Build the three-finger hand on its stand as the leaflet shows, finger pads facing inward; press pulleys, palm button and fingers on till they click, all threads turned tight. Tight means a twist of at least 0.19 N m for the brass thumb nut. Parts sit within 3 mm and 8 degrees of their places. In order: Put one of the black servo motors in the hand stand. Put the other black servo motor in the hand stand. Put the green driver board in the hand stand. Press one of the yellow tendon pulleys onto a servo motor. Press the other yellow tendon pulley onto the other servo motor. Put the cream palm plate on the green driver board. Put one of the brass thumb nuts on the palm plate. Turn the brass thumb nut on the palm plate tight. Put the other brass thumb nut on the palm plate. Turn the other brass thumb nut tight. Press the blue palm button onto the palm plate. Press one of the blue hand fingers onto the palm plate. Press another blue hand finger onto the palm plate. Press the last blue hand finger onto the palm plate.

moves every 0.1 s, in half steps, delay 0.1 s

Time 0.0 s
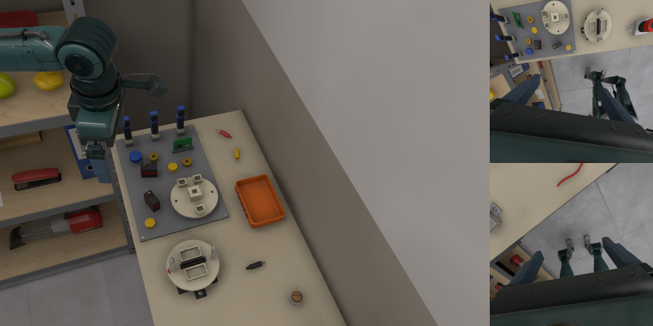C554 R488705237499600500500500400110e462659167 L461645358501600500500500400110e388611361

hold
R500498500 L500502500
R500490500e500490500 Le498496504
R500480500e500480500 Le498492507
R500472500e500472500 Le498488510
R500468500e500468500 Le496486511
R500466500e500464500 Le496484511
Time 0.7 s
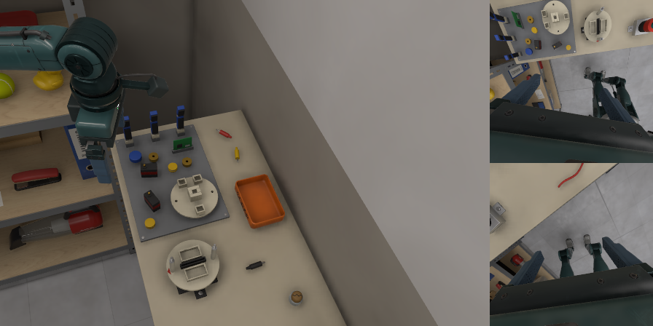C554 R488700237499600500500500400110e462653167 L461645358501600500500500400110e388608363

R500468500e500466500 Le496486511
R500470500e500470500 L500500500e496488508
R500476500e500476500 L499498498e498490507
R500486500e500484500 Le498492504
R500494500
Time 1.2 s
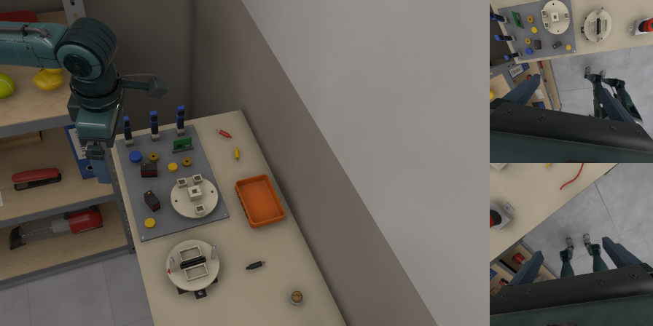C554 R488692237499600500500500400110e462646167 L461645358501600500500500400110e387605365

L500500500
hold
hold
hold
B504505499
B510512498
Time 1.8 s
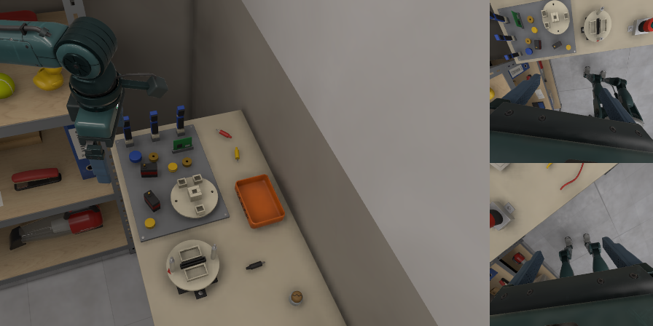C554 R488692237500600500500500400110e463646168 L461645358501600500500500400110e388605366

B517519496
B522525495
B525529494
B527531493
B527532493
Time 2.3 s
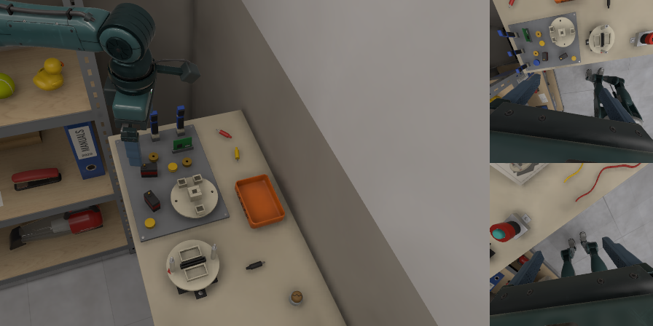C554 R500692249500600500498500400110e473646180 L475645371501600500498500400110e402605379

B526530494
B523526495
B518521496
B512515497
B506507498
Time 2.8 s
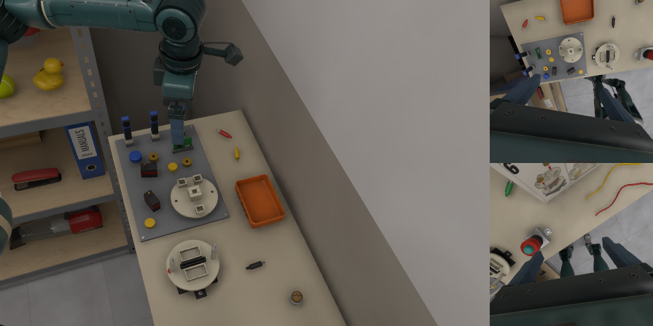C554 R511692260499600500496500400110e483646190 L489645382501600500496500400110e415605390

hold
hold
hold
hold
hold
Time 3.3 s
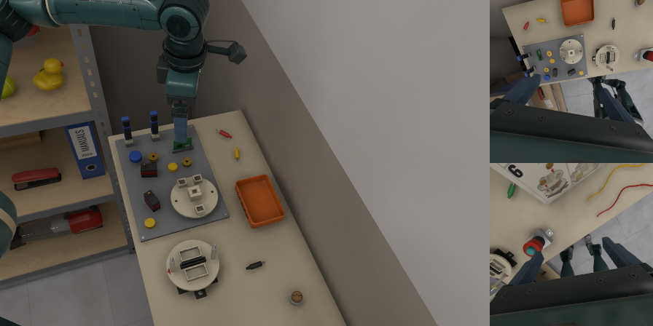C554 R512692260499600500496500400110e484646191 L490645382501600500496500400110e417605392

L500500500
hold
hold
Le499492496
Le491466484
L499500498e489440469
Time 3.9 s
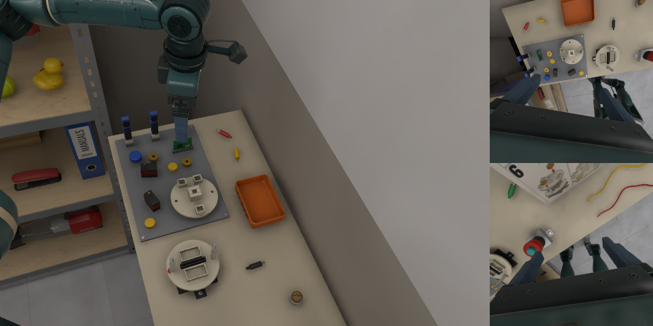C554 R512692260499600500496500400110e484646191 L490645382501600500496500400110e416602391

Le491432460
Le496432456
Le501436452
L500500500e505438448
L500502500e511444445
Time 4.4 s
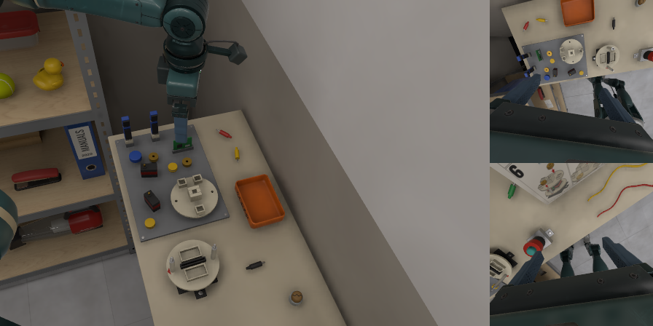C554 R512692260499600500496500400110e484645191 L490645382501600500496500400110e415587381

L500500500498500501500e514446443
L498500501e518452442
Le514468458
L500500500
hold
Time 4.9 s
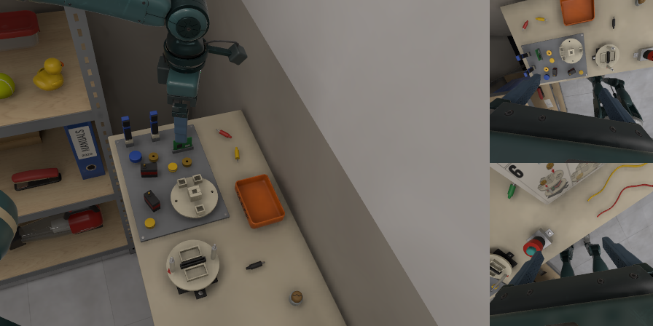C554 R512692260499600500496500400110e484646191 L490645382500600499496499400110e418574367

hold
L492492497500510500500e485508513
L479488494500526500500e464522532
L458508491500552500500e440554562
L443536489502574499460e428578579
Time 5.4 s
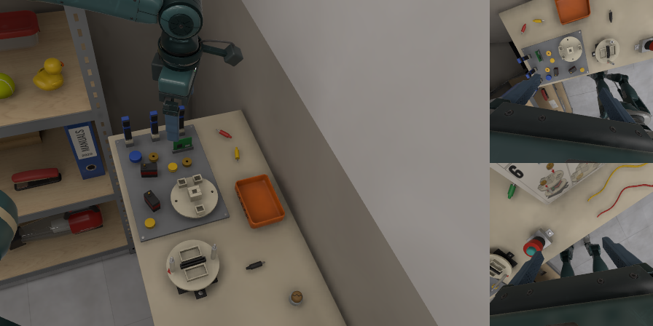C554 R512692260499600500496500400110e484646191 L485645381500600499475500403110e411580374

L437570486500582497460e430578563
L439596484500580500460e445562540
L454608487498558501460e471546528
L473612494498534501460e496534522
L487614498500516500461
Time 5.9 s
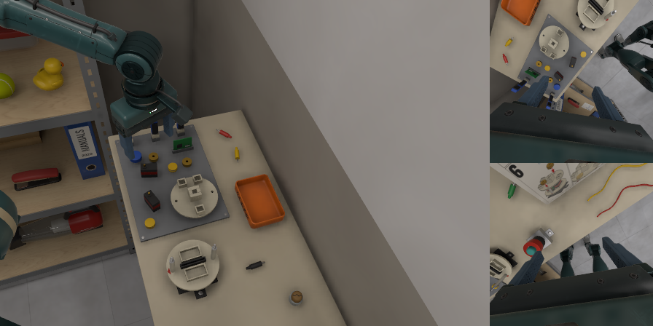C554 R512692260499600500496500400110e484646191 L472671378501600499424500435072e400596386

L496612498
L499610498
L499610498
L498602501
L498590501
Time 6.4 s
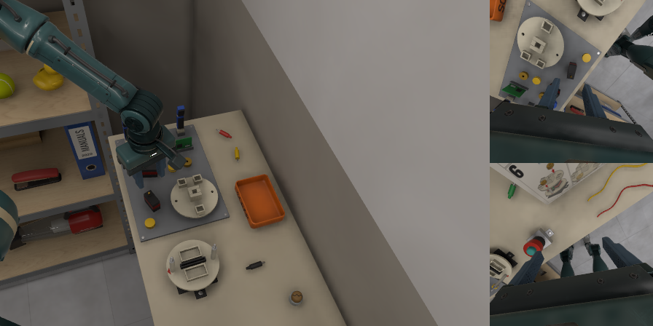C554 R512692260499600500496500400110e484646191 L471701378501600500423500436042e409606393

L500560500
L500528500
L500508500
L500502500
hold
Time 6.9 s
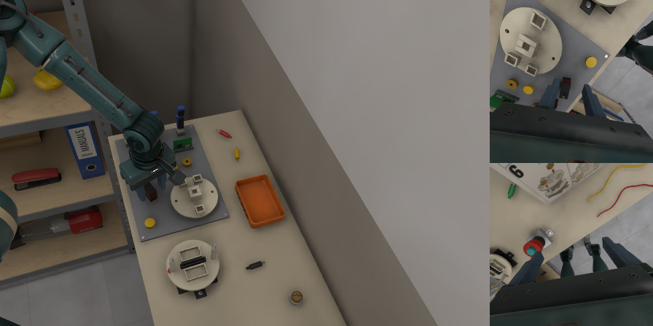C554 R512692260499600500496500400110e484646191 L471710378501600500423501436042e412611395

hold
L495492512500498500490
L488488526
L485498534499498498500
L485516532499498498500
L490530519500498500500
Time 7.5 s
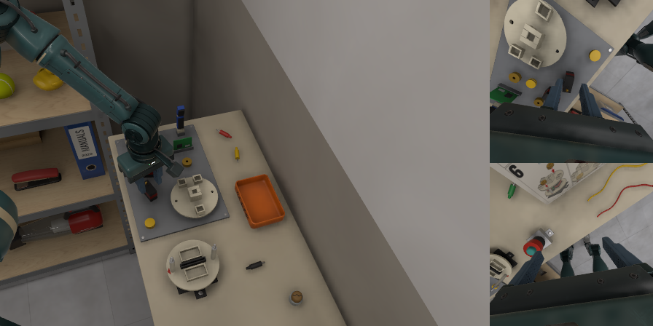C554 R512692260499600500496500400110e484646191 L469709383501600500424501435032e410608393

L497536508
L500540500
L499542498
L500530500
L500514500
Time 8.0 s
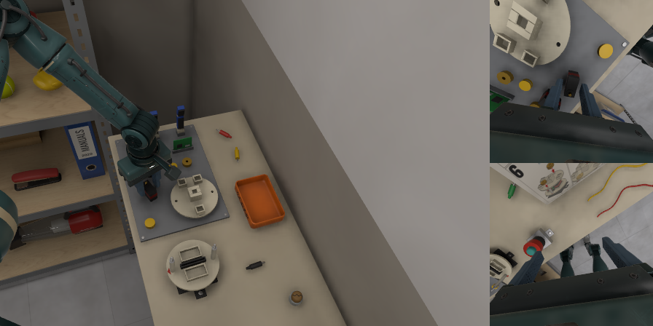C554 R512692260499600500496500400110e484646191 L468720385501600499424501435032e413614396

L500504500
hold
hold
L500500500500500500468
hold
hold
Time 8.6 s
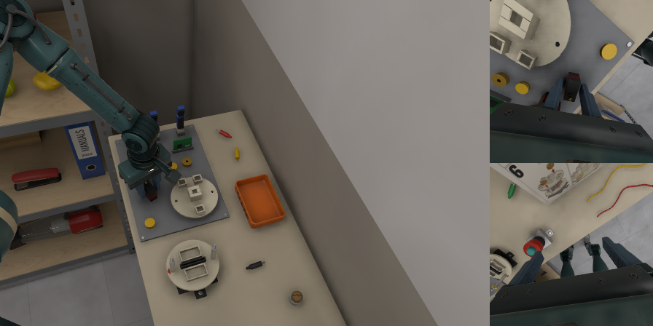C554 R512692260499600500496500400110e484646191 L468721385501600500424501435027e413615396

hold
hold
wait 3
L500482500
L503462497500498500500
L513444481500488500500
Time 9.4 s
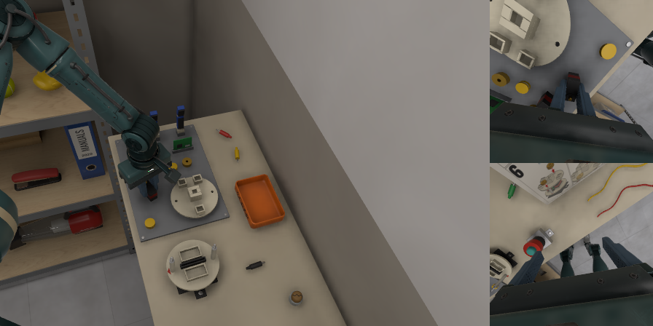C554 R512692260499600500496500400110e484646191 L468719385501600500424501435019e413614395

L524436461500474500500
L543452431500454500500
L557480408500438503500
L559496409500438503500
L551500421500444500500
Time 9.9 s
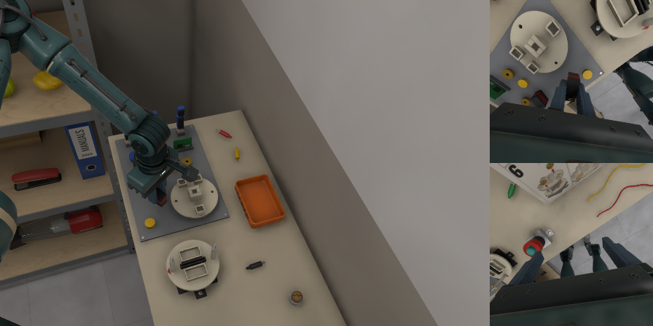C554 R512692260499600500496500400110e484646191 L479707368500600500454500411019e418624398

L548500427499446498500e541664501
L554500419499438498500e566674475
L565500404500432500500e596658449
L564502402501436502500e602620435
L554502413500442500500e591570440
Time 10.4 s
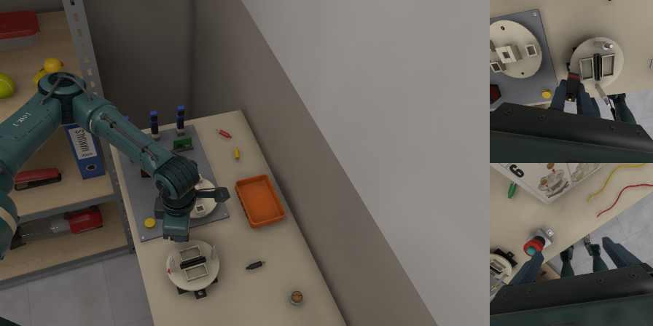C554 R512692260499600500496500400110e484645191 L494707345500600500510500401019e438665389

L536506437500458500500e561532460
L519512467500478500500
L508510488499492498500
hold
hold
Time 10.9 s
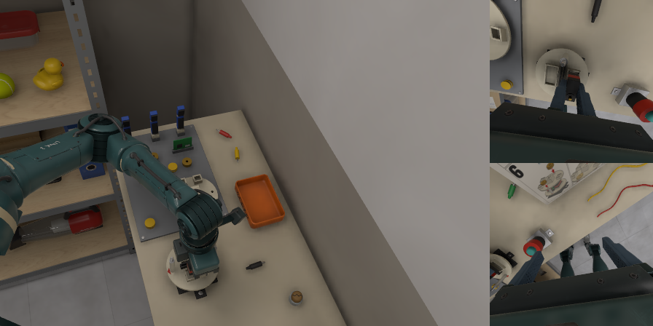C554 R512692260499600500496500400110e484646191 L501709333500600500536500407019e446670383

hold
L497500500
L496502498502500499500
L499504498
L500508500
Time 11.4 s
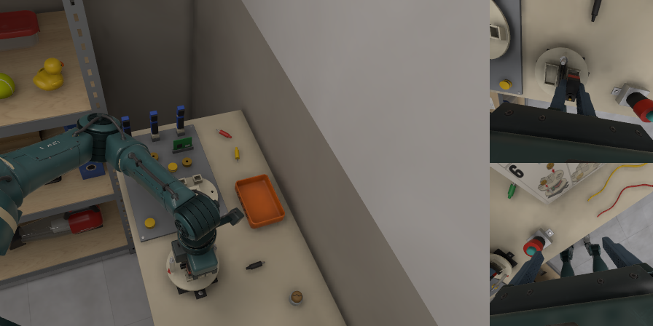C554 R512692260499600500496500400110e484646191 L500709333501600501536500407019e446670383

L500514500
L499518498
L499518498
L500516500
L500510500
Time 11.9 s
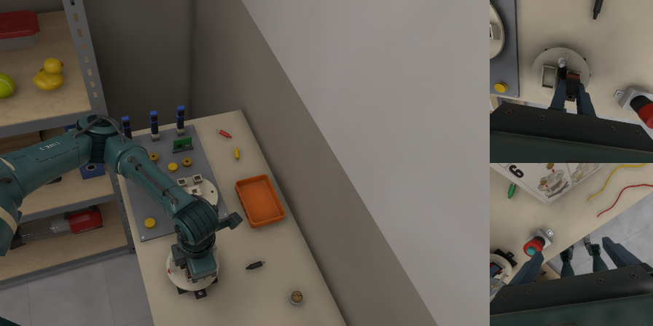C554 R512692260499600500496500400110e484646191 L500713333501600501536500407019e445672383

L500504500
hold
hold
L500502500500500500510
L500502500500500500509
hold
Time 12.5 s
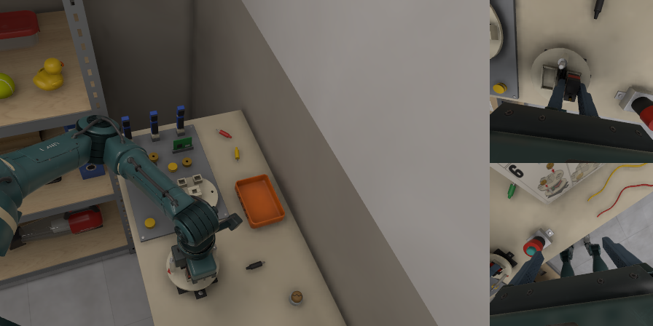C554 R512692260499600500496500400110e484646191 L500714333501600501536501407028e445672383

hold
L500500500
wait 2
L500482500
L500464500
L500448500e515468508
L497446505e512452516
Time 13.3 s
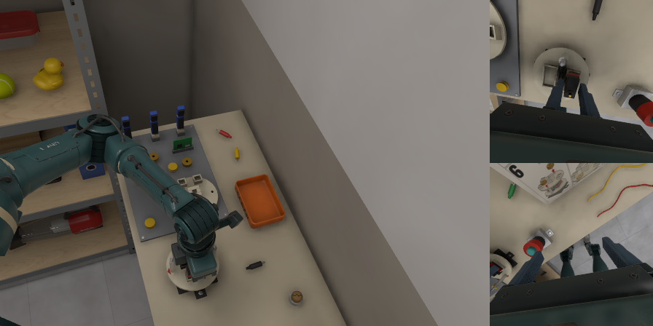C554 R512692260499600500496500400110e484646191 L500710333502600501536500407028e445671383

L487462527501502502500e488446529
L475486551501506502500e459446541
L459498581498510501500e421436553
L446500603498512501514
L439498616500512500500
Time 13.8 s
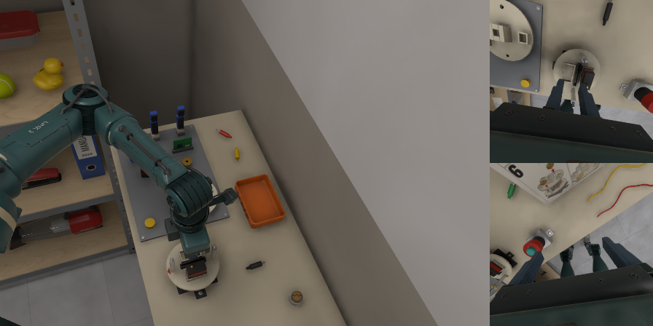C554 R512692260499600500496500400110e484646191 L495702344501600501532501405028e438656392

L439498619500514500500
L441498621498514501500
L439500622498514501500
L439502622500512500500e432408480
L442508617500512500500
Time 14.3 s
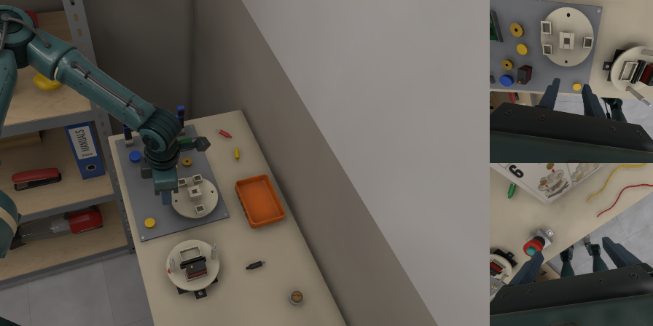C554 R512692260499600500496500400110e484646191 L477702380501600500518500402042e407617396

L452528597500510500500
L464544574501508502500
L480534541501506502500
L492516515
L497504503
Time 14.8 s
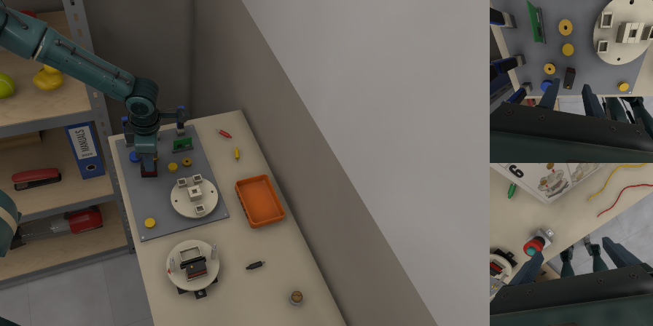C554 R512692260499600500496500400110e484646191 L467710400501600500511500401042e404614395

hold
hold
L496502501502498499490
L492504499503498500500
L493514498
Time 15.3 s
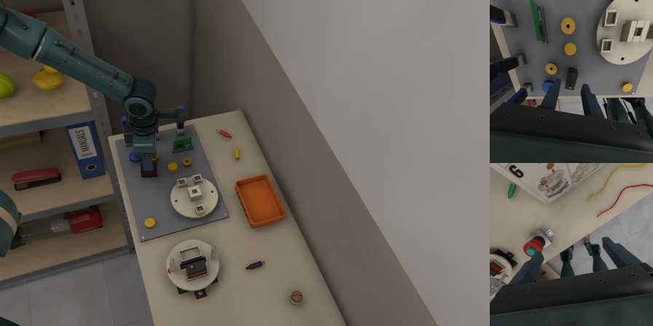C554 R512692260499600500496500400110e484646191 L466710400501600501512501401032e403613395

L497528500
L500542500500498500500
L500546500
L500534500
L500518500
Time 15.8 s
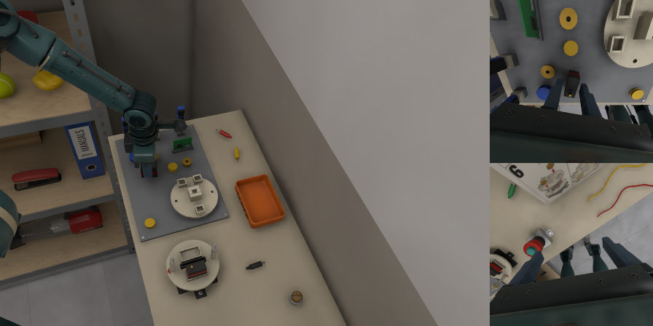C554 R512692260499600500496500400110e484646191 L465720400500600501512501401032e407617396

L500506500
hold
L500500500500500500468
hold
hold
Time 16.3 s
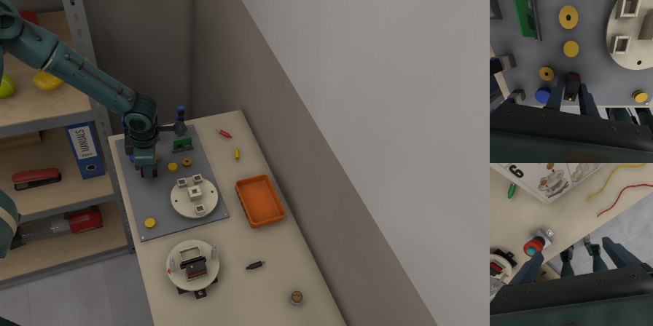C554 R512692260499600500496500400110e484646191 L465721400501600501513501401023e407618396

hold
hold
hold
L500482500
L502462496
L511446480500498500500
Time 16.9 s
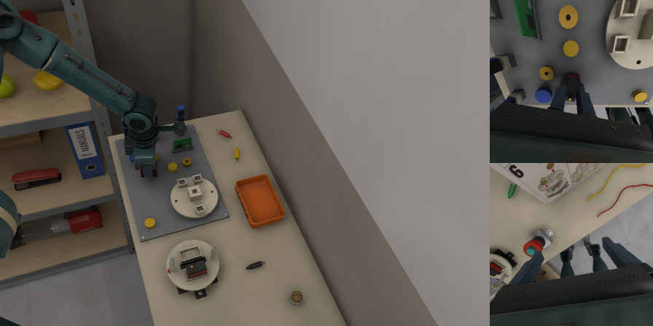C554 R512692260499600500496500400110e484646191 L465719400500600501513501401019e407617396

L524440458500496500500
L542458426500492500500
L555482402498488501500
L562498388498486501500
L565500383499484498500
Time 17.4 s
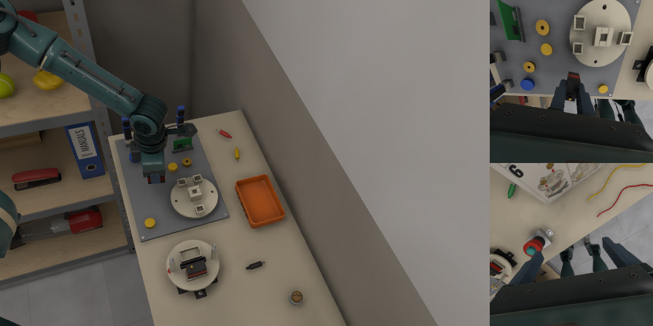C554 R512692260499600500496500400110e484646191 L474708385500600501518501402019e408618397

L565500380499484498500
L565500383500486500500
L561500394500486500500
L553502406499488498500e588592464
L536508434499492498500e559556470
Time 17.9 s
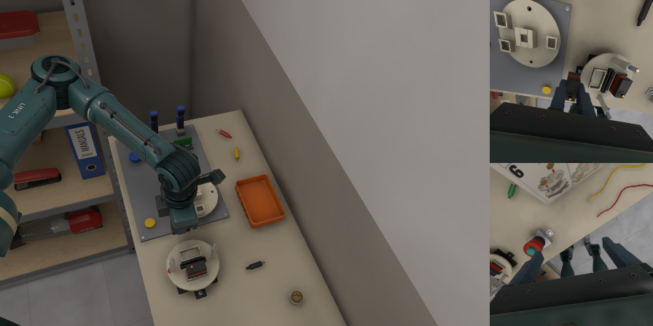C554 R512692260499600500496500400110e484646191 L491708353500600501532501405019e430651396

L519512464
L507512486500498500500
hold
hold
hold
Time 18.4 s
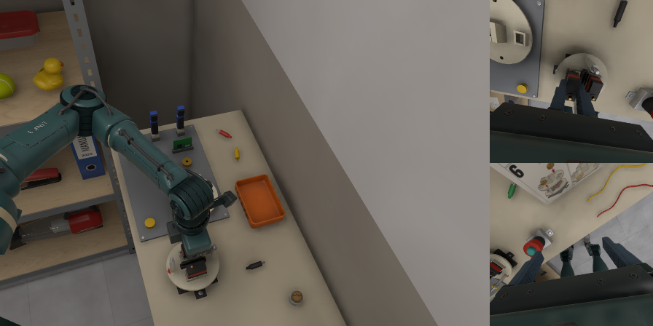C554 R512692260499600500496500400110e484645191 L497710343500600501536501407019e438659391

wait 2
L497500500
L497504500
L499508498
L500514500
L500516500
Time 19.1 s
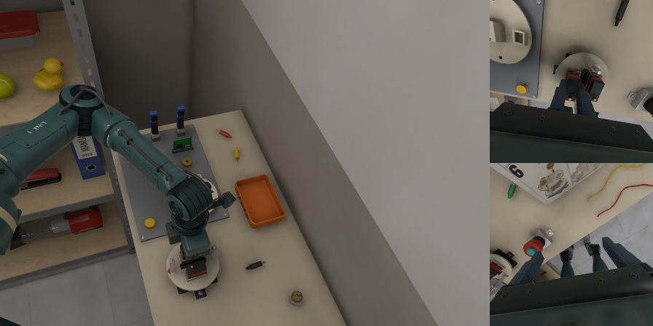C554 R512692260499600500496500400110e484645191 L496712343500600501536501407019e438660391

L500514500
L500510500
hold
L500502500
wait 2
L500502500500500500510
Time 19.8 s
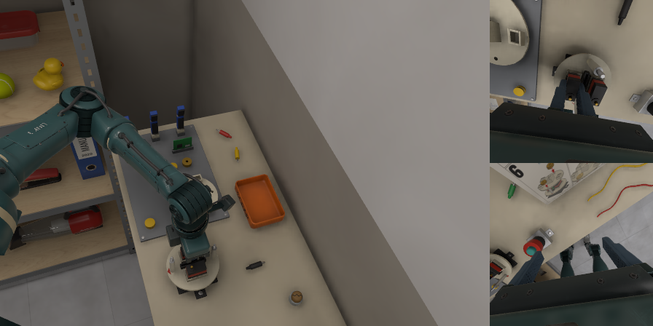C554 R512692260499600500496500400110e484645191 L496714343500600501536501407019e438660391

L500502500500500500509
hold
hold
L500500500
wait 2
L500482500
L500464500
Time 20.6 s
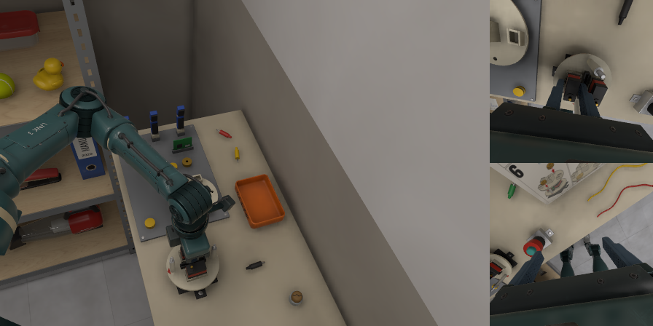C554 R512692260499600500496500400110e484645191 L496714343500600501536501407028e438660391

L500448503
L498446507
L497462527500500503500
L492486555498500504500
L487498588497500505500
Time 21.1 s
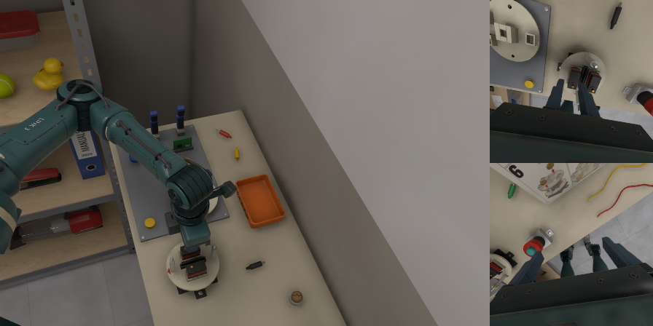C554 R512692260499600500496500400110e484645191 L496702347499600501536501407028e435654394

L482500616498500507490
L481498631498500507500
L481500633497500505500
L479500635497500505500
L479500635498500507500
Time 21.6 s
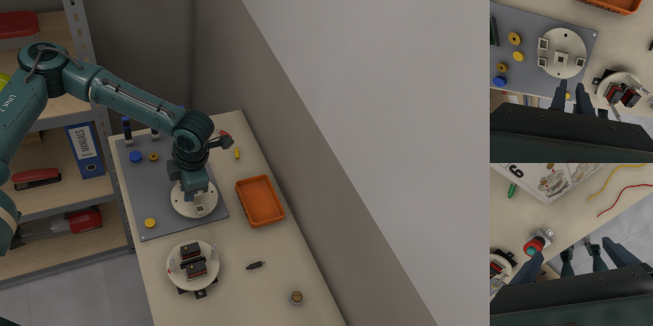C554 R512692260499600500496500400110e484645191 L491702380494600497536500407018e420636399

L481500636500500506500
L482504632500500506500
L482518616500500506500
L485534595500500506500
L490534562
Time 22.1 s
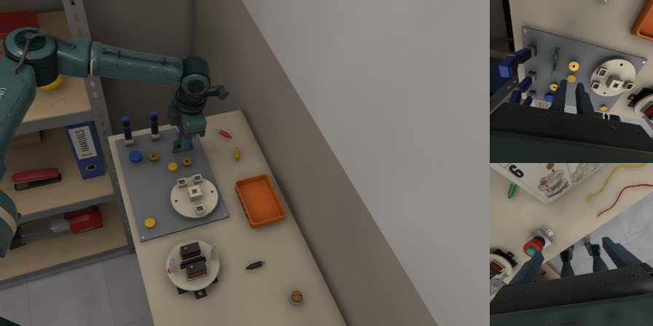C554 R512692260499600500496500400110e484645191 L485704415488599495536499407018e421637399

L497522530
L499510508501500502500
L500504500
hold
hold
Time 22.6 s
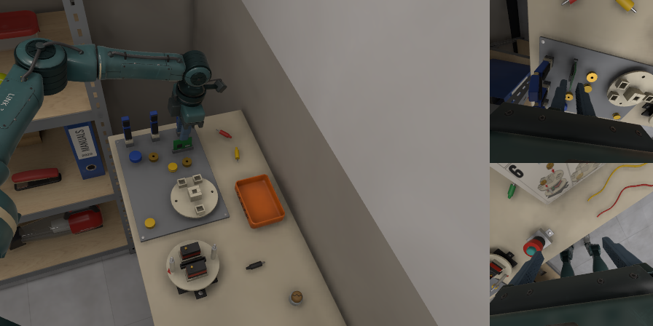C554 R512692260499600500496500400110e484645191 L484708421487599495536500407018e422640398

L500510497500500500496
L500520497
L500528497
L500528500500502500500
L500518500
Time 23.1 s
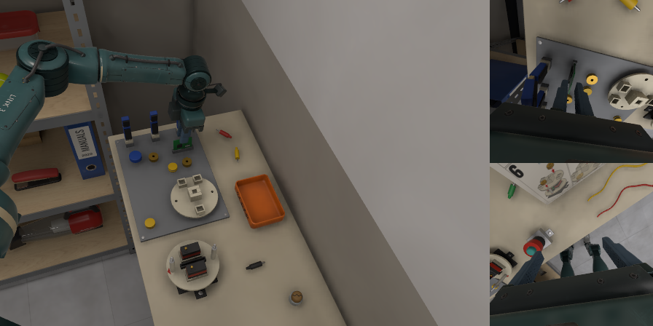C554 R512692260499600500496500400110e484645191 L484713420487599495536500407014e423641398

hold
hold
L500500500500500500486
hold
hold
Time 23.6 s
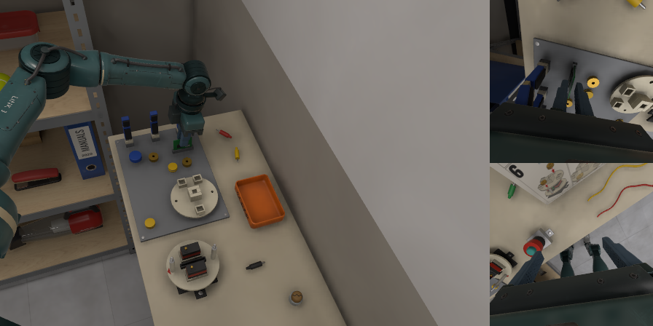C554 R512692260499600500496500400110e484645191 L484715420487599495535500407010e423642398

hold
hold
hold
L500482500
L502462499
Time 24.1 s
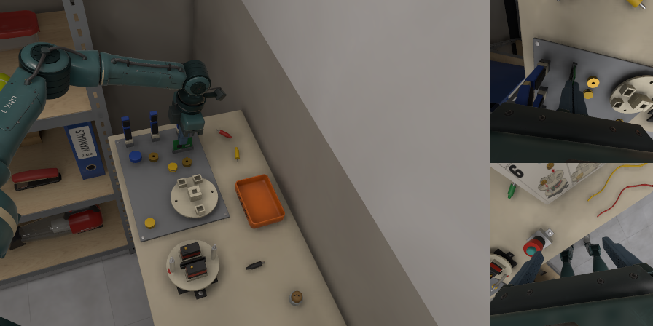C554 R512692260499600500496500400110e484645191 L484714420487599495535500406001e423642398

L504436489
L505420472
L508418440
L515430407
L521458384
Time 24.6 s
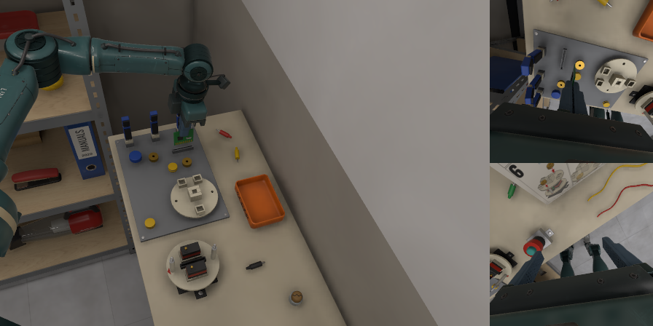C554 R512692260499600500496500400110e484645191 L486694408487599495535500406001e419635399

L522484370
L522498364
L522500364
L522502364e555556487
L523500366
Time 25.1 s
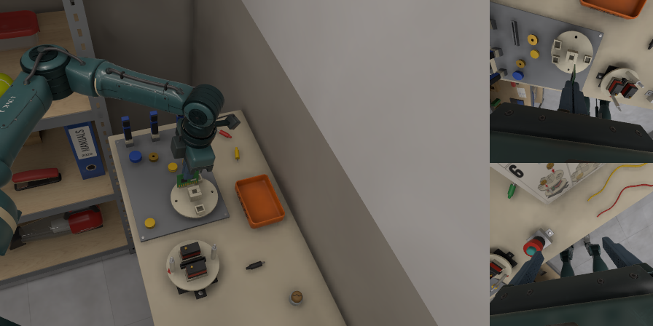C554 R512692260499600500496500400110e484646191 L492692372487599496535500407001e428645397

L524500366
L523504371e580544464
L517512392e566520469
L513522420e547514475
L507544454
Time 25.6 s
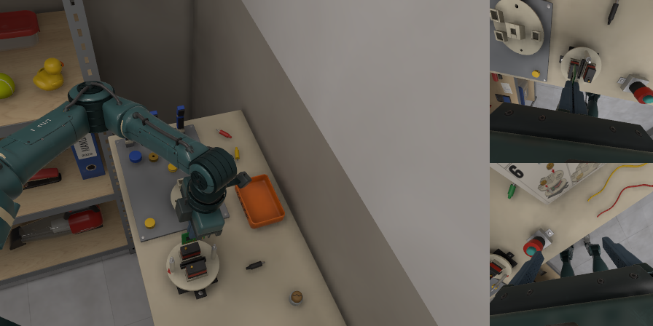C554 R512692260499600500496500400110e484645191 L498693342487599496535501406001e445655390

L503556482
L500544497
L500526500
hold
hold
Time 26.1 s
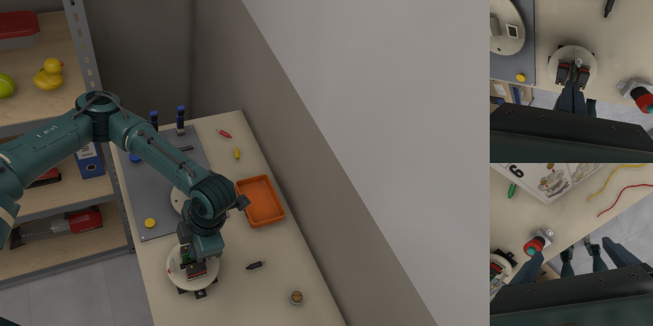C554 R512692260499600500496500400110e484646191 L498704338487599495535501406001e447659387

L500500500
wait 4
L499500498500498500500
L499504498
L499508498
L500514500
L500516500
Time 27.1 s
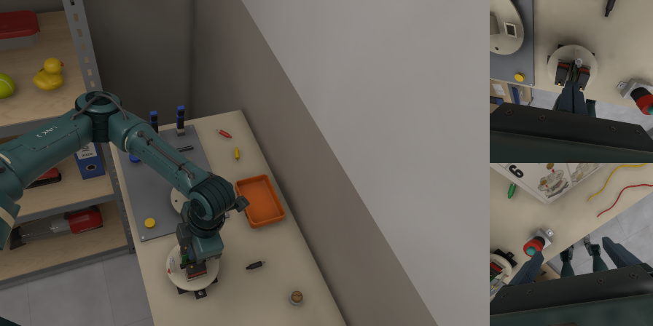C554 R512692260499600500496500400110e484646191 L498705338487599495536500407001e447659387

L500514500
L500510500
L500506500
hold
hold
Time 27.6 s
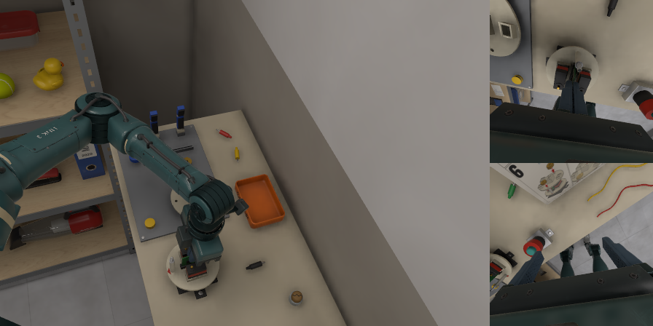C554 R512692260499600500496500400110e484645191 L498708338487599495536500407001e446660387

L500502500500500500512
hold
hold
hold
hold
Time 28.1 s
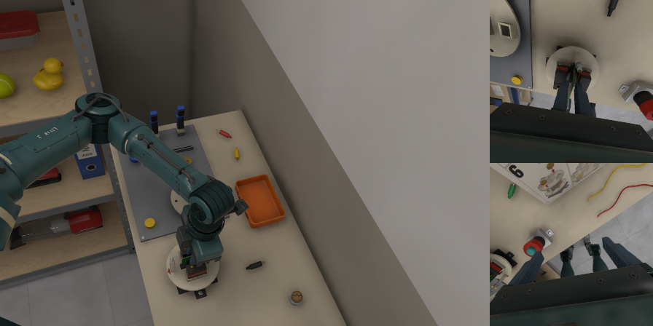C554 R512692260499600500496500400110e484646191 L498708338487599495536500407013e446660387

L500500500
hold
hold
L500484500
L498466501
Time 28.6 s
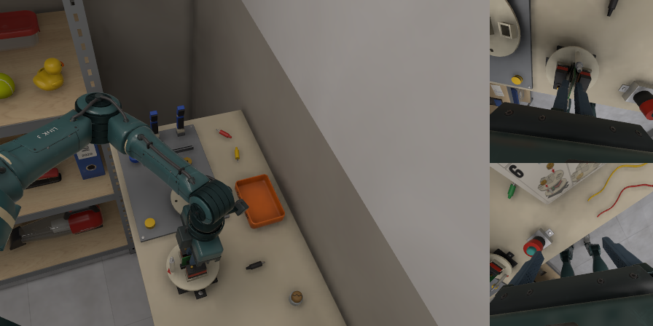C554 R512692260499600500496500400110e484646191 L498707338487599495536500407013e447660387

L494462505502500499500
L486472512502496499500
L467486532502490496500
L444500554505484493533
L420526572505480490500
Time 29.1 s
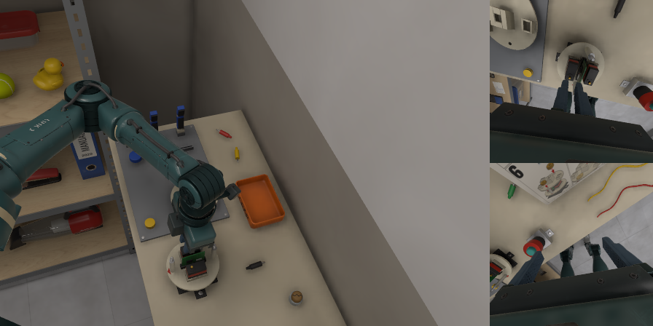C554 R512692260499600500496500400110e484646191 L491701345491600497543501410013e437652393

L406550581506478489500
L414568578505478490500
L430576563503482492500
L458556540500488494500
L479526518500494497500
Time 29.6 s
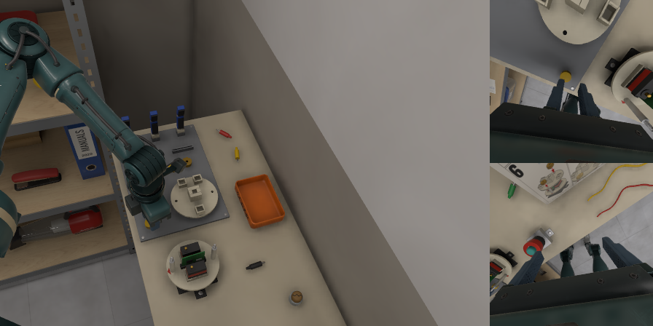C554 R512692260499600500496500400110e484646191 L471717363499600500557501418031e415630399

L492508507
hold
hold
L507500502500500500490
L510504502
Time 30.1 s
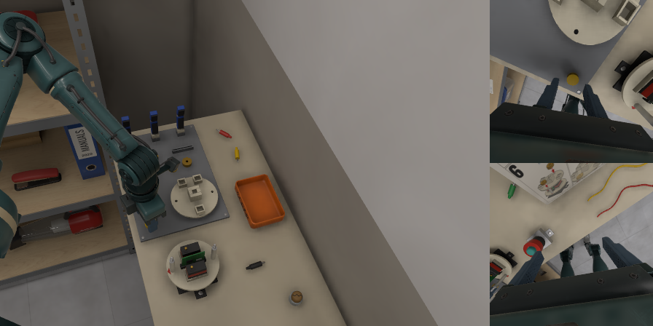C554 R512692260499600500496500400110e484646191 L470719364500600500558500419046e414627398

L507516502
L501526502
L498526501
L500520500
hold
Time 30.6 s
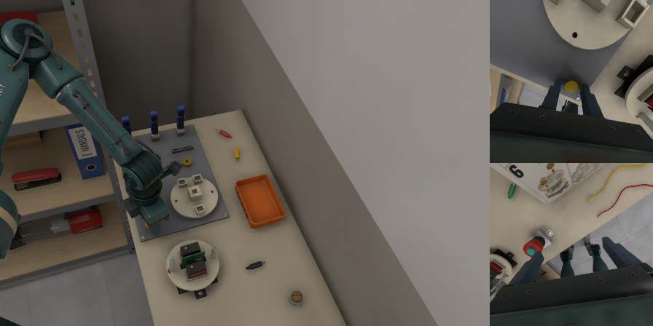C554 R512692260499600500496500400110e484646191 L471724364500600500558500419036e416631399

hold
L500500500
L500500500500500500464
hold
hold
hold
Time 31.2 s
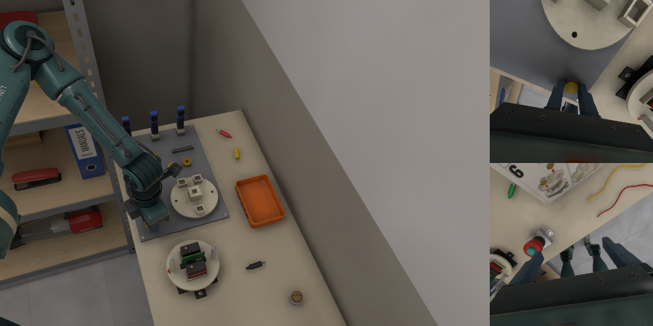C554 R512692260499600500496500400110e484646191 L471724364500600500558500419023e416632399

hold
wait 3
L500484500
L500462500
L503438495500496500500
L511420485500486500500
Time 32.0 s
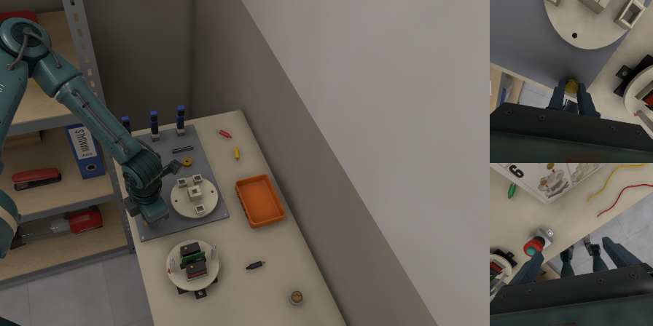C554 R512692260499600500496500400110e484646191 L471720365500600500558500419023e415629399

L532412464500464500500
L552414441501442502500
L569436418501422502500
L580460406500410500500e622626476
L580494406500410500500e628614455
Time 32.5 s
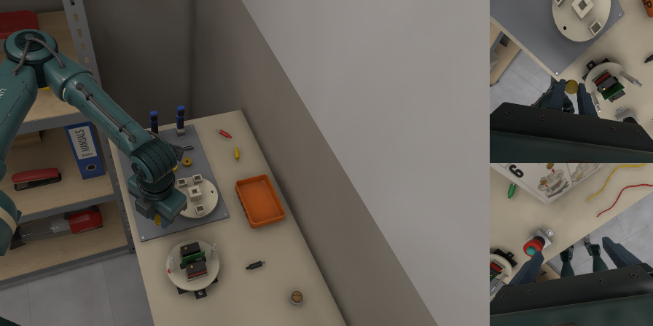C554 R512692260499600500496500400110e484646191 L481699352500600500586500449023e423640398

L574524414502418499500
L551540437502442499500
L528538462500466497500
L512524484499484498500
L503510495
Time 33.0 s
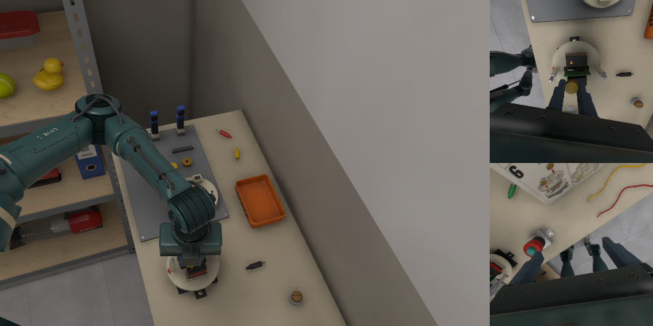C554 R512692260499600500496500400110e484646191 L498704332500600501599500511023e447662386

hold
hold
hold
L501504502
L501508502
L501514502499500498500
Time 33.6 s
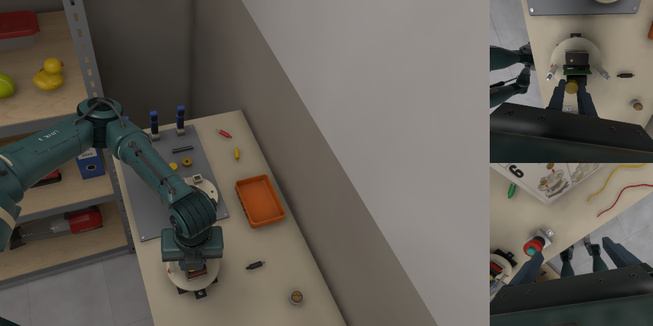C554 R512692260499600500496500400110e484646191 L498705332500600500599500512023e447662386

L500518500
L500520500
L500520500
L500522500
hold
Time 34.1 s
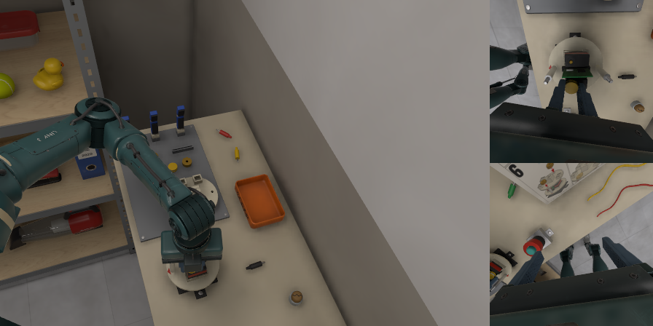C554 R512691260500600500496500400110e484646191 L498708332501600500599499512023e446663387

L500522500
hold
hold
L500514500
L500506500
L500500500
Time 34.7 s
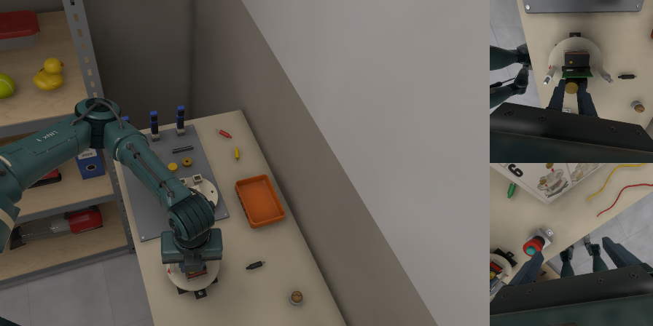C554 R512692260500600500496500400110e484646191 L498708332501600500599499512023e446663386

L500496500
L500494500
hold
hold
hold
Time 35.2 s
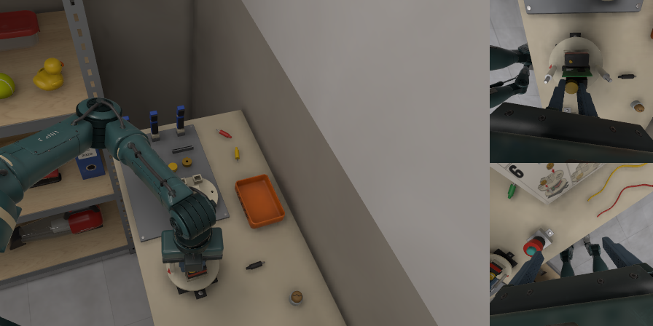C554 R512692260499600500496500400110e484646191 L498707332501600500599499512023e446663386

L500504500
L500506500500500500510
hold
hold
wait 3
L498484501
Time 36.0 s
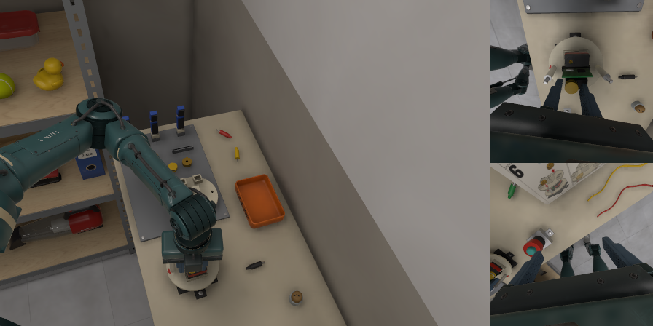C554 R512692260499600500496500400110e484646191 L498708332501600500599499512033e446663386

L500464506500502500500
L495448525500514500500
L488446550501532502500
L480464584500552500500
L472486611500570500513
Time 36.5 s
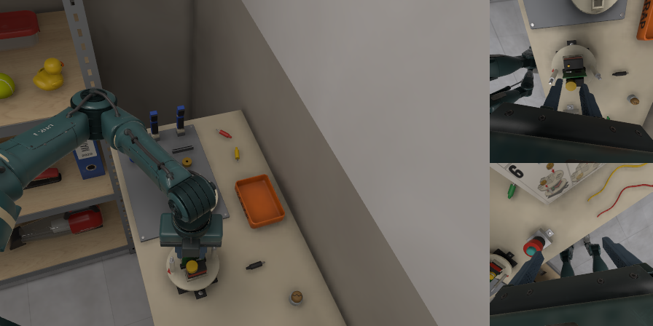C554 R512692260499600500496500400110e484646191 L497698338500600500600500500033e444657390

L469496625500578500500
L470498630500582500500
L468500631500584500500
L467504632501584502500
L468516631500584500500
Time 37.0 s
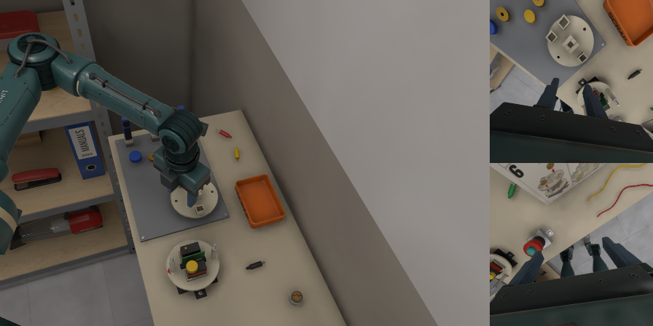C554 R512692260499600500496500400110e484646191 L488696375500600499570499429046e415630399

L470534627500582500500
L474564610502570499500
L479590585502554499500
L487588549500534500500
L493570519501516502500
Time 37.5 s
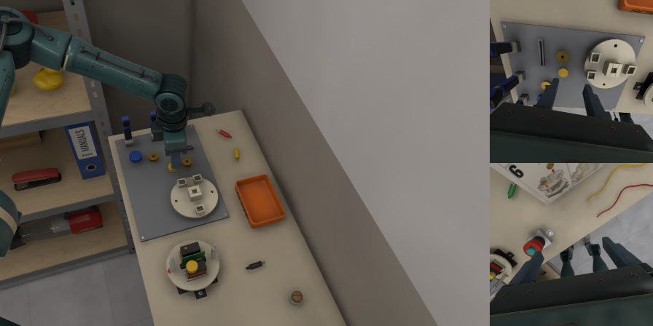C554 R512692260499600500496500400110e484646191 L481709403501600499518499402046e411625398

L498542504
L502516499
L502504499
hold
hold
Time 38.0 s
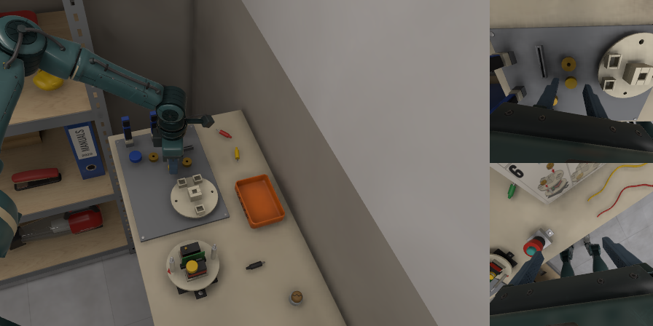C554 R512692260499600500496500400110e484646191 L480719405500600500511500401046e414629399

hold
L497508500500500500490
L496518498
L497526500
L498526501
L500516500
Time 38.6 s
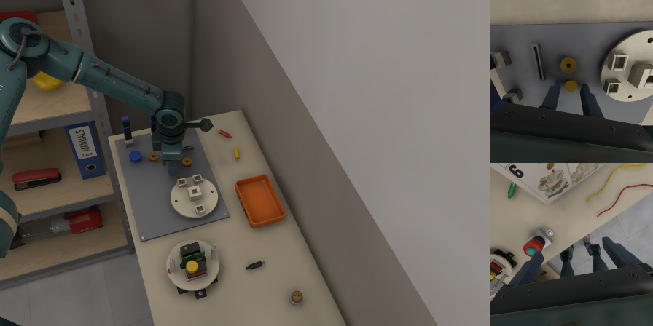C554 R512692260499600500496500400110e484646191 L480723405500600500511500401036e415630399

hold
L500500500
L500500500499500498464
hold
L500500500500500500500
hold
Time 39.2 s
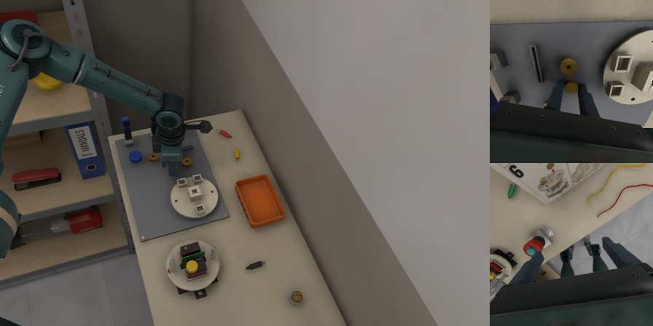C554 R512692260499600500496500400110e484646191 L480724405500600500511500401023e415631399

hold
hold
L500482500
L500462497500502500500
L502436487500506500500
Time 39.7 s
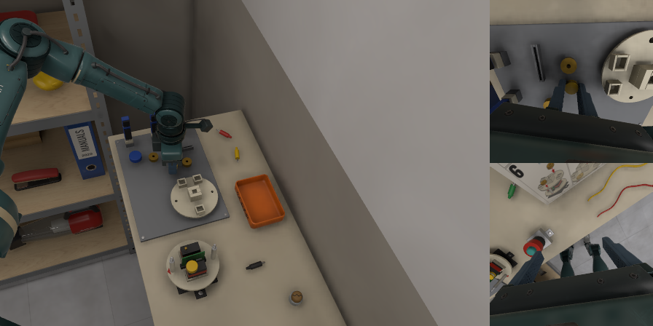C554 R512692260499600500496500400110e484646191 L480720405500600500511500401023e414629399

L506420473500514500500
L514422440500530500500e483490499
L522436407500544500500e498508501
L528462383500556500500
L529488372500562500500
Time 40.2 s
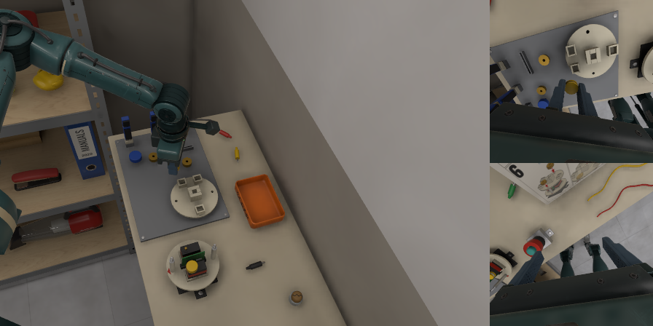C554 R512692260499600500496500400110e484645191 L483703389501600500484501401023e411626398

L530500367500566500500
L530500367498564501500
L529500372498562501500
L528502383500558500500
L522508409500544500500
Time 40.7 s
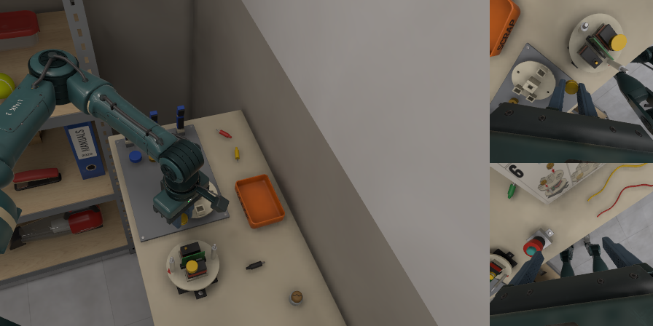C554 R512692260499600500496500400110e484645191 L492703351500600500427500431023e432649396

L513514439500530500500
L506510471499516498500
L502504490
hold
hold
hold
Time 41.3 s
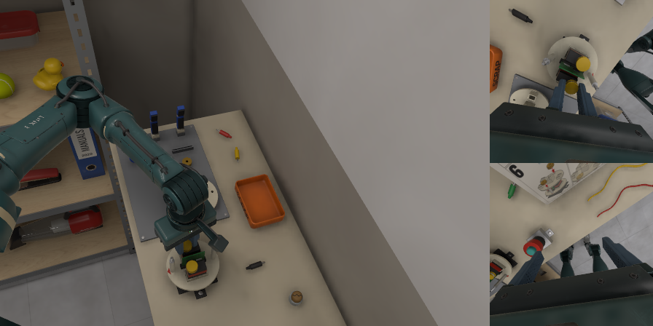C554 R512692260499600500496500400110e484645191 L494705342501600500418501442023e438655393

L498500501501500502500
hold
L498504501501500502500
L498508501
L500514500
L500518500
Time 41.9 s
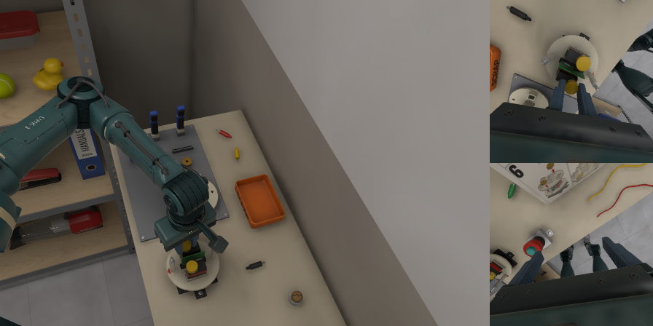C554 R512692260499600500496500400110e484645191 L494705343499600501418500442023e438655392

L499520498
L499520498
L500520500
L500522500
hold
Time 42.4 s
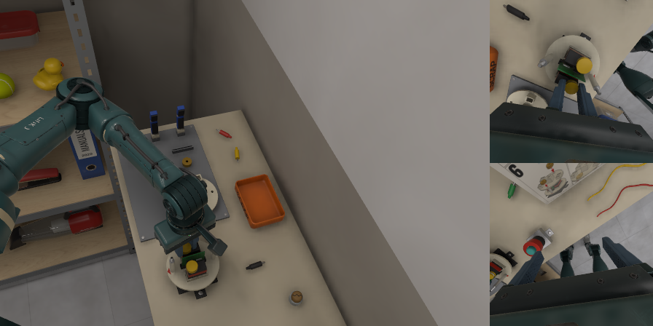C554 R512692260500600500496500400110e484645191 L494708342500600501418501442023e438656392

hold
L500514500
L500506500
L500500500
L500496500
L500494500
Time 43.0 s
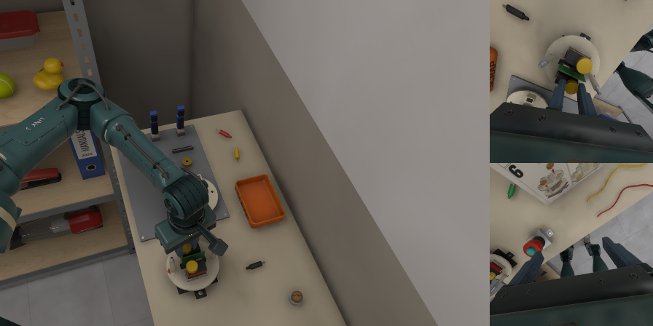C554 R512692260499600500496500400110e484646191 L494708342499600501418500442023e438656392

hold
hold
hold
L500504500
L500506500500500500510
hold
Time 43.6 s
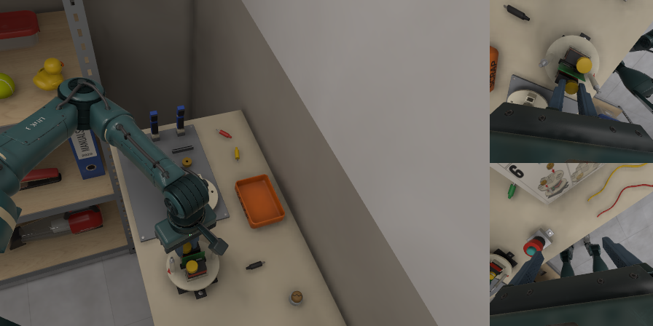C554 R512692260499600500496500400110e484645191 L494708342499600501418500442023e438656392

hold
hold
hold
hold
L500484500
L500468503
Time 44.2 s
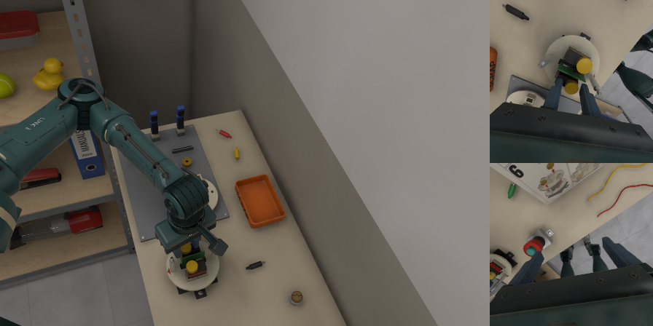C554 R512692260499600500496500400110e484645191 L494707342499600501418500443033e438656392

L500466518500502500500
L500474540500506500500
L503486574500514500500
L504498605500520500519
L504510624500522500500
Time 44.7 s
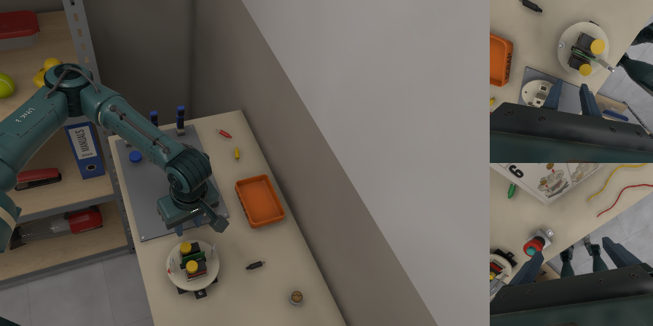C554 R512692260499600500496500400110e484645191 L494701355500600501414500449033e433650395

L506524625499522498500
L504542605500518500500
L503552580500514500500
L501540544500508500500
L500516516
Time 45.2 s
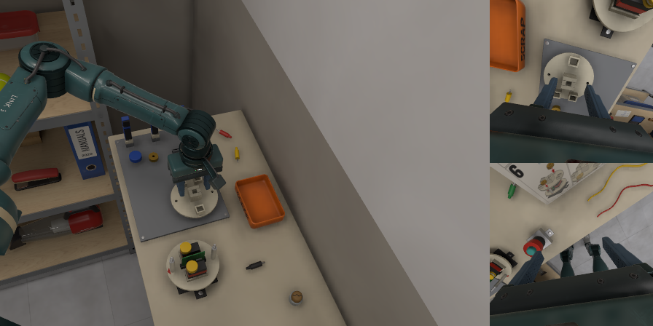C554 R512692260499600500496500400110e484645191 L495710382499600500407499464052e423641398

L501504502
hold
hold
L499500498
L499500498500500500490
L500508500
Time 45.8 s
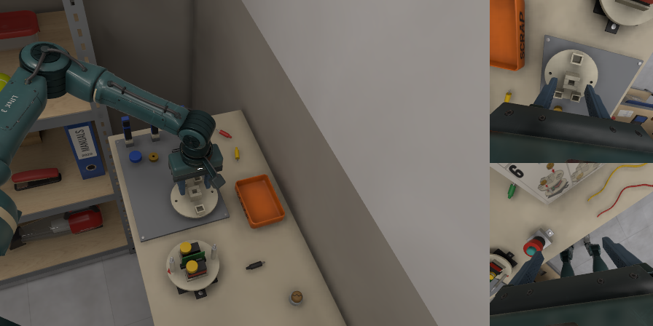C554 R512692260499600500496500400110e484645191 L495711383500600500407500464052e423641398

L500520500
L500532500
L500538500
L500528500
L502512499
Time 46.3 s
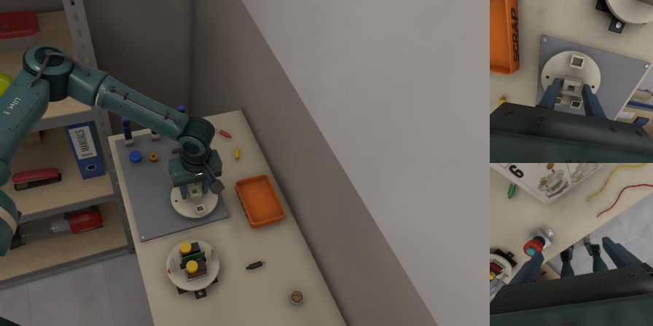C554 R512692260499600500496500400110e484645191 L495718383499600500407500464042e424643398

hold
L500500500
L500500500502502499460
L500500500502500499460
L498500501500500500464
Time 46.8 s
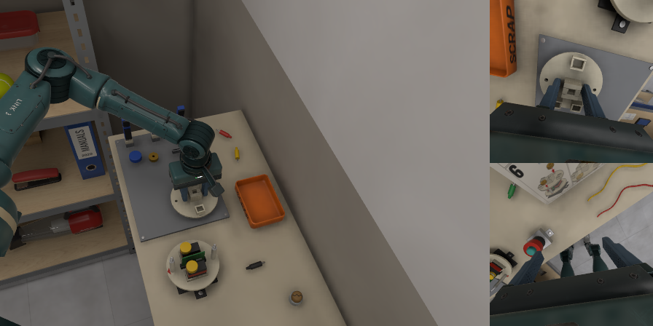C554 R512692260499600500496500400110e484645191 L496719383500600501407500464036e425644398

hold
hold
hold
L500484500
L502462499
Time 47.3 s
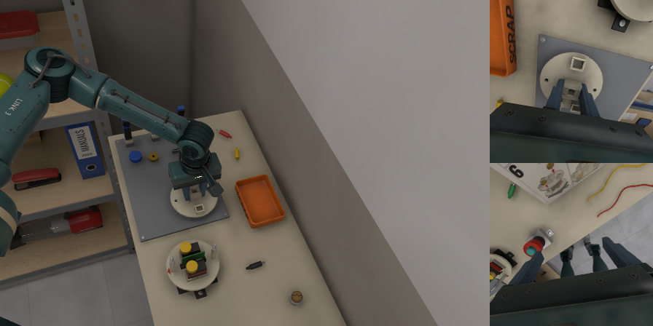C554 R512692260499600500496500400110e484645191 L495718383500600501407500464028e424643398

L502436490
L503418476
L504414444
L505422411
L507448386
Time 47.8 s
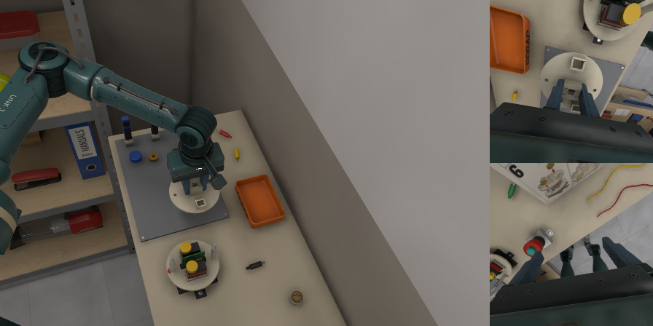C554 R512692260499600500496500400110e484645191 L496700374500600501407501464028e424641398

L509474373e565550480
L509492373e574552473
L508498387
L504508419
L502514451
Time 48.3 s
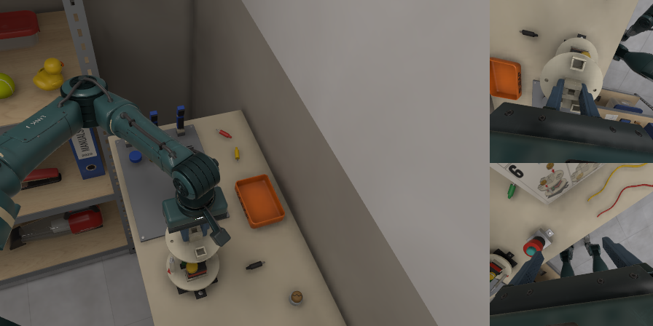C554 R512692260499600500496500400110e484646191 L498694342500600501407500464028e441653392

L500510479
L500504494
hold
L500500500
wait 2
L500502500
L502508499
L502514499
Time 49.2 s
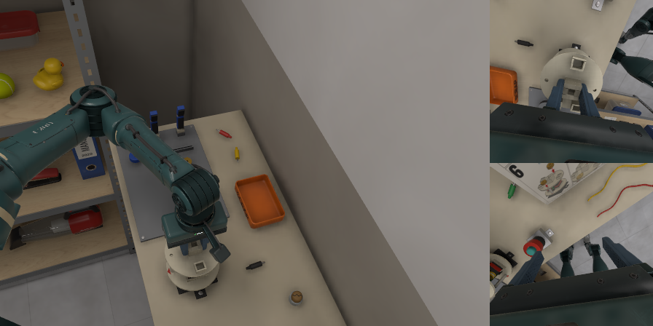C554 R512692260499600500496500400110e484646191 L498697338500600501407500464028e445657389

L500518500
L500518500
L500518500
L500512500
L500506500
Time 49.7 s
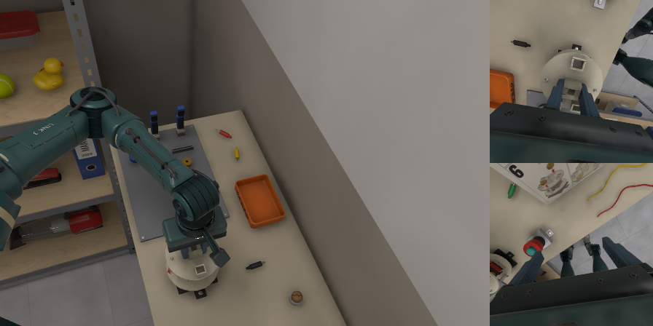C554 R512692260499600500496500400110e484646191 L499701338500600501407500464028e445658389

hold
hold
L500502500500500500510
L500502500500500500508
hold
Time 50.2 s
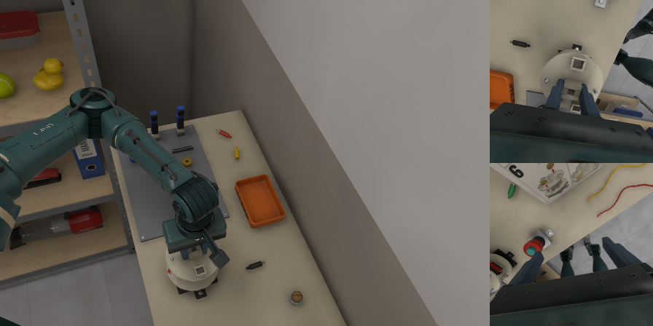C554 R512692260499600500496500400110e484646191 L499702338500600501407501464036e444658389

hold
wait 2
L500482500
L500462500
L498448501
L498446507501496502500
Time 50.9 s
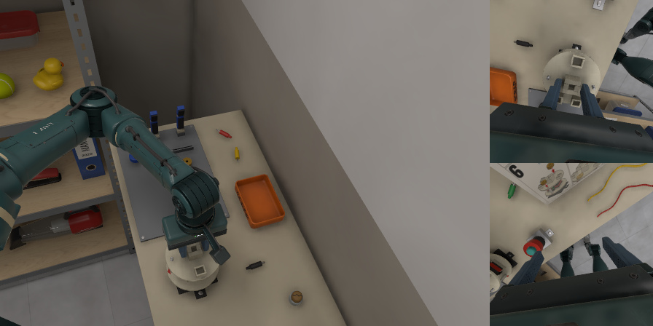C554 R512692260499600500496500400110e484646191 L498695338500600501407501464036e445656389

L497462530501482502500
L495484555500464500500
L488498590500444500500
L485500617500428500512
L483502629500418500500
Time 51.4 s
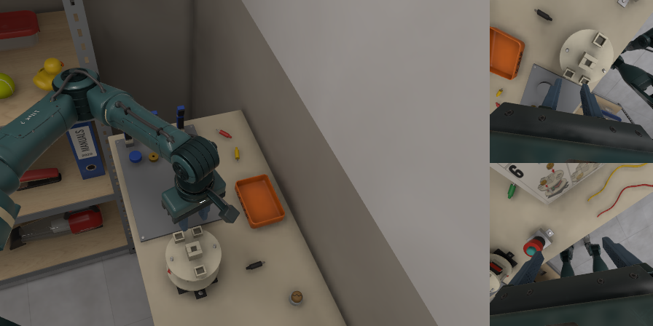C554 R512692260499600500496500400110e484646191 L496690353500600501423500436036e438651394

L482510632500414500500
L482536635500414500500
L482564635500416500500
L482588632502418499500
L483600624502422499500
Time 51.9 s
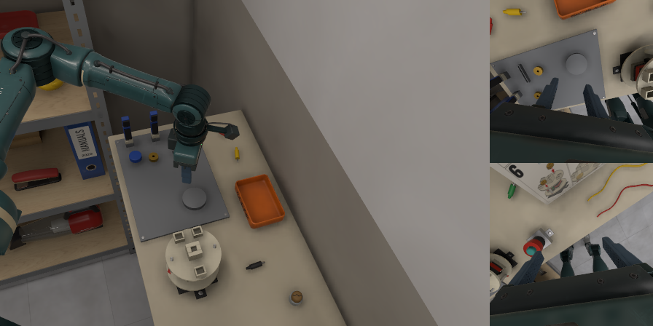C554 R512692260499600500496500400110e484646191 L491703393500600500501500400048e418633399

L486590600502438499500
L491568569502458499500
L496538532500478500500
L499514508
hold
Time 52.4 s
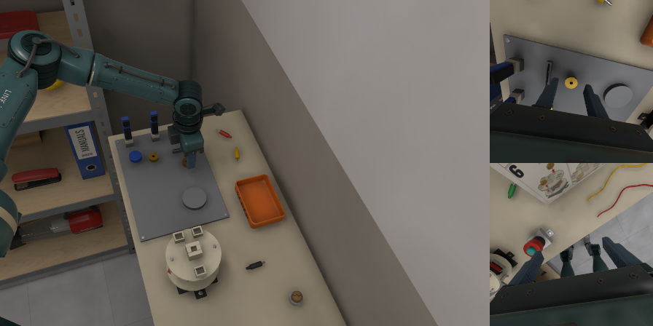C554 R512692260499600500496500400110e484646191 L489718410500600500536500407048e419636399

hold
hold
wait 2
L500500497
hold
hold
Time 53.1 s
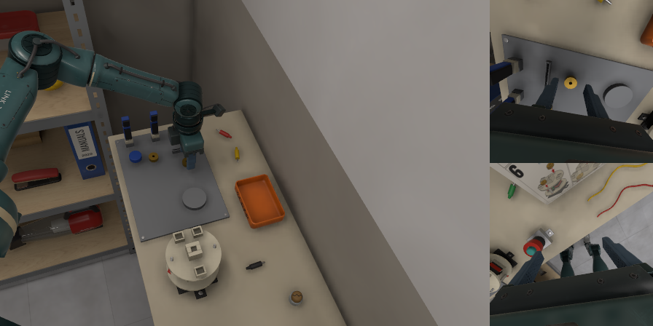C554 R512692260499600500496500400110e484646191 L489718409500600500535500406048e419636399

hold
L500510500500500500490
L498520501
L498526501
L498526501
L500518500
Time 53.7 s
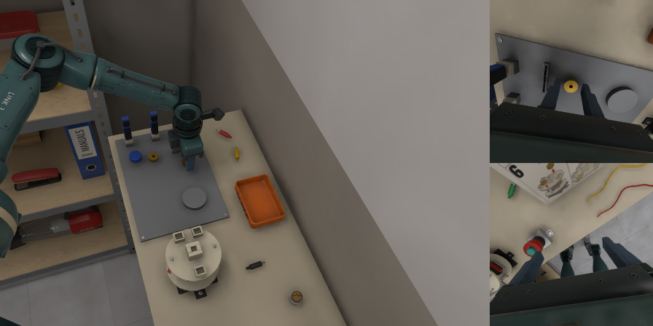C554 R512692260499600500496500400110e484646191 L489722409500600500535500406038e420638399

hold
hold
L500500500502500499462
hold
hold
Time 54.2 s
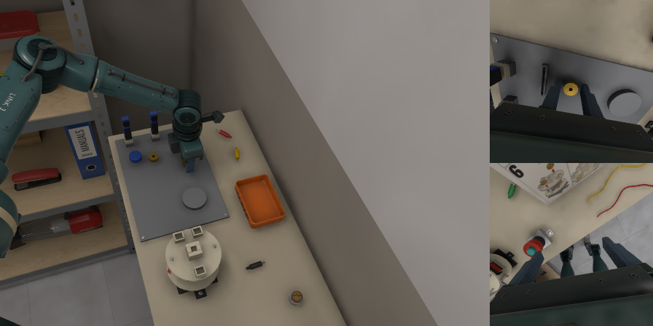C554 R512692260499600500496500400110e484646191 L489724409500600500535500406031e421639399

hold
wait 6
L498500501
hold
hold
hold
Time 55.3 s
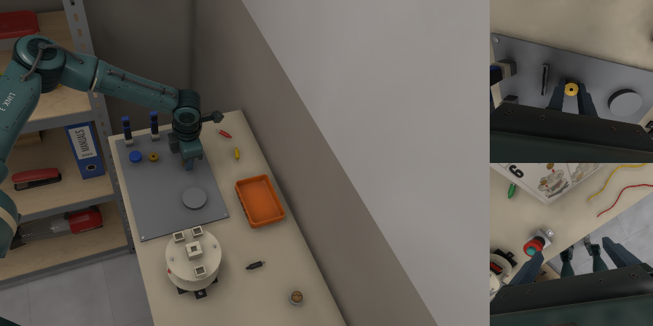C554 R512692260499600500496500400110e484646191 L489724410500600500535500406023e420638399

L500482500
L502460499500498500500
L503436495500494500500
L507418483500488500500
L515410453498470501500
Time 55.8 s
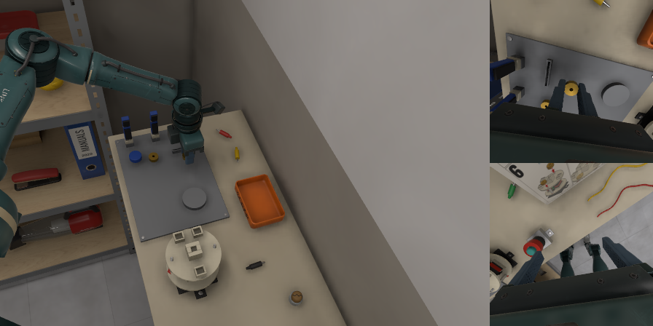C554 R512692260499600500496500400110e484646191 L489714409501600501538500408023e419635399

L522414422498448501500
L531436399501430502500
L536458383500420500500
L539480374500414500500
L539494371500410500500e569564485
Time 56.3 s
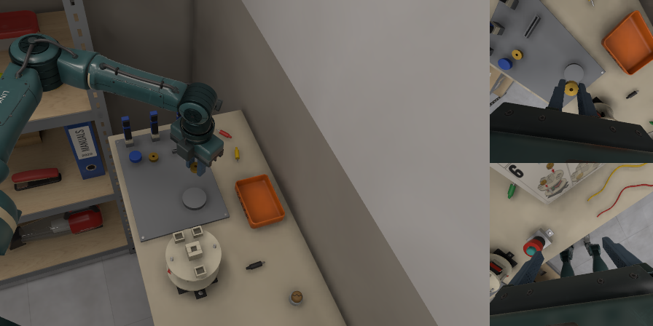C554 R512692260499600500496500400110e484646191 L497696380500600501587501451023e425641398

L540500370499410498500
L542500371499410498500
L535502382500418500500
L531504399500430500500
L520508432499452498500
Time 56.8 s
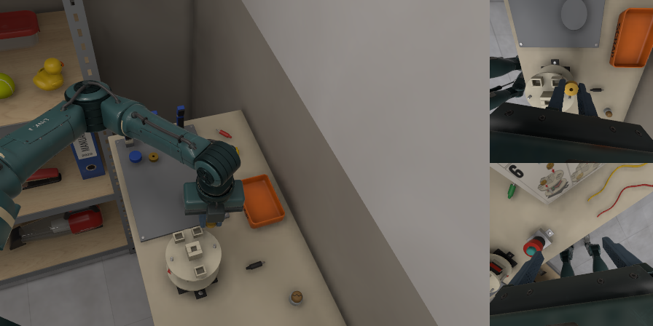C554 R512692260499600500496500400110e484645191 L508696347499600501597500526023e447658388

L511512464499474498500
L504510486499488498500
hold
hold
hold
hold
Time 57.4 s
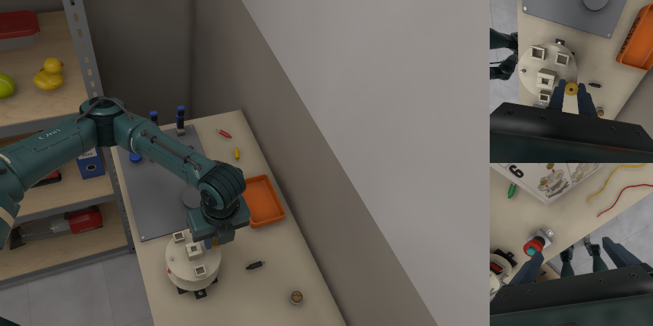C554 R512692260499600500496500400110e484645191 L509698342500600500593500538023e450660386

L500504500501500502500
L500508500
L500514500
L500516500
L500512500500506500500
L500508500500516500500
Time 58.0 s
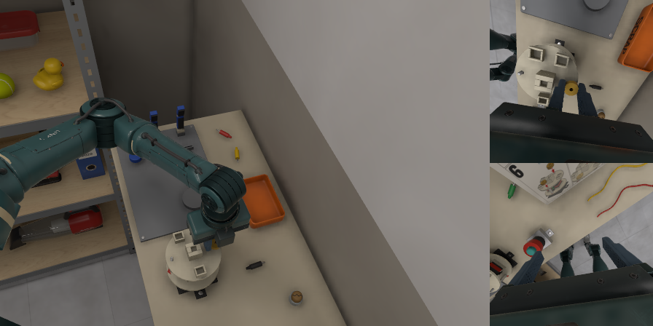C554 R512692260499600500496500400110e484645191 L509701342500600501593500537023e449661385

L500504500500546500500
L501502502500580500500
L501502502500602500500
L501502502500612500500e501486504
L501502502500616500500
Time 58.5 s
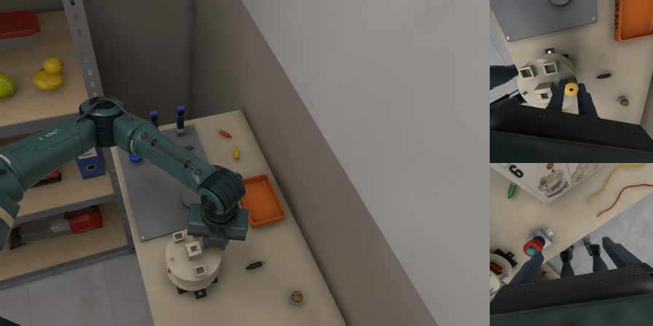C554 R512692260499600500496500400110e484645191 L509701342500600501596500474023e449659386

L500502500500616500500
L500502500500616500500
L500502500501616502500
L500502500501616502500
L500502500500616500500
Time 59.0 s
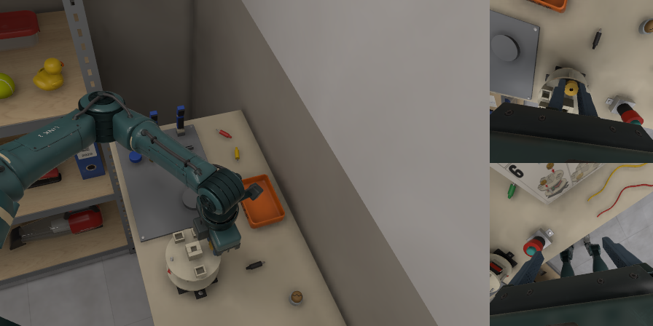C554 R512692260499600500496500400110e484645191 L509701342501600501531501405023e449658387

L500502500500618500500
L500502500501618502500
L500502500500616500500e504486502
L500502500500616500500
L500502500500618500500
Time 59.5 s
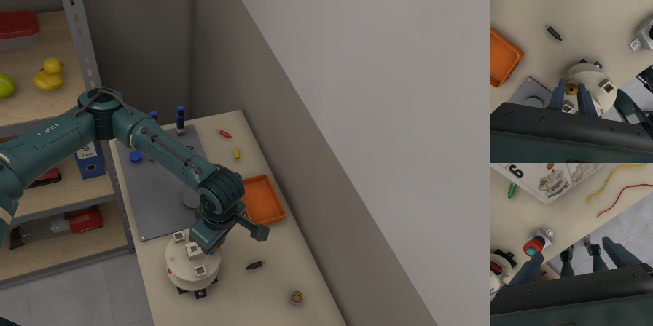C554 R512692260499600500496500400110e484646191 L509701342501600500422501437023e449655388

L500502500500618500500
L500502500500616500500
L500502500500616500500
L500502500500616500500
L500502500500616500500
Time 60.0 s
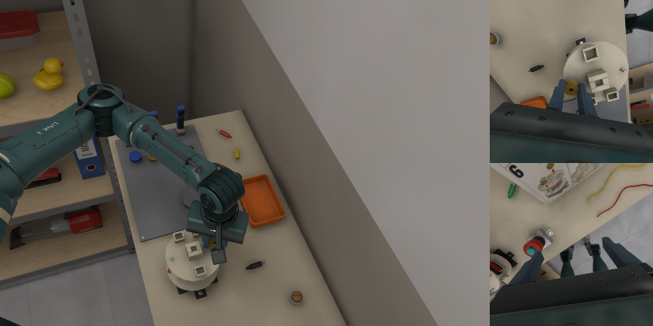C554 R512692260499600500496500400110e484646191 L509701342500600500405500531023e449654388

L500502500500616500500
L500502500500618500500
L500502500500618500500
L500502500500614500500e501490502
L500502500500602500500
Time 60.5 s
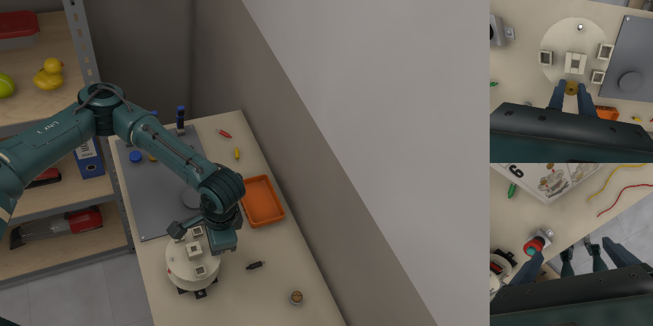C554 R512692260499600500496500400110e484646191 L509701342500600500495500600023e450653388

L500502500500584500500
L500502500500552500500
L500502500500522500500
hold
hold
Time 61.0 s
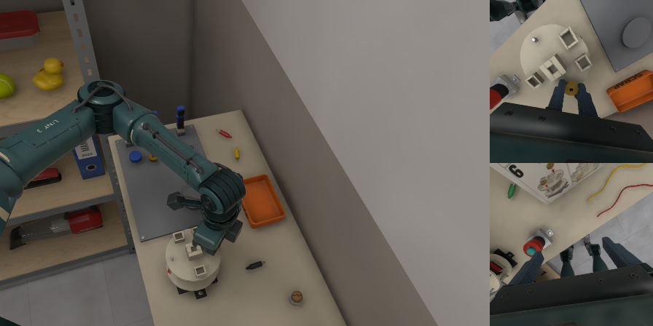C554 R512692260499600500496500400110e484646191 L509701342500600501546500589023e450652388

L500502500500500500510
L500502500500500500508
hold
hold
L502500499500496500500
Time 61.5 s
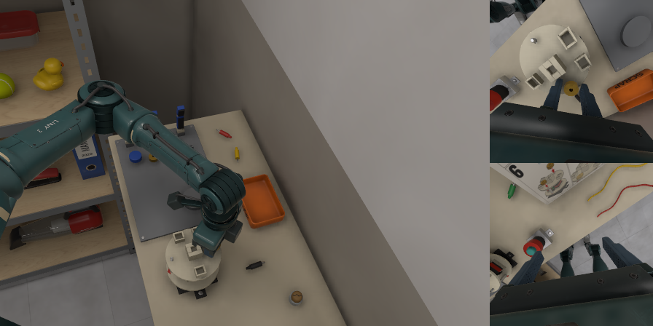C554 R512692260499600500496500400110e484646191 L509702342499600501546500589033e450652388

L502500499500478500500
L500500500500456500500
L500498500500426500500
L500498500500400500500
L502498499500388500500
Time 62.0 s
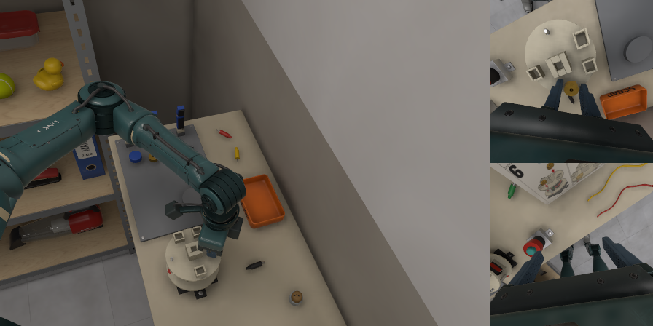C554 R512692260499600500496500400110e484646191 L509701342499600500505500600031e450653388

L500500500500384500500
L501500502502384499500e498498501
L501500502502384499500
L500500500500384500500
L500502500500384500500
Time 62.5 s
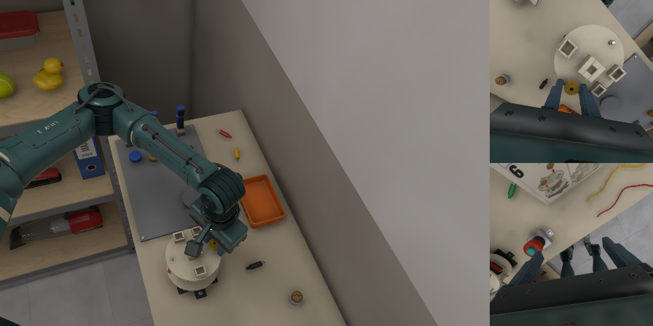C554 R512692260499600500496500400110e484645191 L509701342501600500420500560031e449653388

L500500500500382500500
L500500500500382500500
L500500500500384500500
L500500500500384500500
L500500500500384500500e502502499
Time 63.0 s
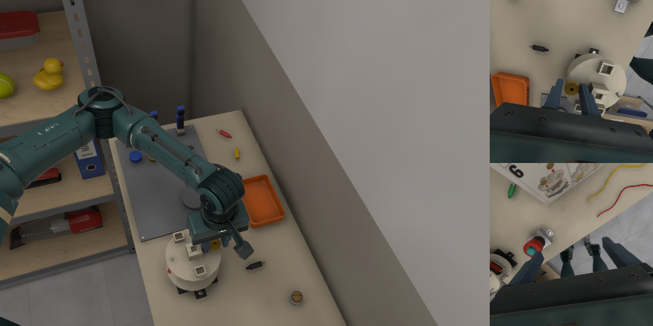C554 R512692260499600500496500400110e484646191 L509701342501600501410501455031e449656387

L500500500500384500500
L500498500500384500500
L500500500500384500500
L500500500500382500500
L500500500500382500500
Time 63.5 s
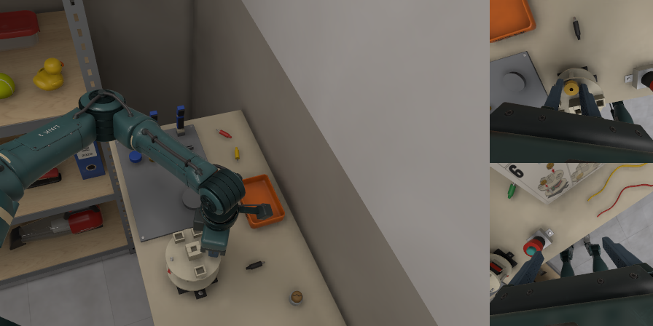C554 R512692260499600500496500400110e484646191 L509701342500600501499501400031e449657387

L500500500500384500500e500502500
L500500500500384500500
L500500500500384500500
L500500500500384500500
L500502500500384500500
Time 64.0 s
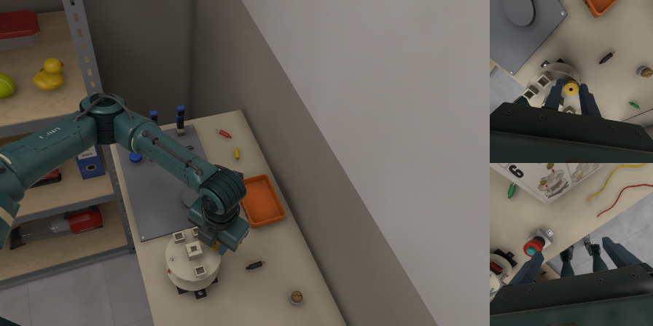C554 R512692260499600500496500400110e484646191 L509701342499600501589501454031e450659386

L500500500500384500500
L500500500500394500500
L500500500502412499500e497504500
L500500500502444499500
L500500500500476500469
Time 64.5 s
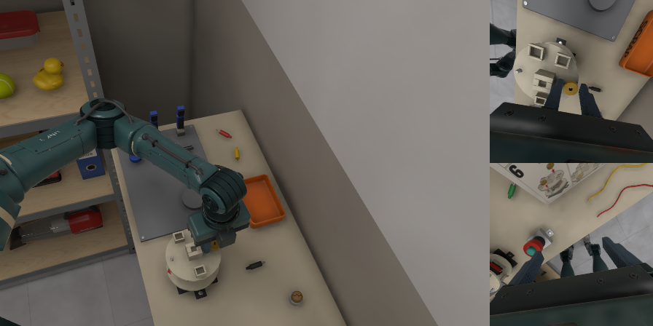C554 R512692260499600500496500400110e484646191 L509701342499600501587500549031e449661385

hold
L500500500500498500500
hold
hold
hold
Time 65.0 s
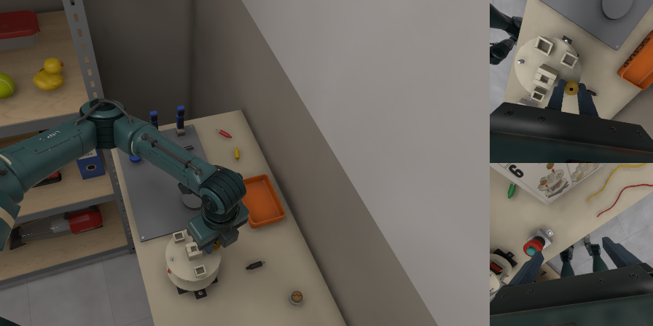C554 R512692260499600500496500400110e484646191 L509701342499600500581500559024e449662385

L501500502500520500500
L501500502500546500500
L501500502500576500500
L501500502500600500500
L501500502500614500500
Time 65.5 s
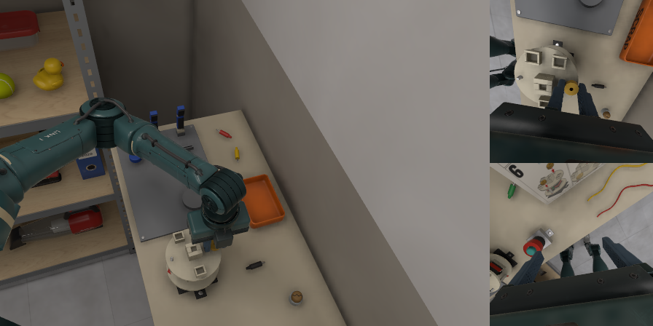C554 R512692260499600500496500400110e484646191 L509701342499600501598501521024e449661385

L501500502500618500500
L501500502500618500500e500486506
L501500502500618500500
L501500502500618500500
L501500502500618500500
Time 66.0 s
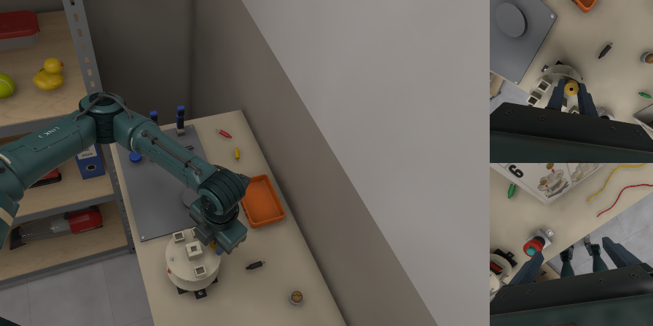C554 R512692260499600500496500400110e484646191 L509701342500600501554501416024e449658387

L501500502500618500500
L501500502500618500500
L501500502500618500500
L501500502500618500500
L501502502500618500500e500490503
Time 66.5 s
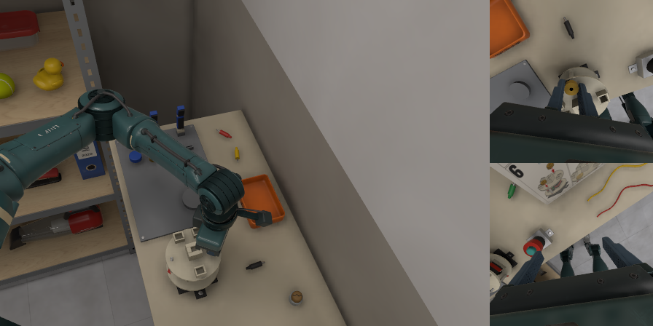C554 R512692260499600500496500400110e484646191 L509701342501600501450501413024e449657387

L500502500500618500500
L500502500500616500500
L500502500501616502500
L500502500501618502500
L500502500500618500500
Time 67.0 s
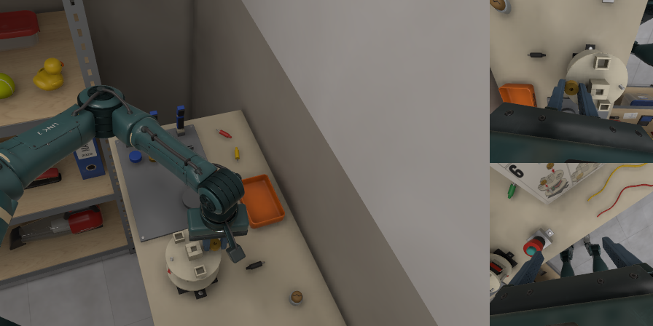C554 R512692260499600500496500400110e484646191 L509701342501600501400501494024e449655388

L500502500500616500500
L500502500500616500500e501490502
L500502500498616501500
L500502500500616500500
L500502500500618500500
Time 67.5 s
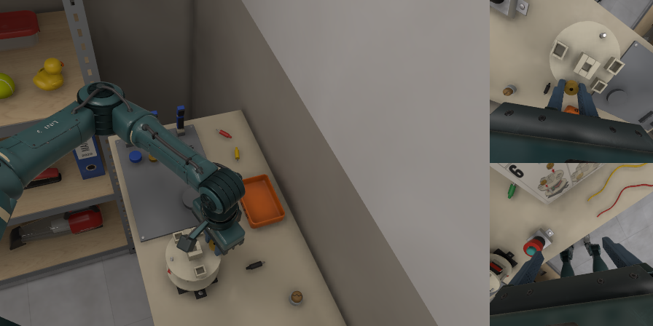C554 R512692260499600500496500400110e484646191 L509702342500600500450500586024e449653388

L500502500500616500500
L500502500500604500500
L500502500500588500500
L500502500500556500500
L500502500500524500510
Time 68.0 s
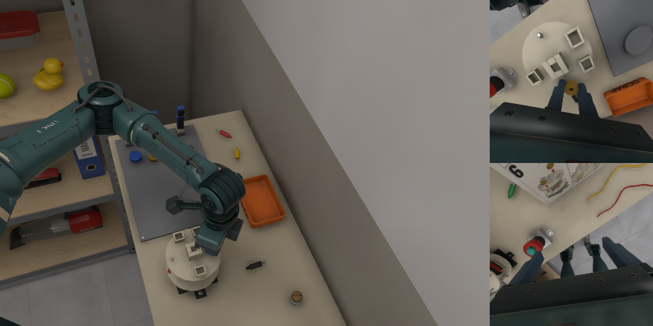C554 R512692260499600500496500400110e484646191 L509702342500600500540500592024e449653388

L500502500500508500507
hold
hold
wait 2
L500500500500480500500
L500500500500454500500
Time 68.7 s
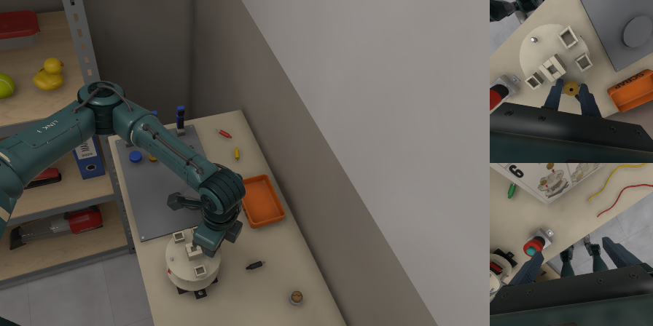C554 R512692260499600500496500400110e484646191 L509702342500600500544500590031e449653388

L500500500500424500500e500498500
L500500500500400500500
L500500500500388500500
L500500500500384500500
L500500500500384500500
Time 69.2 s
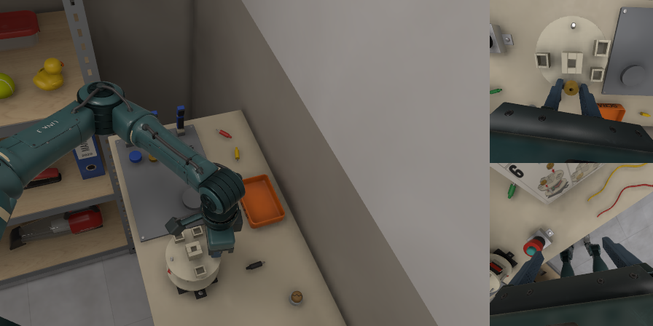C554 R512692260499600500496500400110e484645191 L509702342500600500473500596031e449653388

L502500499500384500500
L500500500500382500500e500502500
L501500502500382500500
L501500502500384500500
L500500500500384500500
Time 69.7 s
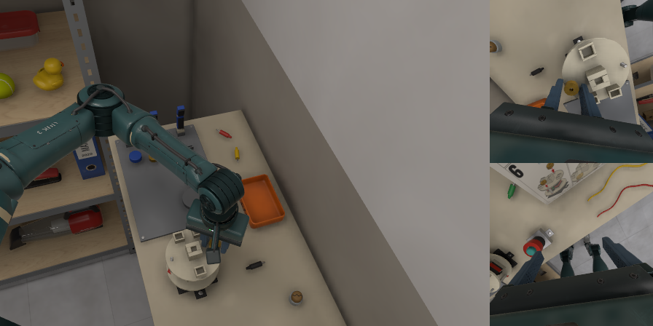C554 R512692260499600500496500400110e484646191 L509702342501600500400501508031e449655388

L500500500500384500500
L500500500500384500500e502500499
L500500500498384501500
L500500500500382500500
L500500500500382500500
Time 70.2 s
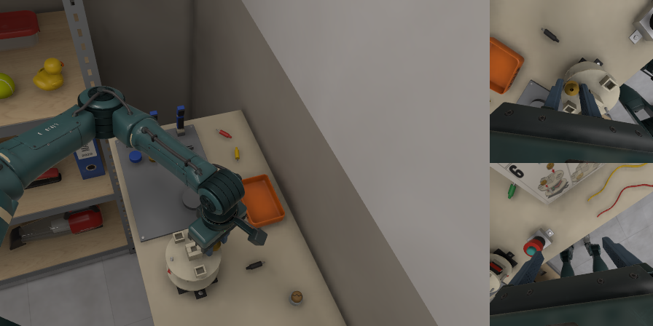C554 R512692260499600500496500400110e484645191 L509702342501600501447501415031e449656387

L500500500500384500500
L500500500500384500500
L500500500500384500500
L500500500500384500500e500502500
L500500500500384500500
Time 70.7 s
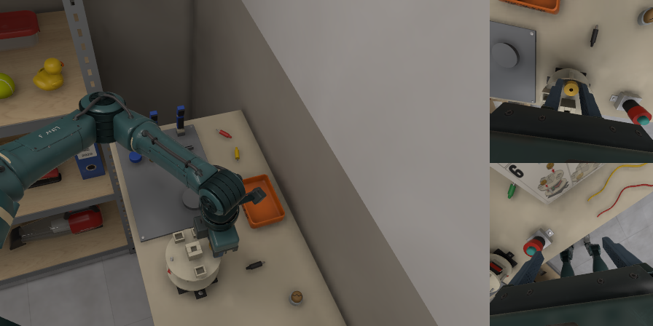C554 R512692260499600500496500400110e484646191 L509702342500600501552501414031e449658386

L500500500500384500500
L500500500500382500500
L500500500500382500500
L500500500500386500500
L500500500500396500500
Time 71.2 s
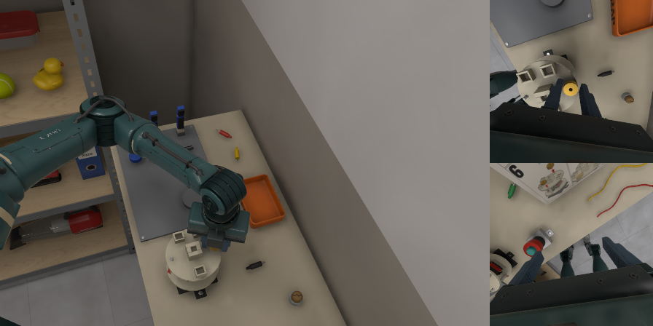C554 R512692260499600500496500400110e484646191 L509702342499600501600501497031e450660386

L500500500502412499500
L500500500500444500500e498498501
L500500500500476500469
L500500500
hold
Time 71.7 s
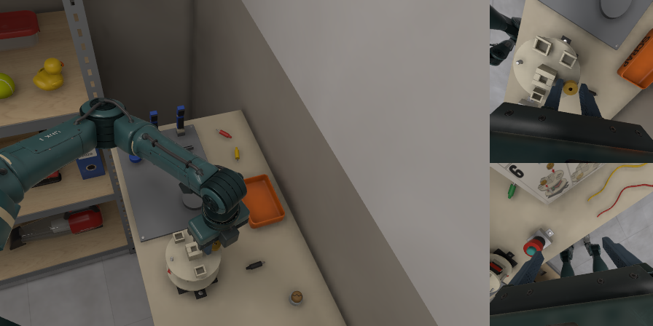C554 R512692260499600500496500400110e484645191 L509702342499600500581500559025e449661385

L501500502500500500500
hold
hold
L501500502500520500500
L501500502500544500500
L501500502499576498500
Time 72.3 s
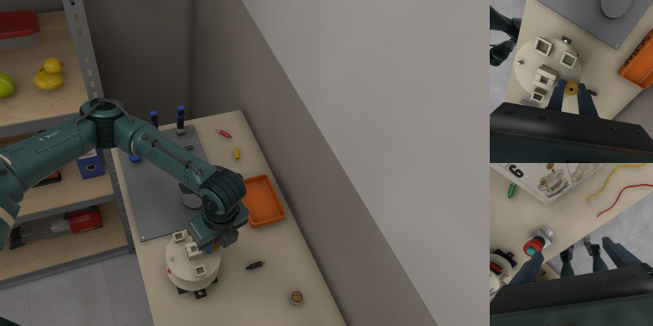C554 R512692260499600500496500400110e484645191 L509702342499600501584501554024e449661385

L501500502500602500500
L501500502500614500500
L501500502500616500500
L501500502500616500500
L501500502500616500500
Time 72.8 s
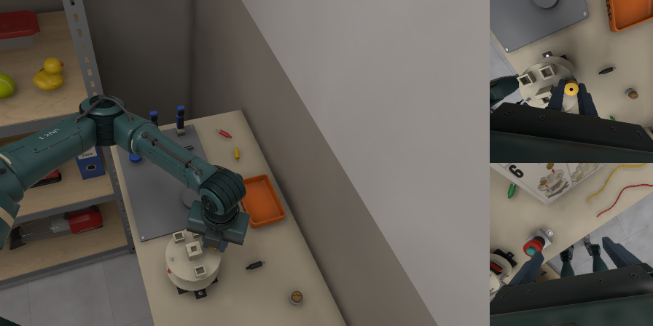C554 R512692260499600500496500400110e484645191 L509702342499600501590501457024e449659386

L501500502500616500500
L501502502500618500500e500486506
L501502502500618500500
L501502502500616500500
L501502502500616500500
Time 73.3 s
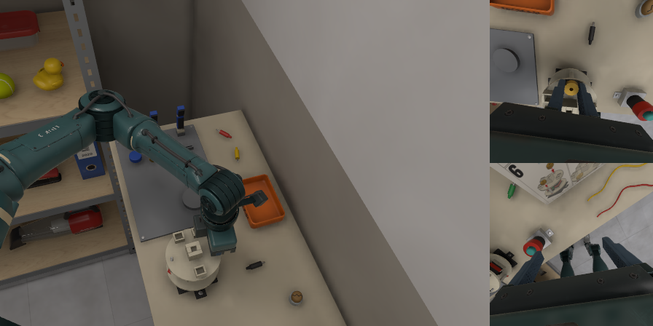C554 R512692260499600500496500400110e484646191 L509702342500600501502501400024e449657387

L501502502500616500500
L501502502500616500500
L500502500500618500500
L500502500500618500500
L500502500500616500500
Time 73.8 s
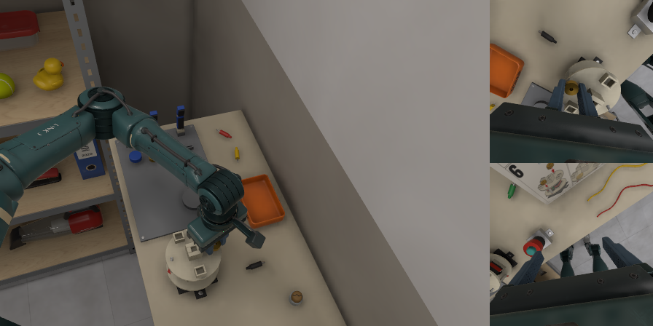C554 R512692260499600500496500400110e484646191 L509702342501600501418501443024e449656387

L500502500500616500500
L500502500500616500500e501490502
L500502500501616502500
L500502500501618502500
L500502500500618500500
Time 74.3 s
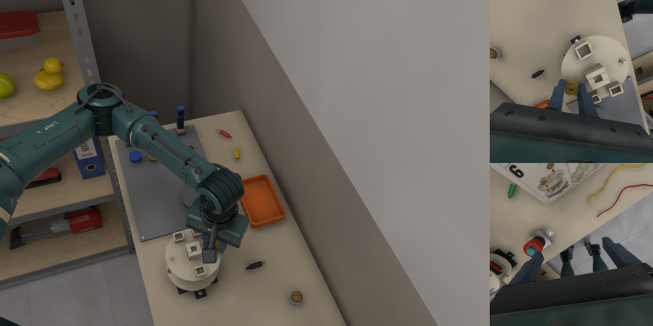C554 R512692260499600500496500400110e484646191 L509702342501600500417500556024e449654388

L500502500500616500500
L500502500500616500500
L500502500500616500500
L500502500500604500500
L500502500500588500500
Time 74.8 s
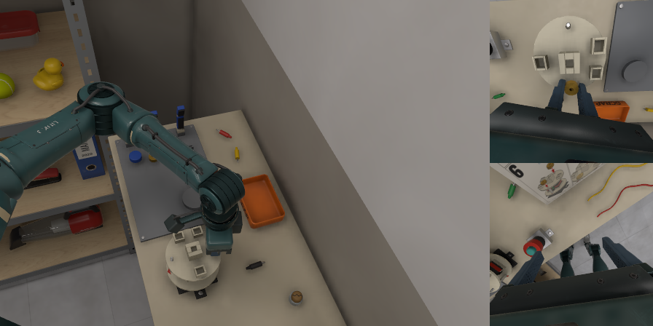C554 R512692260499600500496500400110e484646191 L509702342500600500512500599024e449653388

L500502500500556500500
L500502500500524500510
L500502500500508500507
Le503492500
hold
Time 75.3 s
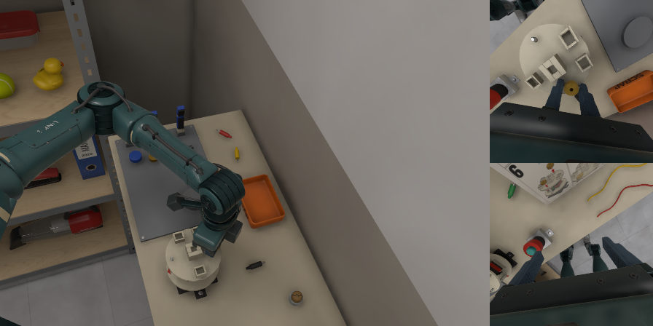C554 R512692260499600500496500400110e484646191 L509702342500600500546500589031e449652388

hold
hold
L500500500500478500500
L500500500500454500500
L502500499500426500500
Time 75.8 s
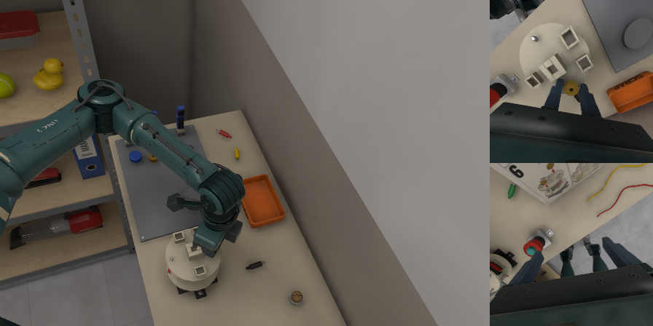C554 R512692260499600500496500400110e484646191 L509702342500600500540500592031e449652388

L502500499500400500500
L500500500500388500500
L498500501500384500500
L500500500500384500500
L500500500500384500500
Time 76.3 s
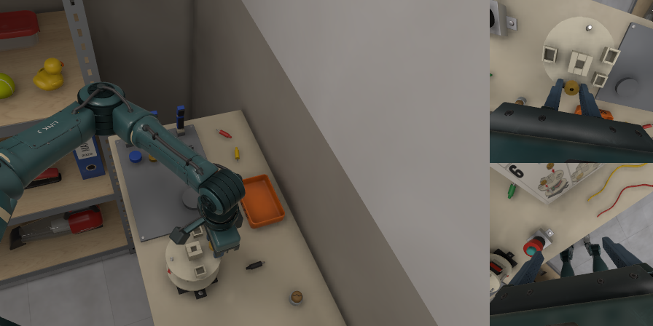C554 R512692260499600500496500400110e484646191 L509702342500600500452500588031e449654388

L501500502500382500500
L500500500500382500500e500500500
L500500500500384500500
L500500500500384500500
L500500500500384500500
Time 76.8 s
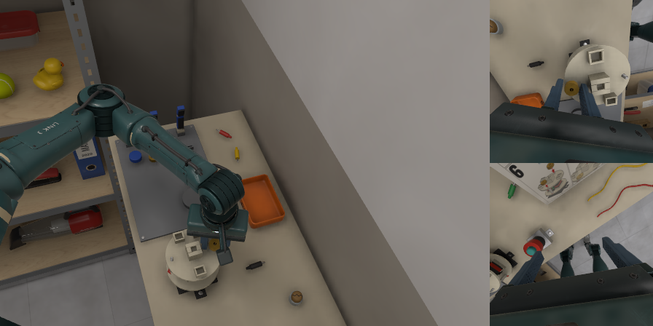C554 R512692260499600500496500400110e484646191 L509702342501600500400501497031e449655388

L500500500500384500500
L500500500500382500500
L500500500500382500500
L500500500500384500500e502500499
L500500500500384500500
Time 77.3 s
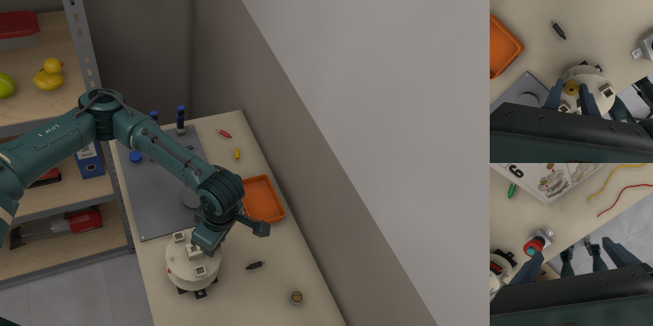C554 R512692260499600500496500400110e484646191 L509702342501600501468501405031e449657387

L500500500500384500500
L500500500500384500500
L500500500500382500500
L500500500500382500500
L500500500500384500500
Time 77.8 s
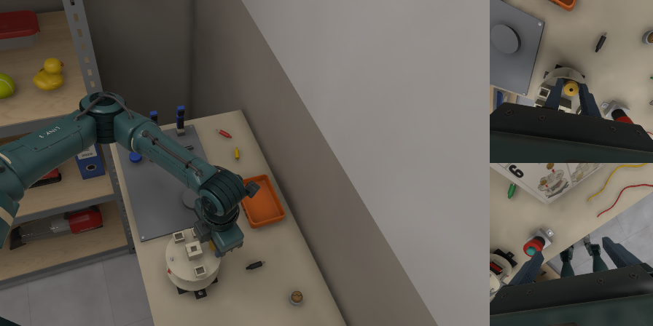C554 R512692260499600500496500400110e484646191 L509702342500600501570501428031e450659386

L500500500500384500500e498502501
L500500500499384498500
L500500500502386499500
L500500500500396500500
L500500500500412500500
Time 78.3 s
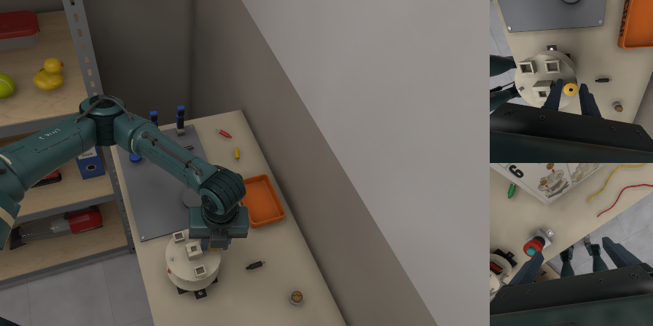C554 R512692260499600500496500400110e484646191 L509702342499600501596500527031e449661386

L500500500500444500500
L500500500500476500469
hold
hold
hold
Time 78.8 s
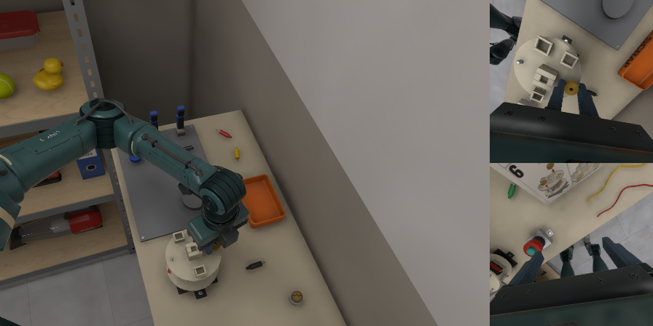C554 R512692260499600500496500400110e484646191 L509702342499600500581500559024e449662385

hold
hold
L501500502500520500500
L501500502500544500500
L501500502500574500500
L501500502500602500500
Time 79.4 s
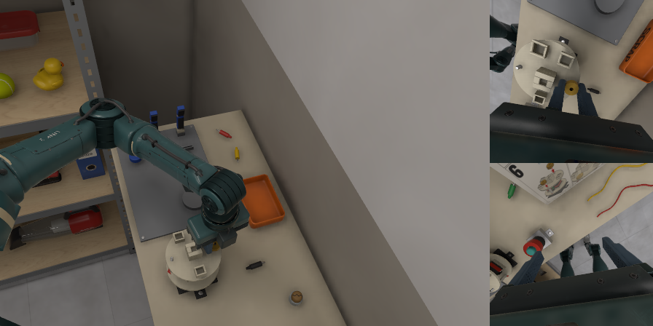C554 R512692260499600500496500400110e484646191 L509702342499600500592501539023e449661386

L501500502500614500500
L501500502500618500500
L501500502500618500500e501484504
L501500502500618500500
L501500502500618500500
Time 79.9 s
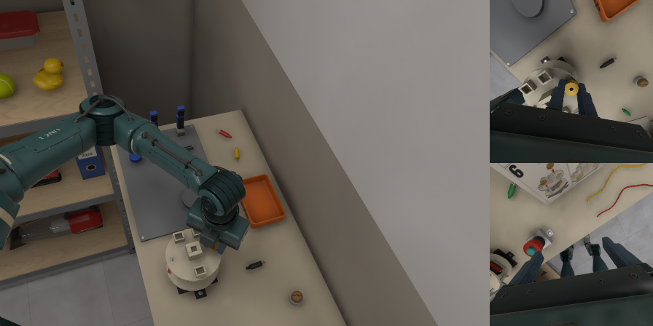C554 R512692260499600500496500400110e484646191 L509702342500600501579501439023e449658386

L501500502500618500500
L501502502500618500500
L503502500500618500500
L503502500500618500500
L503502500500618500500
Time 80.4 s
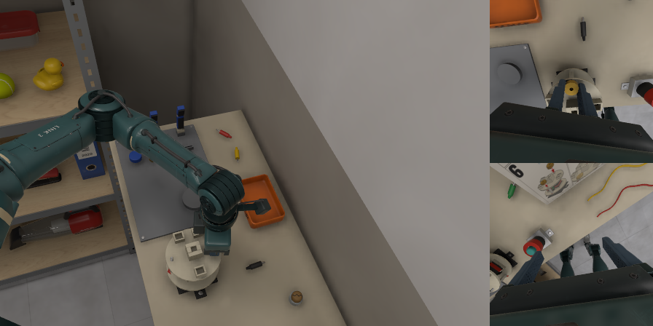C554 R512692260499600500496500400110e484646191 L509702342500600501481501402023e449657387

L503502500500618500500
L503502500500616500500
L502502499500616500500e498490504
L502502499500618500500
L502502499500618500500
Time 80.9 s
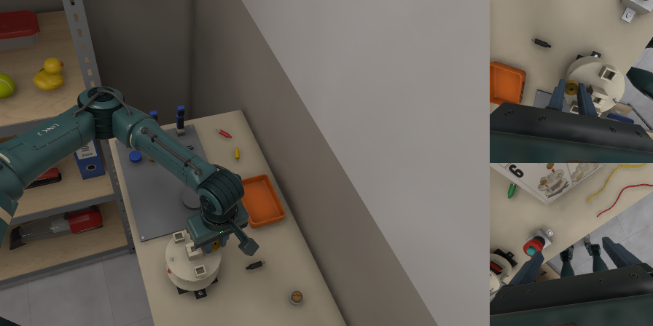C554 R512692260499600500496500400110e484646191 L509702342501600501407501462023e449655387

L502502499500616500500
L502502499500616500500
L502502499500616500500
L500502500500618500500
L500502500500618500500
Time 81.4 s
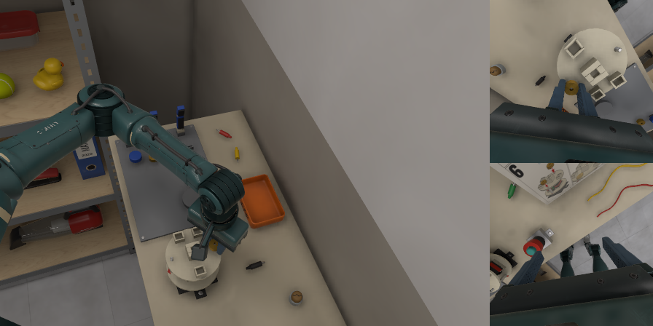C554 R512692260499600500496500400110e484646191 L509702342501600500424500565023e449654388

L500502500500616500500e503490500
L500502500500614500500
L500502500500604500500
L500502500500588500500
L500502500500556500500
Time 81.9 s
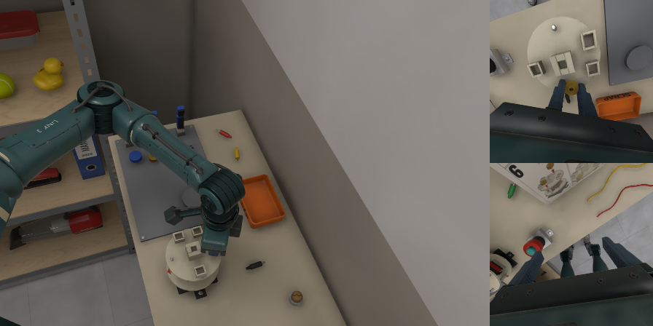C554 R512692260499600500496500400110e484645191 L509702342500600500520500598023e449652388

L500502500500524500510
L500502500501506502508
hold
L500500500500500500500
hold
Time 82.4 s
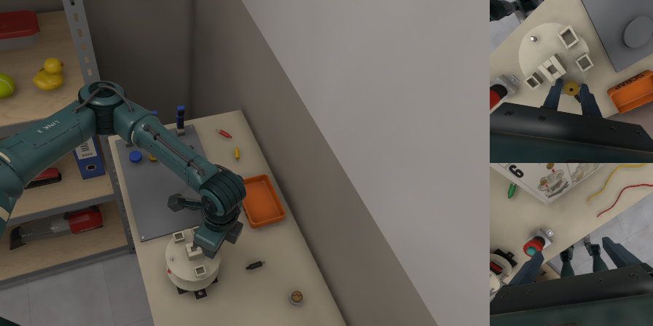C554 R512692260499600500496500400110e484645191 L509702342499600501545500589033e450653388

hold
hold
hold
hold
L500500500500480500500
L500500500500456500500
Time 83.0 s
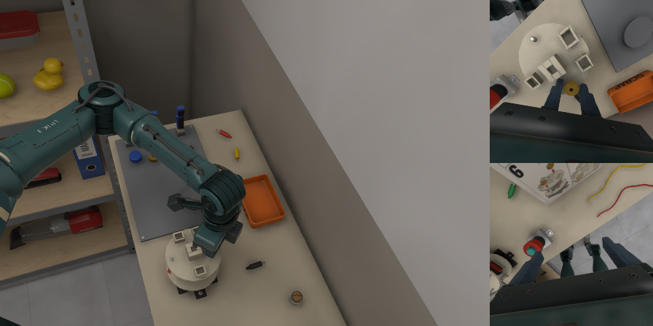C554 R512692260499600500496500400110e484645191 L509702342500600500543500590031e450653388

L500500500500426500500
L500498500500400500500
L500500500500386500500
L500500500500384500500e500500500
L502500499500384500500
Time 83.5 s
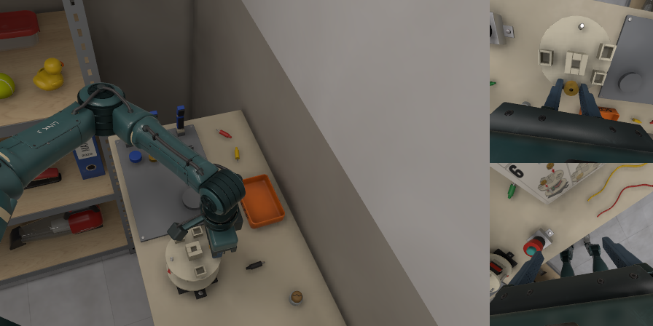C554 R512692260499600500496500400110e484646191 L509702342500600500452500588031e449654388

L501500502502382499500
L500500500500382500500
L500500500500384500500
L500500500500384500500
L500500500500384500500
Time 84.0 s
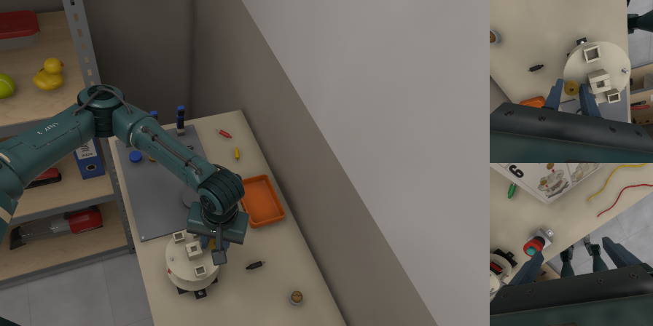C554 R512692260499600500496500400110e484646191 L509702342501600500400501508031e449655388

L500500500500384500500e502500499
L500500500500384500500
L500500500500384500500
L500500500500382500500
L500500500500382500500
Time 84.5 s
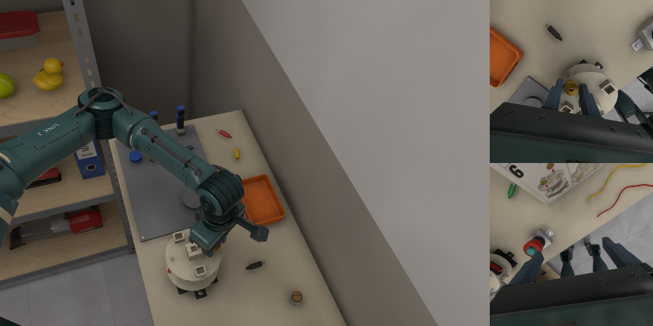C554 R512692260499600500496500400110e484645191 L509702342501600501447501415031e449656387

L500500500500384500500
L500502500500384500500e502502499
L500500500500384500500
L500498500500384500500
L500500500500384500500
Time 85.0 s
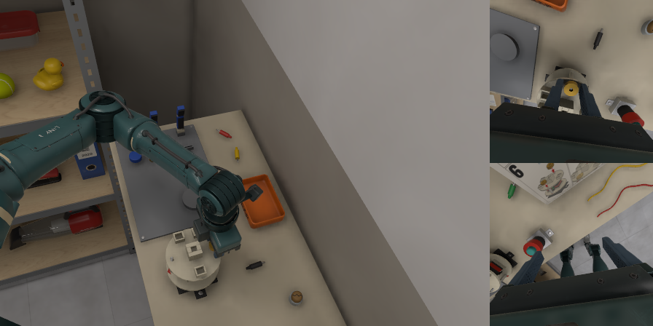C554 R512692260499600500496500400110e484645191 L509702342500600501561501421031e449658386

L500500500500382500500
L500500500500386500500
L500500500500406500500
L500500500500428500500
L500500500500460500500
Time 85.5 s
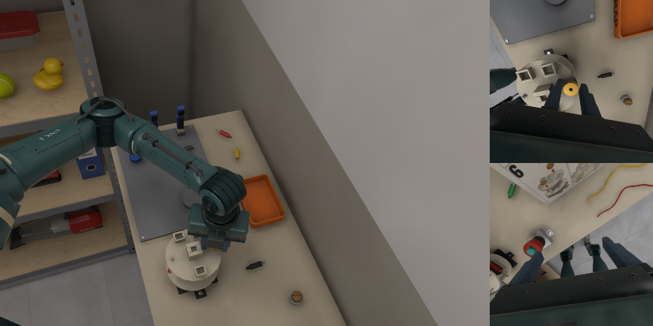C554 R512692260499600500496500400110e484645191 L509702342499600501600501502031e449661385

L500500500500486500469
hold
hold
hold
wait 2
L501500502500520497500
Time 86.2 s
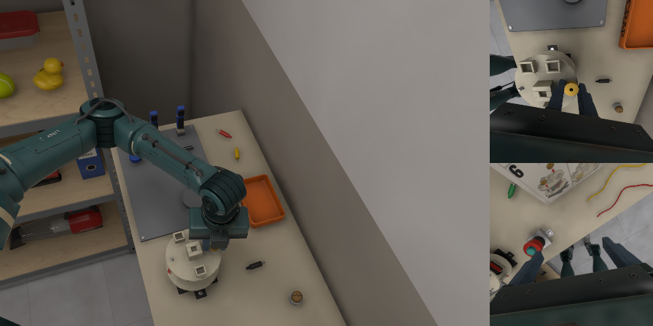C554 R512692260499600500496500400110e484645191 L509702342499600501600501508024e449661385

L501500502500544497500e498492504
L500500500500574500500
L500500500500600500500
L500500500500614500500
L500500500500616500500
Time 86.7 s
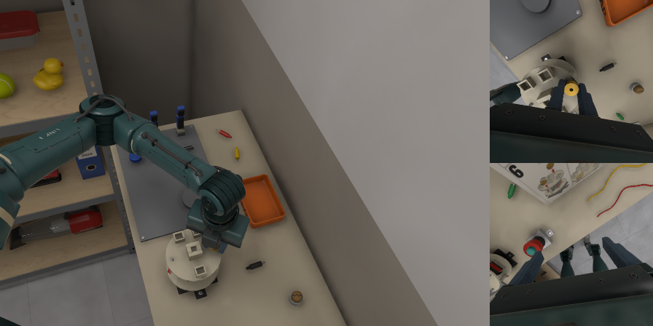C554 R512692260499600500496500400110e484646191 L509702342500600501590501457024e449659386

L500500500500616500500e503486503
L500502500500616500500
L500502500500616500500
L500502500500618500500
L500502500500618500500
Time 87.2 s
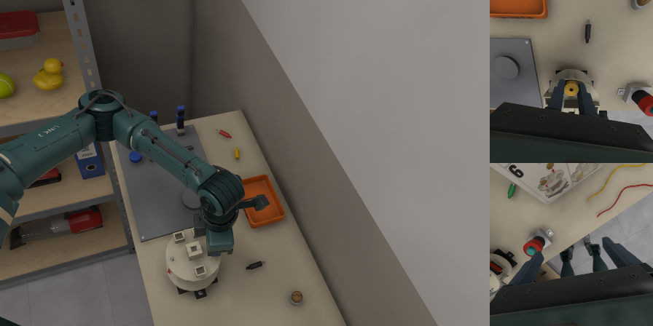C554 R512692260499600500496500400110e484646191 L509702342501600501492501400024e449657387

L500502500500616500500
L500502500500616500500
L500502500500618500500
L500502500500616500500
L501502502500610500500
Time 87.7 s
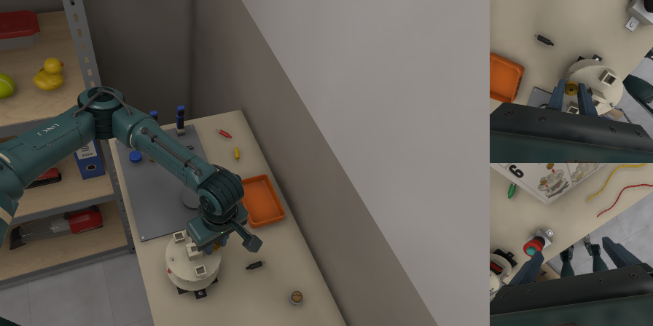C554 R512692260499600500496500400110e484646191 L509702342501600500408501461025e449656388

L501500502500586500500e501490502
L501500502500556500500
L500500500500528500500
L502500499
hold
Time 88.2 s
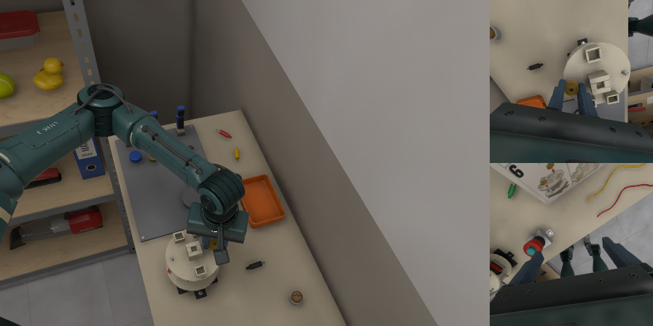C554 R512692260499600500496500400110e484646191 L509703342500600500401500516023e449654388

hold
L502500499502522499500
L502500499502546499500
L502500499500578500500
L500500500500602500500
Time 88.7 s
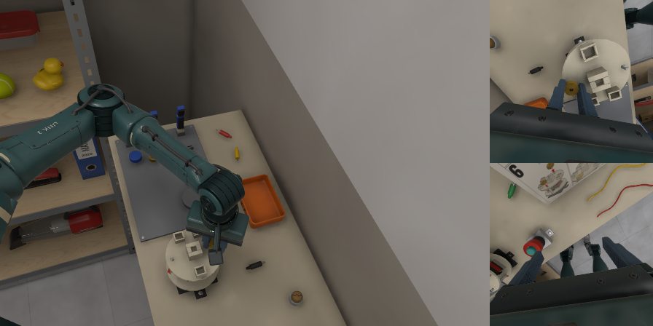C554 R512692260499600500496500400110e484646191 L509703342500600501405500531023e449654388

L500500500500598500500
L500500500500580500500
L500500500500548500500
L503500500499518498500
hold
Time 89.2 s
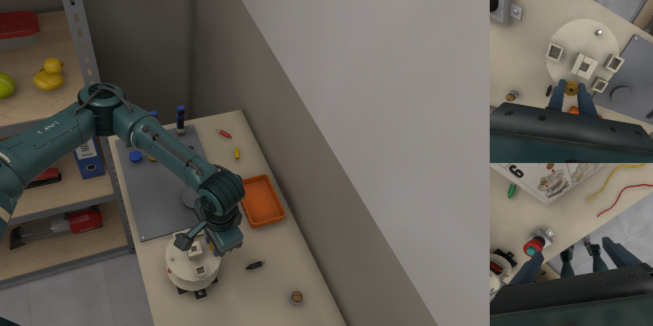C554 R512692260499600500496500400110e484646191 L509703342500600501450499586023e449654388

L500500500
L500500500500502500500
hold
L500500500500502500510
L500500500500502500509
hold
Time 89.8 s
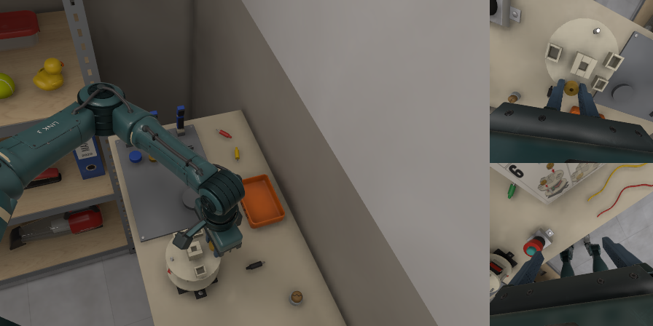C554 R512692260499600500496500400110e484646191 L509703342500600500451500587031e449654388

hold
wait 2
L500482500
L498464504500496500500
L489448520501482502500
L474444544503466503500
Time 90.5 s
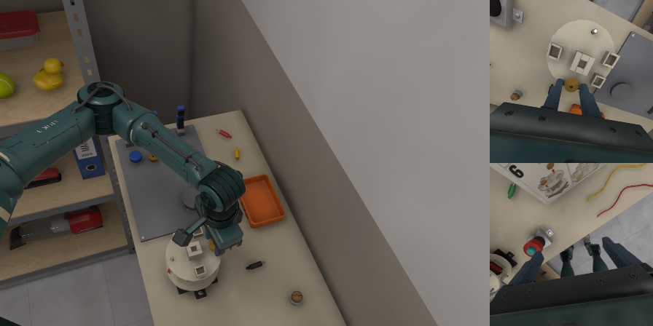C554 R512692260499600500496500400110e484646191 L509699343500600500451500587032e449653388

L455460573503442503500
L438484599505420503511
L431496613505410503500
L428500616507406502500
L428510616510404502500
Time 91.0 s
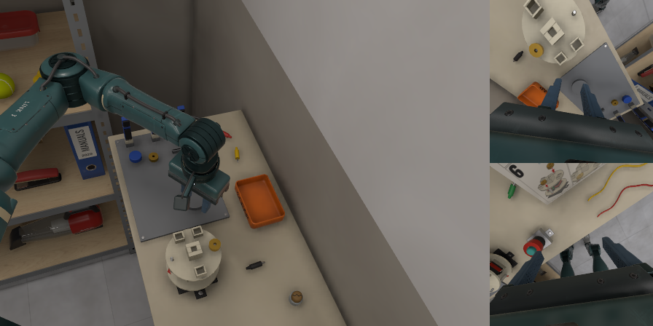C554 R512692260499600500496500400110e484646191 L496690364497600503410496544042e431642397

L428526616510406502500
L430558617510406502500e428454499
L430586617510406499500e441468496
L433598609511412498500
L441594594511424498500
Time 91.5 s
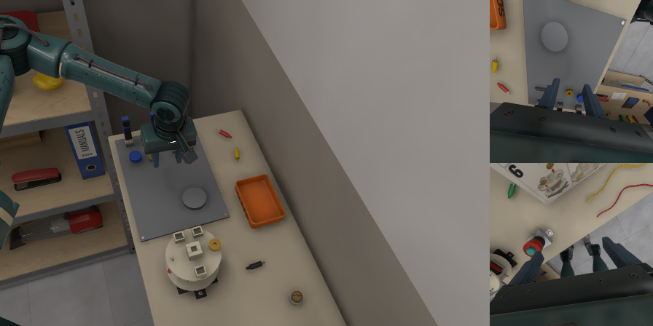C554 R512692260499600500496500400110e484646191 L476703396492599506410496457043e408629398

L459570565508448501500
L476542537506470500500
L492518515
L498504504502498499500
hold
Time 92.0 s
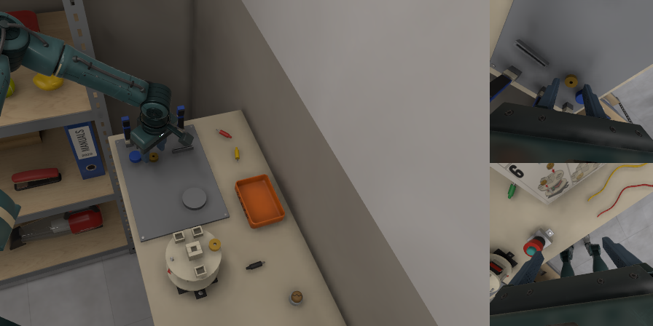C554 R512692260499600500496500400110e484646191 L466719412489599509437500422043e407628398

hold
L502510499500500503495
L502520499
L500524500
L500522500
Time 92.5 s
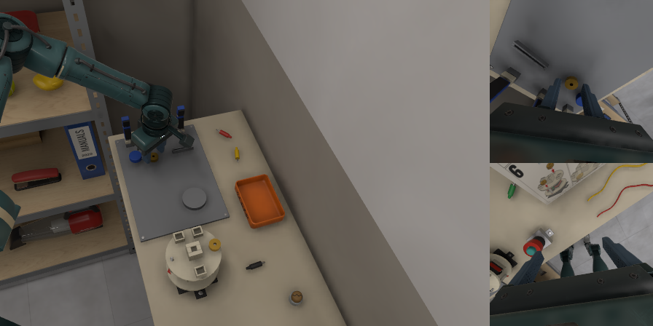C554 R512692260499600500496500400110e484646191 L467721412489599509437500422038e409629398

L499514498
L499506498
hold
hold
L500500500500500500462
hold
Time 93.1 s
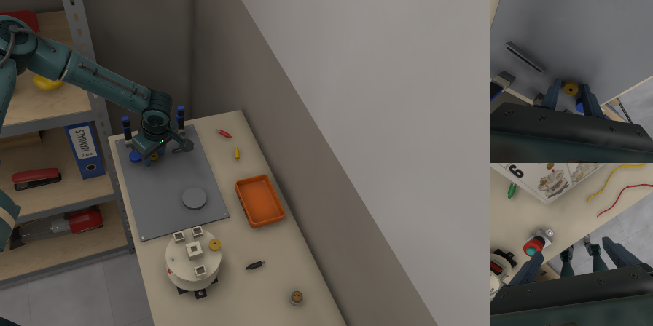C554 R512692260499600500496500400110e484646191 L466724412489599509437500422038e409629399

hold
hold
hold
hold
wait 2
L501482502
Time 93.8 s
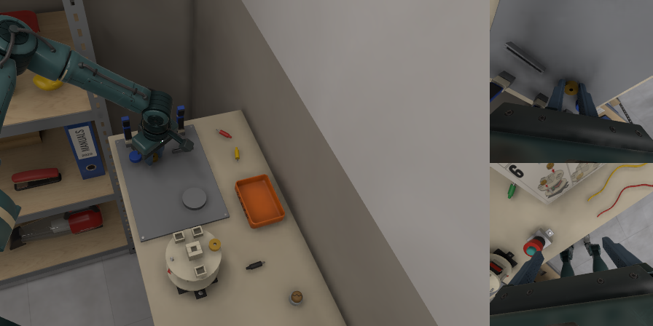C554 R512692260499600500496500400110e484646191 L466724412489599509437500422024e409629399

L502462499
L502436496500496500500
L504418486500488497500
L511410461499466496500
L519412430500444494500
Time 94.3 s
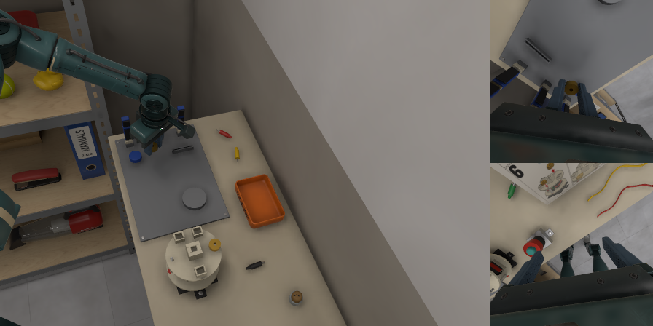C554 R512692260499600500496500400110e484646191 L467709409490599508443501418024e405625398

L526428405500422494500
L530446389499408493500
L532472385496404493500
L532492385496404495500
L532500385495404497500
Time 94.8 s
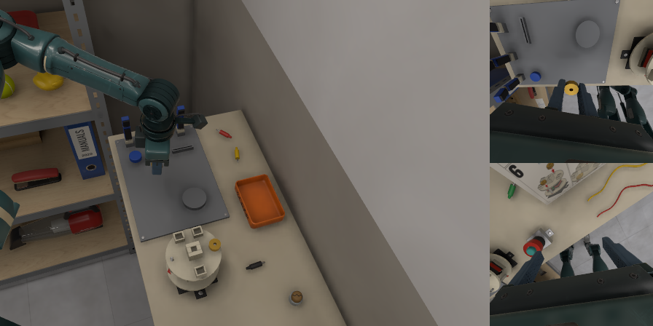C554 R512692260499600500496500400110e484646191 L475694382493600501518502402024e405625398

L531502386495404497500
L531502386494404500500
L531500386494404502500
L530500389493406504500
L529504393493408504500
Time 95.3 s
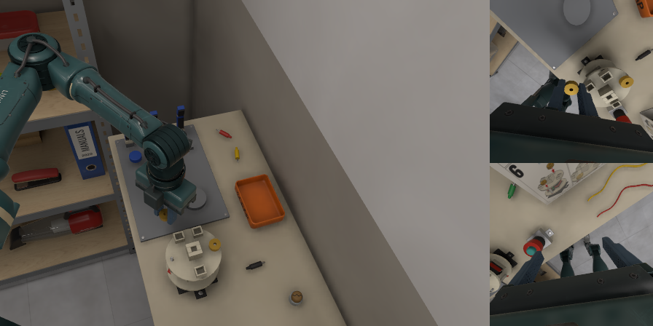C554 R512692260499600500496500400110e484646191 L483694351497600492588499453024e421637399

L523514414493426504500e559538486
L517522443494450502500e539524487
L509520471496472501500e519510494
L502510490e506504498
L499500498500498500500
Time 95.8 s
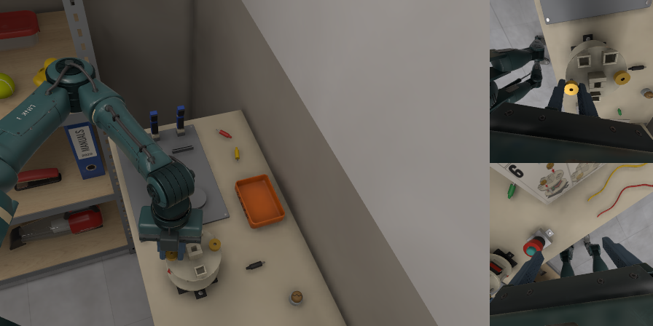C554 R512692260499600500496500400110e484646191 L488698334500599486600500501024e435646395

hold
hold
L501504502
L503508500
L502514499502500499500
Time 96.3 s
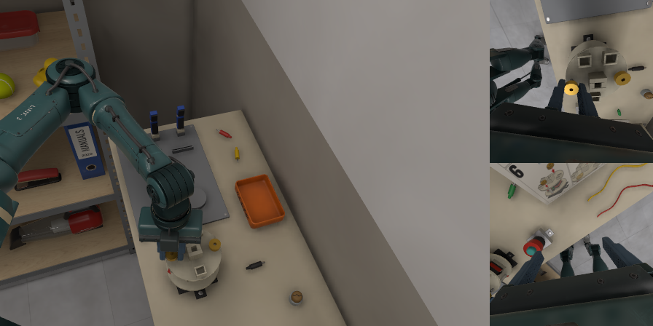C554 R512692260499600500496500400110e484646191 L488699334500599486600500501024e435647395

L500516500
L498512501
L498514501
hold
hold
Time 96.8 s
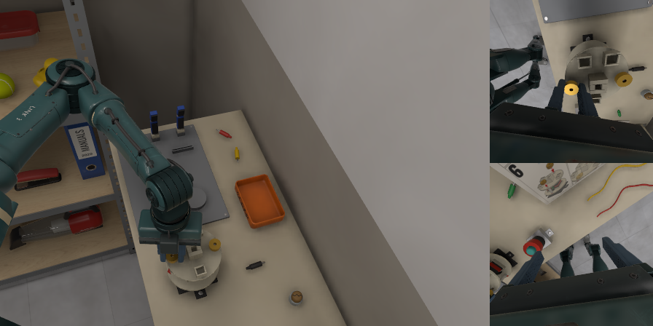C554 R512692260500600500496500400110e484646191 L488700334501599487600499501024e435647395

L498504501
L498496501
L498492501
L500492500
hold
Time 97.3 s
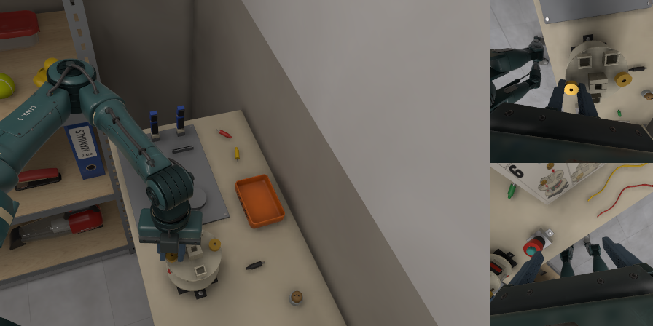C554 R512692260499600500496500400110e484646191 L488699334501599487600500501024e435647395

hold
hold
L500502500
L500506500498500501500
L500512500
L500514500
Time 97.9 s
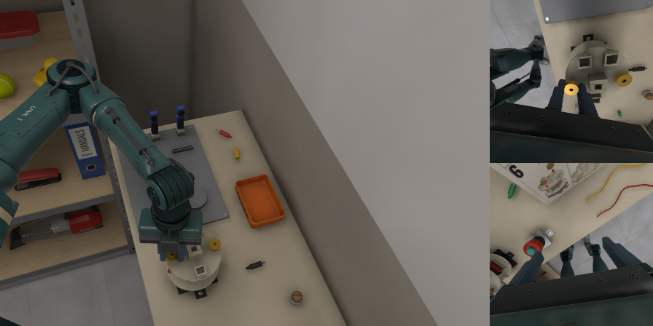C554 R512692260499600500496500400110e484646191 L488700334500599486600500501024e435647395

L502510499
hold
L503500500
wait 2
L503502500500500500510
L503502500500500500507
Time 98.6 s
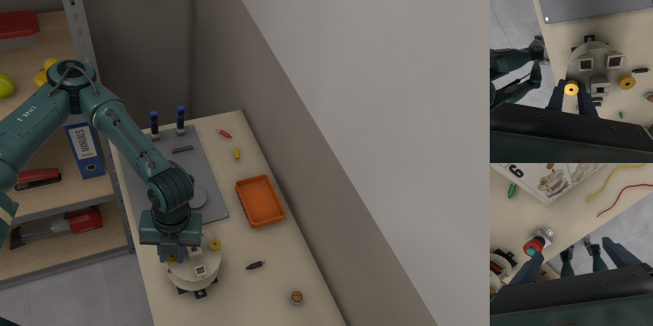C554 R512692260499600500496500400110e484646191 L488701334500599487600500501024e435648395

L502500499
hold
L500500500502500499500
L500500500504500499500
L500500500510500499500
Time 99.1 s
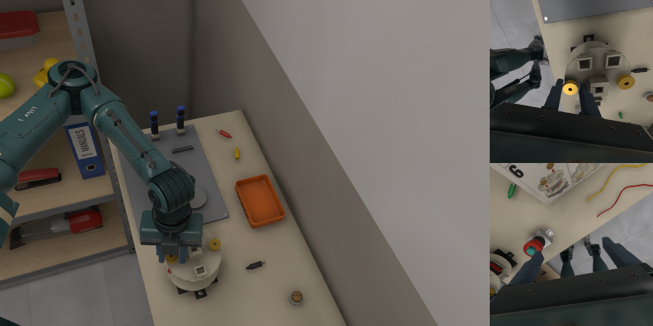C554 R512692260499600500496500400110e484646191 L488701334500599487600500501031e435648395

L500498500517500501500
L500498500517498501500
L500498500513492499500
L500500500508472501500
L500500500503444500500
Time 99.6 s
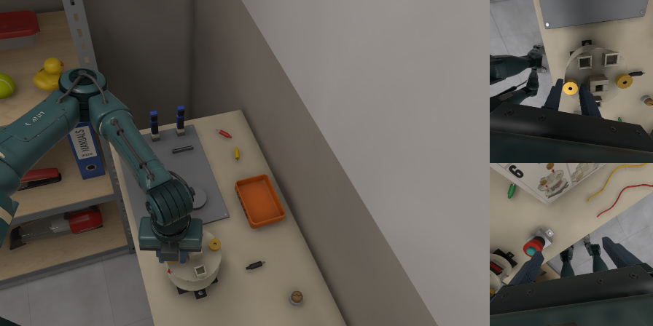C554 R512692260499600500496500400110e484646191 L488701334500600500600500506031e441651392

L500500500500436500500
L500500500500454500500
L502500499500472500469e499534493
L501500502500486500500
Le496520495
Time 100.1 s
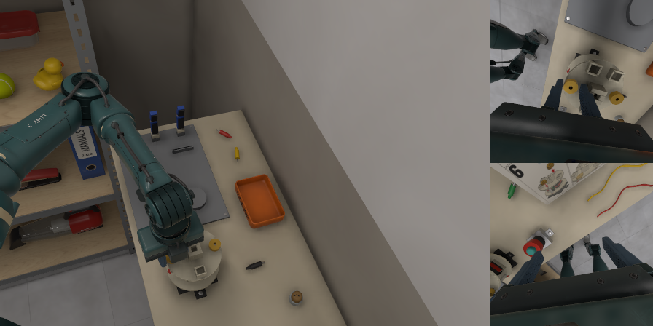C554 R512692260499600500496500400110e484646191 L488701333500600500589500546025e441655391

hold
hold
hold
hold
L501500502502520499500
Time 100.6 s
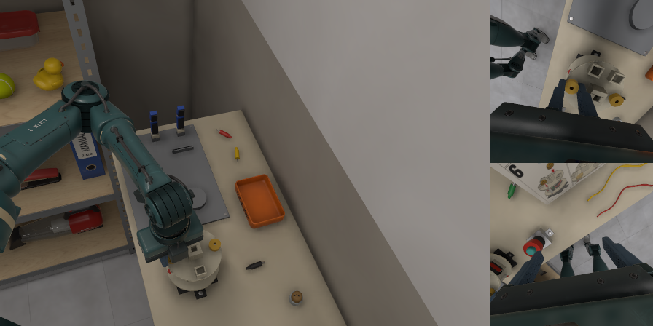C554 R512692260499600500496500400110e484646191 L488701334500600500588500547023e441656391

L501500502502544499500
L501500502500576500500
L504500502500602500500
L504500502500614500500
L504500502500618500500
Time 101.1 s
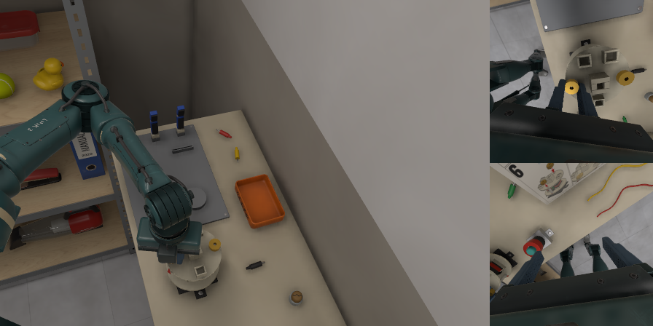C554 R512692260499600500496500400110e484646191 L488701334500600500599500486023e441656391

L504500502500618500500
L504502502500618500500
L506502500499618498500
L506502500499618498500
L507502499499620498500
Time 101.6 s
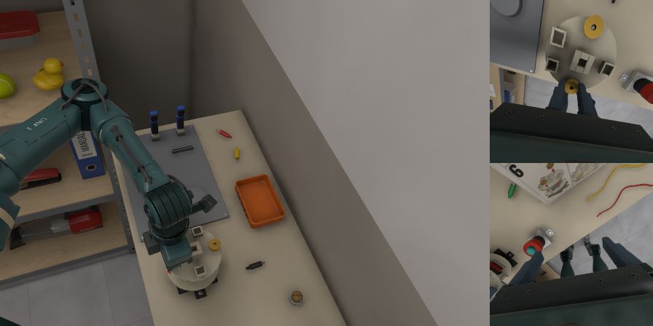C554 R512692260500600500496500400110e484645191 L487701334499600501533501406023e441655391

L507502499499620498500e501492502
L507502499499618498500
L507502499499618498500
L507502496499618498500
L507502496499620498500
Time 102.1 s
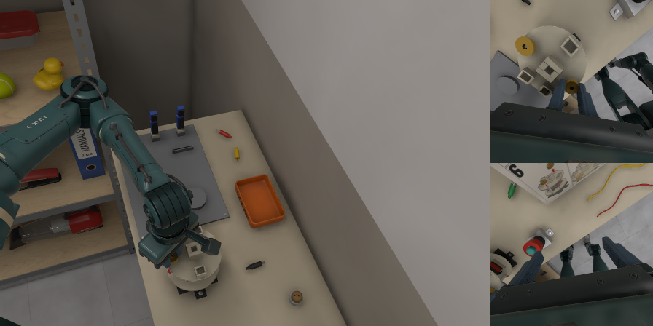C554 R512692260500600500496500400110e484645191 L488701334500600502423501436023e441654392

L506502495497620500500
L506502495497618500500
L505502496497618500500
L503502495497620500500
L503502495500620500500e504492502
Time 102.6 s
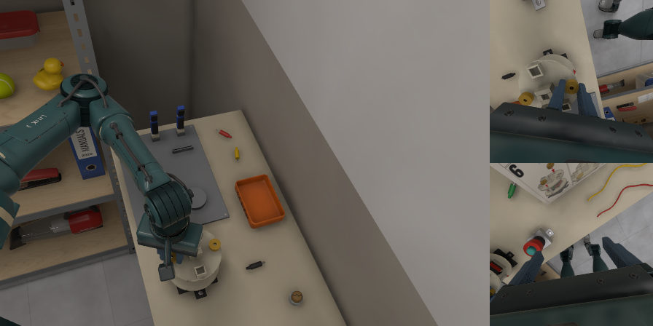C554 R512692260499600500496500400110e484645191 L488701334500600501408500540023e440653392

L503502495500618500500
L502502496498618501500
L502502496498620501500
L502502496498620501500
L500502497498618501500
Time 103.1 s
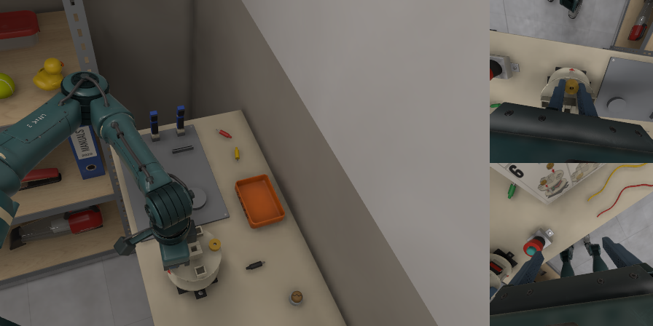C554 R512692260499600500496500400110e484646191 L488701334500600501483499599023e441652392

L500502497498612501500
L500502497498602501500
L502502499498572501500
L500502500500540500510
L500502500500516500508
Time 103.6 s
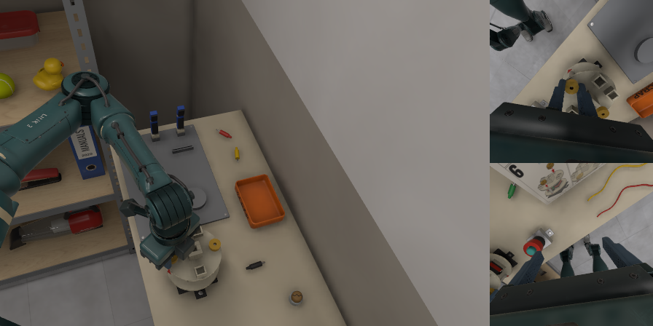C554 R512692260499600500496500400110e484646191 L488701334500600501563499577023e441651392

hold
L500500500
hold
hold
L500500500500480500500
L500500500500456500500
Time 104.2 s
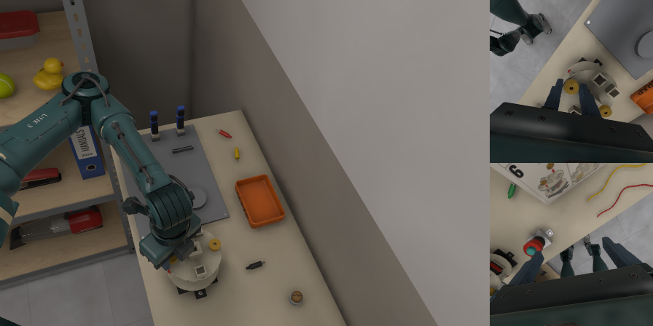C554 R512692260499600500496500400110e484646191 L488701334500600501562499578031e441652392

L500500500499424498500
L500500500499398498500
L500500500500388500500e502498499
L500500500500386500500
L500500500500384500500
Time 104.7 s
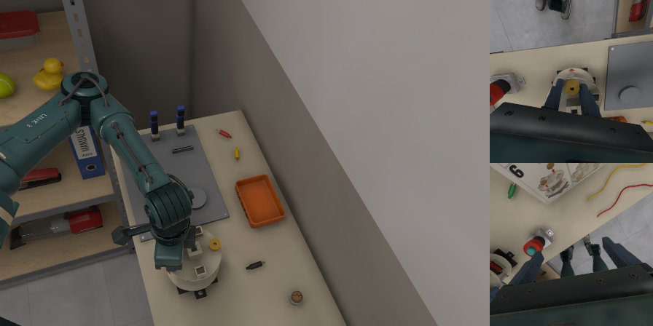C554 R512692260499600500496500400110e484646191 L488701334501600501487500599031e441652392

L500500500500382500500
L500500500500382500500
L500500500500384500500
L500500500500384500500
L500500500500384500500
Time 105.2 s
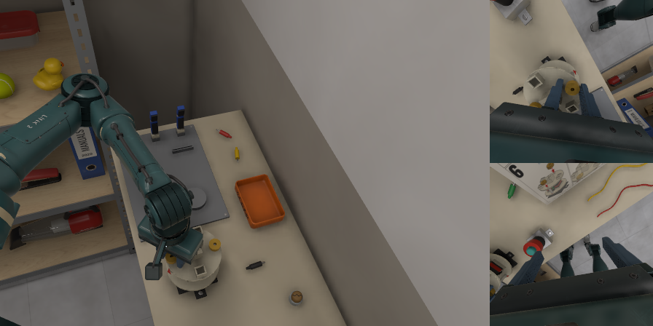C554 R512692260499600500496500400110e484646191 L488701334501600501406500533031e441653392

L500500500500384500500e502500499
L500500500500384500500
L500500500500382500500
L500500500500382500500
L500500500500384500500
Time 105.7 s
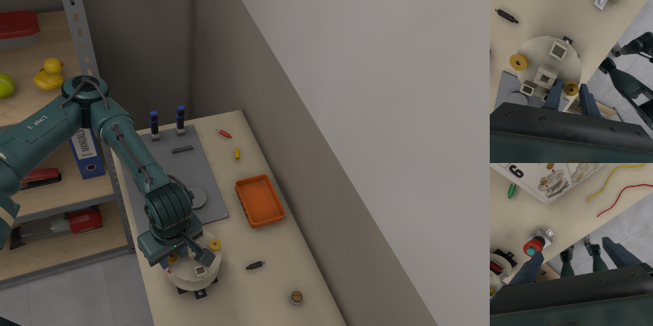C554 R512692260499600500496500400110e484645191 L488701334500600501436501423031e441654392

L500500500500384500500
L500500500500384500500
L500500500500384500500e501496502
L500500500500384500500
L501500502500382500500
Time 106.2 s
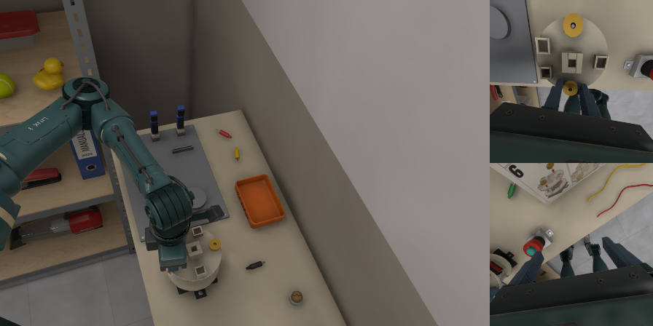C554 R512692260499600500496500400110e484646191 L488701334500600501539501408031e441654392

L500500500500382500500
L500500500500384500500
L500500500500384500500
L500500500500386500500
L500500500502396499500
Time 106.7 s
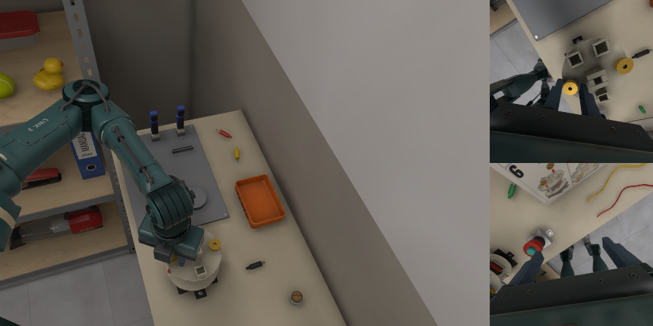C554 R512692260499600500496500400110e484646191 L488701334500600501598500482031e441656391

L500500500502410499500
L500500500499442498500
L500500500500474500469
hold
hold
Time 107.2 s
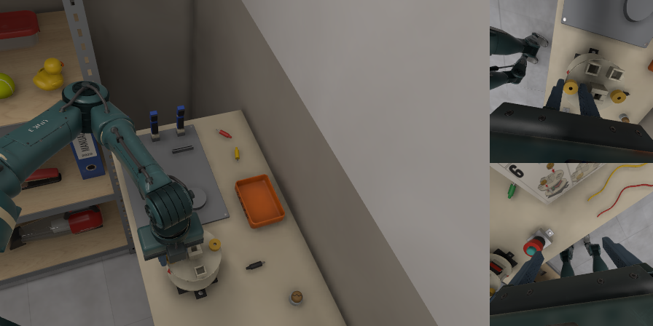C554 R512692260499600500496500400110e484646191 L488701334500600501593500538025e441657391

L503500500
L503500500499500498500
hold
hold
L503500500500522500500
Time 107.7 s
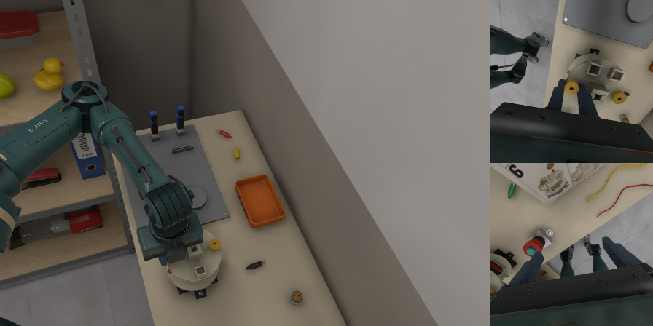C554 R512692260499600500496500400110e484646191 L488701334500600500592500538024e440657391

L503500500500546500500
L503500500500576500500
L503500500500602500500
L503500500500614500500
L504500499500618500500
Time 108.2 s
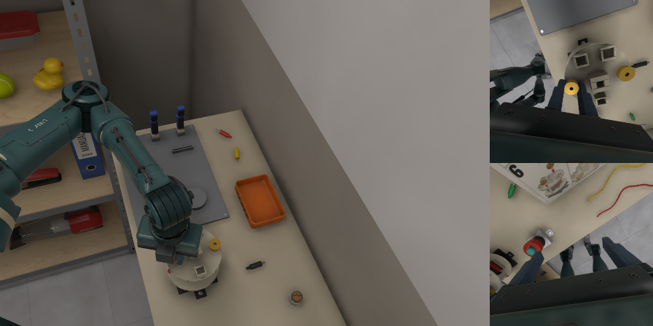C554 R512692260499600500496500400110e484646191 L488701334500600501594501466024e441656391

L504500499500620500500e503486503
L504500499500618500500
L504500499500618500500
L504500499500620500500
L504500499500620500500
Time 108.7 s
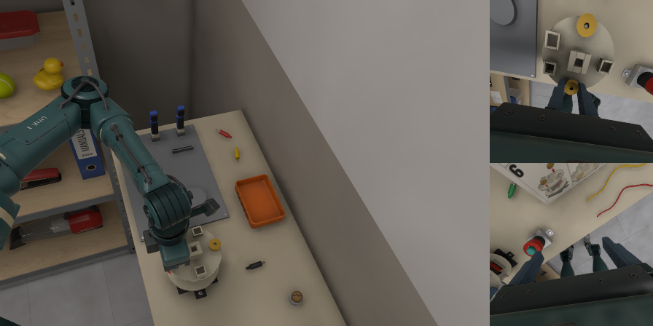C554 R512692260499600500496500400110e484646191 L488701334500600501523501403024e441654392

L504500499500618500500
L506502498500618500500
L506502498499620498500
L506502498499620498500
L506502498499620498500
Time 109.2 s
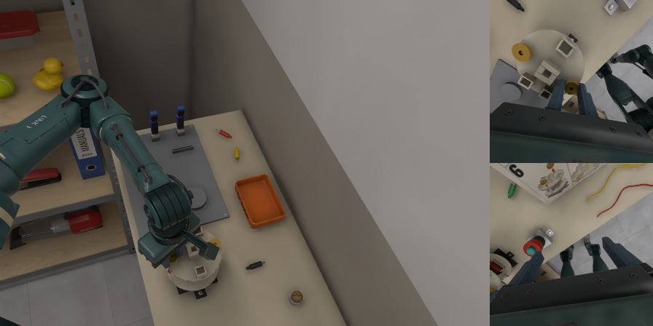C554 R512692260500600500496500400110e484646191 L488701334500600501423501436024e441653392

L505502496499620498500
L505502496500618500500
L505502496500618500500
L505502496497620500500
L503502497497620500500
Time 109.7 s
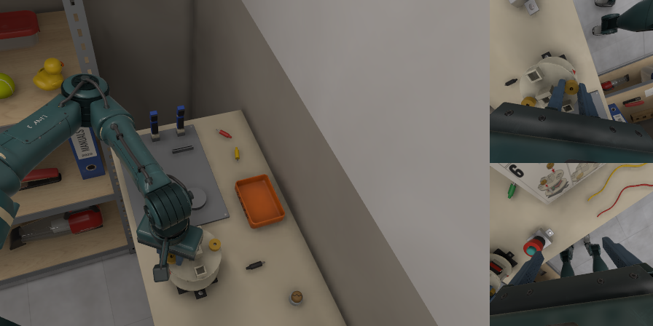C554 R512692260499600500496500400110e484646191 L488702334500600501413500549024e441653392

L503502497499620498500
L503502497500618500500
L503502497500618500500e504494499
L503502497497620500500
L503502497498618501500
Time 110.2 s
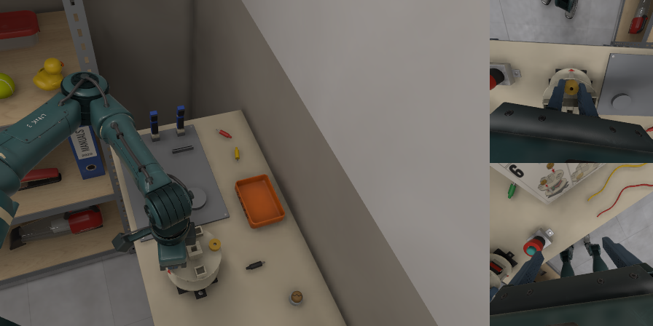C554 R512692260500600500496500400110e484645191 L488702334500600501504499600024e441651392

L503502497500608500500
L502502499499592498500
L502502499499560498500
L502502499499528498510
L502502499500510500507
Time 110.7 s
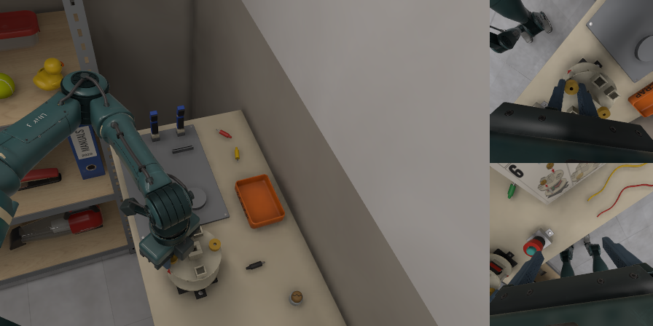C554 R512692260499600500496500400110e484646191 L488702334500600501565499576026e441651392

L502502499500504500500
hold
hold
hold
hold
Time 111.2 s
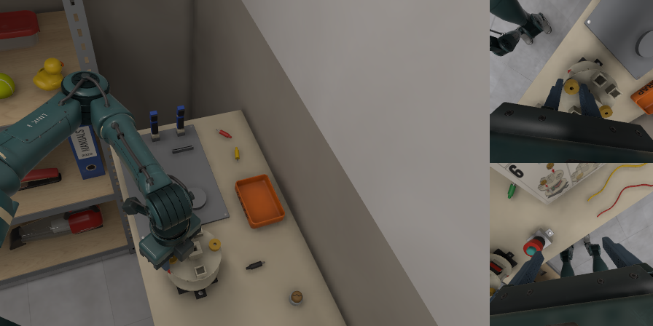C554 R512692260499600500496500400110e484646191 L488702334500600501567499574031e441651392

hold
L500498500500480500500
L500500500500456500500
L500500500500426500500
L500500500500400500500
L500500500500386500500
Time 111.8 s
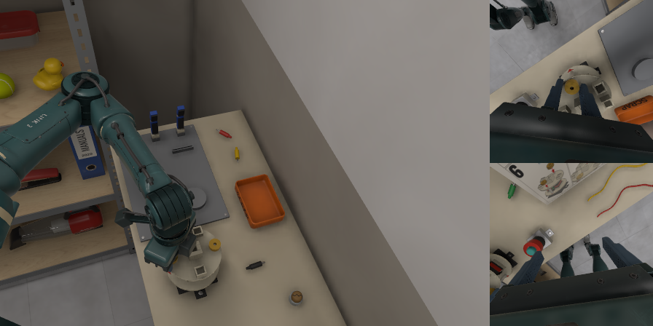C554 R512692260499600500496500400110e484646191 L488702334500600501520499598031e441652392

L500500500500384500500e502498499
L500500500500384500500
L501500502500384500500
L500500500500384500500
L500500500500382500500
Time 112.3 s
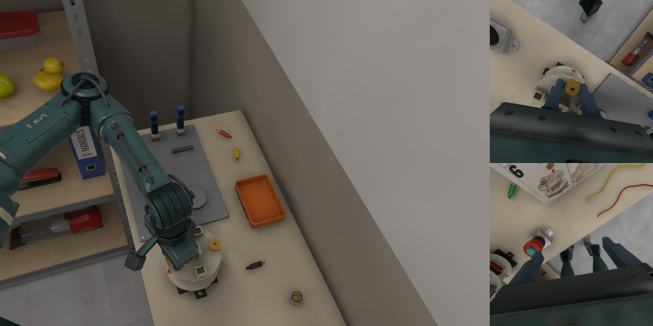C554 R512692260499600500496500400110e484645191 L488702334500600500422500563031e441652392

L500500500500382500500
L500500500500384500500
L500500500500384500500
L500500500500384500500e501496502
L500500500500384500500
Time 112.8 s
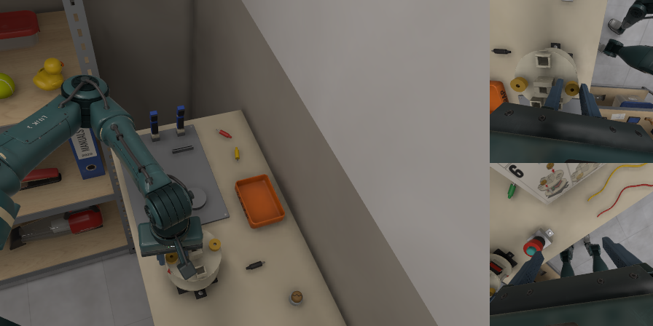C554 R512692260499600500496500400110e484646191 L488702334501600501409501459031e441653392

L500500500500384500500
L500500500500384500500
L500500500500384500500
L500500500500382500500
L500500500500382500500
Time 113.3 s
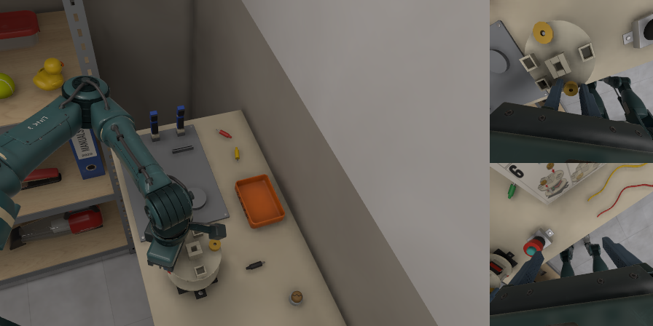C554 R512692260499600500496500400110e484646191 L488702334500600501496501400031e441654392

L500500500500384500500
L500500500500384500500
L500500500500384500500
L500500500500384500500
L500500500499382498500
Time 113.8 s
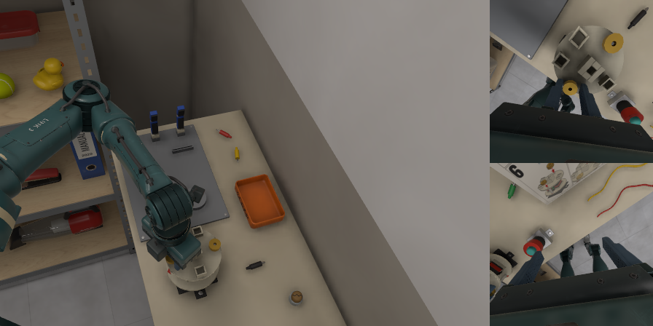C554 R512692260499600500496500400110e484646191 L488702334500600501581501441031e441656391

L500502500500384500500
L500500500500396500500e500498500
L500500500500412500500
L500500500500442500500
L500500500500474500469
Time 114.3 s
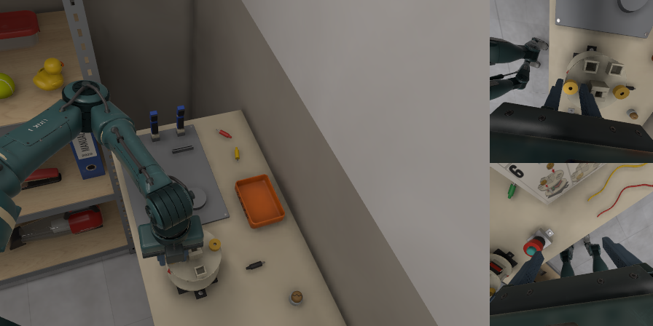C554 R512692260499600500496500400110e484646191 L488702334500600501595500531031e441656391

L500500500500492500500
hold
hold
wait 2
L503500500500520500500
L503500500500546500500
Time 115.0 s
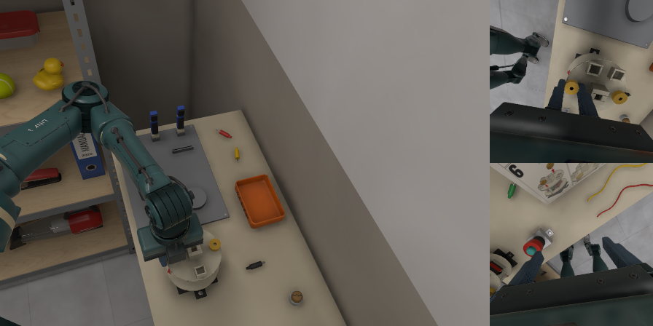C554 R512692260499600500496500400110e484646191 L488702334500600500593500536024e441656391

L503500500500576500500
L503500500499602498500
L504500502499614498500
L504500502500618500500
L504500502500620500500
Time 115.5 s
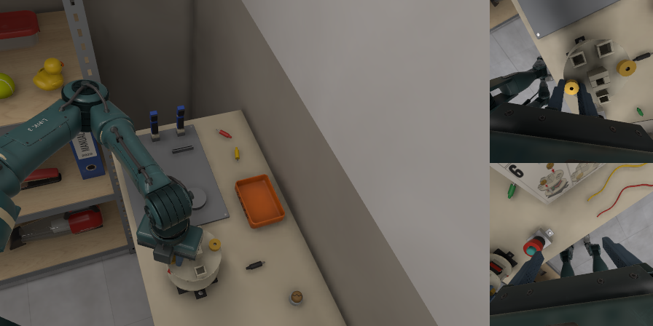C554 R512692260499600500496500400110e484646191 L488702334500600500594501466024e441656391

L506500500499618498500
L506500500499618498500
L506500500499620498500
L507500499499620498500e503492500
L507500499499618498500
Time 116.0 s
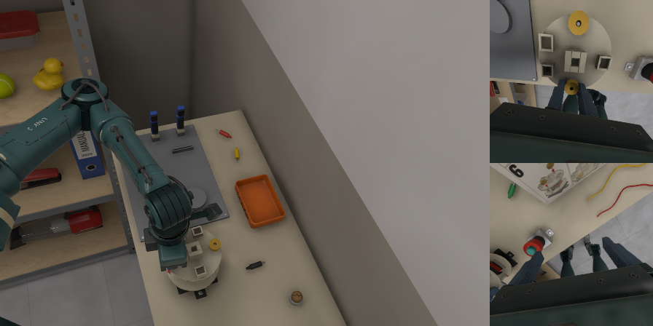C554 R512692260500600500496500400110e484645191 L487702334499600501500501400024e441654392

L506500498499618498500
L506500498499618498500
L506500498499620498500
L506500498499620498500
L505500496497620500500
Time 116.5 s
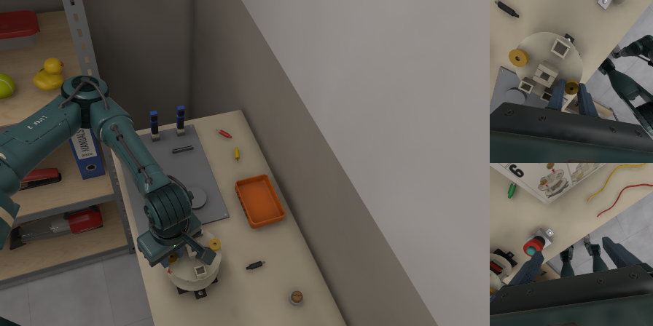C554 R512692260499600500496500400110e484646191 L488702334500600502411501454024e441653392

L505500496497620500500
L505500496497618500500
L503500495499618498500e503492500
L503500495499620498500
L502500496500620500500
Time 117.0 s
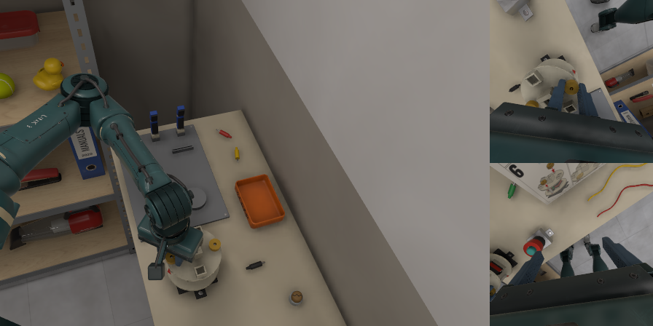C554 R512692260499600500496500400110e484646191 L488702334500600501413500548024e441652392

L502500496498620501500
L502502496498620501500
L502502496499620498500
L500502497499616498500
L502502499498608501500
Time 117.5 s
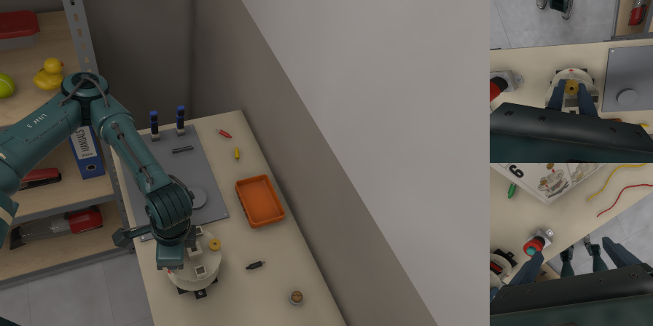C554 R512692260499600500496500400110e484646191 L488702334500600501504499600024e441652392

L502502499498592501500
L502502499500558500500
L502502499499526498510
L502500499499508498507
L500500500500502500500
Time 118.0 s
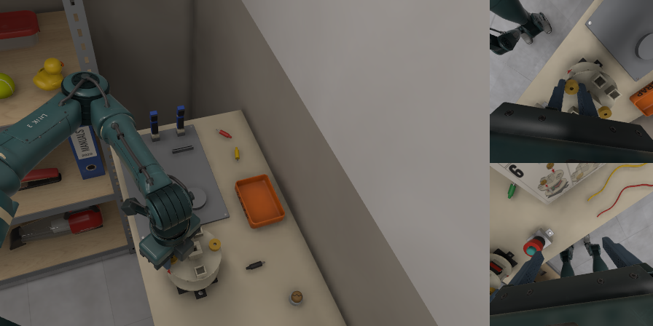C554 R512692260499600500496500400110e484646191 L488702334500600500566499575032e441652392

L500500500
hold
hold
L500500500500480500500
L500500500500456500500
L500500500500426500500e500492503
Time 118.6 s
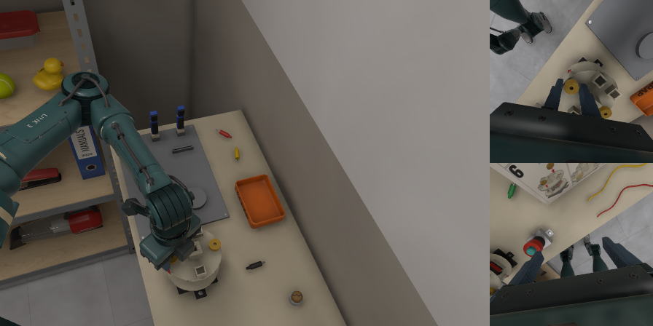C554 R512692260499600500496500400110e484646191 L488702334500600501558499581031e441652392

L500500500500400500500
L500500500500386500500
L500500500500384500500
L500500500500384500500
L500500500500384500500
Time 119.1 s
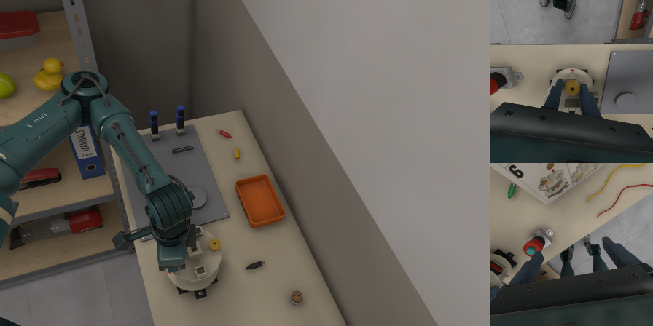C554 R512692260499600500496500400110e484646191 L488702334500600500476500597031e441651392

L500500500500384500500
L500500500500382500500
L500500500500382500500
L500500500500384500500
L500500500500384500500
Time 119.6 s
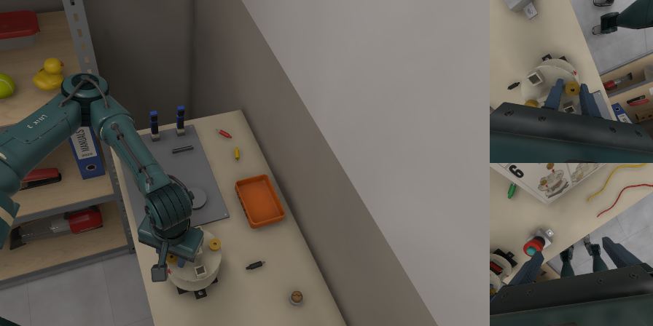C554 R512692260499600500496500400110e484646191 L488702334501600500403501523031e441653392

L500500500500384500500
L500500500500384500500
L500500500500384500500
L500500500500384500500
L500500500500384500500e500500500
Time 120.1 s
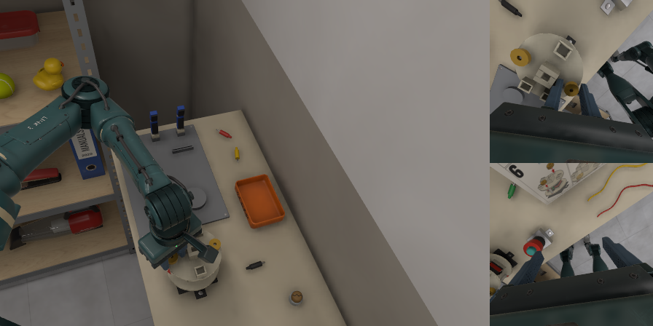C554 R512692260499600500496500400110e484646191 L488702334501600501435501424031e441654392

L500500500500382500500
L500500500500382500500
L500500500500384500500
L500500500500384500500
L500500500500384500500
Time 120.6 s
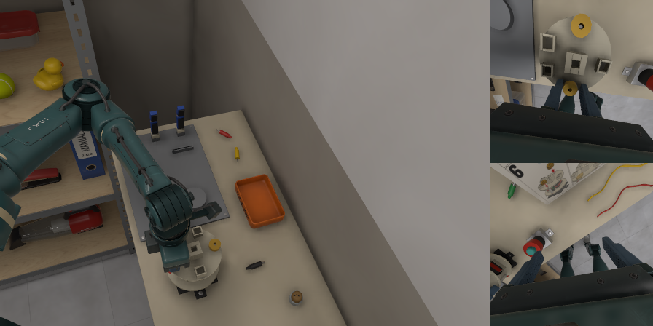C554 R512692260499600500496500400110e484646191 L488702334500600501539501408031e441655391

L500500500500384500500e500500500
L500500500499384498500
L500500500499384498500
L500500500500394500500
L500500500500410500500
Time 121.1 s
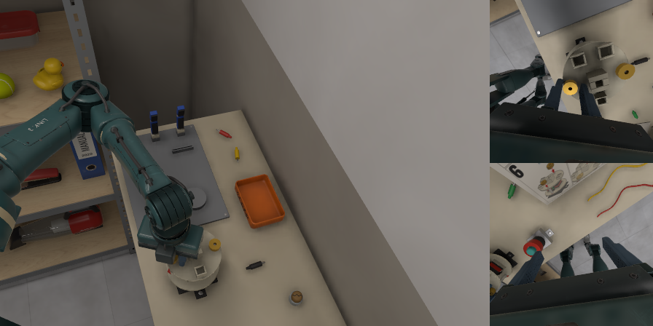C554 R512692260499600500496500400110e484646191 L488702334500600501600500502031e441656391

L500500500500444500500
L500500500500474500469
hold
hold
hold
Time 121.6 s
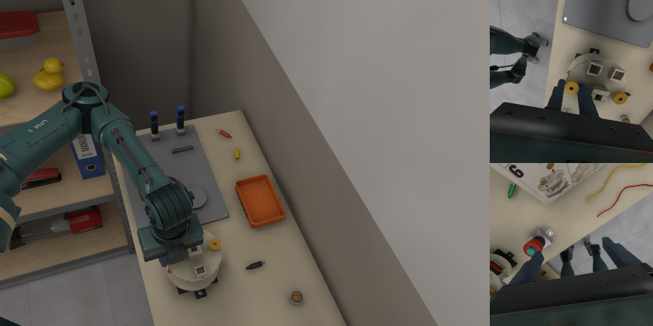C554 R512692260499600500496500400110e484646191 L488702334500600500593500538024e440657391

hold
hold
L501500502500520500500
L501500502500544500500
L503500503500576500500
L504500502500602500500
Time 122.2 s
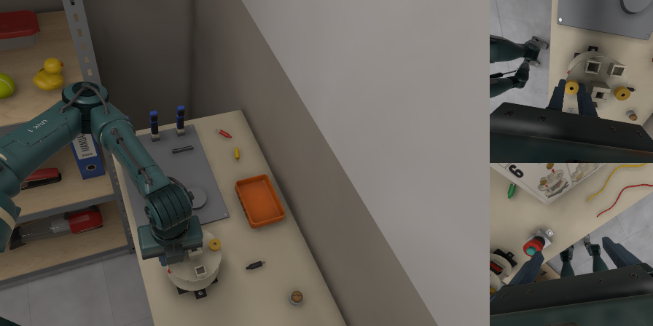C554 R512692260499600500496500400110e484646191 L488702334500600501597500523023e440657391

L504500502500614500500
L504500502500618500500
L504500502500620500500e503488503
L506500500500618500500
L507500502500618500500
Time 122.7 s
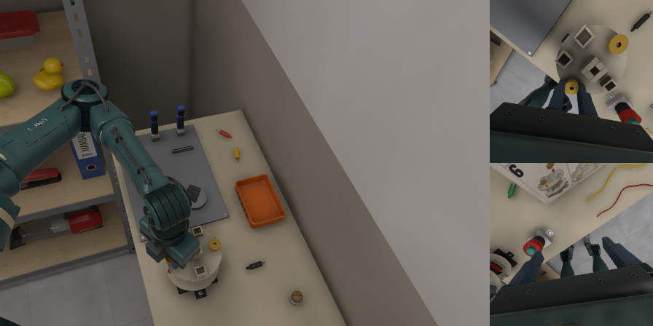C554 R512692260500600500496500400110e484646191 L487702334500600501570501429023e441655392

L506500500500618500500
L507500499499618498500
L507500499499620498500
L507500499499620498500
L507500496499618498500
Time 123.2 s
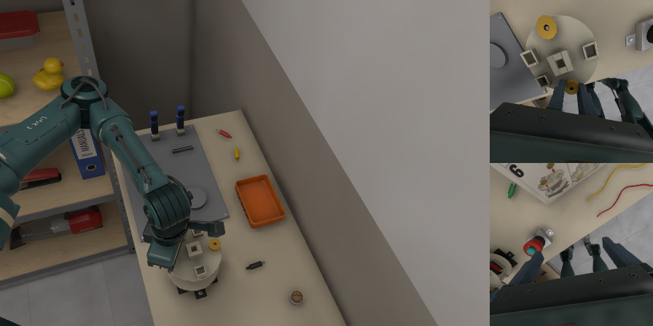C554 R512692260500600500496500400110e484646191 L487702334500600501468501405023e440654392

L507500496499618498500
L507500496499620498500
L506500495499620498500
L506502495497620500500e503492500
L505502493498618501500e504490502
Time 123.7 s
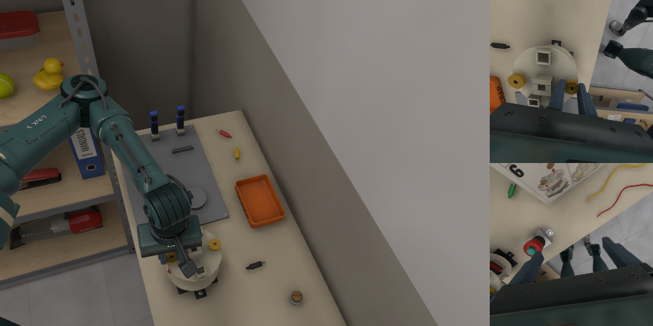C554 R512692260499600500496500400110e484646191 L488702334500600501401501485023e440653392

L503502495500618500500e503496500
L503502495497620500500
L502502496498620501500
L502502496500618500500
L502502496498618501500
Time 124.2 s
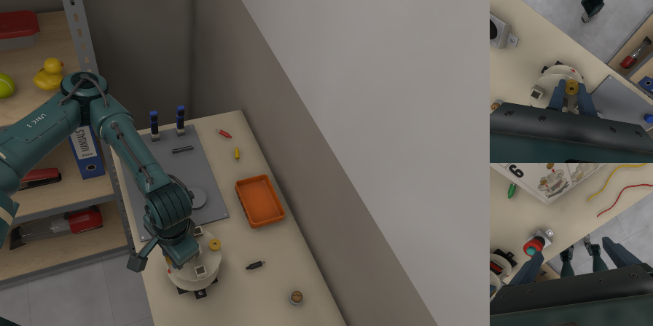C554 R512692260499600500496500400110e484646191 L488702334500600501451499587023e441652392

L500502497498620501500
L500502497500618500500
L500502497500606500500
L500502497500590500500
L500502500500558500500
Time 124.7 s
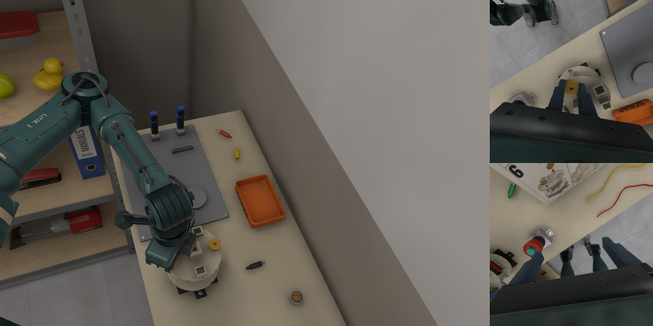C554 R512692260499600500496500400110e484646191 L488702334500600501551499586023e441652392

L500502500500526500510
L500502500500508500508
hold
hold
hold
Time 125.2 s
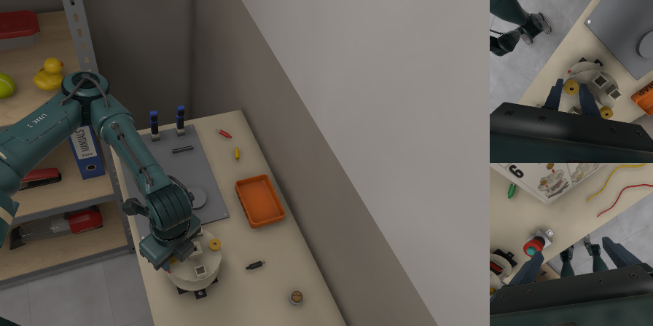C554 R512692260499600500496500400110e484646191 L488703334500600501567499575031e441652392

hold
L500498500500480500500
L500498500500456500500
L500500500500426500500
L500502500500400500500
L500502500500386500500e502498499
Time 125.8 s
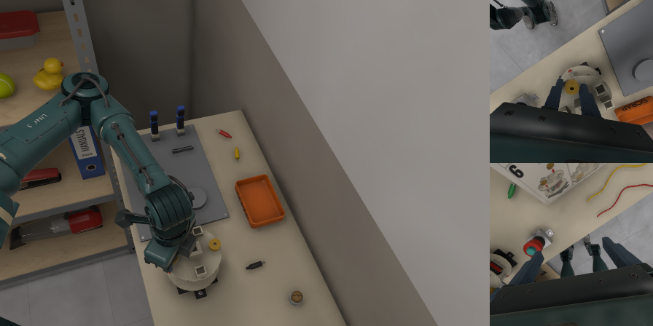C554 R512692260499600500496500400110e484646191 L488702334500600501520499598031e441652392

L500500500500384500500
L501498502500384500500
L500500500500384500500
L500500500500382500500
L500500500500382500500
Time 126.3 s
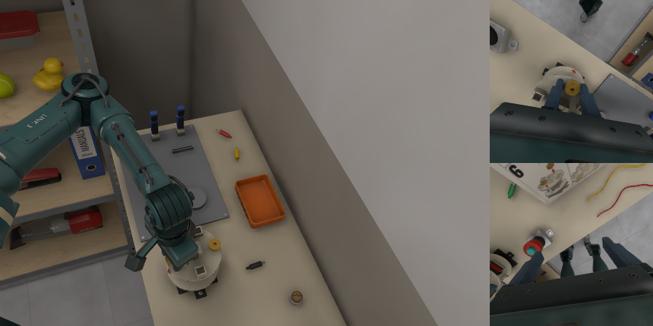C554 R512692260499600500496500400110e484645191 L488702334500600500422500562031e441652392

L500500500500384500500
L500500500500384500500
L500500500500384500500
L500500500500384500500e502500499
L500500500500384500500
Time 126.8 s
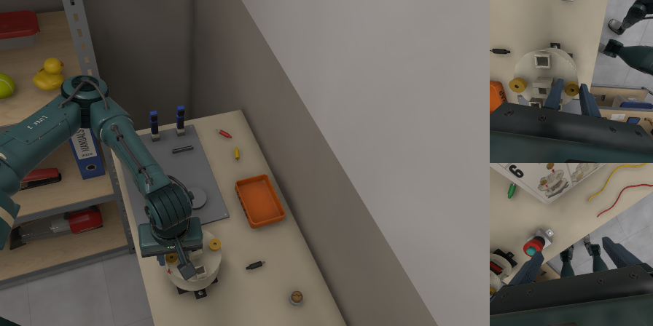C554 R512692260499600500496500400110e484645191 L488702334501600501409501458031e441653392

L500500500500384500500
L500500500500384500500
L500500500500382500500
L500500500500382500500
L500500500500384500500e502502499
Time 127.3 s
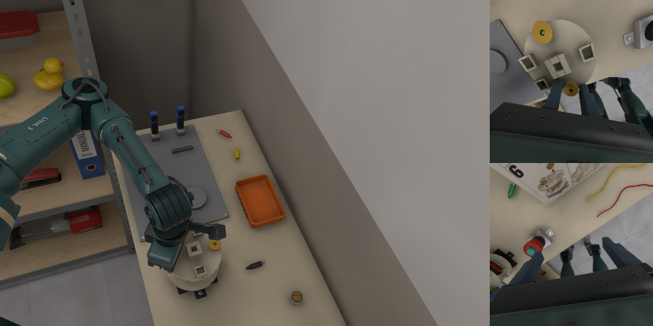C554 R512692260499600500496500400110e484645191 L488702334500600501485501401031e441655392

L500500500500384500500
L500500500500384500500
L500500500500390500500
L500500500500404500500
L500500500500436500500
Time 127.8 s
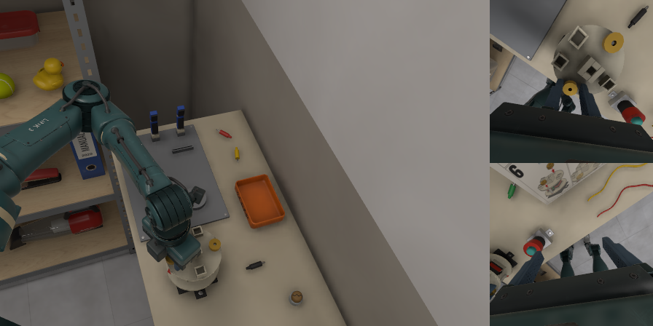C554 R512692260499600500496500400110e484646191 L488702334500600501583501445031e441656391

L500500500499468498469
L500500500499488498500
hold
hold
hold
hold
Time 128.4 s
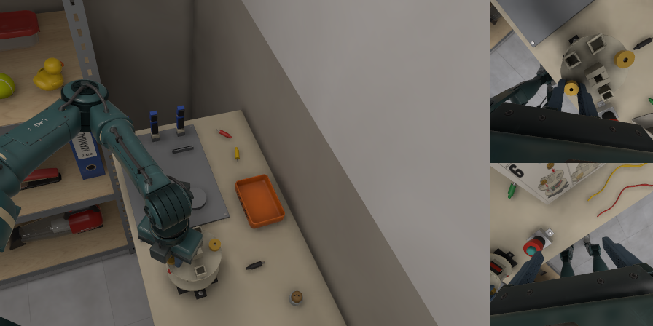C554 R512692260499600500496500400110e484646191 L488702334500600501591500458024e440656391

L503500497500520500500
L503500497500546500500
L503500497500576500500e503490503
L503500497500602500500
L503500497500616500500
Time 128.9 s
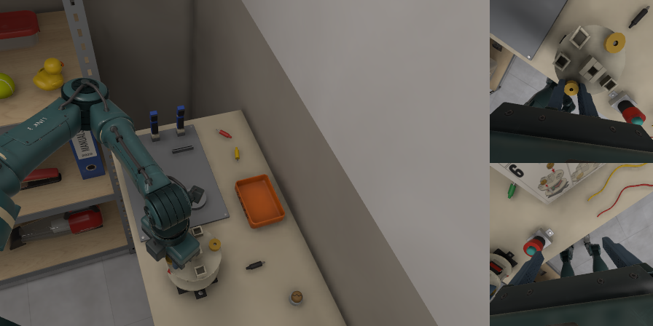C554 R512692260499600500496500400110e484646191 L488702334500600501566501425024e440655392

L503500497500618500500
L503500497500618500500
L503500497500620500500
L503500497500620500500
L503500497500620500500
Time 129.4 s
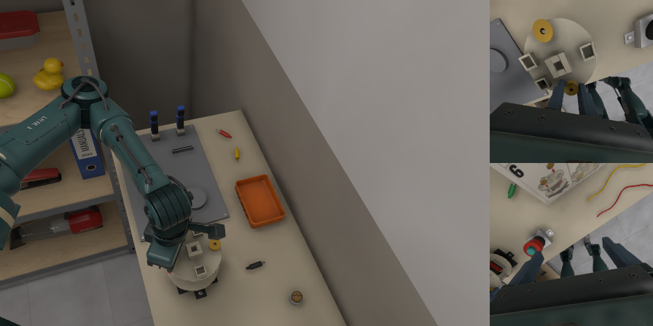C554 R512692260499600500496500400110e484646191 L488702334500600501464501407024e441654392

L504500499500618500500
L504500499500618500500
L501500502500618500500
L501500502499616498500
L503500503499604498500
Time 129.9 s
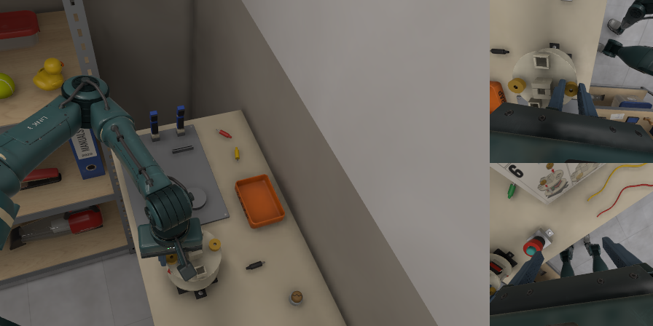C554 R512692260499600500496500400110e484646191 L488702333500600500401500489023e441654392

L504500502502584499500
L504500502502552499500
L504500499502524499500
hold
hold
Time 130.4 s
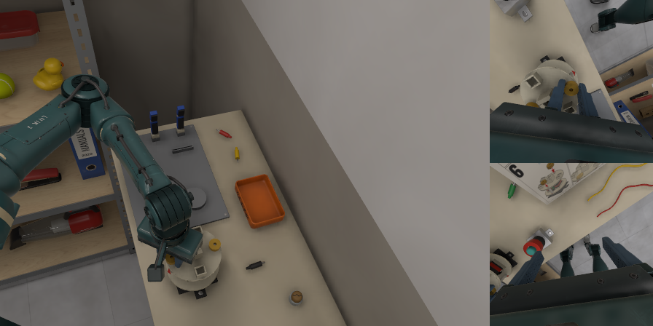C554 R512692260499600500496500400110e484646191 L488702334500600501408499539024e441653392

L504500499499522498500
L504500499499546498500e500490503
L506500500499576498500
L506500500499600498500
L504500499499596498500
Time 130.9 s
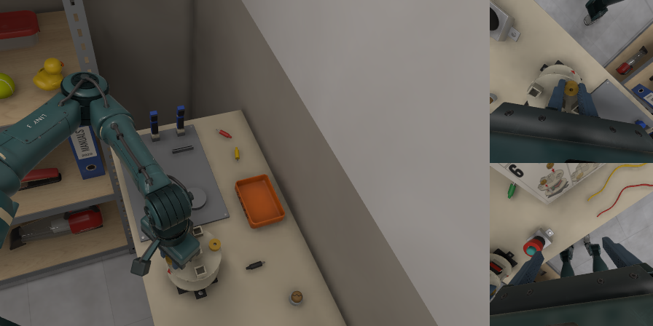C554 R512692260499600500496500400110e484646191 L488702334500600501432499573024e441652392

L503500497499580498500
L502500496500550500500
L500500497500522500500
hold
hold
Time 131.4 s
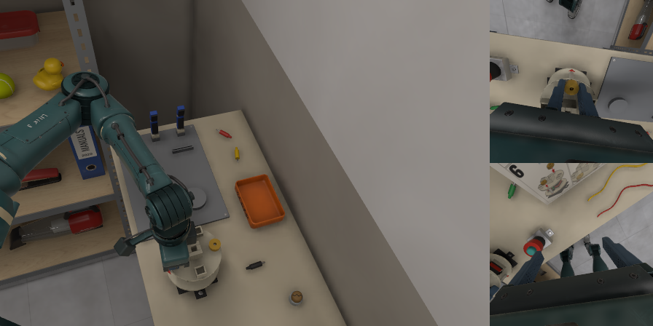C554 R512692260499600500496500400110e484646191 L488702334500600501474499596024e441652392

L500500497499502498510
L500500497499502498508
hold
L500500500
hold
hold
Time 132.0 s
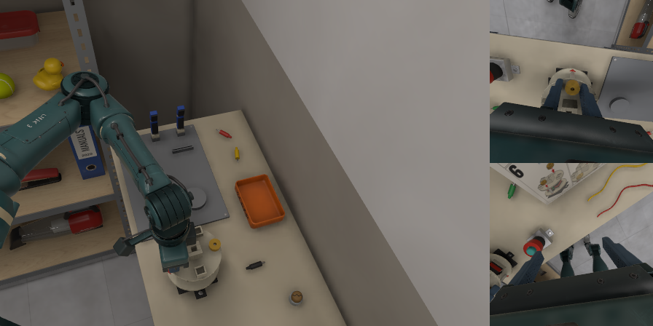C554 R512692260499600500496500400110e484646191 L488702334501600500475500597032e441652392

L500482500
L500464506501496502500
L490448525503484503500
L480444547504470502500
L466460580508450501500
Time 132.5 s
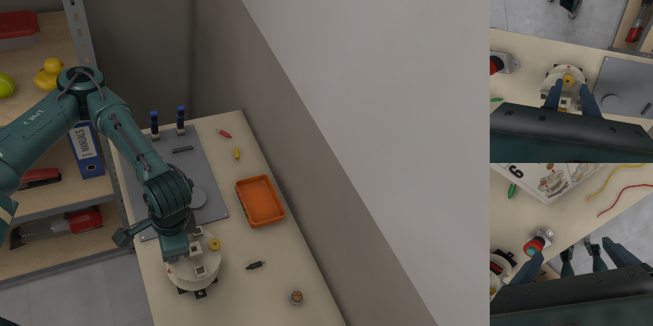C554 R512692260499600500496500400110e484646191 L486692339500600502463498593032e437647394

L453484607511434501522
L446496621511424501500
L445500625513420499500
L444504628516420497500
L444514628517420496500e406440486
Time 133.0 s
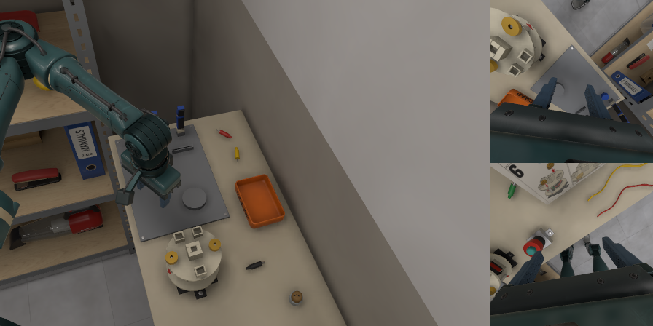C554 R512692260499600500496500400110e484646191 L473690368496599510415491553054e413631399

L446542627518422493500
L447572625516422491500
L448592620516426491500
L454596606515436490500
L468574576512454492500
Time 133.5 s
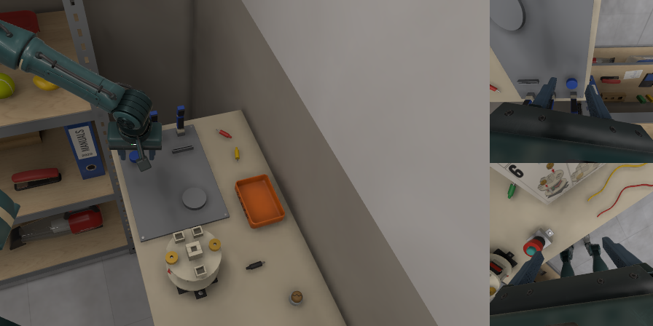C554 R512692260499600500496500400110e484646191 L458710405492597522403497476054e397619395

L481546543507474496500
L492522518504490499500
L498508504502498499500
hold
L502500499
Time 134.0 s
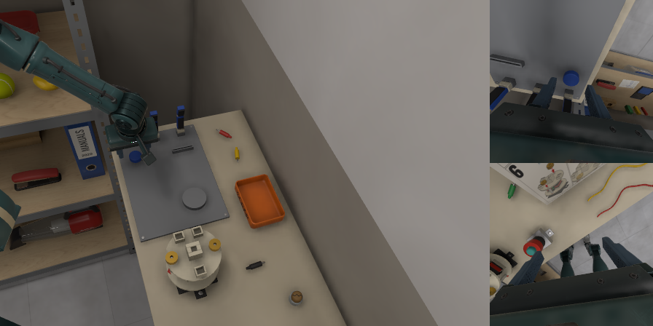C554 R512692260499600500496500400110e484646191 L455716411491597524407500464054e398620396

hold
hold
L502500499
hold
L502500499
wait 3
L500510503500500500490
L500520503
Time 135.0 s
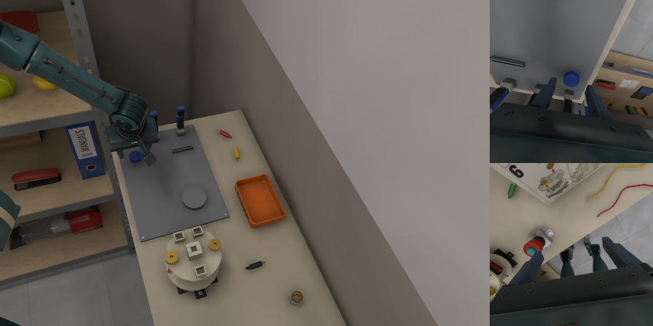C554 R512692260499600500496500400110e484646191 L455717410491597524406500465052e399620396

L500524503
L500520500
L500512500
hold
hold
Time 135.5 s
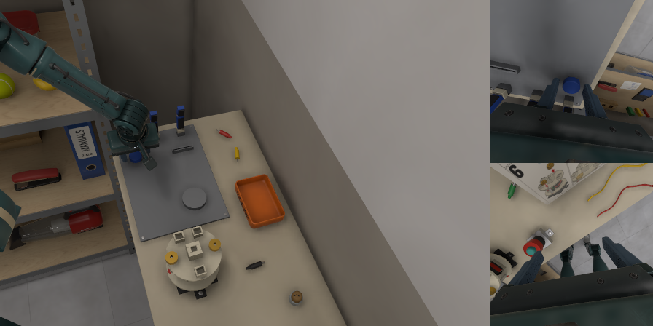C554 R512692260499600500496500400110e484646191 L455721411491597524406500465044e401622397

L500500500500500500460
L500500500500500500460
L500500500500500500460
hold
hold
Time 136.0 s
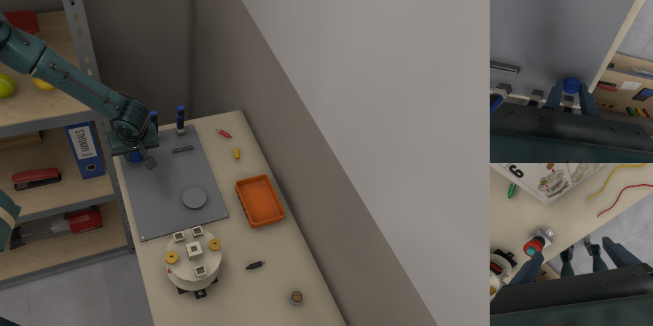C554 R512692260499600500496500400110e484646191 L455721411491597524406500465030e401622397

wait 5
L498500501
hold
hold
hold
L500482500
L500462500
L503436497e471486491
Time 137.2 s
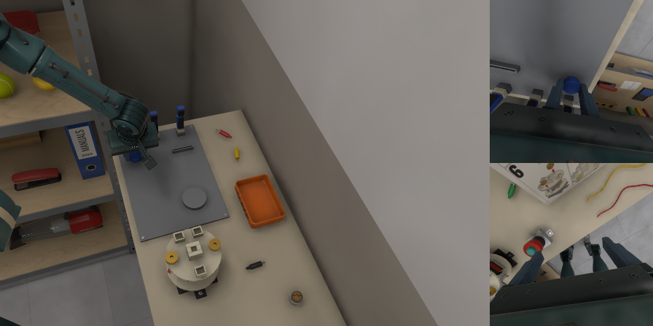C554 R512692260499600500496500400110e484646191 L455720411491597524406500465029e400621396

L508418488
L522410465
L537414439
L553424412501500502500
L566438393
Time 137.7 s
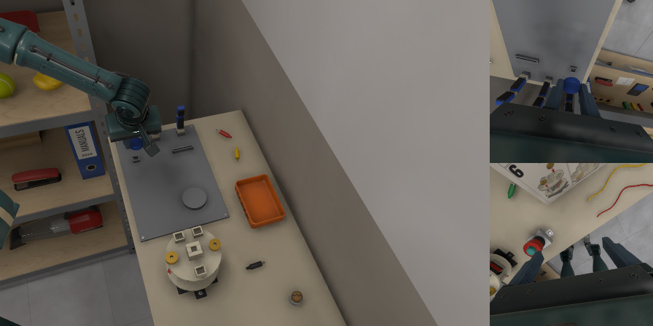C554 R512692260499600500496500400110e484645191 L461696401491597524406501465029e397619395

L572466384
L572490382
L572500382
L572502382
L572502382e641588467
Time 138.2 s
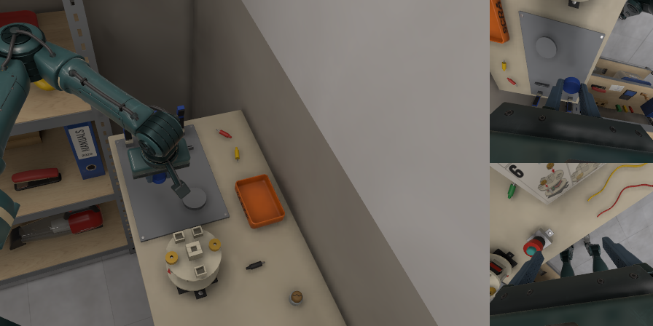C554 R512692260499600500496500400110e484645191 L478690373491596525406500465029e419635399

L569502384e635564451
L566500393e622530445
L556504406e600502447
L537508436e562486467
L519514464499500498500e533488480
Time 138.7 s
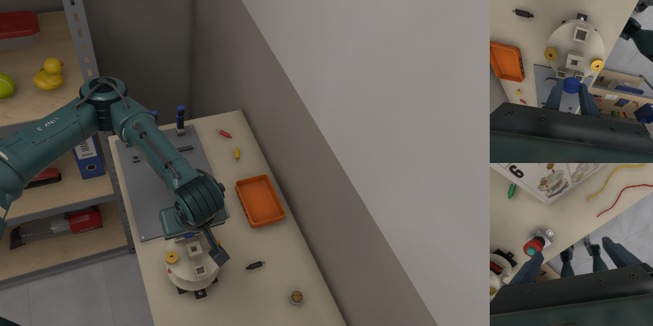C554 R512692260499600500496500400110e484645191 L496690343490596525406500465029e454649386

L509510486e512494492
hold
hold
hold
hold
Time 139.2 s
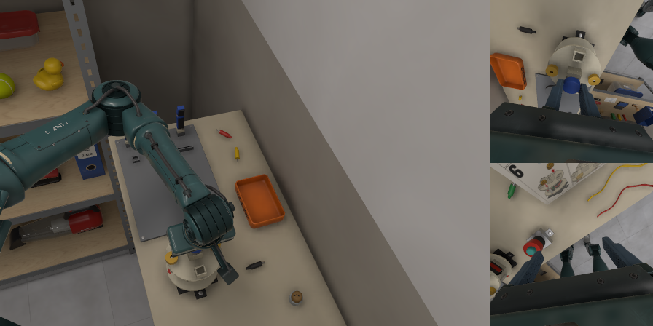C554 R512692260499600500496500400110e484646191 L499692338491596525406501465029e458647384

L496500501
L494502502e497492503
L496504501e495486507
L500508500e498490504
L500514500
L500518500
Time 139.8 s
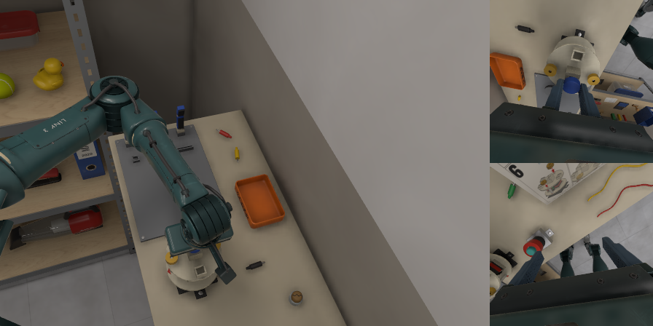C554 R512692260499600500496500400110e484646191 L498693338491596525406501465029e457645384

L499518498
L500520500
L500514500
L498514501498498501500
hold
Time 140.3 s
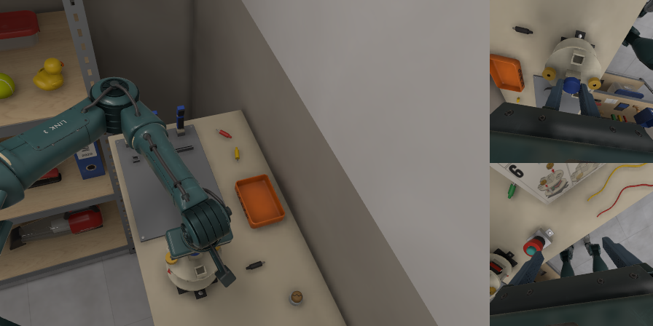C554 R512692260500600500496500400110e484646191 L499695338491596525407501464029e457646384

hold
L498506501
L498500501
L498498501
L498496501
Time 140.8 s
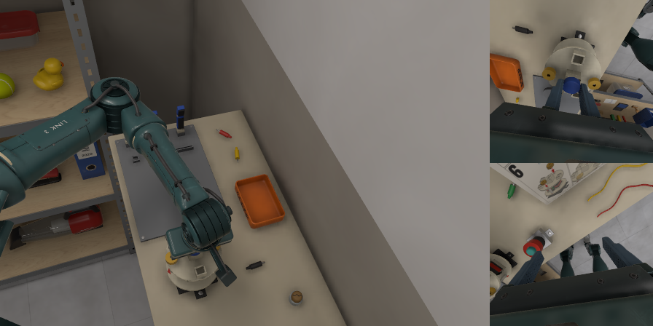C554 R512692260499600500496500400110e484646191 L499695338491597524407501464029e457646384

hold
hold
L498498501
L498500501500500500511
hold
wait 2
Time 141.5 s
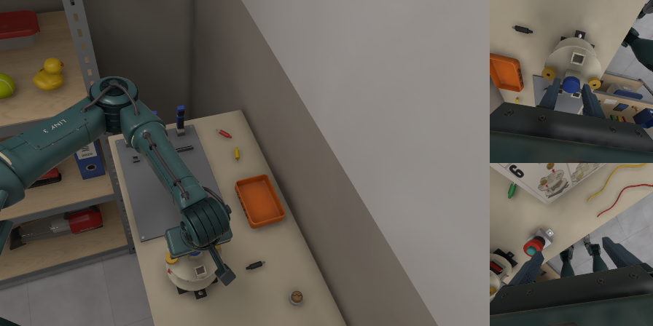C554 R512692260499600500496500400110e484646191 L498695338491597524407501464040e457646385

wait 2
L500484500e505484496
L501468502500498500500e504472499
L498466513500488497500e492478507
L494474532501472492500e473488518
L490486562501446486500e448488532
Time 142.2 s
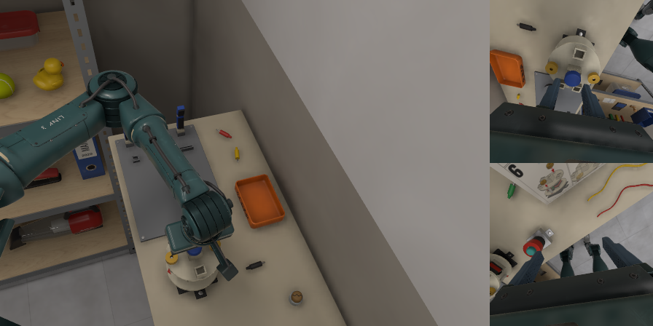C554 R512692260499600500496500400110e484645191 L498689340491597524409502458040e455642387

L485496587500422482500
L484500601500410479500
L481500606500406479500
L481498606500402479500
L481500606500402482500
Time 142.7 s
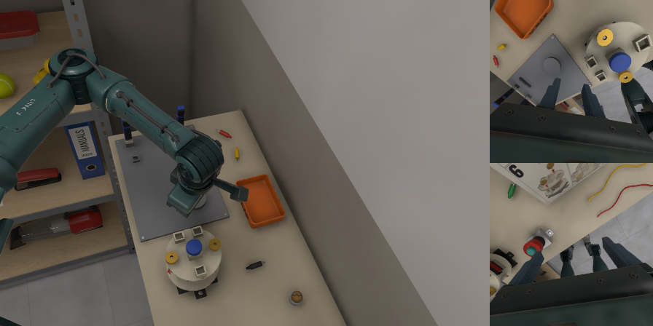C554 R512692260499600500496500400110e484645191 L494688366493598517467514407040e431638397

L483500608500402482500
L483500608498402483500
L483500608498402486500
L483500608497402487500
L483500608497402487500e467496502
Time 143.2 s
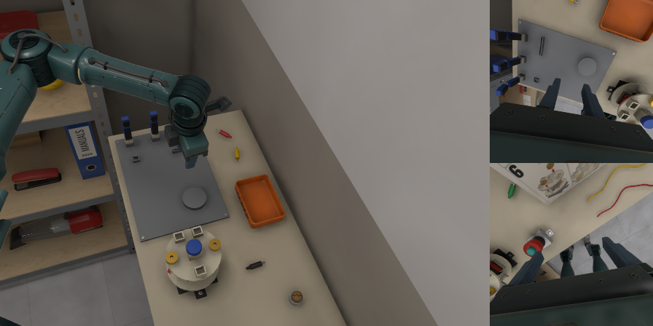C554 R512692260499600500496500400110e484645191 L489688395496599510558511419040e415634399

L483498608498402489500e479502503
L483498608496402490500
L484500607495402491500
L483506599495410494500
L485512587496422498500
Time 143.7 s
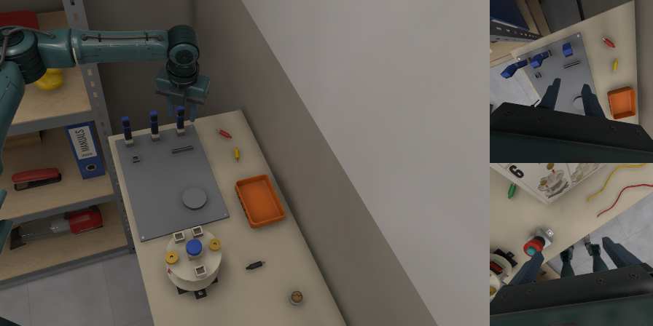C554 R512692260500600500496500400110e484646191 L484688422499600503599501490040e413635399

L490518559499446498500
L496520532499470498500
L499514511500488500500
L501506502
hold
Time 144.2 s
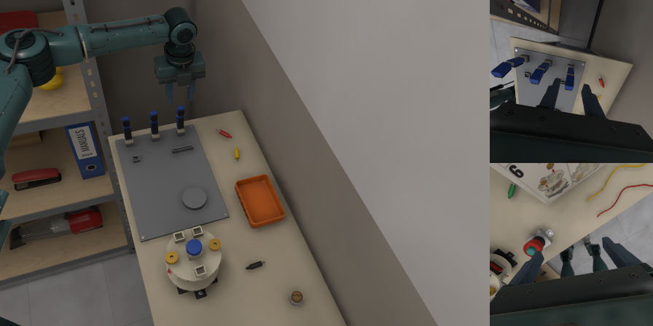C554 R512692260499600500496500400110e484646191 L482692436500600500594500534040e416636399

hold
L499500496502498499490
L499504493502496499500
L499516496
L499530498
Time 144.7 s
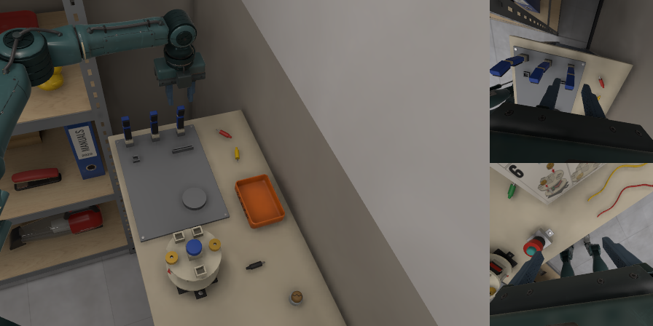C554 R512692260499600500496500400110e484646191 L482693435500600501594499535040e415635399

L500548500
L500560500
L500564500
L499562498
L499548498
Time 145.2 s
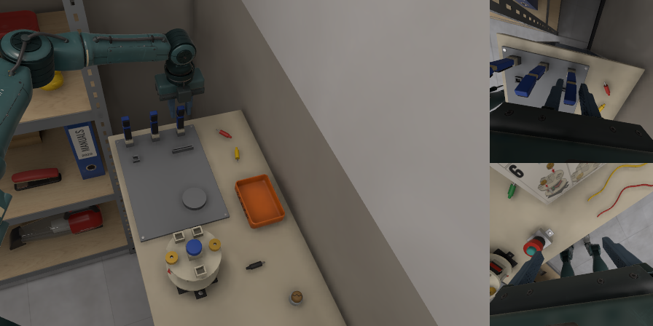C554 R512692260499600500496500400110e484646191 L482706435500600501594500535030e417636399

L500530500
L500514500
hold
hold
L500500500498500501470
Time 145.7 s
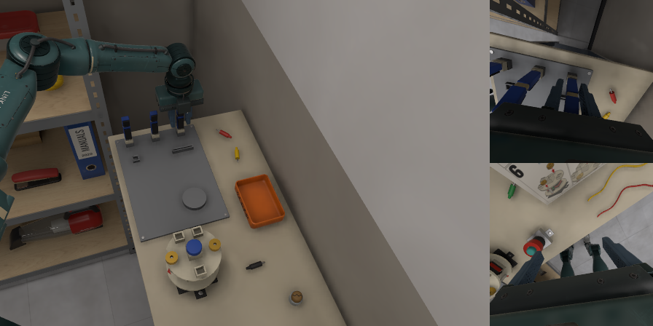C554 R512692260499600500496500400110e484646191 L482713435500600501594499535030e419637399

hold
hold
hold
hold
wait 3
L500482500
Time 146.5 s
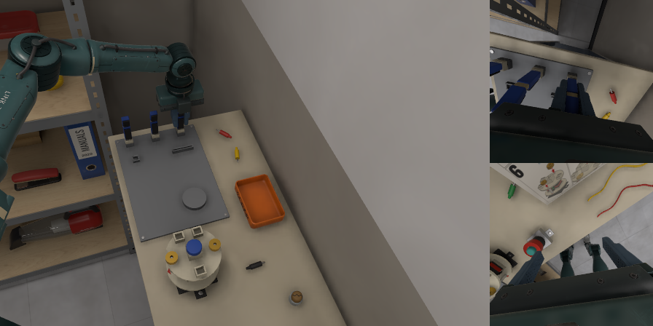C554 R512692260499600500496500400110e484646191 L482714435500600500594500535017e419638399

L500462500
L502436499
L503418492502506499500
L506410471500526500500
L511410445500548500500
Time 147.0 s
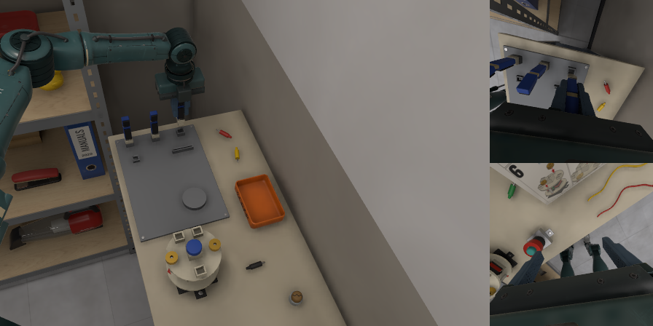C554 R512692260499600500496500400110e484646191 L482701434500600501594500534017e416636399

L517410416500570500500
L520418392498588501500
L522444382498598501500
L524470381498600501500
L524488378498602501500
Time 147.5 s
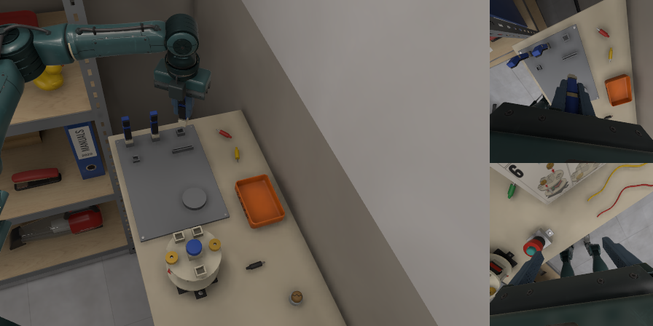C554 R512692260499600500496500400110e484646191 L487678408501600501591500458017e413634399

L524498378498602501500
L523502380497600503500
L523502380497600503500
L523502380498600501500
Re502500499 L521502381500600500500e566508490
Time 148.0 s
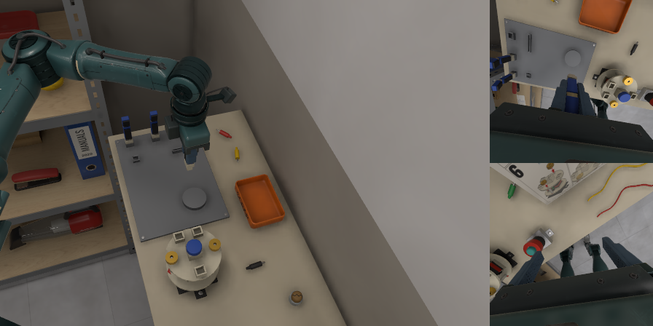C554 R512692260499600500496500400110e484646191 L493677378500600500527500404017e421636399

L522500382497600500500
L525498383497600500500
L522502382498598501500
L522504385500596500500
L518518399499584498500
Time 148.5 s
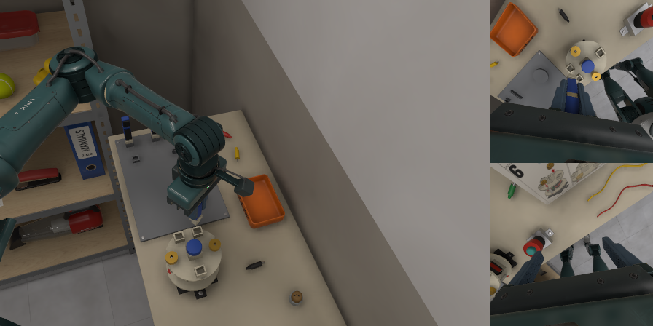C554 R512692260499600500496500400110e484645191 L499677346500600500437500422017e443639393

L514532422497566500500
L507540454498540501500
L504538480500518500500
L500522494
hold
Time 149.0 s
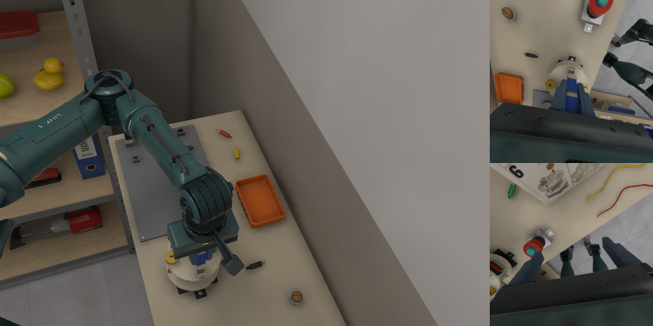C554 R512692260499600500496500400110e484645191 L502686328499600500406500465017e456643386

hold
hold
hold
L503500500
L503500500500498500500
L503504500
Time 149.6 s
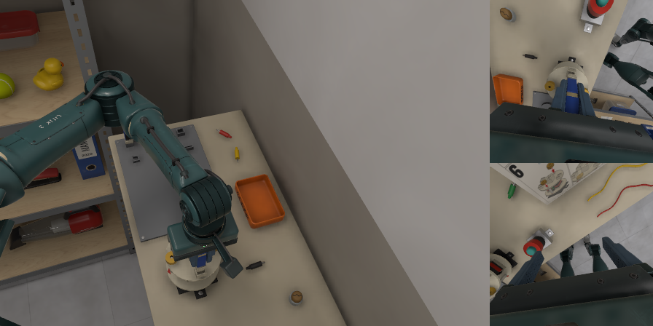C554 R512692260499600500496500400110e484646191 L502686328500600500407500464017e456643386

L500508500
L500514500
L500518500
L500520500
L500520500
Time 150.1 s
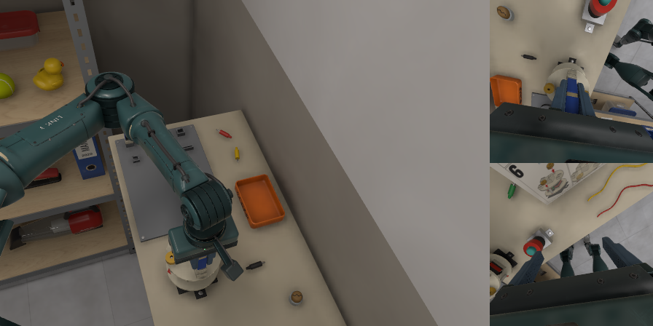C554 R512692260499600500496500400110e484646191 L503690328500600500407500463017e456645386

L500520500
L500520500
L500522500
L500526500
L500526500
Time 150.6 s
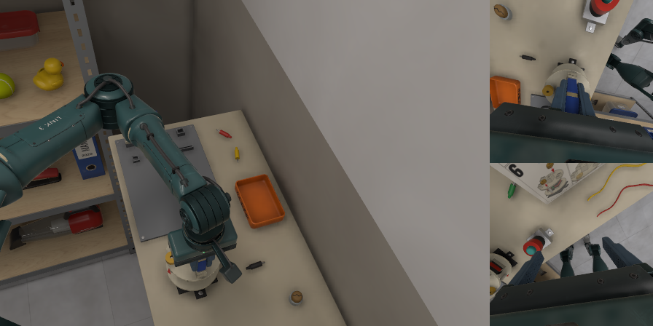C554 R512692260500600500496500400110e484645191 L503692328500600501407501463017e455645386

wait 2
L500518500
L500510500
L500502500
L500496500e502492499
Le502492499
hold
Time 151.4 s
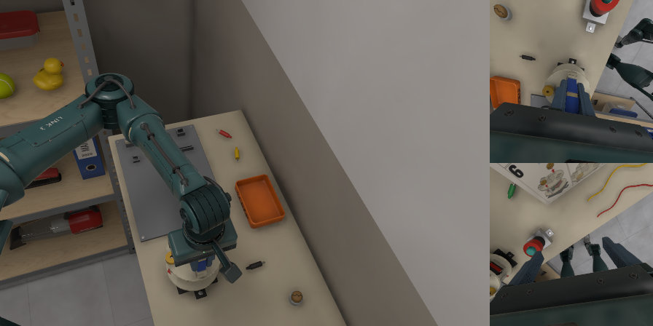C554 R512692260499600500496500400110e484645191 L503692328500600500407500463017e455645386

hold
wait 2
L500500500500500500510
L500500500500500500507
hold
hold
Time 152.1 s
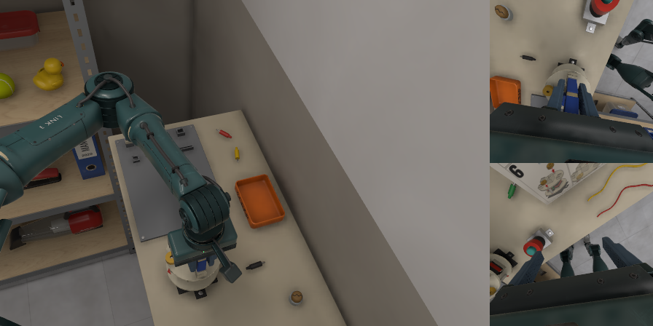C554 R512692260499600500496500400110e484645191 L503692328501600500407501463026e455645386

hold
hold
L500484500
L500462500
L500432500
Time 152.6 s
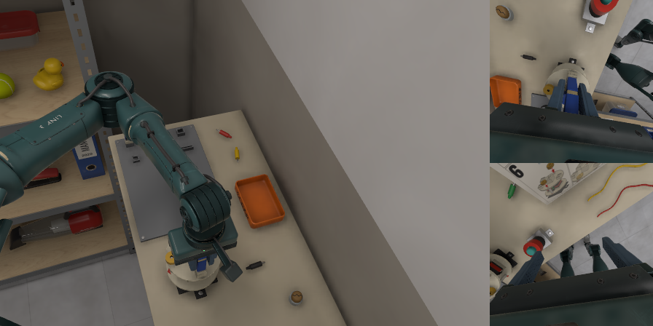C554 R512692260499600500496500400110e484645191 L503688328500600500407500463024e456644386

L500412500
L500422500
L500446503
L496474514
L489492533
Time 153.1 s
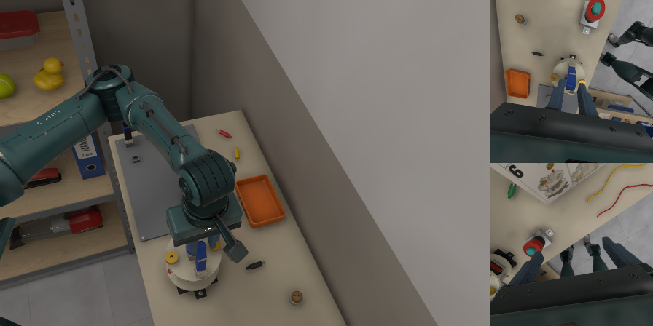C554 R512692260499600500496500400110e484645191 L502671328500600500407500464024e458639385

L476500566
L464500595500500500516
L457500615
L455500624
L454500627501502502500
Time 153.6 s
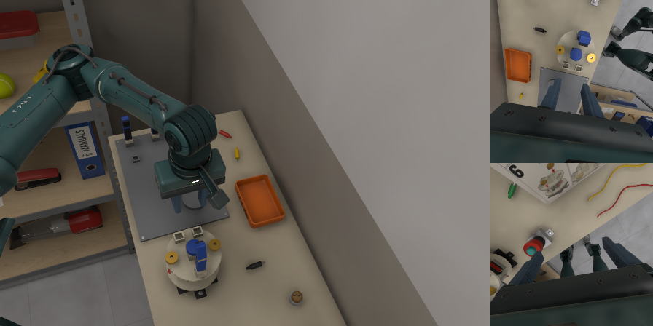C554 R512692260499600500496500400110e484645191 L493671355500600500407500464040e433637396

L454500627
L454498627e403490510
L453498629e412496505
L453500629
L454506627
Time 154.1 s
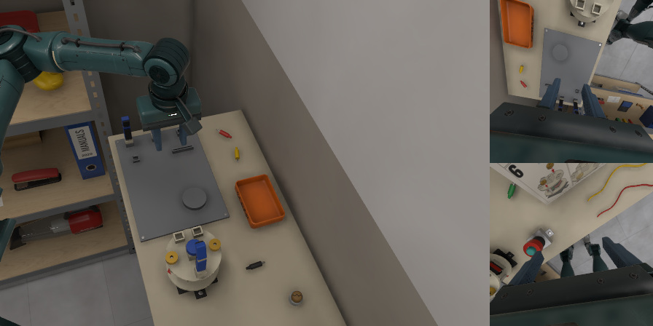C554 R512692260499600500496500400110e484645191 L480670390500600499407500464040e407634399

L454526627
L454550627502502499500
L456576620
L462590605e485504498
L474574573
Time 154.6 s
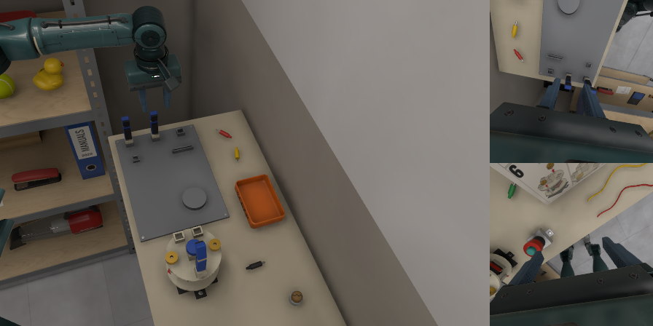C554 R512692260499600500496500400110e484645191 L467686423500600499406500465040e397632397

L487546543
L494520518
hold
hold
hold
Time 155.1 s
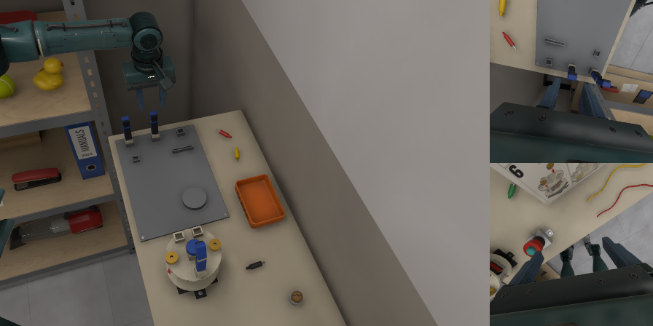C554 R512692260499600500496500400110e484645191 L465692429500600500406500465040e397633397

hold
hold
L502502499
hold
L502500499
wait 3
L500510500500500500490
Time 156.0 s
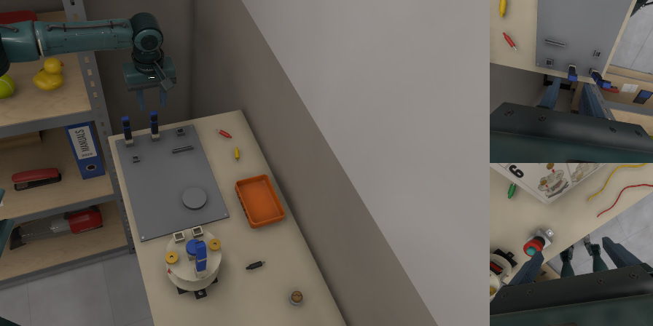C554 R512692260499600500496500400110e484645191 L465692429500600500406500465040e397633397

L499522498498498501500
L499540498
L500556500
L498564501
L498564501
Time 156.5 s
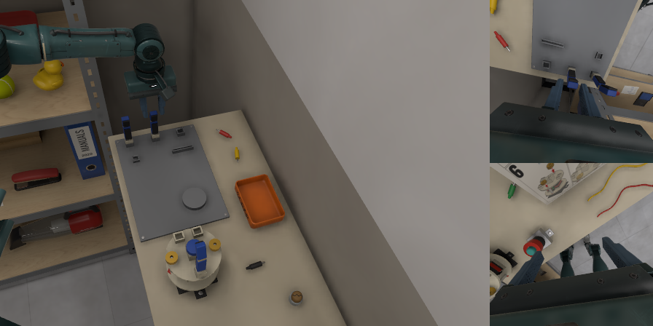C554 R512692260499600500496500400110e484645191 L466700428500600499407500464030e398633398

L500556500
L500542500
L499522498
L499508498
hold
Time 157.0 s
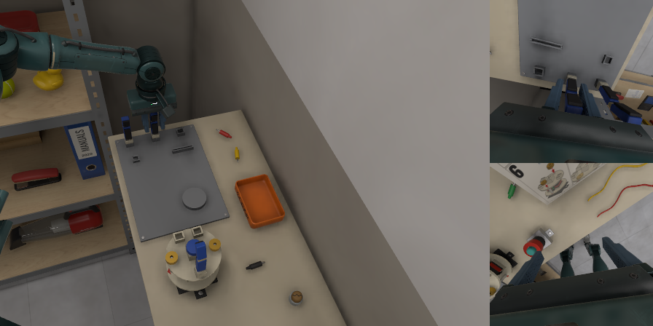C554 R512692260499600500496500400110e484645191 L465713428500600499407500464030e401633398

hold
L501500502500500500470
hold
hold
hold
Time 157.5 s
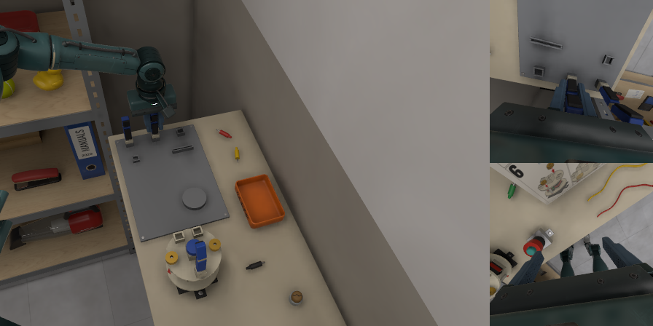C554 R512692260499600500496500400110e484645191 L465714429500600500407500464018e402633398

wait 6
L497500500
hold
hold
L500482500500500500500
L500460500
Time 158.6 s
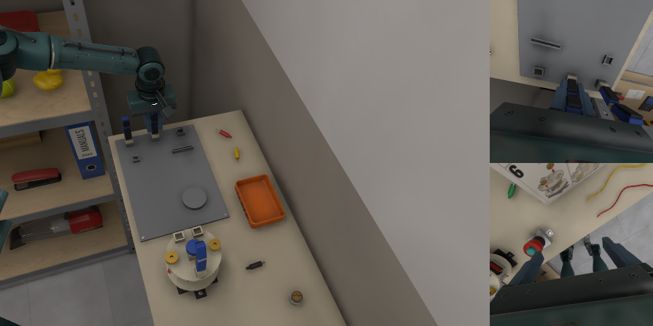C554 R512692260499600500496500400110e484645191 L465714429500600500407500464017e401633398

L502436496
L507418486
L519410457e487500498
L532414427e497506500
L544430401
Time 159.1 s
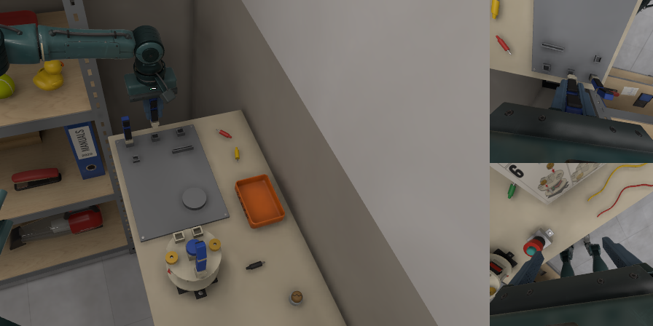C554 R512692260499600500496500400110e484645191 L467696424500600499407500464017e397632397

L552450383
L554476373
L556494372
L556502372
L554502373
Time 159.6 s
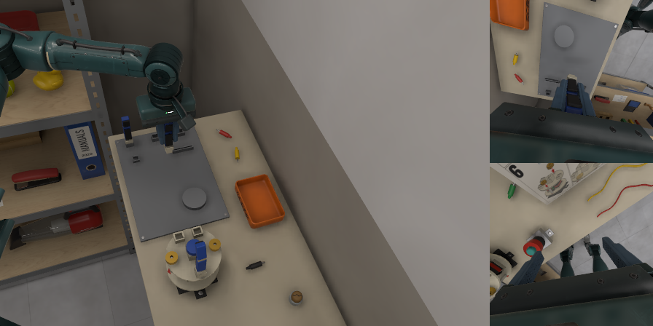C554 R512692260499600500496500400110e484645191 L481684394500600500407500464017e405634399

L554502373
L553502375500500500500
L549502386
L542502399e589510481
L530508431
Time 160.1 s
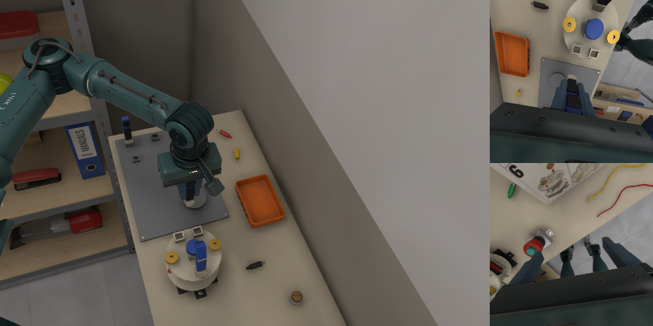C554 R512692260499600500496500400110e484645191 L495684360500600501407500464017e430638397

L517512461
L505510485
L502504496
hold
hold
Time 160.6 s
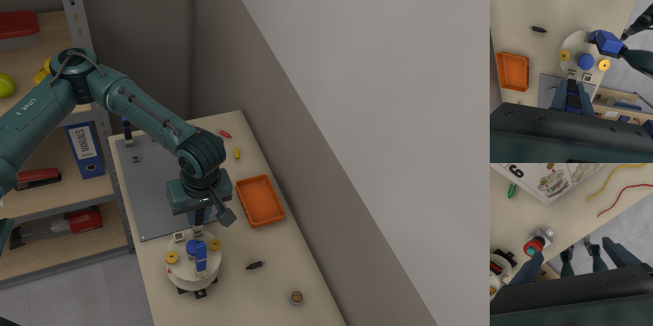C554 R512692260499600500496500400110e484645191 L500686349500600501407500464017e440639394

hold
L500502500
L500508500499498498500
L499514498
L499518498
L500520500
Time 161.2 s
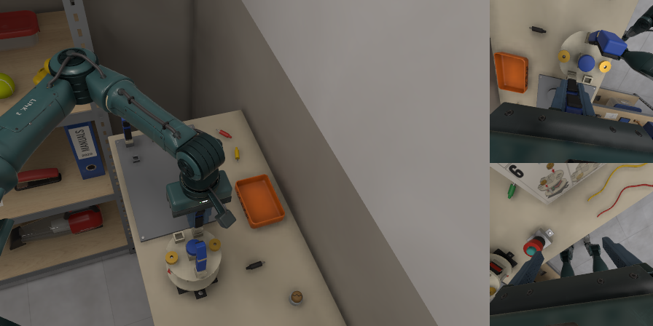C554 R512692260499600500496500400110e484645191 L499689349501600500407501463017e439640394

L500520500
L500520500
L500518500
L500524500
L500526500
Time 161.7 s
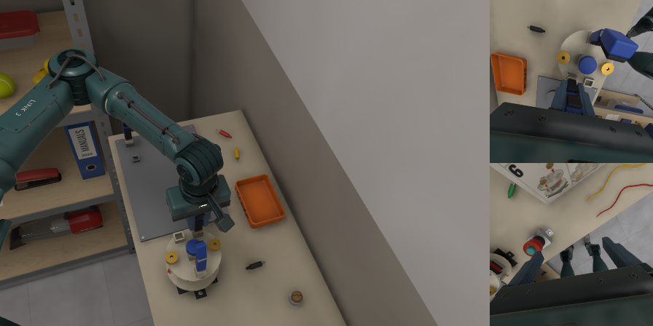C554 R512691260500600500496500400110e484645191 L500691349501600500407501463017e439640394

hold
L500526500
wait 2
L500518500
L500510500
L500502500
L500496500
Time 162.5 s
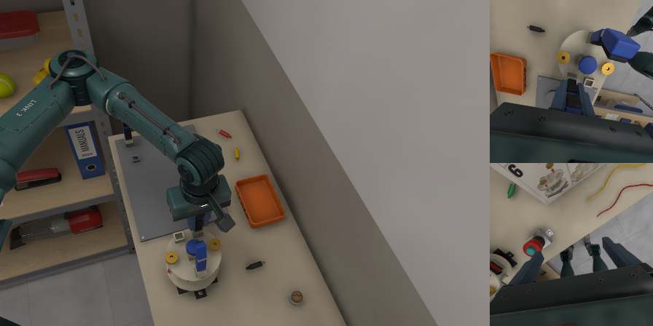C554 R512692260499600500496500400110e484645191 L500692349501600500407501463017e439641394

hold
hold
hold
L500500500500502500510
L500500500500502500507
hold
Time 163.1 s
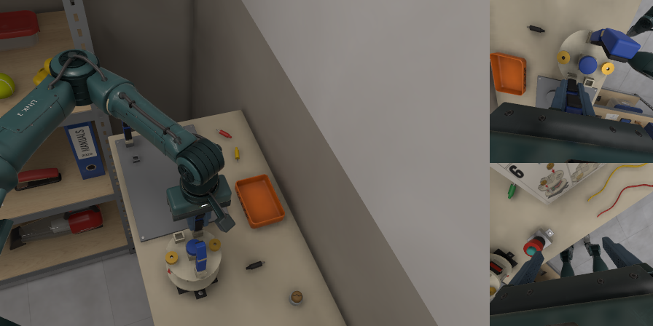C554 R512692260499600500496500400110e484645191 L500691349501600500407501464022e439640394

hold
hold
hold
L500482500
L500462500
L500432500
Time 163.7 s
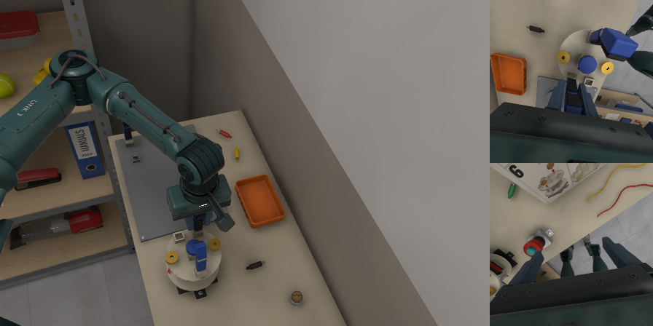C554 R512692260499600500496500400110e484645191 L500689349501600500407501464024e439640394

L500412500
L500422500
L500448503
L492474512
L480492528
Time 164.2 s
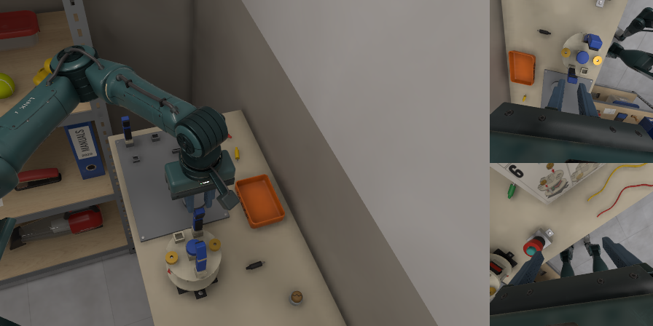C554 R512692260499600500496500400110e484645191 L499671349501600500407501464024e441637394

L461500558
L443500584500500500516
L429500601
L424500608501502502500e381492513
L423500612e388496502
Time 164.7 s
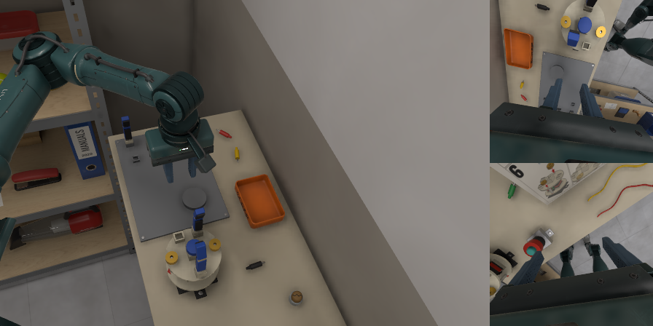C554 R512692260499600500496500400110e484645191 L487670367501600499407501464039e421635399

L423500612e393498493
L423502612e403498486
L423512612e412498481
L423538612501502502500e423500479
L426566610e429500477
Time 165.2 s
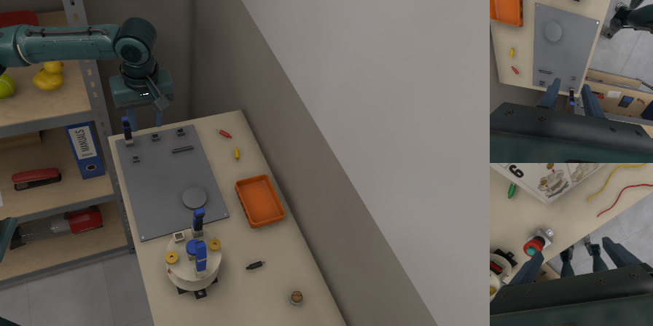C554 R512692260499600500496500400110e484646191 L466672398500600499406500465040e393634396

L434582597e445500479
L445584580e467502486
L465560551
L483530526
L495510510
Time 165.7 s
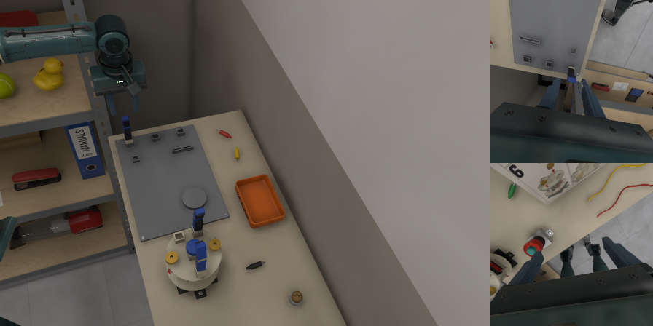C554 R512692260499600500496500400110e484645191 L449691422500600499406500466040e380635392

hold
hold
L502500499
hold
hold
L502510499499500498490
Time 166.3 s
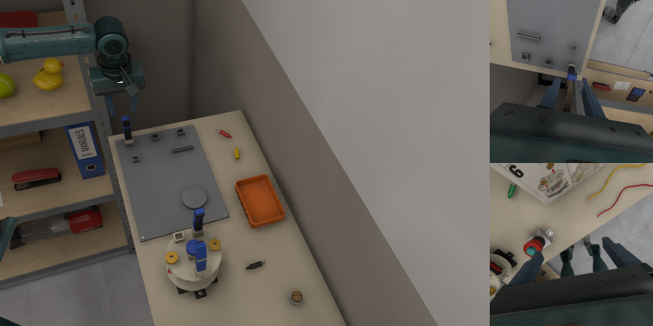C554 R512692260499600500496500400110e484645191 L449692422500600500406500466040e380635392

L502522499499498498500
L500540500
L500556500500498500500
L500564500
L500564500e507512505
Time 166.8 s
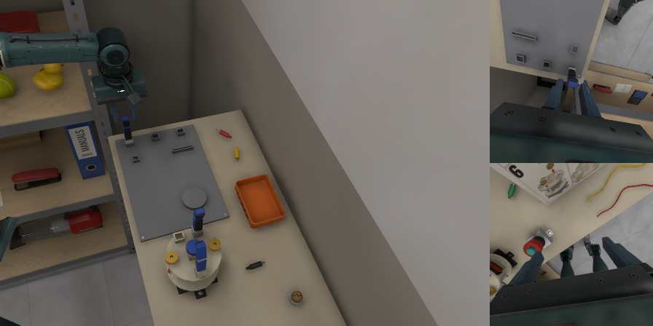C554 R512692260499600500496500400110e484645191 L449702422500600499406500465030e382635392

L499556498
L499542498
L500524500
L500510500
hold
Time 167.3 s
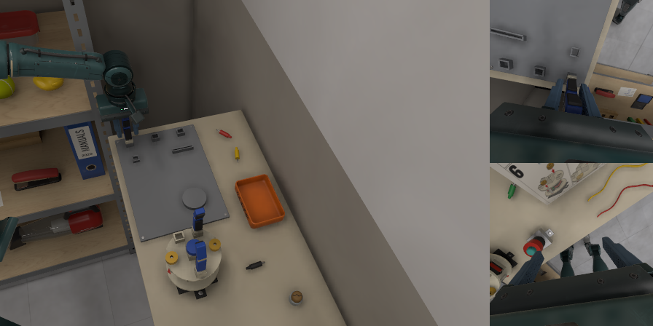C554 R512692260499600500496500400110e484645191 L449714422500600500407500465030e383637393

hold
L500500500500500497470
hold
L497500500500498500500
hold
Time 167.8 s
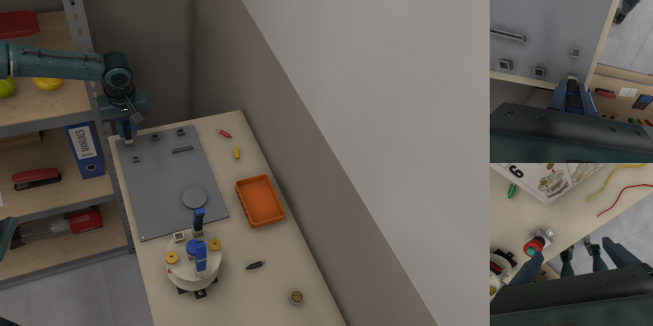C554 R512692260499600500496500400110e484645191 L449714422500600500406500465018e383637393

hold
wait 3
L500482500
L500462500
L502436496
L507418486
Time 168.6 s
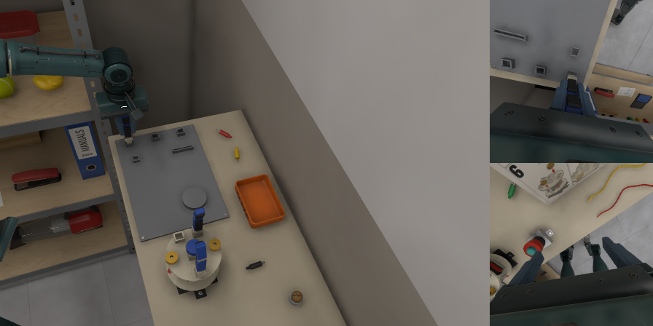C554 R512692260499600500496500400110e484645191 L449710422500600499407500465017e382636393

L523408459e492500497
L537412430
L553430406
L563452387
L565476377
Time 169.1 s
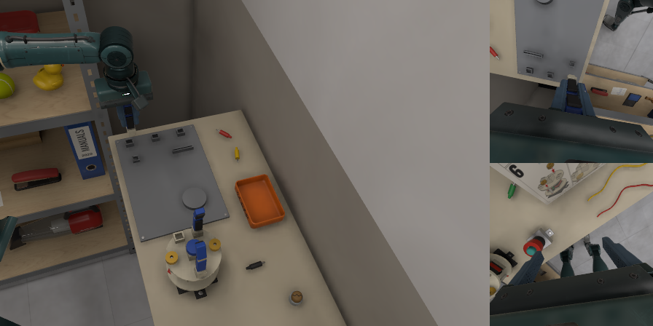C554 R512692260499600500496500400110e484645191 L458686405501600500407501464017e385634394

L565494377e568508523
L565502377
L567502378
L565502377
L564500378
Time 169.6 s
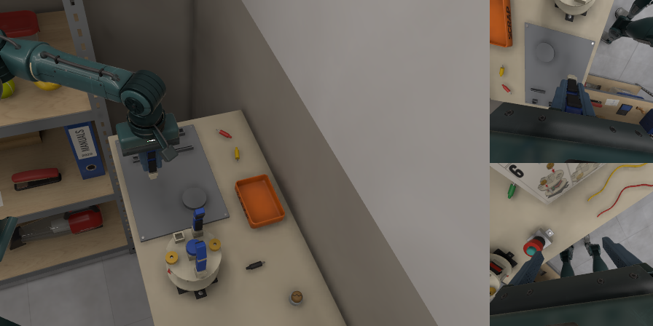C554 R512692260499600500496500400110e484645191 L476684372500600500407500464017e409635399

L559500388
L552502404
L537508433
L521514460
L508510485
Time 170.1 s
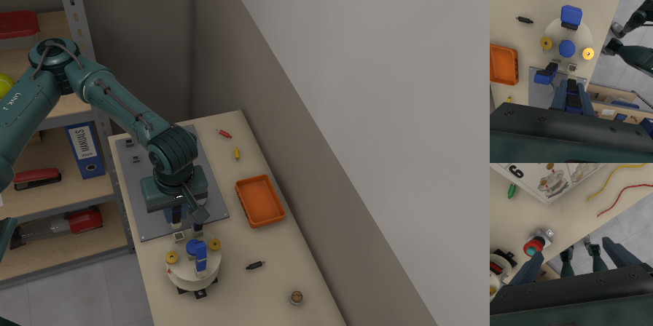C554 R512692260499600500496500400110e484645191 L490685347500600500407500464017e434637396

L502504496
hold
hold
hold
L500504500
L502508499
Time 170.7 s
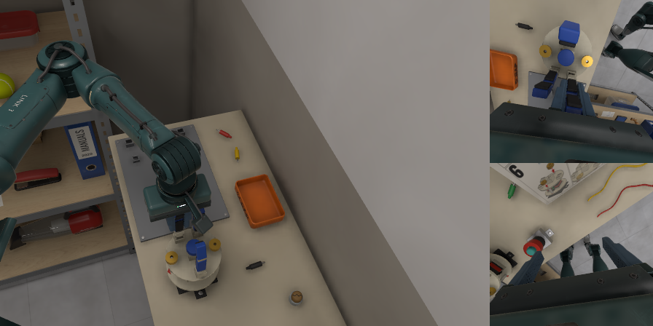C554 R512692260499600500496500400110e484645191 L490686346501600500407501464017e434638396

L502514499500502500500
L500518500
L500520500
L500520500
L500520500
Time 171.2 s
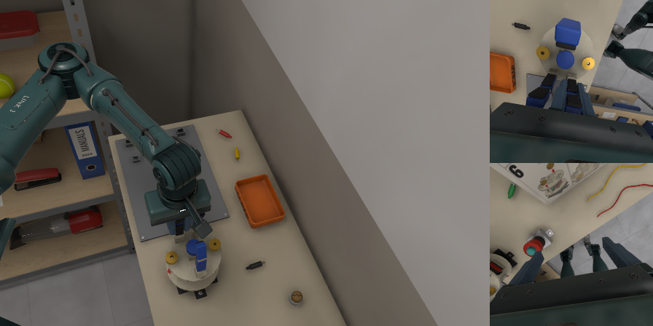C554 R512692260499600500496500400110e484645191 L490691345500600500406500465017e434638396

L498520501
L500524500
L500526500
hold
hold
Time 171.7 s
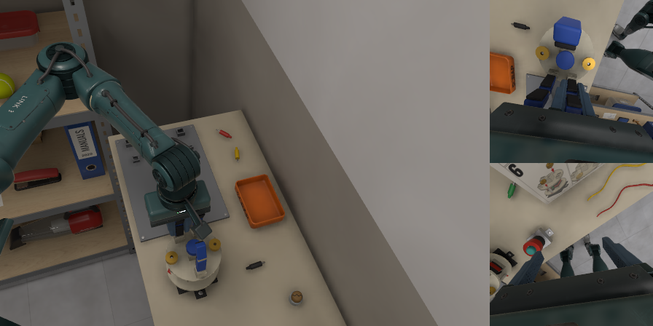C554 R512692260500600500496500400110e484645191 L490691346501600500406501465017e434638396

L500518500
L500510500
L500502500
L500496500
hold
hold
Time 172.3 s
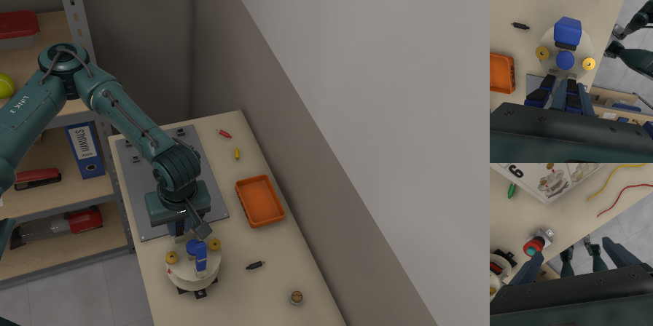C554 R512692260499600500496500400110e484645191 L490691346501600500406501465017e434639396

L500498500
L500500500500500500510
L500500500500500500507
hold
hold
hold
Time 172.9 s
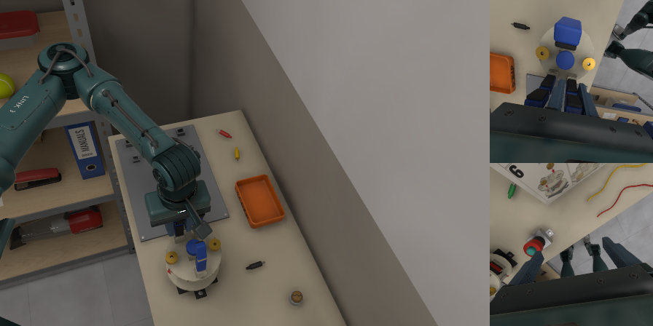C554 R512692260499600500496500400110e484645191 L490691346501600500406501465024e434639396

hold
L500484500
L500462500
L500430500
L500408500
Re500502500 L503418500e513480497
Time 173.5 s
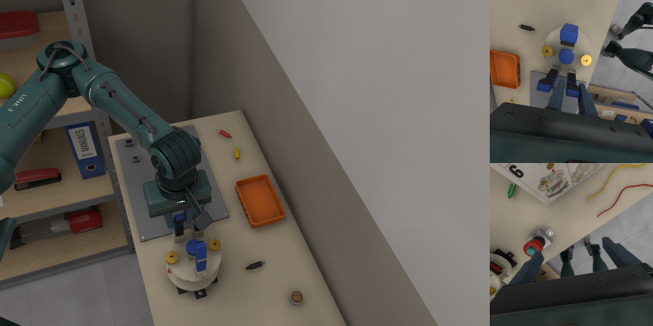C554 R512692260499600500496500400110e484645191 L490677346501600500406501465024e435636396

L501442502
L494468511
L485490526
L472498556
L459500578500500500526
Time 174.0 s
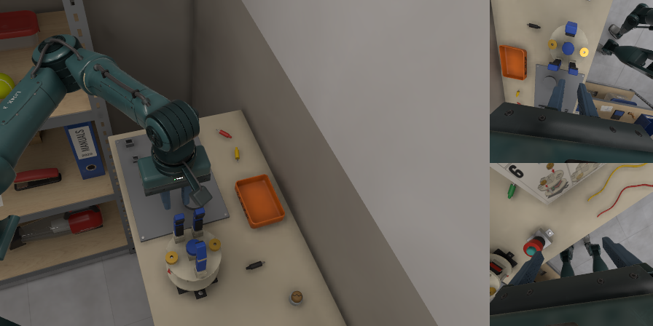C554 R512692260499600500496500400110e484646191 L487669352501600500406500465024e430635397

L459500578
L467500563501500502500
L482500537
L493500514
hold
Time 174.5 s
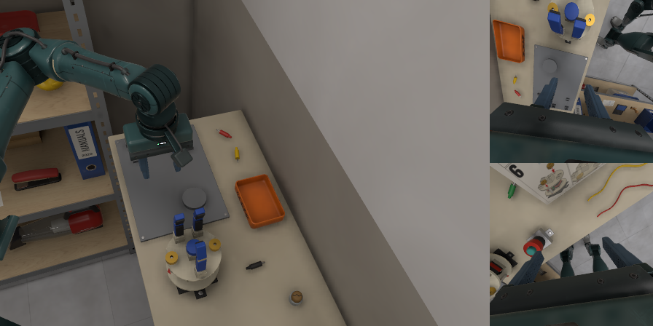C554 R512692260499600500496500400110e484646191 L480669366500600500406500465050e416635399

hold
L500502500
hold
hold
hold
hold
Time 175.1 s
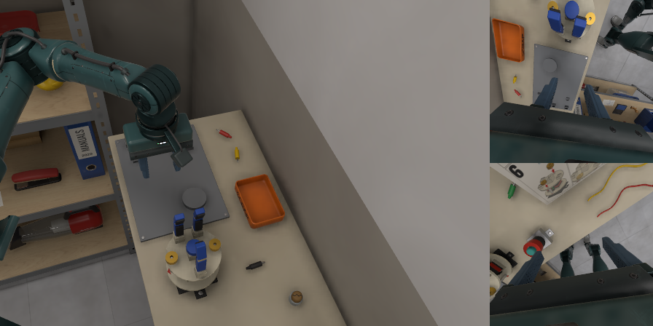C554 R512692260499600500496500400110e484646191 L480669366500600500406500465050e416635399

hold
hold
hold
hold
hold
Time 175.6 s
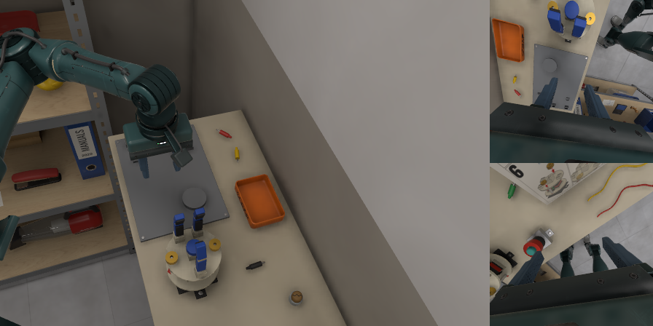C554 R512692260499600500496500400110e484646191 L480669366500600500406500465050e416635399

done
